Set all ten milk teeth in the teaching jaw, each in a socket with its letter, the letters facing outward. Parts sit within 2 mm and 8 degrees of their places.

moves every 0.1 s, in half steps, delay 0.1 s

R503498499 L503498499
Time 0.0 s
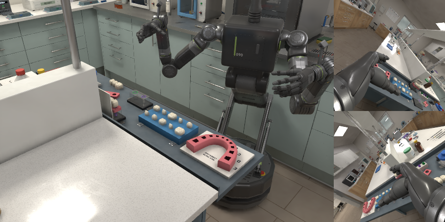C531 R479606608532516407406498467096t515488623i521606624m504606625r487607622l472604602e502676669 L597614495405519525526505596096t515512623i521394624m504394625r487393622l472396602e655673549

B503502497
B510507490
B521514480
L502504492 B532521471
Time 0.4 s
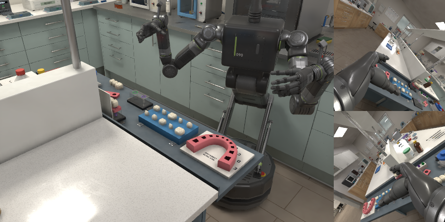C531 R479605608529515406405498470096t515488623i521606624m504606625r487607622l472604602e503676667 L593614492406519527529505596096t515512623i521394624m504394625r487393622l472396602e654673543

B542527462
B549531456
R499498497 B554534451
B556536448
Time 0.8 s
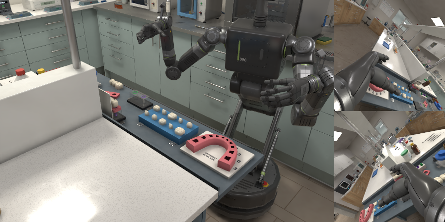C531 R479605600518516403402498482096t515488623i521606624m504606625r487607622l472604602e509676658 L578614471410519539540505591096t515512623i521394624m504394625r487393622l472396602e644673516

B556535448
B555534449
B551532453
B543528460
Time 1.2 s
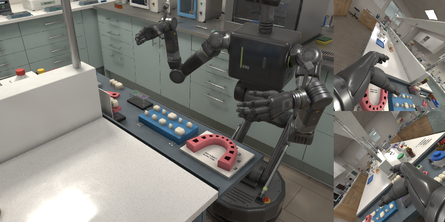C531 R476605593503516401400498496096t515488623i521606624m504606625r487607622l472604602e515676646 L556615451416519552553504585096t515512623i521394624m504394625r487393622l472396602e628673487

B535523468
B525516476
B514509486
hold
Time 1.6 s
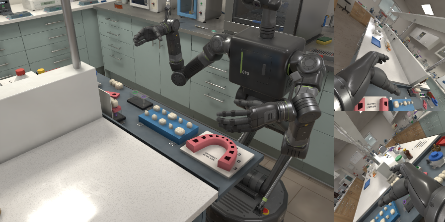C531 R475605590496516401400498504096t515488623i521606624m504606625r487607622l472604602e518676640 L544615442421519558559504580096t515512623i521394624m504394625r487393622l472396602e618673473

hold
hold
hold
hold
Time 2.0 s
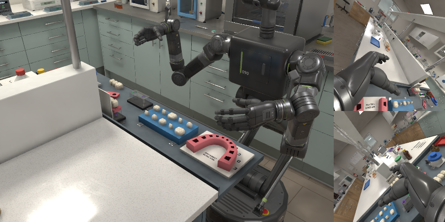C531 R475606591496516401400498504096t515488623i521606624m504606625r487607622l472604602e518676640 L544614444420519558559505580096t515512623i521394624m504394625r487393622l472396602e618673473

hold
hold
hold
hold
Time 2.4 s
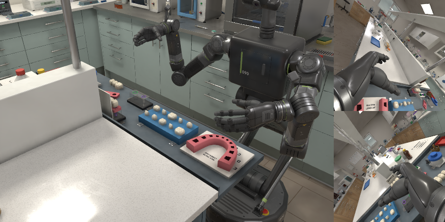C531 R475606591496516401400498504096t515488623i521606624m504606625r487607622l472604602e518676640 L544614443420519558559504580096t515512623i521394624m504394625r487393622l472396602e618673473

Ri499500500m500495500r500499500
Ri497500500m500471496r500482501l500495503
Ri495500500m501447477r501452490l503467506
Ri495500500m502448460r502438461l507440489
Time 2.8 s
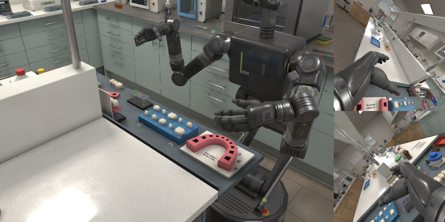C531 R475606591496516401400498504087t515488623i518605624m504574619r488584622l473594607e518676640 L544614443420519558559505580096t515512623i521394624m504394625r487393622l472396602e618673473

Rm502469456r502457449l507443460
Rm501490472r501483462l502471455
Rm500499489r501498481l500496471
Rm500500496l500502489
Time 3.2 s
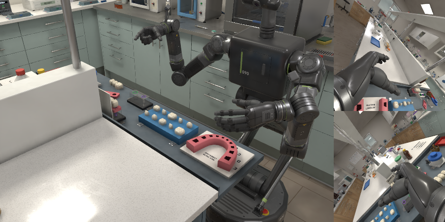C531 R475606591496516401400498504072t515488623i515605624m506544576r490540571l478539564e518676640 L544614443420519558559505580096t515512623i521394624m504394625r487393622l472396602e618673473

Rr500500495l501500496
hold
hold
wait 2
Li498500500m500512501r500507501l500501500
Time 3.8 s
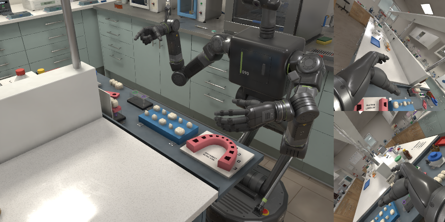C531 R475606591496516401400498504072t515488623i515605624m506544574r490540566l479539560e518676640 L544614443420519558559505580096t515512623i521394624m504394625r487393622l472396602e618673473

Li496500500m500543488r500533498l502518507
Li495500500m501558464r502561474l505549500
Lm502543455r502554453l507562474
Li498500500m502519466r504530452l505543455
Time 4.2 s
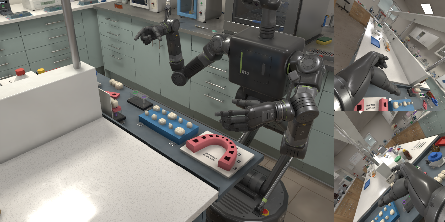C531 R475606591496516401400498504072t515488623i515605624m506544574r490540566l479539560e518676640 L544614443420519558559504580076t515512623i517395624m505447602r487445608l474433608e618673473

Ll503514462
Lm500502493r500501491l501500480
Lm500500495r500500498
Lm500500497r500499496l501500496
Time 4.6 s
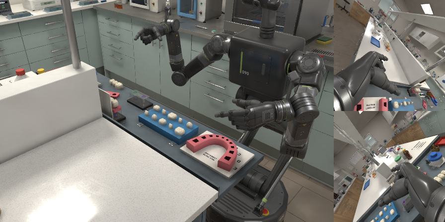C531 R475606591496516401400498504072t515488623i515605624m506544574r490540566l479539560e518676640 L544614443420519558559505580072t515512623i515395624m506457576r490461570l479461562e618673473

Lr500500498
Lr500500498l500500499
Lr500500499
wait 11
R505496496498498499500
R508492491496494500500
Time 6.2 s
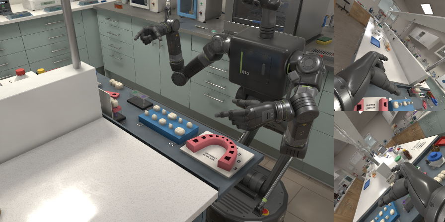C531 R475605591496516401400498503072t515488623i515605624m506544574r490540566l479539560e518676640 L544614443420519558559505580072t515512623i515394624m506456574r490460566l479461559e618673473

R512486484490490497500e497498501
R516478477486486496500e498496503
R523470470481480493500e497494505
R529464464476474490500e496494502
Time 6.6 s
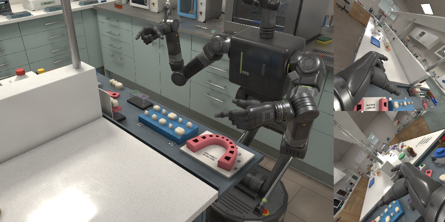C531 R478602587505507400400501495072t515488623i515605624m506544574r490540566l479539560e517675640 L544614443420519558559505580072t515512623i515394624m506456574r490460566l479461559e618673473

R536460461472470485500e495494501
R541454459468464480500e493494500
R547446461463458473500e492492502
R550440465460454466500e492490502
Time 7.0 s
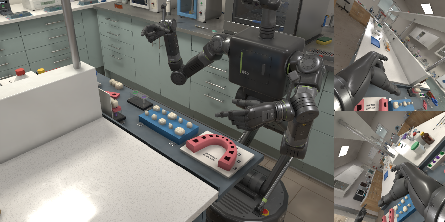C531 R486593579528485405405510471072t515488623i515605624m506544574r490540566l479539560e516674641 L544615443420519558559504580072t515512623i515394624m506456574r490460566l479461559e618673472

R551436470458448458500e492490502
R547434477457444451500e490490501
R542430486457438443500e489488503
R532428494458436435500e489488503
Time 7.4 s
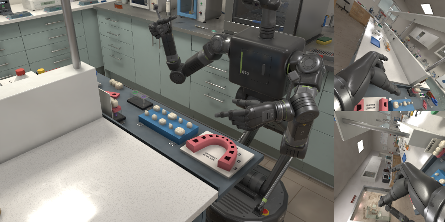C531 R496579575548448429428523435072t515488623i515605624m506544574r490540566l479539560e514672641 L544615443420519558559504580072t515512623i515394624m506456574r490460566l479461559e618673473

R519428500458430423500e491488504
R500432504462426413500e491488504
R477438507464422405500e489486503
R453448504466420398500e489486503
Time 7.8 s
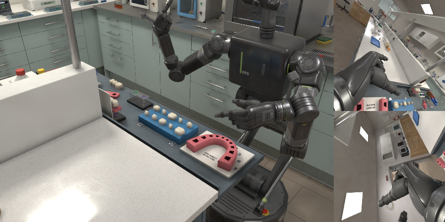C531 R495564577532410469483527405072t515488623i515605624m506544574r490540566l479539560e512669642 L544614443420519558559505580072t515512623i515394624m506456574r490460566l479461559e618673472

R429462497471420391500e489486503
R408480486474418381500e490484505
R392504474477418376500e490484505
R379534457479420370500e490484505
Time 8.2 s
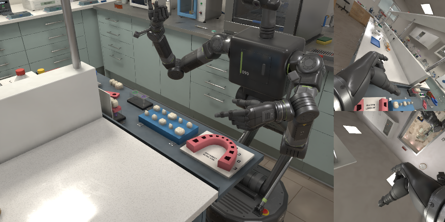C531 R476560576468406487546497411072t515488623i515605624m506544574r490540566l479539560e510666643 L544614443420519558559505580072t515512623i515394624m506456574r490460566l479461559e618673473

R375562440481422366500
R378588431483430363500
R387604429485442367500
R401616432489454372500e484478500
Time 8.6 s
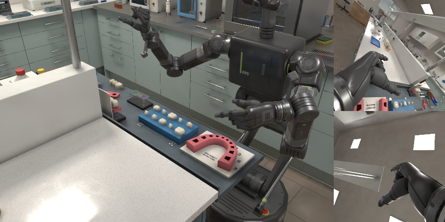C531 R450577563415460467552438441072t515488623i515605624m506544574r490540566l479539560e507662644 L543615443420519558559504580072t515512623i515394624m506456574r490460566l479461559e618673472

R417626433493464376500
R439638435498470380500
R459640440504476385500e482472496
R481634451512480392500e480470495
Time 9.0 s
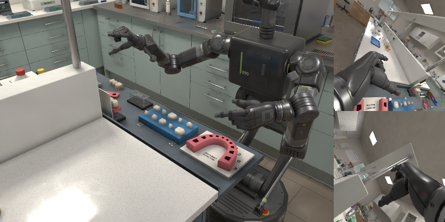C531 R436606550419529449501414450072t515488623i515605624m506544574r490540566l479539560e504658643 L543615443420519558559504580072t515512623i515394624m506456574r490460566l479461559e618673472

R497622463518482401500e479468492
R512604477523482413500e478466494
R524584487524482423500e478466494
R536570494525480428500
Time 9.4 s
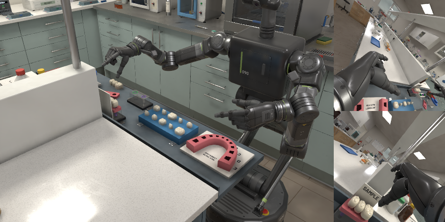C531 R438630544458575448459434437072t515488623i515605624m506544574r490540566l479539560e500652641 L543615443420519558559504580072t515512623i515394624m506456574r490460566l479461559e618673473

R547556500523478435500
R554542507523476439500e484468495
R560530513522474445500e486468496
R561516519520474449500e488468497
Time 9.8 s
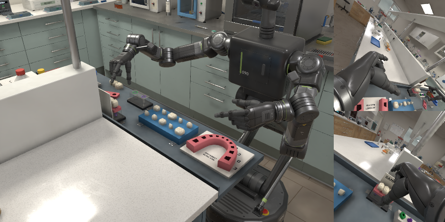C531 R449640545500591458449464422072t515488623i515605624m506544574r490540566l479539560e497646640 L543614443420519558559504580072t515512623i515394624m506456574r490460566l479461559e618673472

R561508523518474455500e489474495
R557498525515476460500e490476497
R554492526513476463500e492480498
R550486526510478469500e492480498
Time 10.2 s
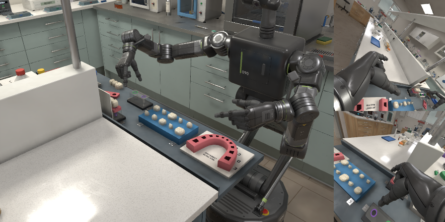C531 R461641550532590470456486412072t515488623i515605624m506544574r490540566l479539560e495641640 L543615443420519558559504580072t515512623i515394624m506456574r490460566l479461559e618673473

R544486524508478472500e494482499
R538484523506482478500e496486500
R531484521504484482500e497490498
R525486517504488486500e497492498
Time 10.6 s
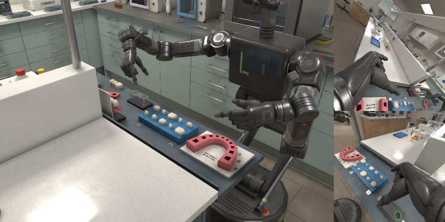C531 R469638555549585479466497406072t515488623i515605624m506544574r490540566l479539560e494638640 L543615443420519558559504580072t515512623i515394624m506456574r490460566l479461559e618673473

R519488511505490489500e497490498
R514490508502494492500e497494498
hold
hold
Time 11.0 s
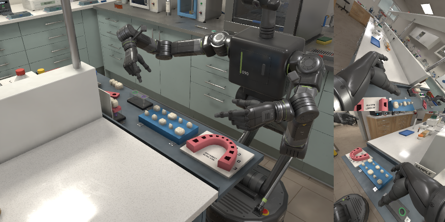C531 R472637557555582483470500405072t515488623i515605624m506544574r490540566l479539560e494637640 L543615443420519558559504580072t515512623i515394624m506456574r490460566l479461559e618673472

hold
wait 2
R505496499
hold
hold
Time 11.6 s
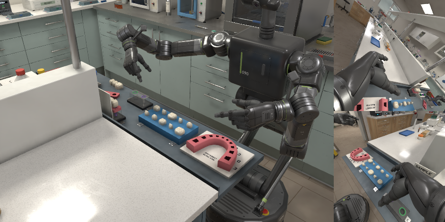C531 R472637557555582483470500405072t515488623i515605624m506544574r490540566l479539560e494637640 L543614443420519558559504580072t515512623i515394624m506456574r490460566l479461559e618673472

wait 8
Rt500504501i500490502 L494504517498500499500t500496501i500504501
Rt500510502i500484502 L484510537496500495500t500490501i500509501
Rt500511501i500484501 L475518557491502488500t500489501i500512501
Rt500513500i500489500 L469522566484504481500t500487500i500513500
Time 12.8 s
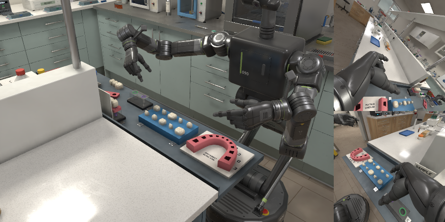C531 R472637557555582483470500405059t515495625i515593626m506544574r490540566l479539560e494637640 L541616448421522557559505580061t515505624i516402625m506456574r490460566l479461559e617675474

Rt500510500i500489500 L466526571479504473500t500488500i500513500
Rt500511500i500488500 L465528572476504471500t500488500i500513500
Rt500512500i500489500 L465530572477504469500t500486500i500513500
Rt500510500i500488500 L465532572475506468500t500488500i500512500
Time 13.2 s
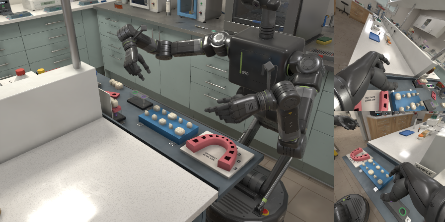C531 R472637557555582483470500405038t515508625i515578626m506544574r490540566l479539560e494637640 L534622461428543555562505578038t515490624i516419625m506456574r490460566l479461559e616673473

Rt500510500i500494500 L466534571475506468500t500490500i500512500
Rt500509500i500494500 L466538571475506468500t500491500i500504500
Rt500506500i500498500 L466540571477506469500t500493500i500504500
Rt500507498i501488497m500500499r500501499l500500499 L466540571477506469500t500494499i500508499m500500499r500499499e475466487
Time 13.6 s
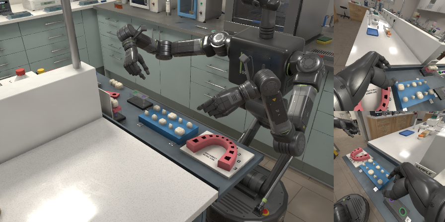C531 R472637557555582483470500405021t515521625i515569626m506544574r490540566l479539560e494637640 L528631475441565548566504575019t515477624i516430625m506456574r490460566l479461559e611669472

Rt500501500i500499500m500500501r500501500 L466544568475506468500t499500500i500501500m499500500e473462486
Rt500504499i500497499m500500501 L468546565475504468500t500493499i500506499m500500499r500500499e473456483
Rt501514497i501489497m500500498r500500498l501501498 L468546565477504469500t500501500i499498500m500500501r500500501e468450483
Rt500499500i500502500m500499500r500500501l501500500 L470544561477504472500t500501500e470442480
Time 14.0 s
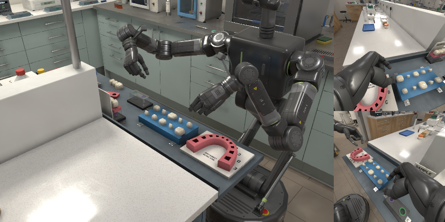C531 R472637557555582483470500405014t515525624i516564625m506544574r490541566l478539559e494637640 L521640487458583538569502572011t515472624i516435625m506457574r490460566l479461559e605661469

Rt499497501i499506501m500500501 L475542553483504478500e474450484
Rt499494502 L479538546488504486500e480462490
R504496500i499504501 L485532536494502491500e486470492
L491522527e494476491
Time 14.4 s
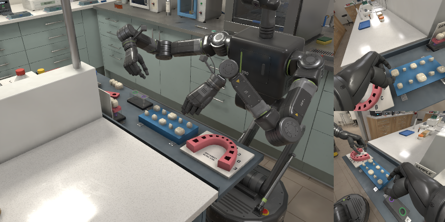C531 R472637557555582483470500405015t515526624i515567625m506544575r490540566l479539559e494637640 L516649497471591529571500570015t515474624i515433625m506457575r490460567l479461559e601652467

L495512516498500499500e497484493
hold
hold
L503498499
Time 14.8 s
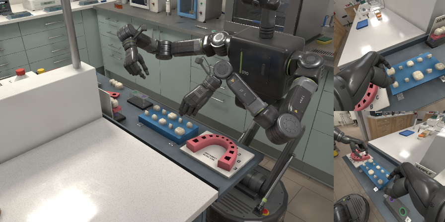C531 R472636557555582483470500405015t515526625i515568625m506544575r490540566l479539559e494637640 L515652500472592528571500570015t515474624i515433625m506457575r490460567l479461559e601650466

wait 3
L505496499
L507494500
hold
hold
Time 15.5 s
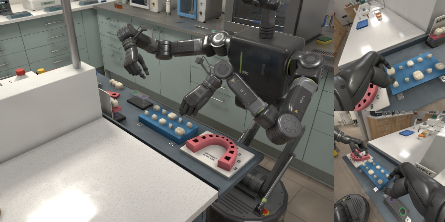C531 R472636557555582483470500405015t515526624i515568625m506544575r490541566l479539559e494637640 L516651500472592528571500570015t515474624i515433625m506457575r490460567l479461559e601650466

hold
L485506502
L465514504e482488506
L446524507e474478508
L439532507e471484513
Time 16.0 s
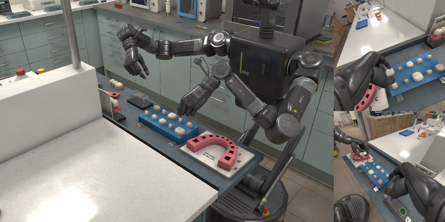C531 R472636557555582483470500405015t515526625i515568625m506544575r490540566l479539559e494637640 L511653500472592528571500570015t515474624i515433625m506457575r490460567l479461559e599649466

L446542507e476504520
L459552506e484518523
L479552504
L495546501502500501500
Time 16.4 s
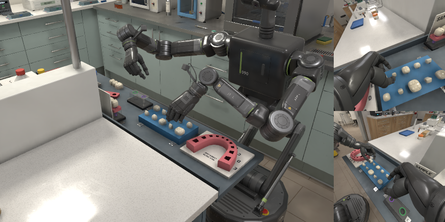C531 R472636557555582483470500405015t515526625i515568625m506544575r490540566l479539559e494637640 L501662502473592528571500570015t515474624i515433625m506457575r490460567l479461559e596651470

L502536501
L503526499
L502514501
L503504499
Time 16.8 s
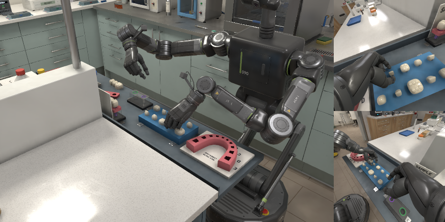C531 R472636557555582483470500405015t515526625i515568625m506544575r490540566l479539559e494637640 L501669502473592528571499570015t515474624i515433625m506457575r490460567l479461559e597654471

hold
hold
L504500500t500496500i500503500
L504502500498498499500
Lt500496500i500503500
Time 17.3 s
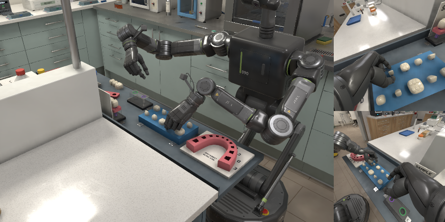C531 R472636557555582483470500405015t515526625i515568625m506544575r490540566l479539559e494637640 L501670502473592528571500571011t515472624i515434625m506457575r490460567l479461559e598654471

Lt500496500i500503500
Li500503500
Lt500497500i500504500
Lt499496500i500504500
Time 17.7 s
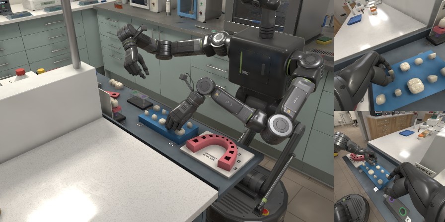C531 R472636557555582483470500405015t515526625i515568625m506544575r490540566l479539559e494637640 L501670502473592527570500571006t515468624i515438625m506457575r490460567l479461559e597654471

Li500504500
Lt499500500i500501500
Lt500496499i501504499m500500499r500500499
Lt500491497i501508497m500500497r500500497l500500498
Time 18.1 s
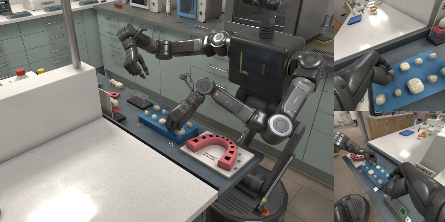C531 R472636557555582483470500405015t515526625i515568625m506544575r490540566l479539559e494637640 L501670502473592527570500571005t515468625i516440625m506457575r490460566l479461559e597654471

L503496499t501489496i502510496l501500497
L503482499m500500497r500500497
L503462499t501492498i501507498m500500497r500500497l501499497
L505440499t500496499i500504499m500500497r500500497
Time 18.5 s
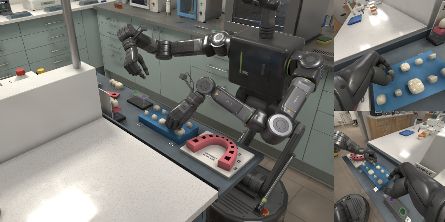C531 R472636557555582483470500405015t515526625i515568625m506544575r490540566l479539559e494637640 L501667502473592527570500571003t515466624i516441625m506456571r490460563l479461556e597653471

L512428496m500500497r500500497l500500498
L534422486500504500500m500500497r500499498l500499498e506462475
L558428474500506500500e528468461
L583444459500506500500e555482452
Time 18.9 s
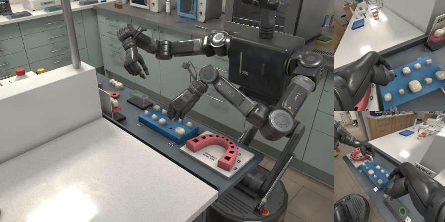C531 R472637557555582483470500405015t515526625i515568625m506544575r490540566l479539559e494637640 L506653499473592528572500570004t515467624i516440625m506456567r490459560l479459553e598646466

L598466454500506500500t501494499i501505499m500500499e573498453
L605484451500508500500t501493498i501506498m500500499r499499499e589508454
L606494452500508500500t501492498i501508498m500499498r499499498l500500499
L605498451501508498500t501491497i501509497m500499497
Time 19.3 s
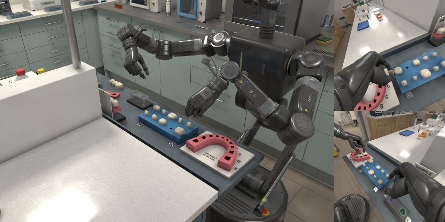C531 R472636557555582483470500405015t515526625i515568625m506544575r490540566l479539559e494637640 L525649490474592529575500566004t515467624i516440625m506456566r490458559l479459553e614647457

L605498451501508498500t501490497i501510497r500499498l500499498
L601500454501508498500t502489497m500500498r500499498
L594504457501506498500t501491498i501509498
L581508463501506498500t501490497i501510497r500499499
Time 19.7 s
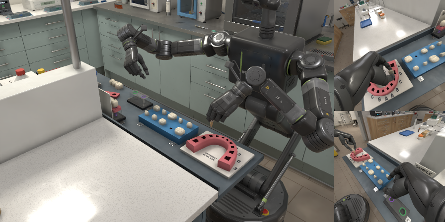C531 R472636557555582483470500405015t515526625i515568625m506544575r490541566l479539559e494637640 L544649481476592530578500563003t516466624i516440625m506455563r490458557l478458551e634649452

L568516469t501494498i501507498
L552526476t501496499i501504498m500500501r500500501l500501501
L535536484500502500500m500500502r500501502
L519534493m500501503l501501502
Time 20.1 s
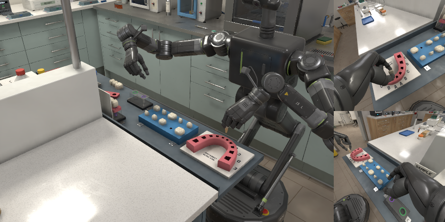C531 R472636557555582483470500405015t515526625i515568625m506544575r490540566l479539559e494637640 L554654476477592531579499561004t516467624i516440625m507455564r490458557l478459552e649650452

L508530498i500504499r500501502
L503516499
hold
hold
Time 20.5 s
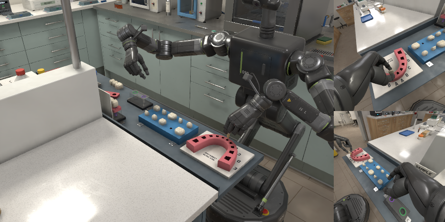C531 R472636557555582483470500405015t515526625i515568625m506544575r490540566l479539559e494637640 L555658476477592531579499561004t516467624i516440625m507456566r490459559l479459553e652652453

hold
L502500501
L501506498
L501510498502500501500
L501512498
L503510499
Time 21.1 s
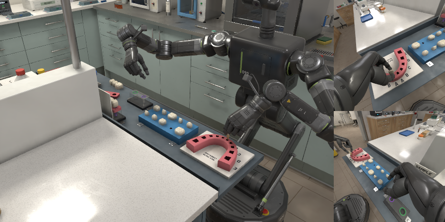C531 R472636557555582483470500405015t515526625i515568625m506544575r490540566l479539559e494637640 L555660476477592531579499561004t516467624i516440625m507456566r490459559l479459553e653653454

L503512499
L503512499
L502512501
L502510501
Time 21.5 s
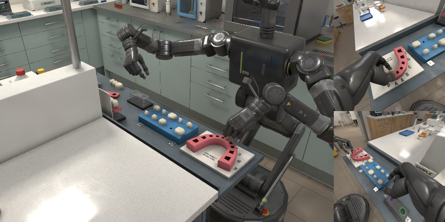C531 R472636557555582483470500405015t515526625i515568625m506544575r490540566l479539559e494637640 L555662476477592532579499561004t516467624i516440625m507456566r490459559l479459553e654654454

L502510501
L503510499
L503512499
L503512499
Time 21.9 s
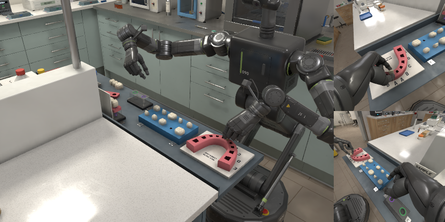C531 R472636557555582483470500405015t515526625i515568625m506544575r490540566l479539559e494637640 L555665476477592532579499561004t516467624i516440625m507456566r490459559l479459553e655655455

L502510501
L502506501
hold
hold
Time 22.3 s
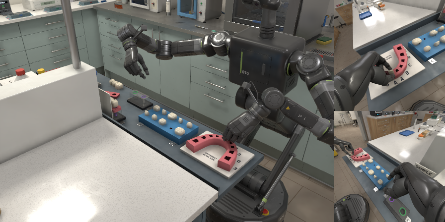C531 R472636557555582483470500405015t515526625i515568625m506544575r490540566l479539559e494637640 L555666476477592532579499561004t516467624i516440625m507456566r490459559l479459553e655655455

Lt500497499i501504499
Lt500499500i500501500
Lt500501500i500499500
Lt500501500i500498500
Lt500502500i500498500
L503498499t500503500i499497500
Lt500503500i499498500
Lm500500502r500501503l500501502
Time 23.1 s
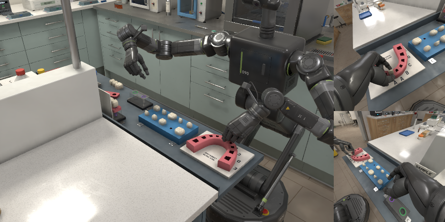C531 R472636557555582483470500405015t515526625i515568625m506544575r490541566l479539559e494637640 L555667476477592532579499561009t516470624i515436625m507456566r490459559l479459553e655655455

L503494499i500499500r500501505l500500503
L503480499m500500502l500500503
L499462502t499501500m500500502r500501503l500500503
L488446512m500500502r500500502
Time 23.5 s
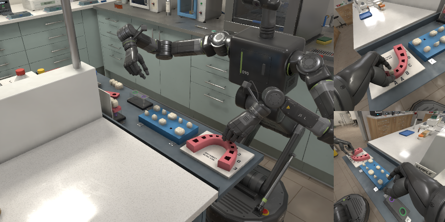C531 R472636557555582483470500405015t515526625i515568625m506544575r490540566l479539559e494637640 L555664476477592532579499561011t515471624i515435625m507456568r490460564l478460557e654654455

L474440524500498500500t500504500i500497500m500500502r500500502
L451450545500496500500t500504500m500500502l500500501e406484489
L432464562500496500500i500497500m500500502
L419480575500496500500m500500502
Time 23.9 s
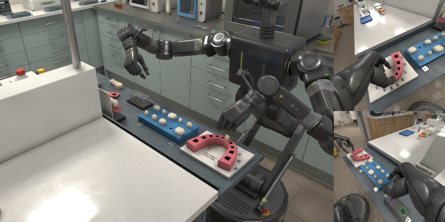C531 R472636557555582483470500405015t515526625i515568625m506544575r490540566l479539559e494637640 L546654483476592531578499562016t515475624i515432625m507456571r490460566l478460558e638651453

L416488576500494500500m500500502l501501501
L414494579499494502500m499500502
L415496577499494502500m499500502
L418498577499494502500
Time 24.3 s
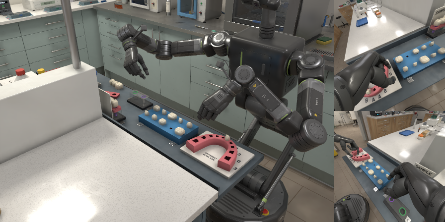C531 R472636557555582483470500405015t515526625i515568625m506544575r490540566l479539559e494637640 L529653498475592530576499565017t515475624i515431625m506457573r490460566l479461559e614651459

L418498577m500500501e399482546
L416498576499494502500e408460540
L416496576501494503500e411458546
L416496576501494503500e412468559
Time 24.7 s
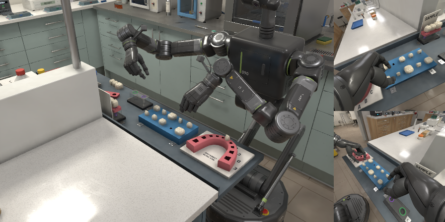C531 R472636557555582483470500405015t515526625i515568625m506544575r490540566l479539559e494637640 L513653513474592529573500568017t515475624i515431625m506457574r490460566l479461559e595645467

L418500577502496501500e418480569
L425508569499496502500e431476563
L436522559499496502500e448468548
L455540543499496502500e468466525
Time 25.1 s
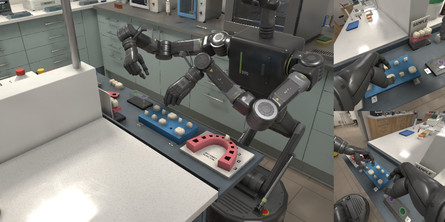C531 R472636558555582483470500405015t515526625i515568625m506544575r490540566l479539559e494637640 L497655527473592528571500570017t515475624i515431625m506457574r490460566l479461559e582641479

L473552526e486470508
L489554510e498478496
L499546502502500501500e502484492
L503536499e502490492
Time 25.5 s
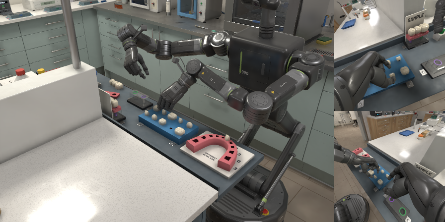C531 R472636557555582483470500405015t515526625i515568625m506544575r490541566l479539559e494637640 L493665530472592528571500571017t515475624i515431625m506457574r490460566l479461559e580636479

L503526499e500492496
hold
hold
hold
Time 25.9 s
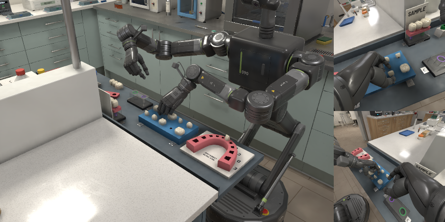C531 R472636557555582483470500405015t515526625i515568625m506544575r490540566l479539559e494637640 L493669530472592528571500571017t515475624i515431625m506457574r490460566l479461559e581635478

L504502500t500497500i500503500e498494499
L507504500t500498500e498488499
Lt501493499i501507499m500500498r500500498l500500499
L504498500t500497500i500504500m500499500r499500500l500500501
Lt500497500i500504500m500500501r500500501
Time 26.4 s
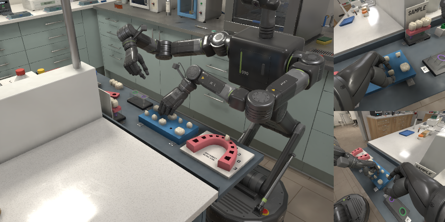C531 R472636557555582483470500405015t515526625i515568625m506544575r490541566l479539559e494637640 L494669530472592528571500571010t515471624i516436625m506457573r490460565l479461559e581633478

Lt499498500i499503500r500500501l500500501
Lt500497500i500505500
Lt500497500i500505500
Lt500499500i500501500
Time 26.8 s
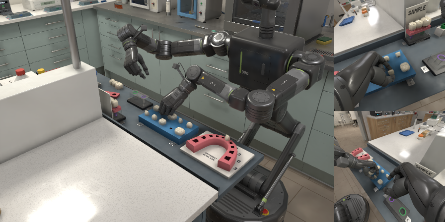C531 R472636557555582483470500405015t515526625i515568625m506544575r490540566l479539559e494637640 L494670530472592528571500571006t515469624i515439626m506457575r490460566l479461560e581633478

L503498499t500495499i501505498m500500498r500500498l500500499
Lt501491497i502509496m500500497r500500497l501500497
L503496499t501489497i502510497m500500497r500500497
L503480499t501488497i501510497m500500497r500500497l501499497e494474499
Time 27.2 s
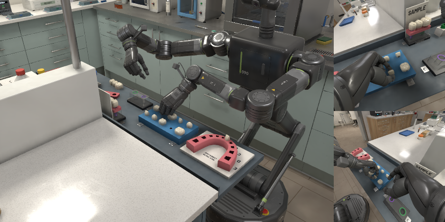C531 R472636557555582483470500405015t515526625i515568625m506544575r490540566l479539559e494637640 L494670530472592528571500571005t515469624i516441625m506457572r490460564l479461558e581633478

L503460499t501489497m500500497r500500497l501500497e493450496
L507438497m500500497r500500497e497444493
L512424491500502500500m500500497r500500497l500500498e503450490
L533422473500508500500e523460470
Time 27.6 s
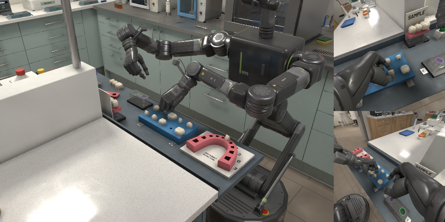C531 R472636557555582483470500405015t515526625i515568625m506544575r490540566l479539559e494637640 L494662530472592528571500571005t515468624i516440625m506456569r490460561l479461555e581624476

L552428452498512499500m500500497r500499497l500500498e547466446
L572448432500516500500e573482427
L582468423500518500500m500500497l500499498e586506424
L587486419501520498500e600522425
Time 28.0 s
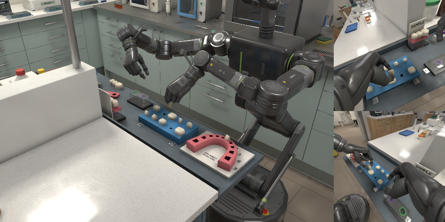C531 R472636557555582483470500405015t515526625i515568625m506544575r490540566l479539559e494637640 L504650520474592530576500565005t515468624i516440625m506456566r490460558l479460553e593620464

L588496420501520498500m500499498r499499499e607522432
L588498420500520500500
L588498420500520500500m500499498r500499499l500499499
L588498418500520500500
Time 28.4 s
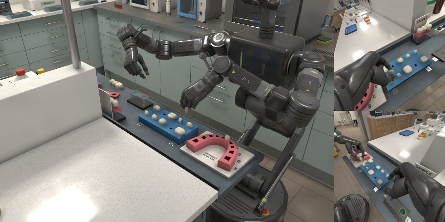C531 R472636557555582483470500405015t515526625i515568625m506544575r490541566l479539559e494637640 L521649505479592533584500554005t515468624i516440625m506455564r490459557l478459552e615624451

L588498418501520498500
L588498418501520498500r500498499
L587498419501520498500e624498484
L585500423500520500500
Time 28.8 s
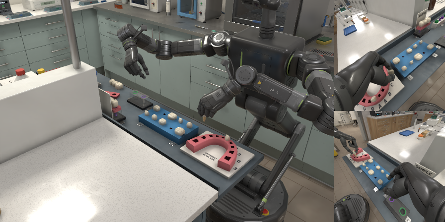C531 R472636557555582483470500405015t515526625i515568625m506544575r490541566l479539559e494637640 L538649489484592536590499543005t515468624i516440625m506455562r490457556l478458551e639626446

L580502427500518500500
L569506437500514500500
L559514445500512500500
L545526462
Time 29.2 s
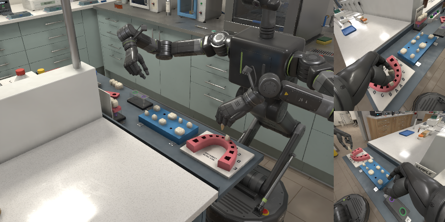C531 R472636557555582483470500405015t515526625i515568625m506544575r490541566l479539559e494637640 L552650476487592537595500533005t515468624i516440625m506455562r490457556l478458551e657626447

L531536472
L517536487
L508530495
L502516501498502499500
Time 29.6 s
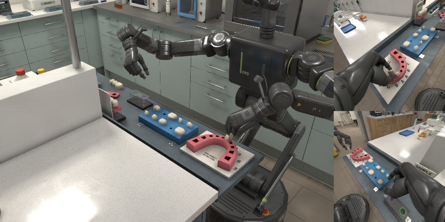C531 R472636557555582483470500405015t515526625i515568625m506544575r490540566l479539559e494637640 L557657471488592538595500530005t515468624i516440625m506455562r490457556l478458551e663628449

L502508501
hold
hold
hold
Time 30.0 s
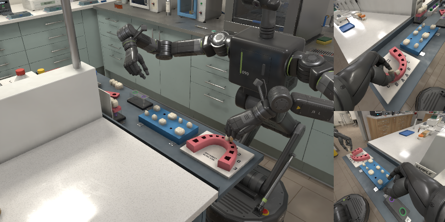C531 R472636557555582483470500405015t515526625i515568625m506544575r490541566l479539559e494637640 L557658471489592537596499530005t515468624i516440625m506455562r490457556l478458551e663629449

L502500501
L500504500503498499500
L500510500505498496500
L500512500
L502512501
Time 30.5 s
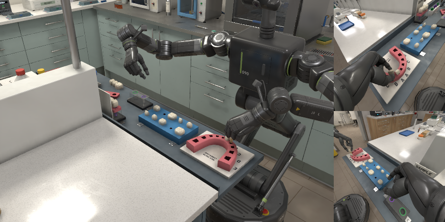C531 R472636557555582483470500405015t515526625i515568625m506544575r490541566l479539559e494637640 L557660471491592539595497530005t515468624i516440625m506455562r490457556l478458551e662629448

L502510501
L503510502
L502510501
L503512499
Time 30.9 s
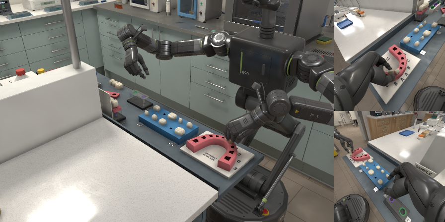C531 R472636557555582483470500405015t515526625i515568625m506544575r490540566l479539559e494637640 L557663471491592539595497530005t515468624i516440625m506455562r490457556l478458551e662630449

L503512499
L503510499
L502510501
L502512501
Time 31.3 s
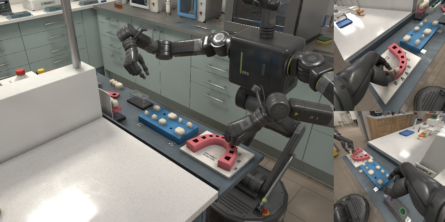C531 R472636557555582483470500405015t515526625i515568625m506544575r490540566l479539559e494637640 L557665471490592539595497530005t515468624i516440625m506455562r490457556l478458551e663631449

L502510501
L502506501
hold
hold
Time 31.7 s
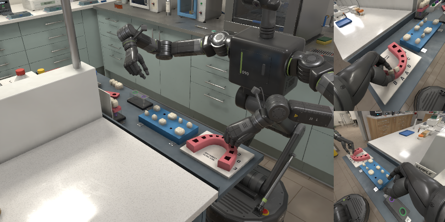C531 R472636557555582483470500405015t515526625i515568625m506544575r490540566l479539559e494637640 L557666471490592539595497530005t515468624i516440625m506455562r490457556l478458551e663632449

Lt501493498i501507498
Lt500498500i500502500
Lt500501500i500499500
Lt500501500i500498500
Lt500502500i500497500
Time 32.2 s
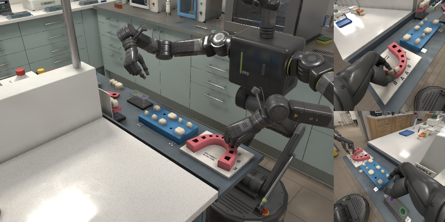C531 R472636557555582483470500405015t515526625i515568625m506544575r490540566l479539559e494637640 L557666471490592539595497530008t515470624i516440625m506455562r490457556l478458551e663632449

Lt500502500i499497500
Lt500503500i499496500
Lt500501499i499495500
hold
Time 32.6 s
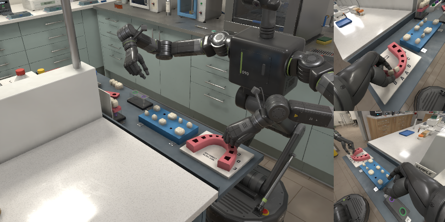C531 R472636557555582483470500405015t515526625i515568625m506544575r490541566l479539559e494637640 L557667471490592539595497530012t515472624i515437625m506455562r490457556l478458551e663632449

Lm500500502r500501501l500501501
L503492499t500501500r500501502
L503476499t500501501m500501507r500502506l501502505
L498458503m500503506r500501504l501501504e493482496
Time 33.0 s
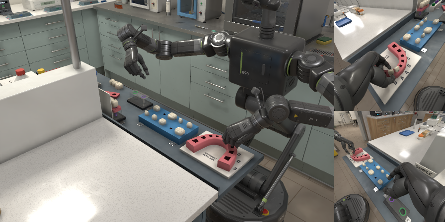C531 R472636557555582483470500405015t515526625i515568625m506544575r490540566l479539559e494637640 L557665471491592539595497530013t515473624i515434625m506456565r490458558l478460553e663631449

L489444514502496501500m500501507r500501506e481476493
L473440528502490501500t500504500i500496500m500500505r500501505l500500502
L449452549502480504500
L431466563502472504500m500500502l500500502
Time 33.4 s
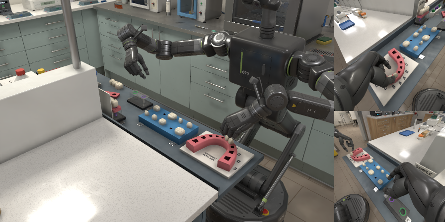C531 R472636557555582483470500405015t515526625i515568625m506544575r490541566l479539559e494637640 L552655476487591539593498536017t515476624i515430625m507457573r491460565l478460557e656628447

L419482575502468504500m500500502l500500502
L417490578504468505500r500500501
L416496580503466507500l500500502
L420500578504466505500
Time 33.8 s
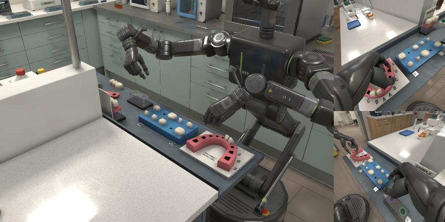C531 R472636557555582483470500405015t515526625i515568625m506544575r490541566l479539559e494637640 L535653490477590537584499555019t515477624i515429625m507457574r490460566l478461559e635629447

L425510574504468505500e377508528
L436524562504472505500e400514530
L455542543502480504500
L474552527501488503500
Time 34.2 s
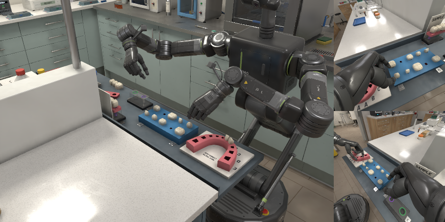C531 R472637557555582483470500405015t515526625i515568625m506544575r490541566l479539559e494637640 L522657502468588534572499569019t515477624i515429625m507457574r490460566l478460560e615632452

L491554511
L498548503
L503538499
L503526499
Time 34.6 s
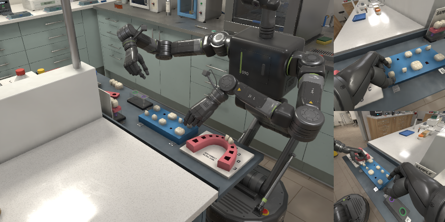C531 R472636557555582483470500405015t515526625i515568625m506544575r490540566l479539559e494637640 L520667503467588533571500571019t515477624i515429625m507457574r490460566l478460560e614638454

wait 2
L503498499
hold
Lt500499500
L503500499t500495500i500504500
L504502500
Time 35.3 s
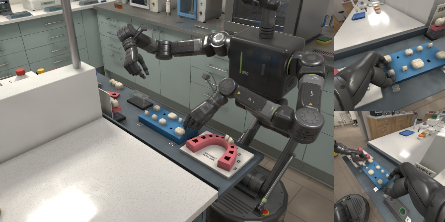C531 R472636557555582483470500405015t515526625i515568625m506544575r490541566l479539559e494637640 L520669503467588533571500571018t515476624i515429625m507457574r490460566l478460560e614639454

Lt500496500i500504500
Lt500496500i500504500
L503498499t500496500i500504500
Lt500496500i500504500
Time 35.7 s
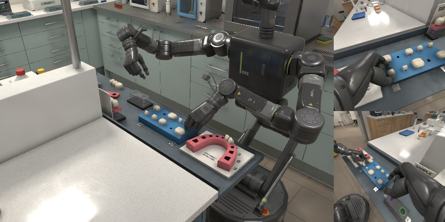C531 R472636557555582483470500405015t515526625i515568625m506544575r490540566l479539559e494637640 L520669503467588533571500571010t515471624i515434625m507457574r490460566l478460560e614639454

Lt500496500i500504500
Lt500499500i500501500
Lt500495499i500504499m500499499r500500499l501500499
Lt501491497i502508497m500500497r500500497l501500498
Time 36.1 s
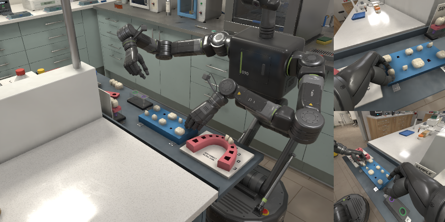C531 R472636557555582483470500405015t515526625i515568625m506544575r490540566l479539559e494637640 L520669503467588533571500571008t515469625i515436625m507457574r490460566l479460559e615639454

Lt501488496i502511496l501500497
Li502510497m500500497r500500497
L502484501t501488497m500500497r500500497l500500498
L503466499m500500497l500500498e492476498
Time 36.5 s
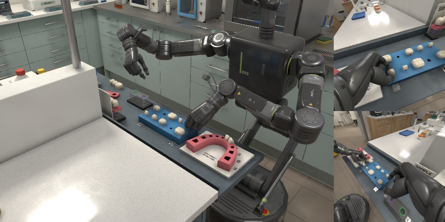C531 R472636557555582483470500405015t515526625i515568625m506544575r490540566l479539559e494637640 L520669503467588533571500571006t515468624i516438625m507456570r491460562l479460556e614639454

L505442496500502500500i501510497m500500497r499500497l500500498e495462492
L508426491500506500500m500500497r499500497l500499498e501454491
L521424478500518500500e530456481
L538432460500530500500t501489497m500500497r500499497l500499498
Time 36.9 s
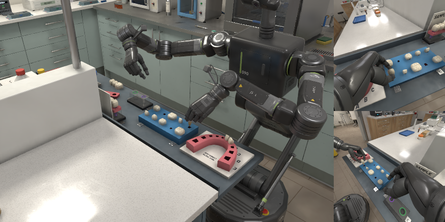C531 R472636557555582483470500405015t515526625i515568625m506544575r490541566l479539559e494637640 L522657502469588535574500567006t515468624i516437625m507456567r490460559l479460554e616631452

L552450445500540500500
L558466439500542500500
L558480435500544500500m500499498r500499499l500499498
L560490436500544500500
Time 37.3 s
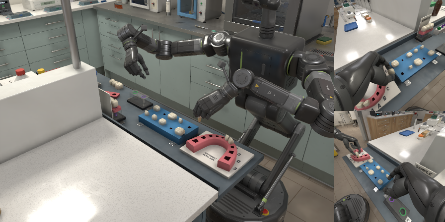C531 R472636557555582483470500405015t515526625i515568625m506544575r490541566l479539559e494637640 L532650491479589542589499545006t515468624i515437625m507456564r490459557l478459552e633628447

L560496436502544501500
L560498436502542501500r500498499
L561498434500544500500
L562498437500544500500
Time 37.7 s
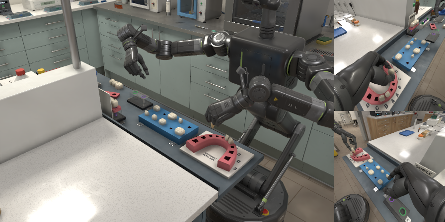C531 R472636557555582483470500405015t515526625i515568625m506544575r490540566l479539559e494637640 L544649479492588546598499519006t515468624i515437625m507455563r490457556l478458551e646629447

L561504439500542500500
L557510441500540500500
L548522452500532500500
L536532464500520500500e515506502
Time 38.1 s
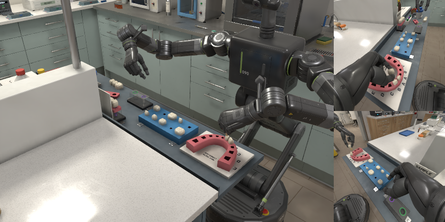C531 R472636557555582483470500405015t515526625i515568625m506544575r490541566l479539559e494637640 L554651467503588547600500493006t515468624i515437625m507455563r490457556l478458551e651631447

L522536479498510499500
L511532493
L504522500
hold
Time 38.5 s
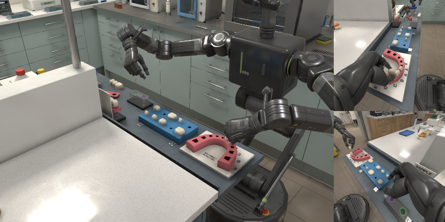C531 R472636557555582483470500405015t515526625i515568625m506544575r490541566l479539559e494637640 L557658465506588547599499489006t515468624i515437625m507455563r490457556l478458551e653632448

hold
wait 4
L499498502
hold
hold
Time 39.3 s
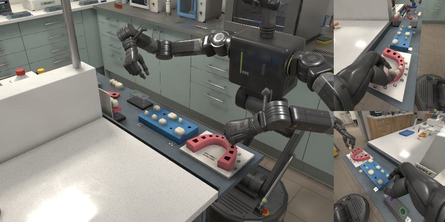C531 R472636557555582483470500405015t515526625i515568625m506544575r490541566l479539559e494637640 L557658465506588547599499489006t515468624i515437625m507455563r490457556l478458551e653633448

hold
L503500499
L503504499501502498500
L504508498500504496500
L503510499501504494500
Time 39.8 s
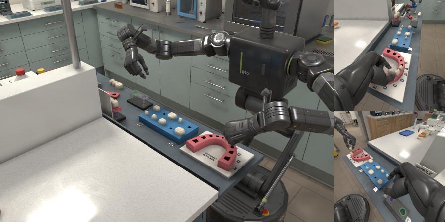C531 R472636557555582483470500405015t515526625i515568625m506544575r490540566l479539559e494637640 L557659465508588547599498488006t515468624i515437625m507455563r490457556l478458551e652633447

L503510499
L502512501
L503512499
L502512501
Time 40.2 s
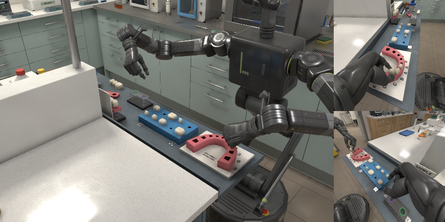C531 R472636557555582483470500405015t515526625i515568625m506544575r490540566l479539559e494637640 L557662464510588547599496487006t515468624i515437625m507455563r490457556l478458551e652634448

L502510501
L502512501
L503510499
L503512499
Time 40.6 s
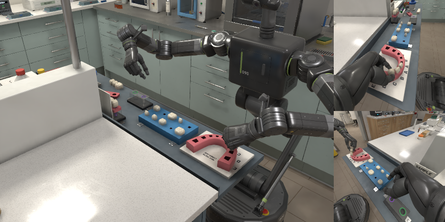C531 R472636557555582483470500405015t515526625i515568625m506544575r490540566l479539559e494637640 L557664465510588547599496487006t515468624i515437625m507455563r490457556l478458551e652635448

L503510499
L503512499
hold
hold
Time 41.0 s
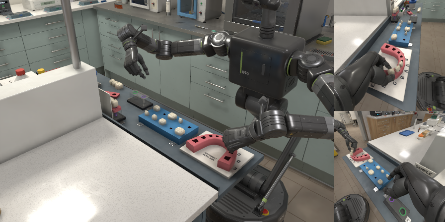C531 R472636557555582483470500405015t515526625i515568625m506544575r490540566l479539559e494637640 L557666464510588547599496487007t516468624i516437625m507455563r490457556l478458551e652636448

L502500501
hold
hold
Lt501494498i501506499
Lt500499500i500501500
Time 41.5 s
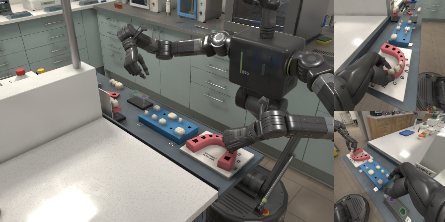C531 R472636557555582483470500405015t515526625i515568625m506544575r490541566l479539559e494637640 L557666464509588547599496487007t516468624i516437625m507455563r490457556l478458551e652636448

Lt500501500i500499500
Lt500501500i500498500
Lt500502500i500498500
Lt500502500i500497500
Lt500503500i500496500
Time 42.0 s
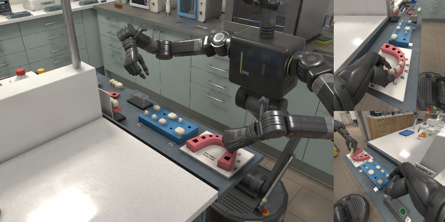C531 R472636557555582483470500405015t515526625i515568625m506544575r490540566l479539559e494637640 L557666464509588547599496487010t516471625i516436625m507455563r490457556l478458551e652636448

Lt500502500
Lt500502500i500499500m500501505r500502504l500502504
Lm500500506l500501503
L503488499m499500506r500502507l501502505
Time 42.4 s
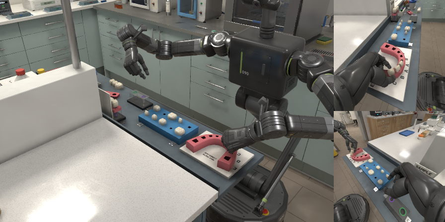C531 R472636557555582483470500405015t515526625i515568625m506544575r490541566l479539559e494637640 L557667465510588547599496487014t515473625i516432625m507456566r490458558l478459552e652636448

L503470499m499500506r500500504l501501502
L494452506499498502500m500501504r500500504l500500502
L480442518500494500500m500501503l500500502
L456444534500486500500t499506500i499495501m500500502r500500502
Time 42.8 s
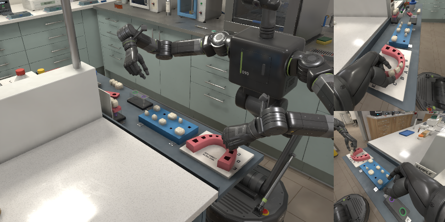C531 R472636557555582483470500405015t515526625i515568625m506544575r490541566l479539559e494637640 L556661465509588547599497488014t515474625i516432625m506457572r490459563l478460556e651633447

L431456552500474500500r500500502e456480495
L413472566501464503500t500505500l500500502e447482496
L407486572501460503500i500498500r500501501
L404494573501458503500
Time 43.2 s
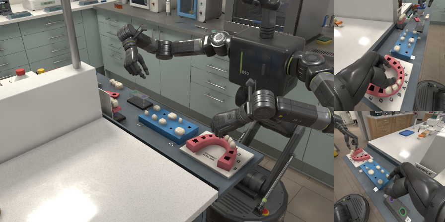C531 R472636557555582483470500405015t515526625i515568625m506544575r490540566l479539559e494637640 L542654475500588548600497506022t515479625i515428626m506457574r490459566l478461558e640630447

L404496573501456503500l501500501
L404496573502454504500
L404496573501454505500
L404498573500456504500
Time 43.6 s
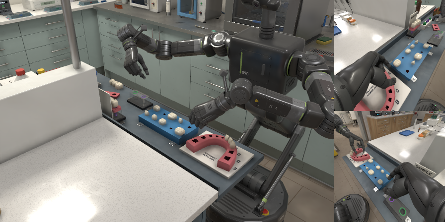C531 R472636557555582483470500405015t515526625i515568625m506544575r490540566l479539559e494637640 L523653489485587546594498534023t515480625i515427626m506457574r490460566l479461559e624629449

L403498574501456503500e383490541
L407502572501456503500e384490551
L412508568501458503500
L425522557501464503500
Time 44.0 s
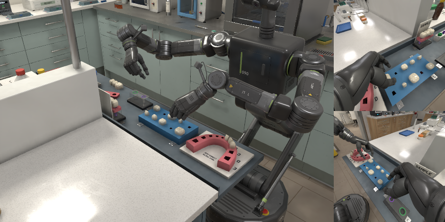C531 R472636557555582483470500405015t515526625i515568625m506544575r490541566l479539559e494637640 L503654503472587540581499559023t515480625i515427626m506457574r490460566l479461559e602627458

L443540543501474503500
L466554526501484503500
L486556512
L498550503e495524509
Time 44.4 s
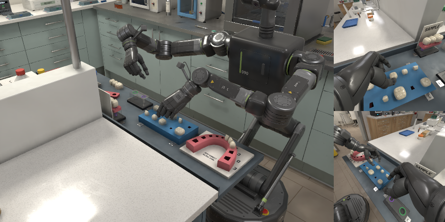C531 R472636557555582483470500405015t515526625i515568625m506544575r490541566l479539559e494637640 L492662510465586536571500570023t515480625i515427626m506457574r490460566l479461559e592633466

L503538499
L503526499
hold
hold
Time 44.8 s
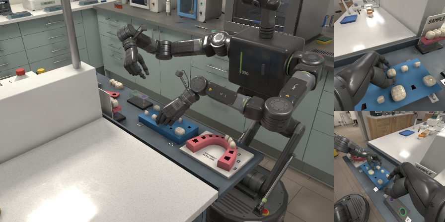C531 R472636557555582483470500405015t515526625i515568625m506544575r490540566l479539559e494637640 L492669511464586536571500571023t515480625i515427626m506457574r490460566l479461559e593635466

hold
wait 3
L504498498
hold
hold
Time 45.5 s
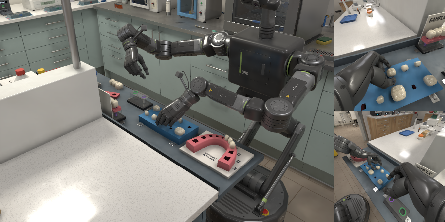C531 R472636557555582483470500405015t515526625i515568625m506544575r490541566l479539559e494637640 L492669510464586536571500571023t515480625i515427626m506457574r490460566l479461559e593635466

hold
L502498501t500497500i500504500
L501500503498500499500t500496499i500505499
Lt500492498i500509498m500500498r500500498l500500498
Lt500496500i500505500m500500501r499500500l500501500
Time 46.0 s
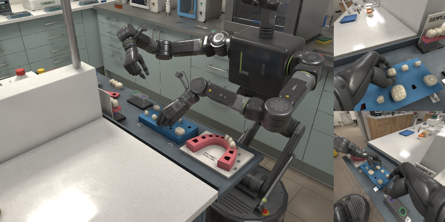C531 R472636557555582483470500405015t515526625i515568625m506544575r490541566l479539559e494637640 L492669511465587535571500571016t515475624i515432625m506457574r490460566l479461559e593635466

Lm500500501
Lt500502500i500499500r500500501l500500501
Lt500497499i500504498m500500499r500500499l500499499
Lt501489498i501511497m500500497r500500497l501500497
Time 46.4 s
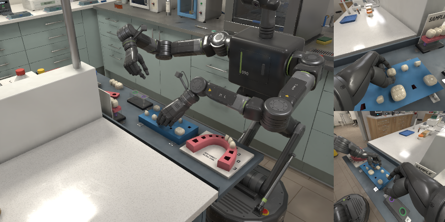C531 R472636557555582483470500405015t515526625i515568625m506544575r490541566l479539559e494637640 L492669511465587535571500571014t515474624i515434625m506457574r490460566l479461559e592635466

Lt501488498i501511498l501500497
L503496499m500500497r500500497
L503480499m500500497r500500497l501500498
L503460499i502510497m500500497l500500498
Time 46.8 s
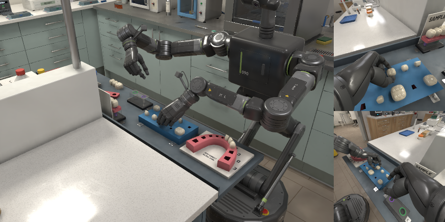C531 R472636557555582483470500405015t515526625i515568625m506544575r490541566l479539559e494637640 L492669510465587535571500571012t515473624i515435625m506457570r490460562l479461556e592635466

L507436497500502500500m500500497r500500497l500500498
L514422492500508500500m500500497l500500498e506456487
L533422473500518500500m500500497r500499497l500499498e531456468
L550432456500530500500e559466454
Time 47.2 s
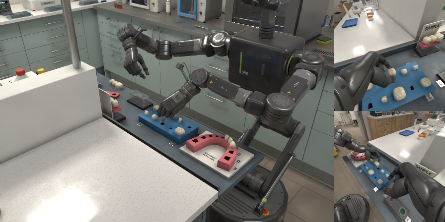C531 R472636557555582483470500405015t515526625i515568625m506544575r490541566l479539559e494637640 L494656509467587537574500567012t515473624i516436625m507456566r490460559l479460553e594628463

L563454442503538499500m500500497r500499498l500499498e576484448
L567470440502542501500e584492451
L570486439500542500500e582504458
L570492439500542500500m500499499r500499499l500499499e576510467
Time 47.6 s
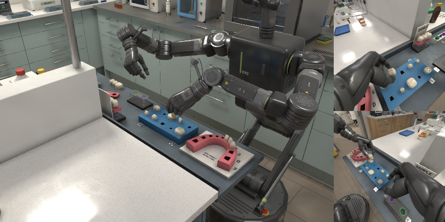C531 R472636557555582483470500405015t515526625i515568625m506544575r490541566l479539559e494637640 L507649498477587544589500546012t515473624i516436625m507456564r490459557l478459551e610626454

L570496439501544498500e572512474
L570498439500544500500
L567496440500542500500r499498499
L569500441500542500500
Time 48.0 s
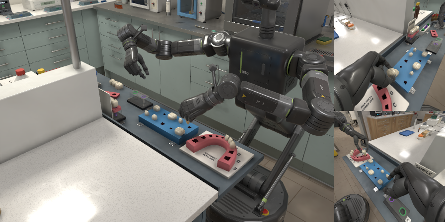C531 R472636557555582483470500405015t515526625i515568625m506544575r490541566l479539559e494637640 L520649486491587549598500519012t515473624i516436625m507456563r490458556l478458551e623628449

L569498441500544500500
L569500441500544500500
L569498441500544500500
L570498442500544500500
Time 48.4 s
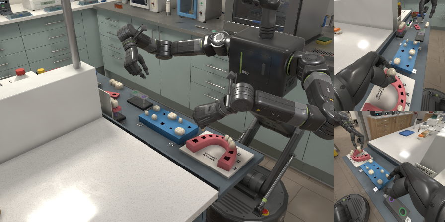C531 R472636557555582483470500405015t515526625i515568625m506544575r490540566l479539559e494637640 L534649475505587550600499491012t515473624i516436625m507456563r490457556l478458551e630631448

L570498442500544500500
L568500443500542500500e507494497
L566506446500538500500e507492497
L562512449500530500500
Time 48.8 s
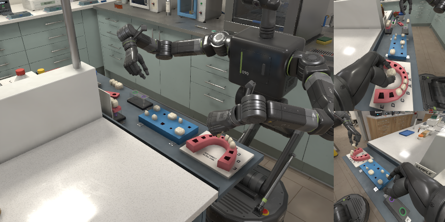C531 R472637557555582483470500405015t515526625i515568625m506544575r490541566l479539559e494637640 L547650464518586547593500464012t515473624i516436625m507456563r490457556l478458551e632631448

L550524460498520499500
L536534472499512497500
L520534486
L509530494
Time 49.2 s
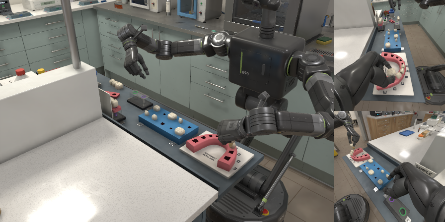C531 R472636557555582483470500405015t515526625i515568625m506544575r490540566l479539559e494637640 L554655458523586545589499455012t515473624i516436625m507456563r490457556l478458551e634632448

L503518499
hold
hold
hold
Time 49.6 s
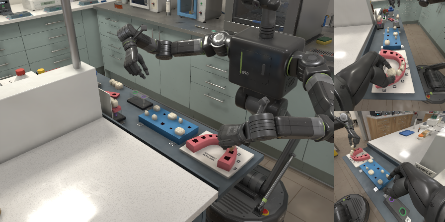C531 R472636557555582483470500405015t515526625i515568625m506544575r490540566l479539559e494637640 L554658458524586545589499455012t515473624i516436625m507456563r490457556l478458551e634633448

hold
L502504501499500502500
L502508501
L503512499
L501510498
L501510498
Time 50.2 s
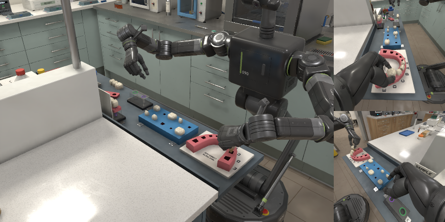C531 R472636557555582483470500405015t515526625i515568625m506544575r490541566l479539559e494637640 L554660458523587544589499455012t515473624i516436625m507456563r490457556l478458551e635634448

L502510501
L502510501
L502510501
L502512501
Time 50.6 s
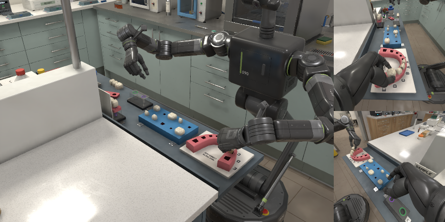C531 R472636557555582483470500405015t515526625i515568625m506544575r490540566l479539559e494637640 L554662457523587544589499455012t515473624i516436625m507456563r490457556l478458551e635635448

L502512501
L503512499
L503510499
L502512501
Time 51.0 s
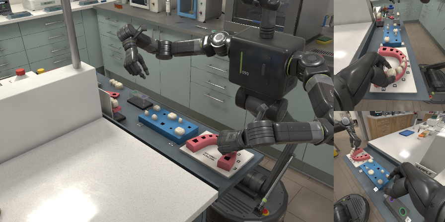C531 R472636557555582483470500405015t515526625i515568625m506544575r490541566l479539559e494637640 L554665457523587544589499455012t515473624i516436625m507456563r490457556l478458551e635637448

L502510501499500502500
L502506501
hold
hold
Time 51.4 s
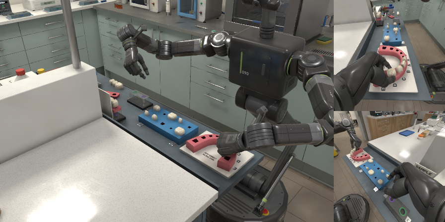C531 R472636557555582483470500405015t515526625i515568625m506544575r490541566l479539559e494637640 L554666458522587544589500455012t516473624i516436625m507456563r490457556l478458551e635637448

Lt500494499i500505499
Lt500499500i500501500
Lt500501500i500499500
Lt500502500i500498500
Lt500502500i500498500
Lt500502500i500497500
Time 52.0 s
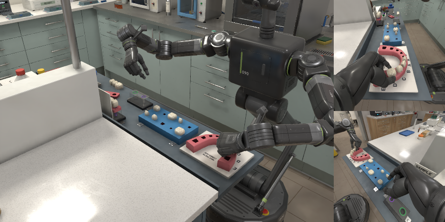C531 R472636557555582483470500405015t515526625i515568625m506544575r490540566l479539559e494637640 L554666458523587544589499455016t516475624i516434625m507456563r490457556l478458551e635637448

Lt500502500
Li500498500m500501502r500501502l500501501
Li500498500m500501506r500502504l500501504
Lt499501500l501502506
L503490499i499498500m500500506r500501506l501500504
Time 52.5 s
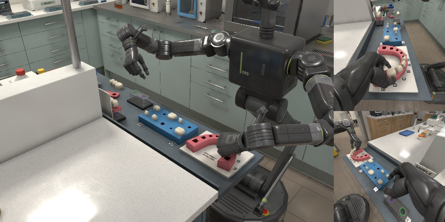C531 R472636557555582483470500405015t515526625i515568625m506544575r490541566l479539559e494637640 L554666458523587544589500455019t516477624i516430625m507457567r490459558l478460553e635637448

L503472499m500500506l500500503
L498452508500498500500r500500504l500500502
L485440524500492500500
L470442542500484500500t500505500i500495500r500500502l501500501e495478497
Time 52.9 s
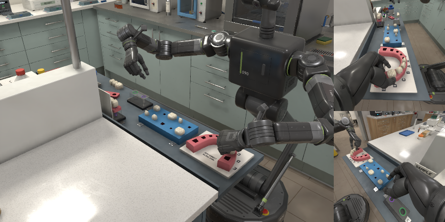C531 R472636557555582483470500405015t515526625i515568625m506544575r490541566l479539559e494637640 L553661458522587544590499456020t515478624i515429625m507457573r490459564l478460557e635635448

L455456559497472501500l501500501e500480496
L448474569496462500500
L447486575496456500500r500500501
L446492573497456501500l500501501
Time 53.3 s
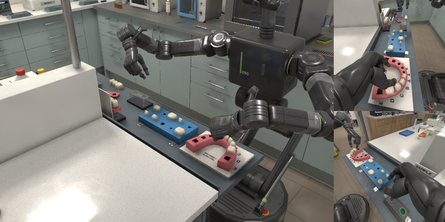C531 R472637557555582483470500405015t515526625i515568625m506544575r490540566l479539559e494637640 L544654470514588546597498474027t515482624i515424625m507457574r490459565l479460559e635632447

L446496573497456501500
L446498573497456501500
L446496573496456500500
L446496573496456500500
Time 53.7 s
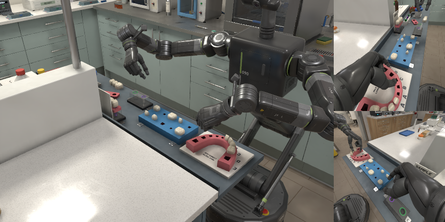C531 R472636557555582483470500405015t515526625i515568625m506544575r490541566l479539559e494637640 L533653484501589546600498503027t515483624i515424625m507457574r490460566l478461559e630630448

L448496574495456501500
L448498574496456502500e434478516
L448498574497456501500e424478521
L446498573497456501500
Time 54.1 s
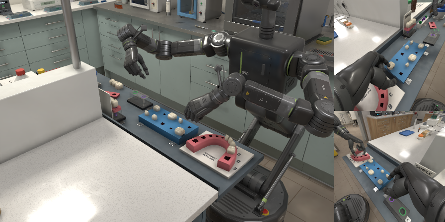C531 R472636557555582483470500405015t515526625i515568625m506544575r490541566l479539559e494637640 L522653498488590541595499531027t515483624i515424625m507457574r490460566l478461559e618626450

L446498573496454500500
L446500573496454500500
L445506574496456500500
L451522569497462501500
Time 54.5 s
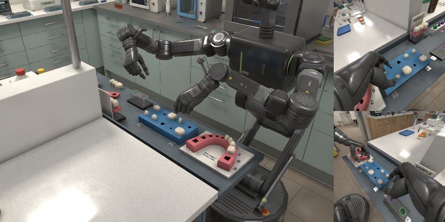C531 R472636557555582483470500405015t515526625i515568625m506544575r490541566l479539559e494637640 L510653511478592534582499557027t515483624i515424625m507457574r490460566l478461559e599624460

L459540555497472501500e428510557
L475554534497482501500e458522538
L490556517e480524521
L500550504
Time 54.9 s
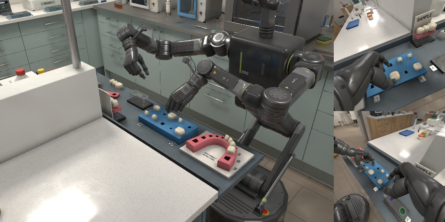C531 R472636557555582483470500405015t515526625i515568625m506544575r490541566l479539559e494637640 L503662521472592527571501571027t515483624i515424625m507457574r490460566l478461559e589628468

L503538499
L503524499
L503510499
hold
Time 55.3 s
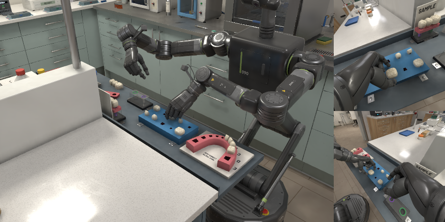C531 R472636557555582483470500405015t515526625i515568625m506544575r490541566l479539559e494637640 L502669521472592527571501571027t515483624i515424625m507457574r490460566l478461559e589631468

L503498499
hold
Lt500498500i500502500
L502500501503500499500
Lt501493499i501506499m500500499r500500498l501500499
Lt500496500i500503500m500500501r500501500l501500500
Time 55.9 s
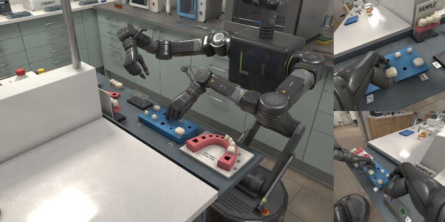C531 R472636557555582483470500405015t515526625i515568625m506544575r490541566l479539559e494637640 L502669521472592528571500571023t515480624i515426625m507457574r490460566l478461559e589631468

Lt500496500i500504500
Lt499497501r500500501
Lt500496500i500504500
Lt500501500i500504500
Lt500497499i500501500
Lt500492498i500505499m500500498r500500499l500500499
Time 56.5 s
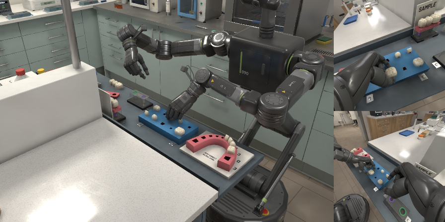C531 R472636557555582483470500405015t515526625i515568625m506544575r490541566l479539559e494637640 L502669521472592528571500571019t515477625i515431625m507457575r490460566l479461559e589631468

Lt501487497i501508498m500500497r500500497l500500497
Li501510498m500500497l501500497
L503496499t500488498m500500497r500500497
L503482499i501510498m500500497r500500497l501499497
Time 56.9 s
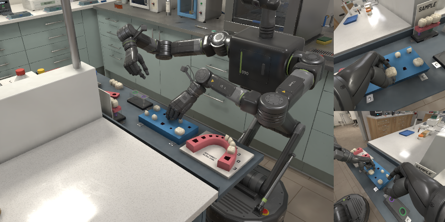C531 R472636557555582483470500405015t515526624i515568625m506544575r490541566l479539559e494637640 L502669521472592528571500571016t515475624i515431625m507457572r490460563l479461557e589631468

L504462498m500500497
L505438496500502500500m500500497r500500497l500500498
L509426489500506500500m500500497r500499497l500500498e505456489
L521424469500518500500
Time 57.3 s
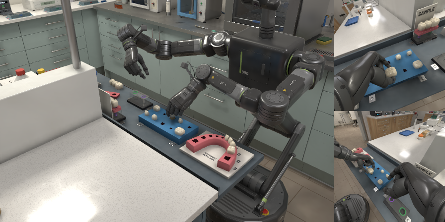C531 R472636557555582483470500405015t515526625i515568625m506544575r490540566l479539559e494637640 L503662521473592528571499570016t515474624i515431625m507457568r490460560l479460554e589626467

L535432446500528500500t501489497i502511497m500500497r500499498l500499498
L545450429500538500500
L548468429500540500500m500499498r500499498l500499499
L547486430500542500500
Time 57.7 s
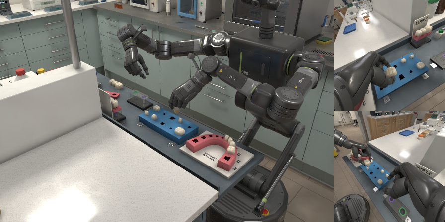C531 R472636557555582483470500405015t515526625i515568625m506544575r490541566l479539559e494637640 L509650511479592533583499555016t515474624i515431625m507457564r490459558l479460552e603623457

L545492429500542500500
L545496427502544501500m500499499r499499499l500499499e579508466
L546498428502544501500
L548498426500544500500
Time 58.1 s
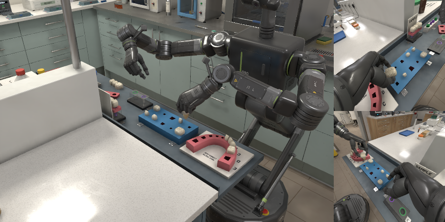C531 R472636557555582483470500405015t515526625i515568625m506544575r490541566l479539559e494637640 L518649497489592538595499530017t515475624i516431625m507455563r490458556l478458551e618624450

L548498429499542502500
L546498428499542502500
L548500429500542500500
L546498428500544500500
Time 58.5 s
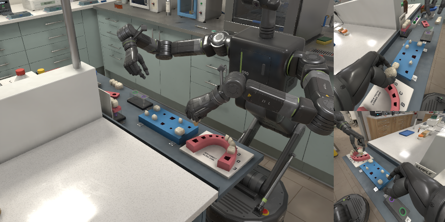C531 R472636557555582483470500405015t515526625i515568625m506544575r490541566l479539559e494637640 L527649483499592540600500503017t515475624i516431625m507455563r490458556l478458551e626627448

L547498430500544500500
L546498428500544500500
L547500430500542500500
L547500430500544500500t502489498i501510498r500499500
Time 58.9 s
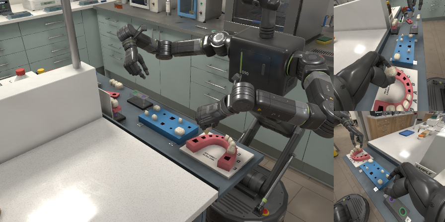C531 R472636557555582483470500405015t515526625i515568625m506544575r490540566l479539559e494637640 L536649470510592539597500475017t515475624i516431625m507455563r490458556l478458551e627629448

L547500430497544501500e485486502
L546504432497538501500
L544512435498530499500
L537524447500522500500
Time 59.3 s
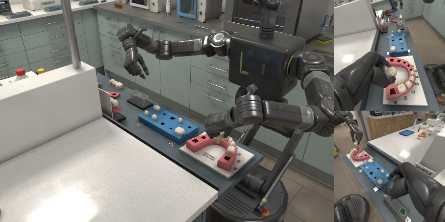C531 R472636557555582483470500405015t515526625i515568625m506544575r490541566l479539559e494637640 L545650456520592534587500450017t515474624i515431625m507455563r490457556l478458551e625627449

L527532463500514500500
L517536480
L510530492
L504520498
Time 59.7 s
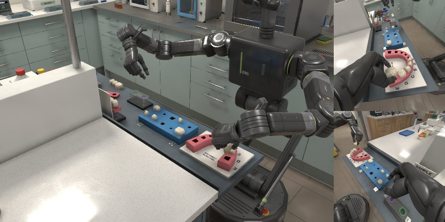C531 R472636557555582483470500405015t515526625i515568625m506544575r490541566l479539559e494637641 L549656449523592533582500443017t515474624i515431625m507455563r490457556l478458551e625629449

hold
hold
hold
L502500501
L503504502497500501500
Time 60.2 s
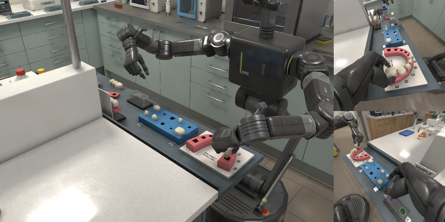C531 R472636557555582483470500405015t515526625i515568625m506544575r490541566l479539559e494637641 L549658449523592533582500443017t515474624i515430625m507455563r490457556l478458551e625630449

L503508502
L503510502
L503510502
L503512499
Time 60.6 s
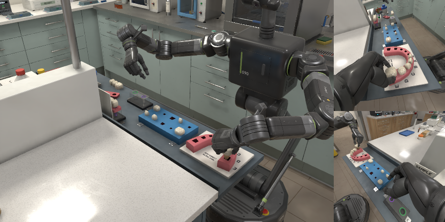C531 R472636557555582483470500405015t515526625i515568625m506544575r490541566l479539559e494637640 L549660450523592531582499443017t515474624i515430625m507455563r490457556l478458551e625631449

L503510499
L502510501
L503510502
L503512499
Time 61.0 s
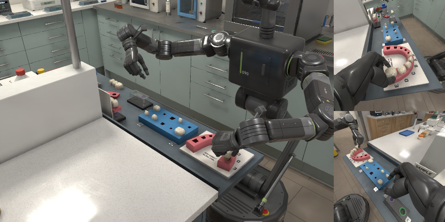C531 R472636557555582483470500405015t515526625i515568625m506544575r490540566l479539559e494637640 L549663450523592532582499443017t516475624i515431625m507455563r490457556l478458551e626632449

L502512501
L502512501
L502510501
L502510501
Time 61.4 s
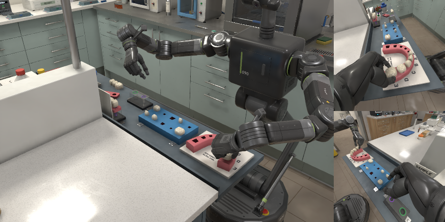C531 R472636557555582483470500405015t515526625i515568625m506544575r490541566l479539559e494637640 L549665450523592532582499443017t516475624i515431625m507455563r490457556l478458551e626633449

hold
hold
L502498501
hold
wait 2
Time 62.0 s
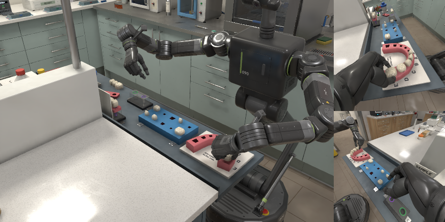C531 R472636557555582483470500405015t515526625i515568625m506544575r490541566l479539559e494637640 L549666450523592531582499443017t516475625i515431625m507455563r490457556l478458551e626634449

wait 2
R516502486500502500500 Lt500494499i500505499
R529508471500504500500 L502496501t500499500i500501500
R545516453500508500500 L502482501t500501500i500499500
R554522442500516500500 L503462499500498500500t500501500i500498500
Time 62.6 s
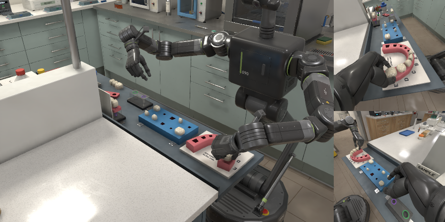C531 R476638552555582481468500405015t515526625i515568625m506544575r490541566l479539559e494638640 L549665450523592532582499443019t516476625i515430625m507455563r490457556l478458551e626633449

R566526430500522500500 L507442500502492501500t500502500i500498500
R575530424500528500500 L513434498504482500500t500502500i500497500
R578532419499530502500 L521434496507472500500t500504500m500501505r500500503l500501501
R579536417499530502500 L528444496508464498500m500502507r500501504l501502505
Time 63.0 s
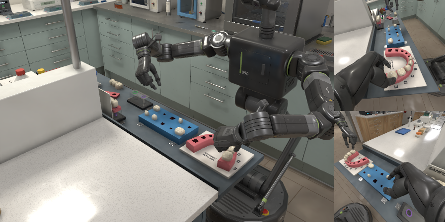C531 R489644538551582473452500412015t515526625i515568625m506544575r490541566l479539559e495642639 L551654450519591536588500452023t515479625i515427625m507455564r490457557l478458551e629630448

R578540419500530500500 L536452494508460498500i500499500m500502508r501504505l500502504
R577542420500530500500 L543458496508460498500m499500506r500502505l501501506
R569544425500528500500 L547462496510460499500r500500504e585490495
R562546433499526502500 L550464498510460499500m500499502r500499503l501500504
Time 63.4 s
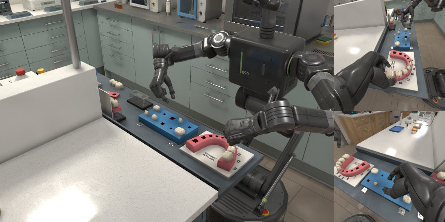C531 R503653522544582464437500423015t515526625i515568625m506544575r490541566l479539559e493648629 L558646449510589545597501477025t515481625i515426625m506457573r490460563l479461557e644629446

R548550448500520500500 L554468496508460498500r500500502l500500502
R536552464500514500500 L554472496507460500500m500500501r500500502
R521554480 L556476497507460500500r500501501
R509552494 L555478498507464500500
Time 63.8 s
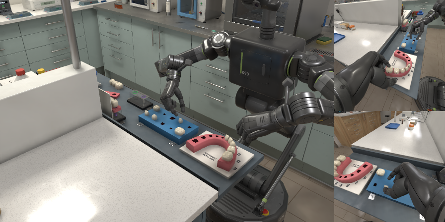C531 R510663513540582460429500429015t515526625i515568625m506544575r490541566l479539559e495656622 L567640448497586550600501504025t515481625i515426625m506456574r490459566l478461559e661627448

R501540503 L550482498507474500500
R498530503 L542486500505482499500
L526490500
R499506502 L511494502
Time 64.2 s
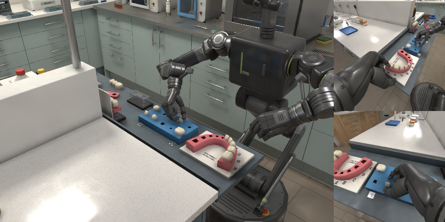C531 R510669513540582460429500430015t515526625i515568625m506544575r490541566l479539559e497659623 L575638447490585552598500518025t515481625i515426625m506456574r490460566l478461559e672625451

hold
hold
hold
hold
hold
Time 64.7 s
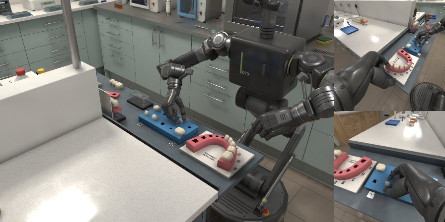C531 R510670513540582460429500429015t515526625i515568625m506544575r490541566l479539559e497659624 L575638447491585552598500518025t515481625i515426625m506456574r490460566l478461559e672625451

R498496503 L500498504
hold
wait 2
R501500503t500504500i500497500
R502502504498500499500t500504499i500497499m500500499r500500499
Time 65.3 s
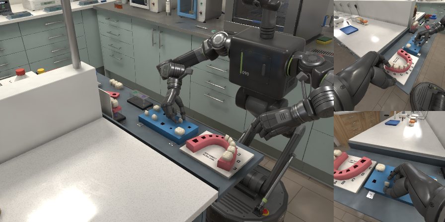C531 R510669513540582460429500429014t515527625i515567626m506544575r490541566l479539559e497659624 L575638448491585552598500517025t515481625i515426625m506456574r490460566l478461559e672625451

Rt501508498i501493498m500500498r500500498l500500499
Rt500504500i500496500m500499500r500499500l500500501
Rm500500501r500500501l500500501
Ri500499501m500500501r500500501
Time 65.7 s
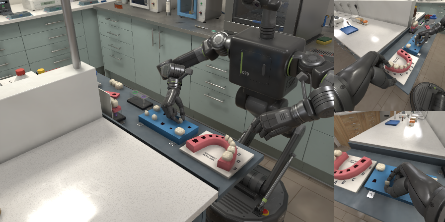C531 R510670514541582459429500429006t515532624i515562625m506543574r490540566l479539560e497659624 L575638448491585552598500517025t515481625i515426625m506456574r490460566l478461559e672625451

Rt500503500i501496500
Rt500504500i501495500
Rt500501500i500499500
Rt500504499i500496499m500500499r500500499l500500499
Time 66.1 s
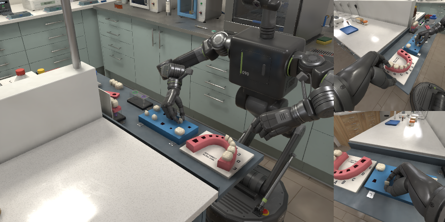C531 R510670514541582459429500429004t515533625i516561626m506543574r490540566l479539560e497659624 L575638448491585552598500517025t515481625i515426625m506456574r490460566l478461559e672625451

R502500501t501509497i501492497m500500497r500500497l501500497
R502496501t501512496i502489496
R502482501m500500497r500500497l501501497
R502462501i502489496m500500497r500500497l501500497
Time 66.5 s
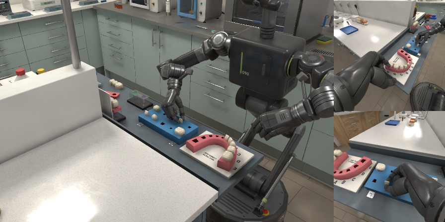C531 R510669514541582459429500429003t515534624i516560625m506544571r490540563l479539557e497659624 L575638448491585552598500517025t515481625i515426625m506456574r490460566l478461559e672625451

R503440499t501511497m500500497r500500497l501500498
R510428495499498502500m500500497r500500497l500500498
R530422478499496502500
R553428460500492500500i501489497m500500497r500501497l500500498
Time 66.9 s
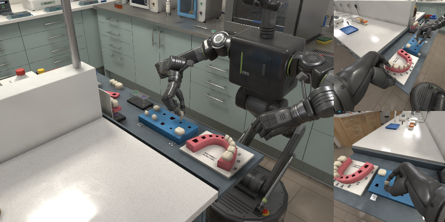C531 R512657512541582459430499429003t515534624i517559625m506544568r490540560l479539554e494655618 L575638448491585552598500517025t515481625i515426625m506456574r490460566l478461559e672625451

R571446440501490498500e489484395
R581468432500490500500m500500497r500501498l500501498
R589484428500490500500
R590494429500490500500m500501498r500501498
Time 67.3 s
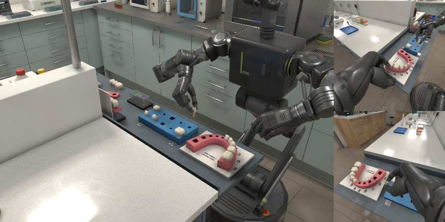C531 R527649499543582463435500424003t515534624i516559626m507544565r490541557l479540552e493653597 L575638447491585552598500517025t515481625i515426625m506456574r490460566l478461559e672625451

R586496433500492500500
R581500437500492500500m500501498r499501499l500501499
R571506445498494499500
R560516452498494499500
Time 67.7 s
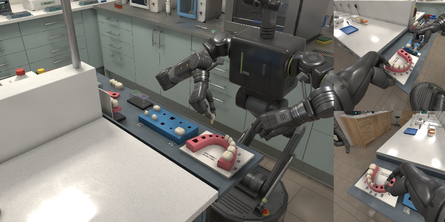C531 R543650486546582466439501421003t515534624i516559626m507545563r490542556l478541551e499654579 L575638447491585552598500517025t515481625i515426625m506456574r490460566l478461559e672625451

R541526467
R529534480500498500500
R514534492
R505530499
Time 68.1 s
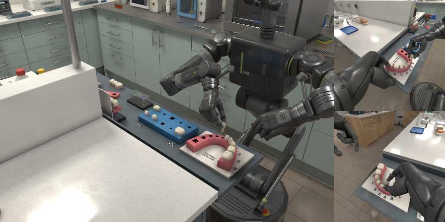C531 R549656481546582466440501420003t515534624i516559626m507545562r490542556l478541551e503657574 L575638448491585552598500517025t515481625i515426625m506456574r490460566l478461559e672625451

hold
R501506503
hold
hold
hold
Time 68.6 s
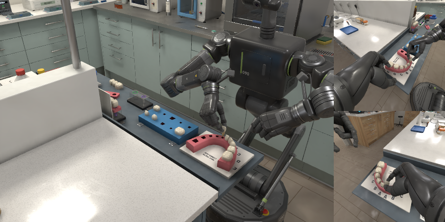C531 R550658481546582466440501420003t515534624i516559626m507545562r490542556l478541551e504659575 L575638448491585552598500517025t515481625i515426625m506456574r490460566l478461559e672625451

R498498503
R497500505496504502500
R499504506492508505500
R501506505
R500506504
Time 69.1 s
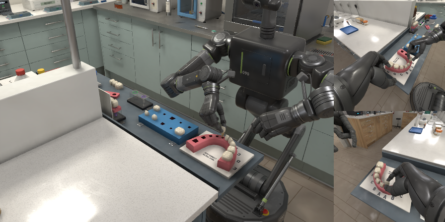C531 R549659481543582462438497422003t515534624i516559626m507545562r490542556l478541551e504660576 L575638448491585552598500517025t515481625i515426625m506456574r490460566l478461559e672625451

R499508502
R499512502e499500506
R501512503
R501510503
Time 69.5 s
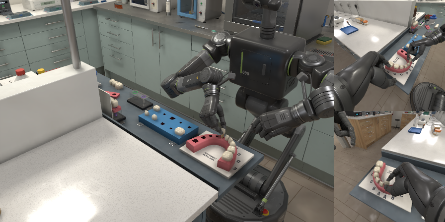C531 R549662481543582462438497422003t515534624i516559626m507545562r490542556l478541551e504660577 L575638447491585552598500517025t515481625i515426625m506456574r490460566l478461559e672625451

R501510503
R501512503
R499512502
R499510502
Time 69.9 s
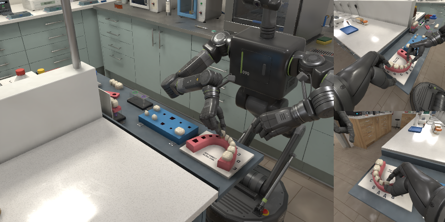C531 R549664481543582462438497422003t515534624i516559626m507545562r490542556l478541551e504662578 L575638448491585552598500517025t515481625i515426625m506456574r490460566l478461559e672625451

R499510502
R501510503
R501510503
hold
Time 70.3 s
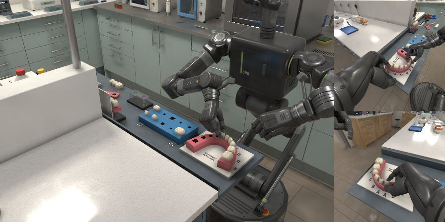C531 R549666481543582462438497422004t516534624i516559626m507545562r490542556l478541551e505663579 L575638448491585552598500517025t515481625i515426625m506456574r490460566l478461559e672625451

hold
R499498502
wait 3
R501498503
hold
Rt501507498i501494498r500501500
Rt500501500i500499500r500501500
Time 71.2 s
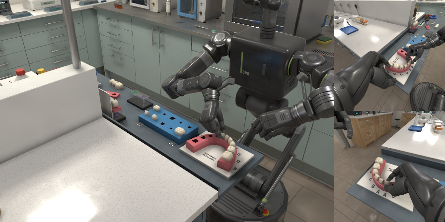C531 R549666481543582462438497422004t516534624i516559626m507545562r490542556l478541551e505663579 L575638448491585552598500517025t515481625i515426625m506456574r490460566l478461559e672625451

Rt500499500i500501500r500499500
Rt500498500i500501500r500499500
Rt500498500i500502500
Rt500497500i500502500
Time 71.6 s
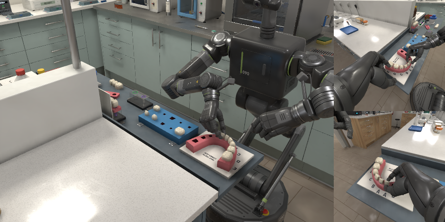C531 R549666481543582462438497422006t516532625i516561626m507545562r490542556l478541551e505663579 L575638448491585552598500517025t515481625i515426625m506456574r490460566l478461559e672625451

Rt500496500i499504500m500500502r500499502l501499502
Rm500499507r500499506l501498505
Rm500499505r500499505l500499504
Rm500499507
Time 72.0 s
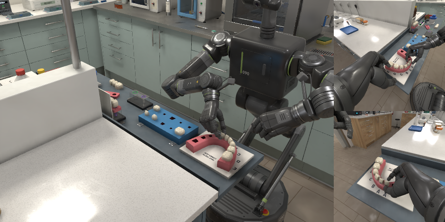C531 R549666481543582462438497422012t516528625i515565626m507544566r490540560l479540554e505663579 L575638448491585552598500517025t515481625i515426625m506456574r490460566l478461559e672625451

R498488503m500501504r500500502l500500502
R500472504m500501504r500500502
R493452507m500500502r500500502
R478442517r500500502l501500502
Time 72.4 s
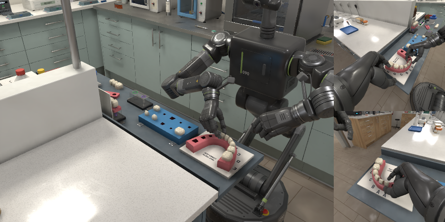C531 R549663481543582462438497422013t516528625i515566626m507545572r490540563l478540557e504661578 L575638448491585552598500517025t515481625i515426625m506456574r490460566l478461559e672625451

R452442532502502501500t500497500i500503500m499500502r500500502
R426456549503504502500m499500502r500500502
R408472563503504502500l500500501
R398486567503504502500r500500501e461478591
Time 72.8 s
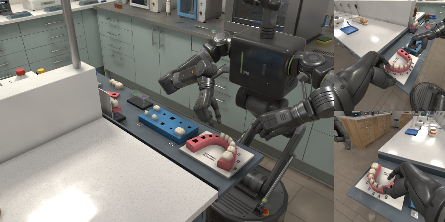C531 R539654488542583462436497423016t515525625i515568626m506544574r490540565l479539559e498656586 L575638447491585552598500517025t515481625i515426625m506456574r490460566l478461559e672625451

R397494569503504502500
R396496568504504505500
R398498567504504505500
R396498568505504503500
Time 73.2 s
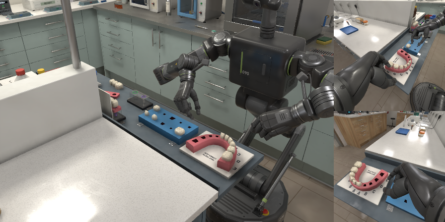C531 R519653500539584463434498425016t515525624i515568626m506544574r490540566l478539559e492652604 L575638448491585552598500517025t515481625i515426625m506456574r490460566l478461559e672625451

R396498568505506503500
R397498569505506503500
R397498569
R397498569503504502500
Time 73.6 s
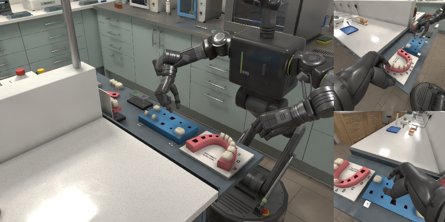C531 R499653513536586465432499427016t515525624i515568626m506544574r490540566l478539559e491648621 L575638448491585552598500518025t515481625i515426625m506456574r490460566l478461559e672625451

R398500567505504503500
R406508562505504503500
R421524553503504502500
R441542539e510494541
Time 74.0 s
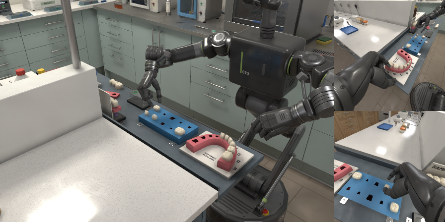C531 R480654525534588466430500428016t515525624i515569626m506544574r490540566l478539559e493644632 L575638448491585552598500517025t515481625i515426625m506456574r490460566l478461559e672625451

R464556525502502501500
R484556511
R495548504
R502538501
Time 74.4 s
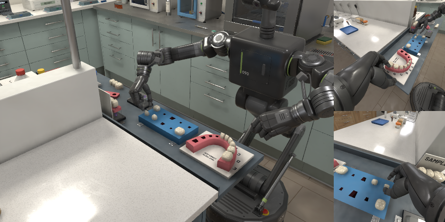C531 R473664530534588467429500429016t515525624i515569626m506544574r490540566l478539559e495646636 L575638448491585552598500517025t515481625i515426625m506456574r490460566l478461559e672625451

R502524501
R502510501
hold
hold
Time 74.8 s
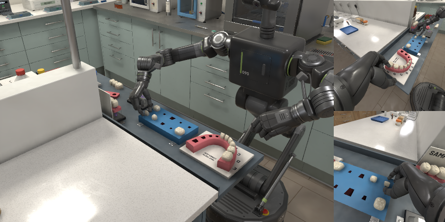C531 R473669530533588467429500429016t515525624i515569626m506544574r490540566l478539559e495647637 L575638448491585552598500517025t515481625i515426625m506456574r490460566l478461559e672625451

hold
R502502501t500502500i500498499
R503506499t500505499i500493498m500499499r500500499
Rt500503500i500497500m500499500r500500501
Rt500504500i500497500r500500501
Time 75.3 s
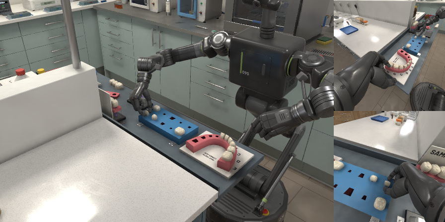C531 R473670529533588467429500429011t516528624i516564625m506543574r490540566l478539559e495647637 L575638448491585552598500517025t515481625i515426625m506456574r490460566l478461559e672625451

Ri500498501
Rt499504500i500496500
Rt499504500i500495500
Rt499505500i500494500r500500499
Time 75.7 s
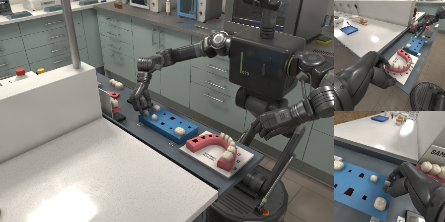C531 R473670529533588467429500429007t516531625i516561626m506543574r490540567l478539559e495647637 L575638448491585552598500517025t515481625i515426625m506456574r490460566l478461559e672625451

Rt499503499i500497499
Rt500507498i501494498m500501498r500500498l501500499
Rt500511496i502490496m500500497r500500497l501500497
R502496501m500500497r500500497
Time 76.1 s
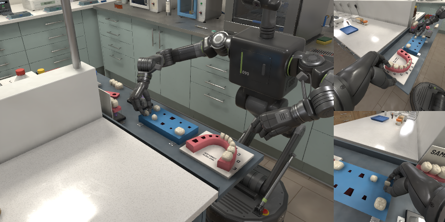C531 R473670529533588467429500429005t516532624i516560625m506544573r490540565l479539558e495647637 L575638448491585552598500517025t515481625i515426625m506456574r490460566l478461559e672625451

R502482501t500509497i501492497m500500497r500500497l501500497
R502462501t500505499i500496499m500500497r500500497
R503440499m500500497r500500497l500500498
R510424495499498502500m500500497r500501498l500501498
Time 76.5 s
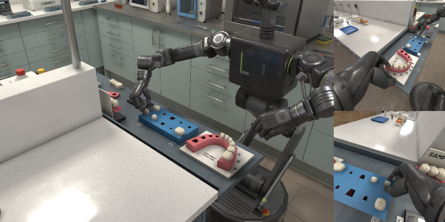C531 R473664529533588467429500429006t515531624i515560626m506544569r490540561l479540555e494645636 L575638448491585552598500517025t515481625i515426625m506456574r490460566l478461559e672625451

R533420480499494502500m500500497
R557428464500488500500
R581446448500484500500
R592466441500480500500
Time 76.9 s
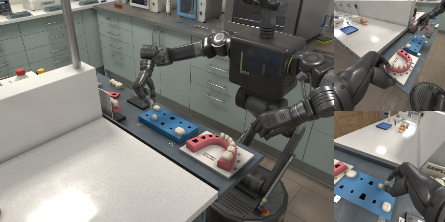C531 R483651523535588469434500425006t515532624i515560626m506544567r490541560l479541553e491644627 L575638448491585552598500517025t515481625i515426625m506456574r490460566l478461559e672625451

R599484438500480500500
R600494437500478500500
R600498437500480500500
R600498437500478500500
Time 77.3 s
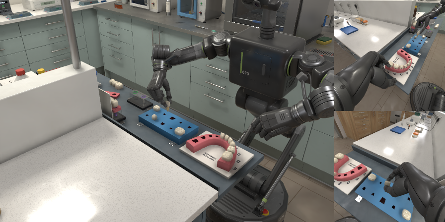C531 R501649511539589474445500417006t515532624i515560626m506544566r490541560l479541553e490646613 L575638448491585552598500517025t515481625i515426625m506456574r490460566l478461559e672625451

R600498437500480500500
R600498437500480500500e508502414
R600498437500480500500
R599498438500480500500
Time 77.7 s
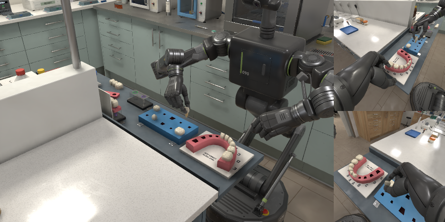C531 R521649498542589480457500410006t515532624i515560626m506544566r490541560l479541553e491647596 L575638448491585552598500517025t515481625i515426625m506456574r490460566l478461559e672625451

R592500441498480499500
R587502445498482499500
R578508454498486499500
R566514461500490500500
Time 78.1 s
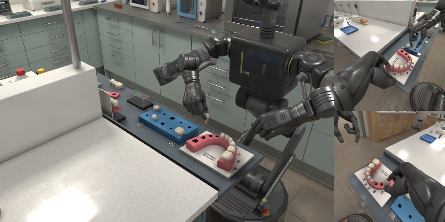C531 R538650487544589485468500405006t515532624i515560626m506544566r490541560l479541553e496648580 L575638447491585552598500517025t515481625i515426625m506456574r490460566l478461559e672625451

R548526471500494500500
R532534482
R516536493
R505528499
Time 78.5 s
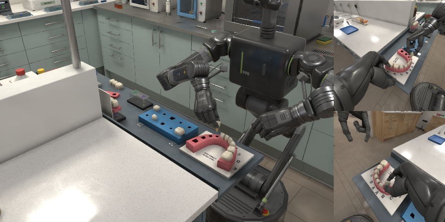C531 R545656483544589487470501404006t515532624i515560626m506544566r490541560l479541553e499651576 L575638447491585552598500517025t515481625i515426625m506456574r490460566l478461559e672625451

R499516502
hold
hold
hold
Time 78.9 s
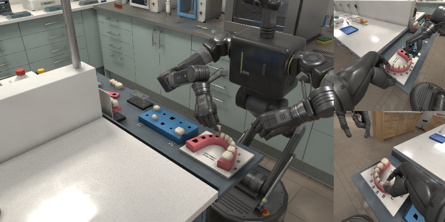C531 R545659482544589487470500405006t515532624i515560626m506544566r490541560l479541553e500652576 L575638448491585552598500517025t515481625i515426625m506456574r490460566l478461559e672625451

R500500504500498500500
R498504503
R498508503499496497500
R498510503
R501510503
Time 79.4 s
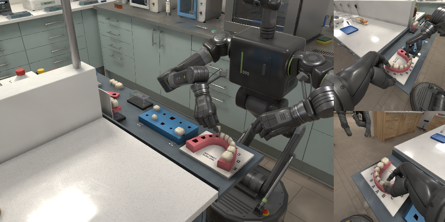C531 R545660483546588487472501404006t515532624i515560626m506544566r490541560l479541553e500653577 L575638448491585552598500517025t515481625i515426625m506456574r490460566l478461559e672625451

R501510503
R501510503
R501512503
R501512503
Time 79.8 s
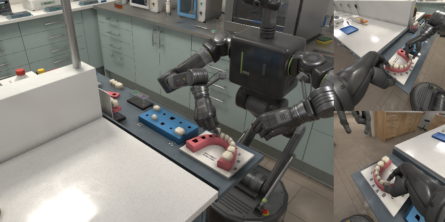C531 R545663483546588487472500404006t515532624i515560626m506544566r490541560l479541553e500655578 L575638448491585552598500517025t515481625i515426625m506456574r490460566l478461559e672625451

R499512502
R498510503
R498510503
R501510503
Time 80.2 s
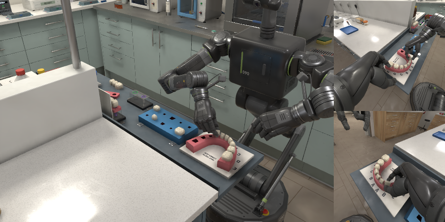C531 R545665483546588487472501404006t515532624i515560626m506544566r490541560l479541553e500656579 L575638448491585552598500517025t515481625i515426625m506456574r490460566l478461559e672625451

hold
hold
hold
Rt501504499i500497499
Rt500501500i500499500
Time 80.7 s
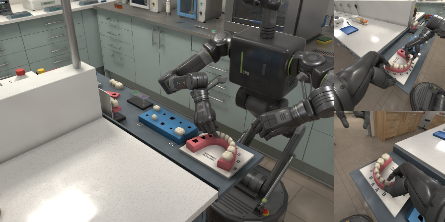C531 R545666483546588487472501404006t515532624i515560626m506544566r490541560l479541553e501657579 L575638448491585552598500517025t515481625i515426625m506456574r490460566l478461559e672625451

Rt500499500i500501500
Rt500499500i500501500
Rt500498500i500502500
Rt500497500i500503500
Rt500496500i499504500
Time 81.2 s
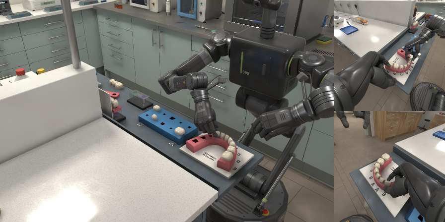C531 R545666483546588487472501404010t515529625i516563626m506544566r490541560l479541553e501657579 L575638448491585552598500517025t515481625i515426625m506456574r490460566l478461559e672625451

Rt500498500m500500502r500500502l500500502
Rm500501504r500499503l500500503
Ri500501500l500500503
R501496503m500501503r500500502
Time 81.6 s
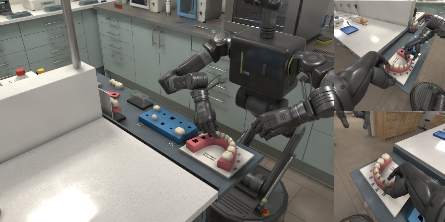C531 R545666483546588487472501404014t515527625i515566626m506544570r490540562l479540556e501657579 L575638448491585552598500517025t515481625i515426625m506456574r490460566l478461559e672625451

R501480503m500500502r500500502l500500502
R497462505m500500502r500500502
R484444511500502500500m500500502r500500502
R468440522500506500500t500499500i500502500m500500502l500499501
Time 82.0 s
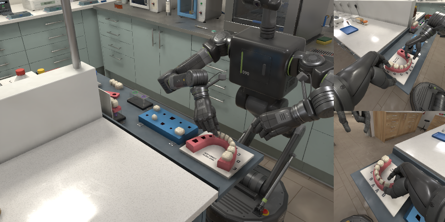C531 R544661483546588487472501404014t515527625i515566626m506544572r490540565l478540558e500654578 L575638447491585552598500517025t515481625i515426625m506456574r490460566l478461559e672625451

R442448537498512499500t500496500i500504500r500500501e470470538
R421464553499518497500
R403480563498522496500m500499501l500499501
R398490567498524496500
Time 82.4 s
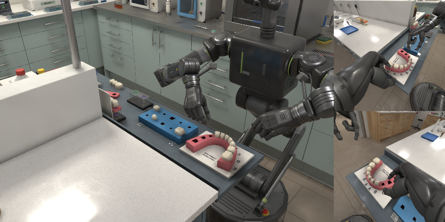C531 R530653491545587482462500408019t515523625i515570626m506544574r490540566l478539559e494650589 L575638448491585552598500517025t515481625i515426625m506456574r490460566l478461559e672625451

R397498566496524495500
R398498564496524495500
R397498566498524496500
R398498567498524496500
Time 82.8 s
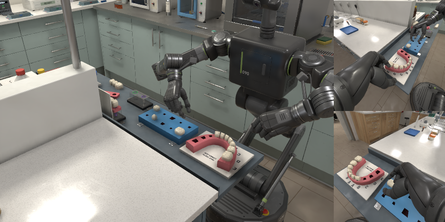C531 R510653503544585472448499415019t515523625i515570626m506543574r490540566l478539560e491650607 L575638448491585552598500517025t515481625i515426625m506456574r490460566l478461559e672625451

R397500566498524496500
R399502565498524496500
R405510559498522496500
R418522553498520496500
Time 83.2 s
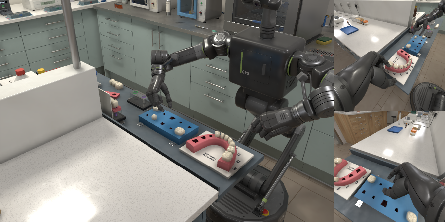C531 R491654515541584464435500424019t515523625i515570626m506543574r490540566l478539560e492648622 L575638448491585552598500517025t515481625i515426625m506456574r490460566l478461559e672625451

R438540540499514497500
R460552527499510497500
R483554513
R494550506e508510517
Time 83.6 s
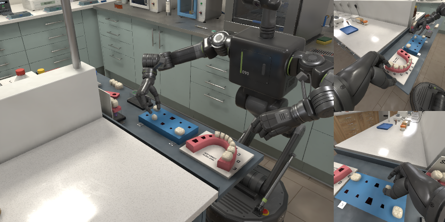C531 R482663521540583461429501429019t515523625i515570626m506543574r490540566l478539560e494650630 L575638448491585552598500517025t515481625i515426625m506456574r490460566l478461559e672625451

R502540501
R502528501
R502514501
hold
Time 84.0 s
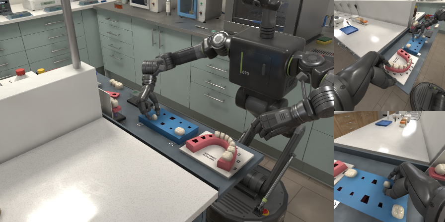C531 R482669520540583461429500429019t515523625i515570626m506543574r490540566l478539560e495651632 L575638448491585552598500517025t515481625i515426625m506456574r490460566l478461559e672625451

hold
hold
R503500502t500503499i500497499
R503502502501500503500t500507499i500493499m500500499r500501499l501501499
Rt500503500i500497500m500500501r499500500l501500500
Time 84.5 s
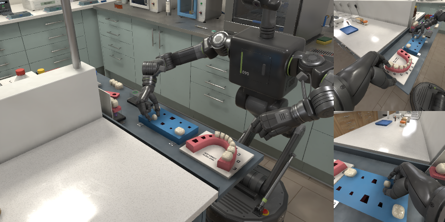C531 R482670520540583461429500429015t515526624i515567625m506543574r490540566l478539559e495651632 L575638448491585552598500517025t515481625i515426625m506456574r490460566l478461559e672625451

Rt500503500i500496500m500500501r500500501
Rt500503500i500496500m500500501r500500501
Ri500495500
Rt499503500i500496500
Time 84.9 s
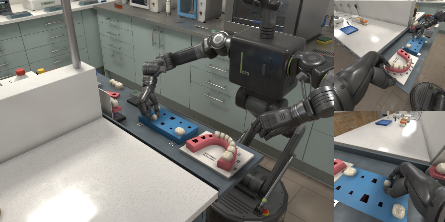C531 R482670520539583461429500429009t515529624i515563625m506543575r490540566l479539560e495651632 L575638448491585552598500517025t515481625i515426625m506456574r490460566l478461559e672625451

Rt499500500i500499500
Rt500505499i501495498m500500498r500500499l500500499
Rt501509498i501491497m500500497r500500497l500500497
Rt501511497i501490497m500500497l501500497
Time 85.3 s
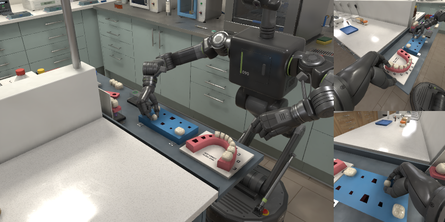C531 R482670520539583461429500429008t515530624i516561625m506543573r490540565l479539559e495651632 L575638448491585552598500517025t515481625i515426625m506456574r490460566l478461559e672625451

R501496503t501512497i501490497m500500497r500500497
R501480503m500500497r500500497l501501497
R502462501i502490497m500500497r500500497
R505438499500498500500m500500497r500500497l500500498
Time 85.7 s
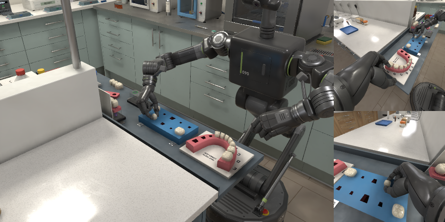C531 R482667521539583461429500429007t515531624i515561625m507544569r490540561l479540555e495650631 L575638448491585552598500517025t515481625i515426625m506456574r490460566l478461559e672625451

R513428494500494500500m500500497r500500497l500500498
R530424481500484500500
R551430466500472500500m500500497r500501498l500501498
R570448451500464500500
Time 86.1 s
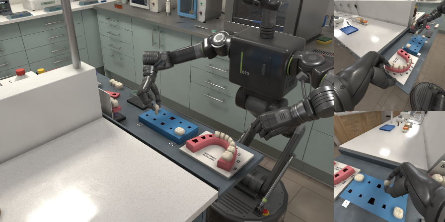C531 R487653517542583465436500423007t515531624i516561625m507544566r491540558l479540553e492647624 L575638448491585552598500517025t515481625i515426625m506456574r490460566l478461559e672625451

R580468446500460500500t502511497m500500497r499501498
R584486443501460498500
R584492443501458498500m500501498r499501499l500501499
R587496443498458499500
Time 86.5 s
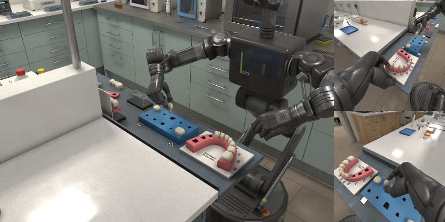C531 R503649507551583478459501409007t516531624i516561625m507544563r490541557l479541552e490648608 L575638448491585552598500517025t515481625i515426625m506456574r490460566l478461559e672625451

R587498443498458499500
R587500443500460500500r500502499
R585498442500460500500
R584498443500460500500
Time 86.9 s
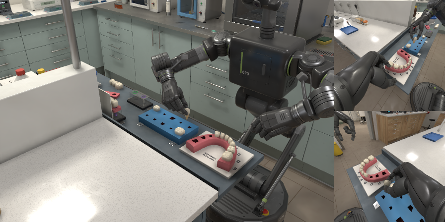C531 R519649496555583493485501401008t516531624i516561625m507545562r490543556l478541551e493649591 L575638448491585552598500517025t515481625i515426625m506456574r490460566l478461559e672625451

R583500445500462500500
R577506451500466500500
R565514458498474499500
R549526469498482499500
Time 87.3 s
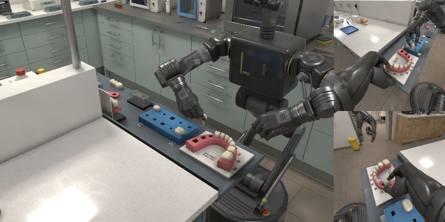C531 R534651486555583506509501400008t516531624i516561625m507545562r490543556l478541551e498648576 L575638447491585552598500517025t515481625i515426625m506456574r490460566l478461559e672625451

R533532480e515510479
R516534493500496500500
R505528499
R501518503
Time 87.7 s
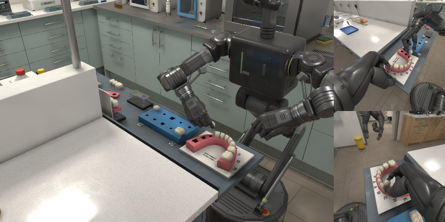C531 R539657483555583509514501401008t516531624i516561625m507545562r490543556l478541551e500650573 L575638448491585552598500517025t515481625i515426625m506456574r490460566l478461559e672625451

hold
hold
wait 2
R496500502502500501500
R495502501504500500500
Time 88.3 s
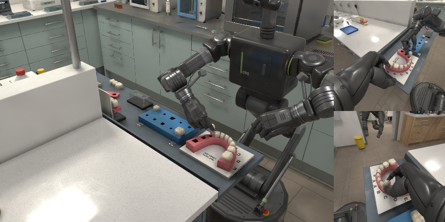C531 R539658483555583508513501401008t516531624i516561625m507545562r490543556l478541551e500651574 L575638448491585552598500517025t515481625i515426625m506456574r490460566l478461559e672625451

R495506501
R499508502
R501508503
R501510503
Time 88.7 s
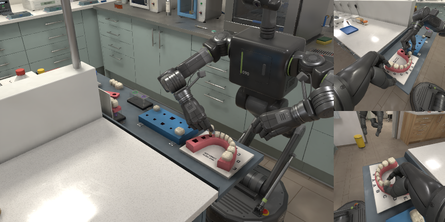C531 R538660483555583510513503401008t516531624i516561625m507545562r490543556l478541551e500651573 L575638447491585552598500517025t515481625i515426625m506456574r490460566l478461559e672625451

R501510503
R501512503
R500510504
R498510503
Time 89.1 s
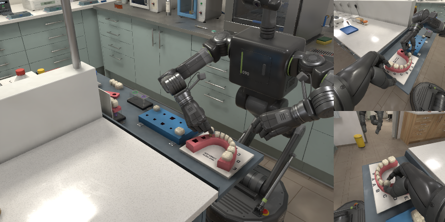C531 R538662483555583510513503401008t516531624i516561625m507545562r490543556l478541551e501652574 L575638448491585552598500517025t515481625i515426625m506456574r490460566l478461559e672625451

R499510502
R501510503
R501510503
R501510503
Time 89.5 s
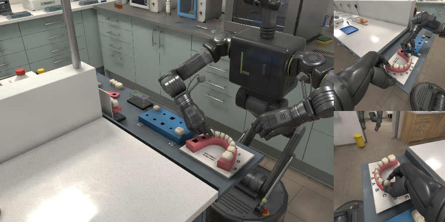C531 R538665483555583510513503401008t516531624i516561625m507545562r490543556l478541551e501654574 L575638448491585552598500517025t515481625i515426625m506456574r490460566l478461559e672625451

R501508503
R501504503
hold
hold
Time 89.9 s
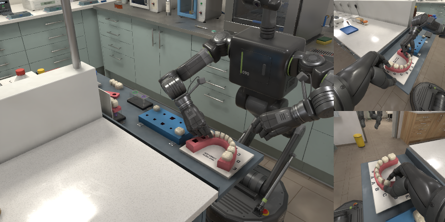C531 R538666483555583510513503401008t516531624i516561625m507545562r490543556l478541551e501654575 L575638448491585552598500517025t515481625i515426625m506456574r490460566l478461559e672625451

hold
Rt501508498i500493498
Rt500503499i500497499
Rt500499500i500501500
Rt500499500
Rt500498500i500502500
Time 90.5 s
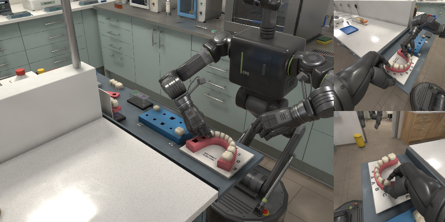C531 R538666483555583510513503401010t516529624i516563625m507545562r490543556l478541551e501654575 L575638448491585552598500517025t515481625i515426625m506456574r490460566l478461559e672625451

Rt500498500i500502500
Rt500497500i500503500
Rt500498500i500503500m500499503r500498502l500499502
Rm500499506r500499504l500499503
Rt499500500i499502500m500500507r500497504l501497504
R501494503m500500506r500499506l501499505
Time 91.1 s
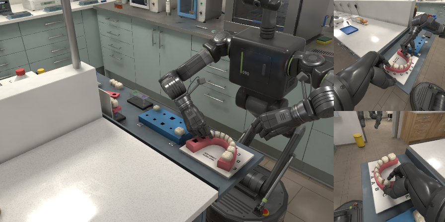C531 R538666483555583510513503401014t516526624i516567625m507544567r490542559l478540553e501654575 L575638448491585552598500517025t515481625i515426625m506456574r490460566l478461559e672625451

R501478503t499500500m500500502r500500504
R497460505500502500500m499500502r500500504l500500503
R485442517500504500500m499500502
R469438535499510502500t500497500i500503500r500500502l500500502
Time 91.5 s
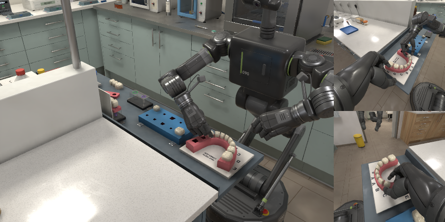C531 R538662483555583510513503401015t515526624i515568625m506544571r490540564l479539558e500652574 L575638447491585552598500517025t515481625i515426625m506456574r490460566l478461559e672625451

R446448561499522502500t500494500i500505500m500500502r500500502
R429466581500532504500m500500502
R418482593501540505500m500500502
R417490594501542505500i500501500
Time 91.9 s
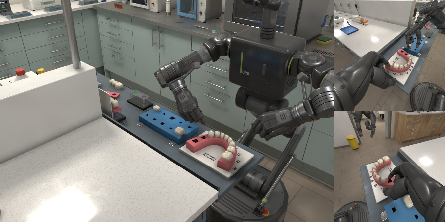C531 R527653494554584501497503400022t515521624i515573625m506544574r490540566l478539560e493650590 L575638448491585552598500517025t515481625i515426625m506456574r490460566l478461559e672625451

R418496593500542504500e478492625
R419498594500542504500
R418498595501544505500
R417498594501544505500
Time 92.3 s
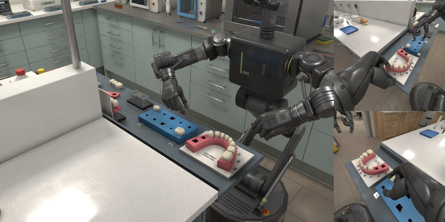C531 R511653511549586486468502405023t515520624i515573625m506544574r490540566l478539560e490648614 L575638448491585552598500517025t515481625i515426625m506456574r490460566l478461559e672625451

R417498594501544505500
R419500594500542504500
R423506589500540504500
R429516581500536504500
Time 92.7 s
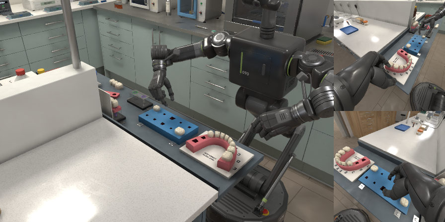C531 R495653529540587472442501418023t515520624i515573625m506544574r490540566l478539560e494642637 L575638448491585552598500517025t515481625i515426625m506456574r490460566l478461559e672625451

R444534564502528504500
R463550545501518503500
R481560524
R492556509
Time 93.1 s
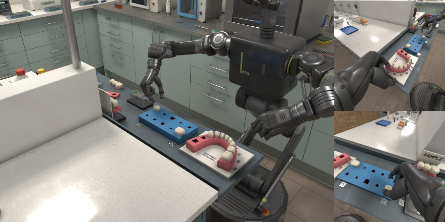C531 R484660540533588466429500429023t515520624i515573625m506544574r490540566l478539560e499638650 L575638448491585552598500517025t515481625i515426625m506456574r490460566l478461559e672625451

R499544502
R500532500
hold
R502506501
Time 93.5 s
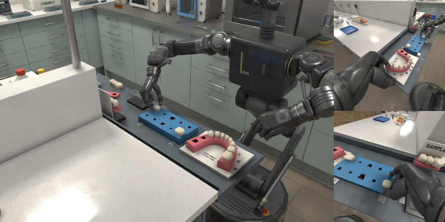C531 R484669540533588466429500430023t515520624i515573625m506544574r490540566l478539560e500639651 L575638448491585552598500517025t515481625i515426625m506456574r490460566l478461559e672625451

hold
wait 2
R501500498t500503500i500497500
R500502496503500499500i500498500
Rt501507499i501493499m500500498r500500498l501500499
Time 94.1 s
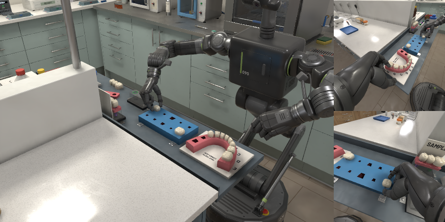C531 R484669540533588466429500430021t515522624i515572625m506544574r490540566l478539560e500640650 L575638448491585552598500517025t515481625i515426625m506456574r490460566l478461559e672625451

R501500498t500504500i500496500m501500500r500500499l501500500
Rt500503500i500496500m500500501r500500501
Rt499498500i499497500m500500501r500500501
Ri500496500
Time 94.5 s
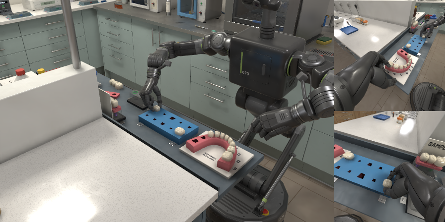C531 R484670540533589467429501430015t515526624i516567625m506543574r490540566l479539559e499640650 L575638448491585552598500517025t515481625i515426625m506456574r490460566l478461559e672625451

Ri500496500
Ri500496500
Ri500499500
Rt501505500i501496499m500500499r500500499l500500499
Rt501509499i501492498m500500497r500500497l500500498
Rt501511498i501490497l500500497
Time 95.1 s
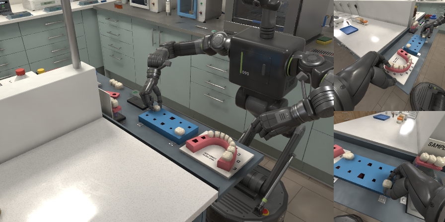C531 R484670540533589467429501430014t515525624i516564625m506544574r490540566l479539559e499640650 L575638448491585552598500517025t515481625i515426625m506456574r490460566l478461559e672625451

R502496501i501490497m500500497r500500497
R502480501t501512498i502488497m500500497r500500497l501501497
R502460501m500500497r500500497
R504436498500498500500m500500497r500500497l501501498
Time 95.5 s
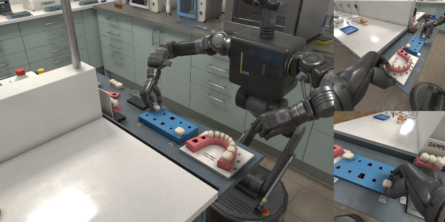C531 R484668540533589467429501430013t515526624i516563625m506544570r490540562l479540555e499640649 L575638448491585552598500517025t515481625i515426625m506456574r490460566l478461559e672625451

R509424489500492500500m500500497r500500497l500500498
R522424471498480499500
R535434454500470500500m500500497r500501497l500500498
R546452439500462500500
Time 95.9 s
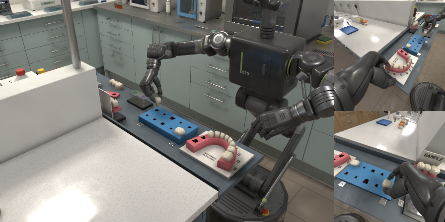C531 R486655536536588470435501424013t515526625i516563626m507544566r490540559l479540553e495641641 L575638448491585552598500517025t515481625i515426625m506456574r490460566l478461559e672625451

R551468432500458500500e473516406
R551484432500456500500m500501498r499501499l500501499
R552492433500458500500
R552498433498458499500
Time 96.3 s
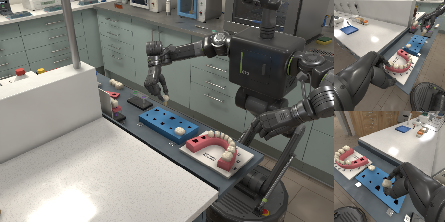C531 R496649524543589481458501409013t515526625i516563626m507544564r490541557l479541551e490644623 L575638448491585552598500517025t515481625i515426625m506456574r490460566l478461559e672625451

R553498432498458499500i501489496r500502499l500501499
R553496432500458500500
R555496433500460500500
R554498435500460500500
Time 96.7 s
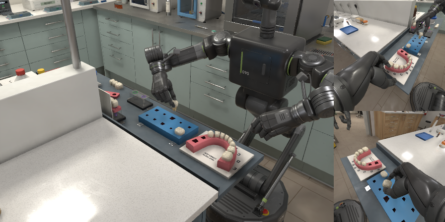C531 R506649511547588494485501401013t515526625i515562625m507545563r490543556l478542551e490645603 L575638448491585552598500517025t515481625i515426625m506456574r490460566l478461559e672625451

R554500435498458499500
R554498435497458501500
R555498433499458502500
R555498433500460500500
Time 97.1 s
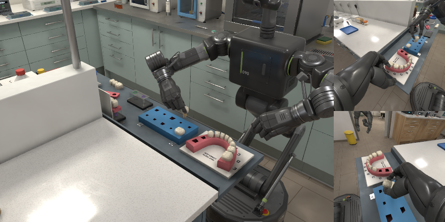C531 R516649498547588507513501401013t515526625i515562625m507545563r490543556l478542550e493644584 L575638448491585552598500517025t515481625i515426625m506456574r490460566l478461559e672625451

R552500433500460500500
R553506436500464500500
R550512441499468502500
R540524454498478499500
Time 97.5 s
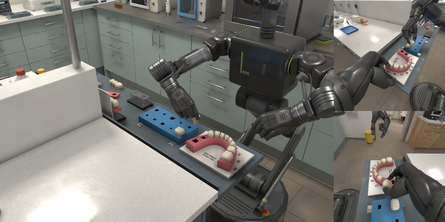C531 R527650485543588519538501407013t515526625i515562625m507545563r490543556l478542550e500640566 L575638447491585552598500517025t515481625i515426625m506456574r490460566l478461559e672625451

R526530469498488499500
R513536487
R504530498
R501518503499500502500
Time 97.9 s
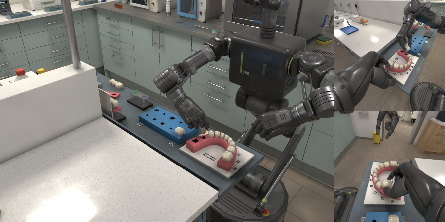C531 R531656480542588522545501411013t515526625i515562625m507545563r490543556l478542550e504642562 L575638447491585552598500517025t515481625i515426625m506456574r490460566l478461559e672625451

hold
R501498503
hold
hold
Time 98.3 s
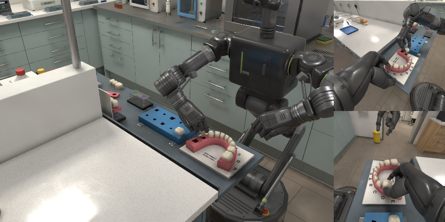C531 R531658480541588522546501411013t515526625i515562625m507545563r490543556l478542550e504643562 L575638448491585552598500517025t515481625i515426625m506456574r490460566l478461559e672625451

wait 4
R500498504
R500502507
R500504507
R500508504
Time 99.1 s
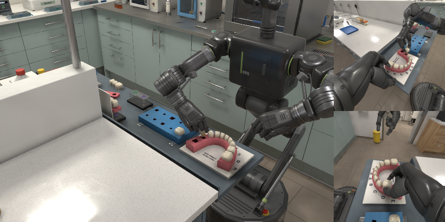C531 R531659480541588522545501411013t515526625i515562625m507545563r490543556l478542550e504643563 L575638448491585552598500517025t515481625i515426625m506456574r490460566l478461559e672625451

R501508503
R501510503
R501510503
R500510504
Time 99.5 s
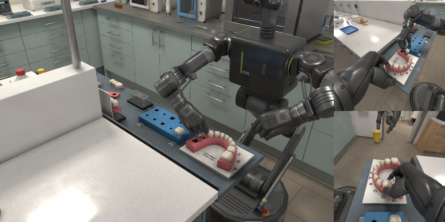C531 R531661480541588522545501411013t515526625i515562625m507545563r490543556l478542550e504644563 L575638447491585552598500517025t515481625i515426625m506456574r490460566l478461559e672625451

R500510504t500512496i501490497
R501510503
R501512503
R501512503
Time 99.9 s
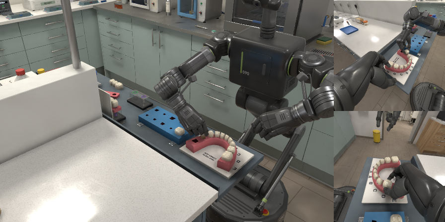C531 R531663480542588522545501411013t514527624i515563625m507545563r490543556l478542550e504646563 L575638447491585552598500517025t515481625i515426625m506456574r490460566l478461559e672625451

R498512503
R498510503
R498510503
R500508504e497498501
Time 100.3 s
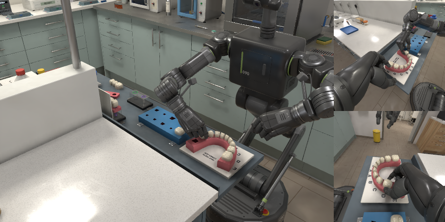C531 R531666480541588522545501411013t514527624i515564625m507545563r490543556l478542550e505647564 L575638447491585552598500517025t515481625i515426625m506456574r490460566l478461559e672625451

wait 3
Rt500505499i501494499
Rt499500500i500499500
Rt500499500i500501500
Rt500498500i500501500
Rt500498500i500502500
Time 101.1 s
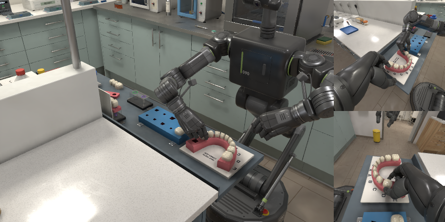C531 R531666480541588522545501411015t515526624i515566626m507545563r490543556l478542550e504647564 L575638448491585552598500517025t515481625i515426625m506456574r490460566l478461559e672625451

Rt500497500i500502500
Rt500498500i500503500
Rt500499500m500500501
Ri500503499m500499505r500499502l500499501
Ri500502500m500500506r500498506l501498505
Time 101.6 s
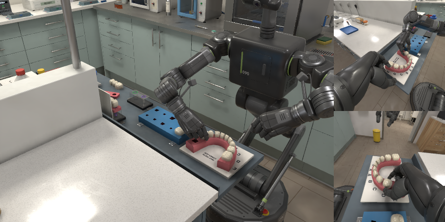C531 R531666480541588522545501411019t514523624i515569626m507545564r490543556l478542550e504647564 L575638448491585552598500517025t515481625i515426625m506456574r490460566l478461559e672625451

R501486503t500499501m500500506r500498504l501497505
R501468503m500500506r500498506l501498506
R497452505498506499500m500500502r500499505
R489444510498518499500t501500500m500500502l500500503
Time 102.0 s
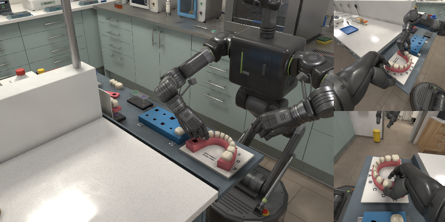C531 R531663480541588522545501411021t514522624i515572626m507544572r490540562l479539557e503645564 L575638448491585552598500517025t515481625i515426625m506456574r490460566l478461559e672625451

R482452515500532500500t501495500i500504500m499500502r500500502
R474464519501540498500i500505500r500500501l500500501
R471476520501542498500r500500501
R469484523498542499500
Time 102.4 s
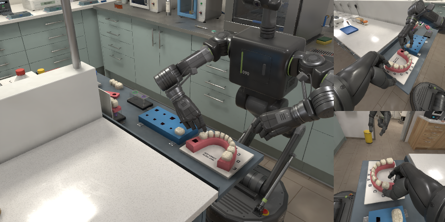C531 R528655482546588513526501403027t515518624i515576626m506544574r490540565l479539559e499645571 L575638448491585552598500517025t515481625i515426625m506456574r490460566l478461559e672625451

R469488523498542499500
R468492525498542499500
R468494525500544500500
R469496523500544500500
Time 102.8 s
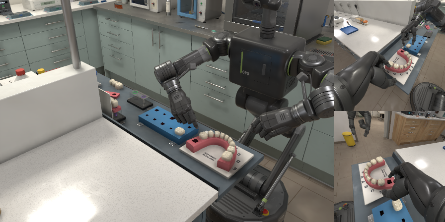C531 R522653486548588499498500400028t515517624i515577626m506544574r490540566l479539559e495647582 L575638448491585552598500517025t515481625i515426625m506456574r490460566l478461559e672625451

R469498523500544500500
R469500523501542498500e486500546
R471504524501542498500
R471506524500542500500
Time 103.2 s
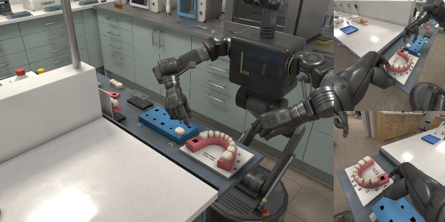C531 R516653489546588486469501405028t515517624i515577626m506544574r490540566l479539559e492647591 L575638448491585552598500517025t515481625i515426625m506456574r490460566l478461559e672625451

R474512524500542500500
R476518520500544500500
R480528518500542500500
R484536514498540499500
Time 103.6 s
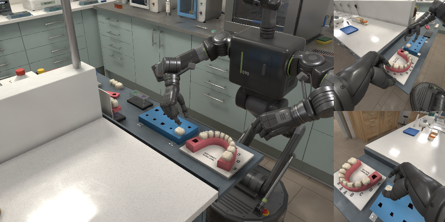C531 R510656493540588473443500418028t515517624i515577626m506544574r490540566l479539559e492649597 L575638448491585552598500517025t515481625i515426625m506456574r490460566l478461559e672625451

R490544513498532499500
R495550509
R500546504500506500500
R501536503
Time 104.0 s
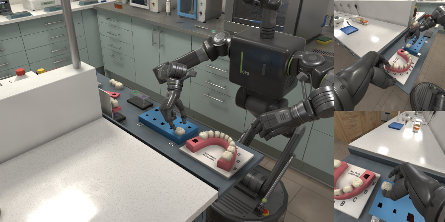C531 R508665494535587466429500429028t515517624i515577626m506544574r490540566l479539559e494655600 L575638448491585552598500517025t515481625i515426625m506456574r490460566l478461559e672625451

R501524503
hold
hold
hold
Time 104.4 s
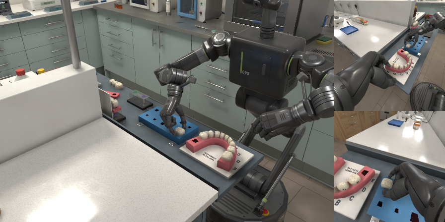C531 R508669494535587466429500429028t515517624i515577626m506544574r490540566l479539559e495656601 L575638448491585552598500517025t515481625i515426625m506456574r490460566l478461559e672625451

R500498500t500504500i500496500
R500498500500502500500t500505499i500495499
Rt500509499i500491499m501500498r500500498l500501498
R502498501t500504500i500495500m500500501r500500501l500500501
Rt500498500i500496500r500500501
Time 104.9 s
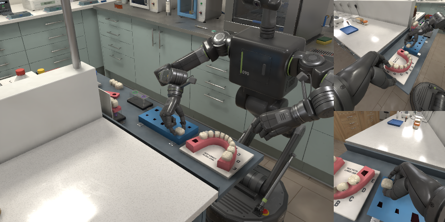C531 R508669494534587466429500430019t515523624i515570625m506544573r490540565l478539558e495656601 L575638448491585552598500517025t515481625i515426625m506456574r490460566l478461559e672625451

Rt500499500i500499500r500500501
Rt500505499i500495499m500500499r500500499l501500499
Rt501510499i501491498m500500497r500500497l501500497
Rt501511498i501490497
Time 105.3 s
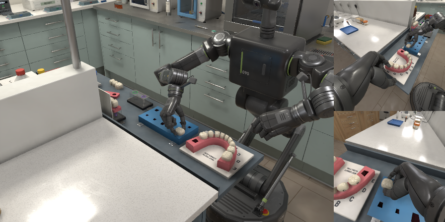C531 R509669494534587466429500430018t515523624i515568625m506544573r490540565l479539559e495656601 L575638448491585552598500517025t515481625i515426625m506456574r490460566l478461559e672625451

R501496503t501511498i501489497m500500497r500500497l501500497
R501482503t501511498m500500497r500500497
R499462502500498500500m500500497r500500497l501501497
R499444502500492500500m500500497r500500497
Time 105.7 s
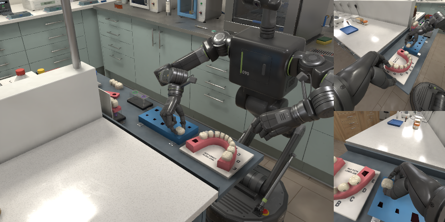C531 R509667494535587466429500430017t515524624i515567625m506544569r490540561l480539555e494655600 L575638448491585552598500517025t515481625i515426625m506456574r490460566l478461559e672625451

R500438500502484501500
R502446497500472500500m500500497r500501497l500500498
R501456494500464500500
R503466490500460500500i502490498m500500497
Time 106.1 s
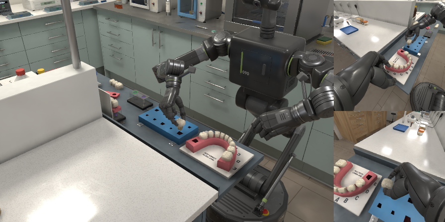C531 R509657493539588472441501419017t515524624i515567625m506544566r491541558l479540553e492650597 L575638448491585552598500517025t515481625i515426625m506456574r490460566l478461559e672625451

R507470488500460500500r499501498l500501499e495474478
R511472486498458499500
R512474484498458499500m500501499
R513480482498458499500r500502499l500501499
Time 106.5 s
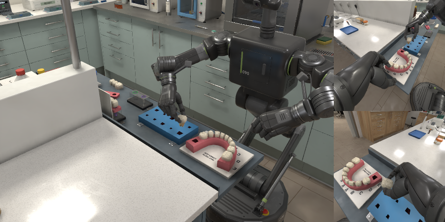C531 R511652490546587484465501406017t515524624i516568625m506544564r490541557l479541552e492645592 L575638448491585552598500517025t515481625i515426625m506456574r490460566l478461559e672625451

R515482479500460500500
R516486477500460500500
R519488476500460500500
R519492476500460500500
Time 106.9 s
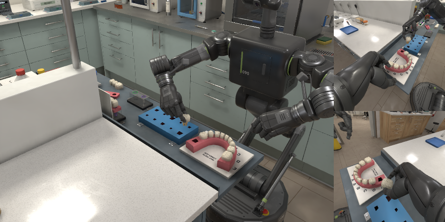C531 R514649486549587497492501400018t515524624i516568625m506545563r490543556l478542551e493642582 L575638447491585552598500517025t515481625i515426625m506456574r490460566l478461559e672625451

R519494476499460502500
R519498476499458502500
R519500476500460500500
R519502476500460500500
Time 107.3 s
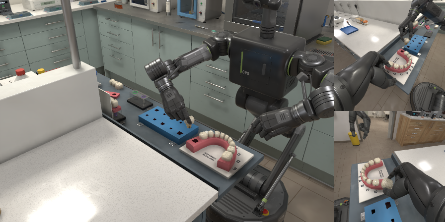C531 R518649481547587510519501402018t515524624i516568625m506545563r490543556l478542551e497639570 L575638448491585552598500517025t515481625i515426625m506456574r490460566l478461559e672625451

R519504476500460500500
R521506478500458500500
R520512479500460500500
R518520483499464502500
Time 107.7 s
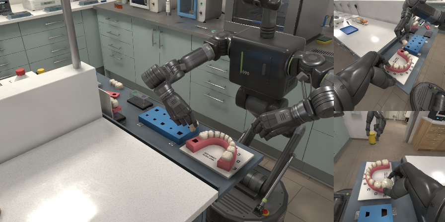C531 R521651477543587523545501411018t515524624i516568625m506545563r490543556l478542551e504633558 L575638447491585552598500517025t515481625i515426625m506456574r490460566l478461559e672624451

R514530485499470502500
R510532492500480500500
R503528499
R500516504
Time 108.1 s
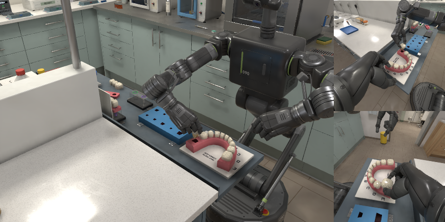C531 R523657475539587529557501418018t515524624i516568625m506545563r490543556l478542551e510631551 L575638447491585552598500517025t515481625i515426625m506456574r490460566l478461559e672624451

R500506504
hold
hold
hold
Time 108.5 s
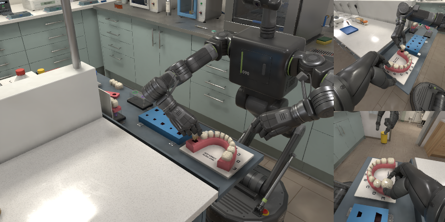C531 R523658475539587529557501418018t515524624i516568625m506545563r490543556l478542551e510632551 L575638448491585552598500517025t515481625i515426625m506456574r490460566l478461559e672624451

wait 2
R500502504
R500506504497498501500
R501510503
R501510503
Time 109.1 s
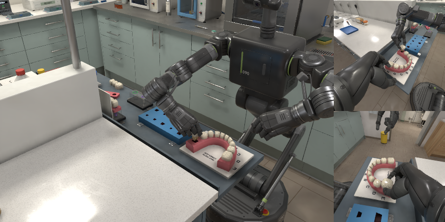C531 R523659475539588528558501418018t515524624i516568625m506545563r490543556l478542551e510633551 L575638448491585552598500517025t515481625i515426625m506456574r490460566l478461559e672624451

R501512503
R501512503
R501510503
R501510503
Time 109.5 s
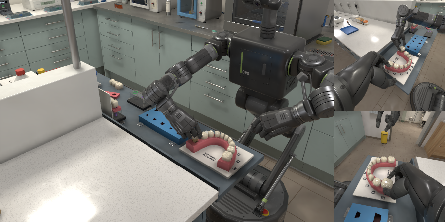C531 R523662475539588528558501418018t515524624i516568625m506545563r490543556l478542551e510634552 L575638448491585552598500517025t515481625i515426625m506456574r490460566l478461559e672624451

R500510504
R500510504
R501510503
R501512503
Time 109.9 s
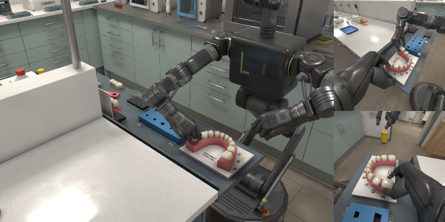C531 R523664475539588528558501419018t515524624i516568625m506545563r490543556l478542551e510636552 L575638448491585552598500517025t515481625i515426625m506456574r490460566l478461559e672624451

R501512503
R501508503
R501504503
hold
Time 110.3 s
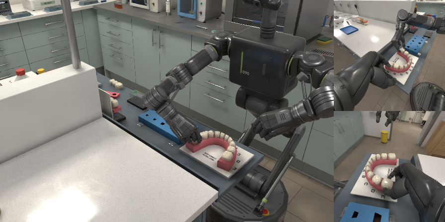C531 R523666475539588528558501419018t516524624i516568625m506545563r490543556l478542551e511637552 L575638448491585552598500517025t515481625i515426625m506456574r490460566l478461559e672624451

hold
R501498503
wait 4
R501498503
hold
hold
hold
Rt500507499i501494499
Rt500501500i500499500
Rt500499500i500501500
Rt500499500i500501500
Rt500498500i500502500
Rt500498500i500503500
Rt500497500
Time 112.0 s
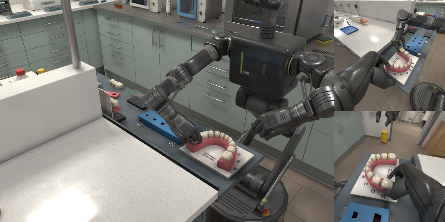C531 R523666475539588528558501419022t516521624i516570625m506545563r490543556l478542551e511637552 L575638447491585552598500517025t515481625i515426625m506456574r490460566l478461559e672624451

Rt500498500i500502500m500500501
Ri500502500m500499505r500499502l501498503
Rm500500506r500498506l500498505
R500492504m500500506r500499504l500499504
R500478504i499501500m500500506r500497504l500500502
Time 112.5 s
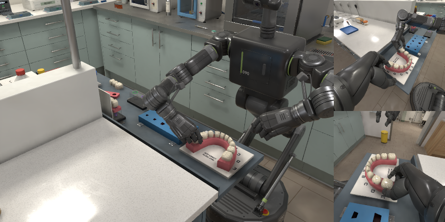C531 R523666475539588528558501419025t516519624i516573625m506544568r490541560l478540554e511637552 L575638448491585552598500517025t515481625i515426625m506456574r490460566l478461559e672624451

R500460504498504499500m500499505r500498504l500500502
R501442505498512499500
R501438510501522498500t499500500
R501442517501530498500r500501502l501500502
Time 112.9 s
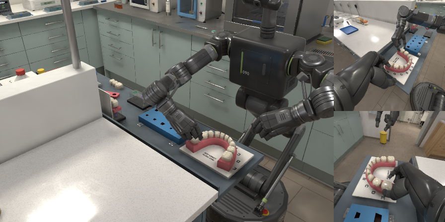C531 R523658475540588526554500416025t516519624i515574625m506543574r490539564l478540557e508635554 L575638447491585552598500517025t515481625i515426625m506456574r490460566l478461559e672624451

R503450523500536496500
R504454528500540496500
R505456531500542496500l500500501
R507460535499540497500
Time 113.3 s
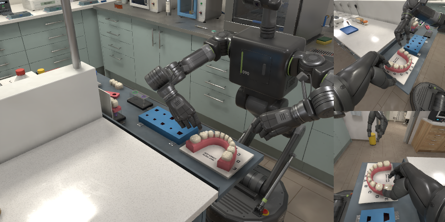C531 R524649478547587516532500405025t515519624i515574625m506543574r490540566l479540559e501639565 L575638448491585552598500517025t515481625i515426625m506456574r490460566l478461559e672624451

R509462538499540497500e468510560
R509466543500540496500
R510470546502540497500
R511474547500540496500
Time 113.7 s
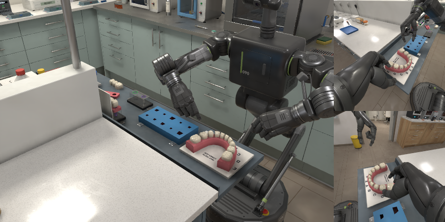C531 R526642485551586502506499400025t515519624i515574625m506543574r490540566l478539559e495641577 L575638448491585552598500517025t515481625i515426625m506456574r490460566l478461559e672624451

R514474546500536496500
R512480545499526497500
R510484537501516498500
R505492522
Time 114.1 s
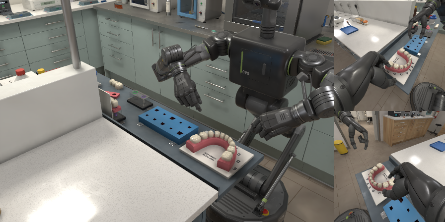C531 R528638493552585491484499401025t515519624i515574625m506543574r490540566l478539559e492642585 L575638448491585552598500517025t515481625i515426625m506456574r490460566l478461559e672624451

hold
hold
hold
hold
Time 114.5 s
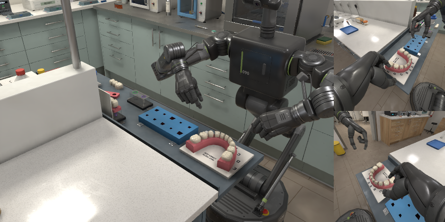C531 R528638494552585491482500402025t515519624i515574625m506543574r490540566l478539559e492642586 L575638447491585552598500517025t515481625i515426625m506456574r490460566l478461559e672624451

hold
hold
hold
hold
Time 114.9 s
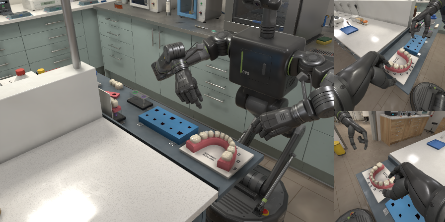C531 R528638494552585491483500402025t515519624i515574625m506543574r490540566l478539559e492642586 L575638448491585552598500517025t515481625i515426625m506456574r490460566l478461559e672624451

hold
hold
hold
hold
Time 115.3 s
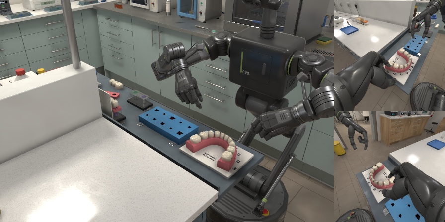C531 R528638494552585491483500402025t515519624i515574625m506543574r490540566l478539559e492642586 L575638448491585552598500517025t515481625i515426625m506456574r490460566l478461559e672624451

done
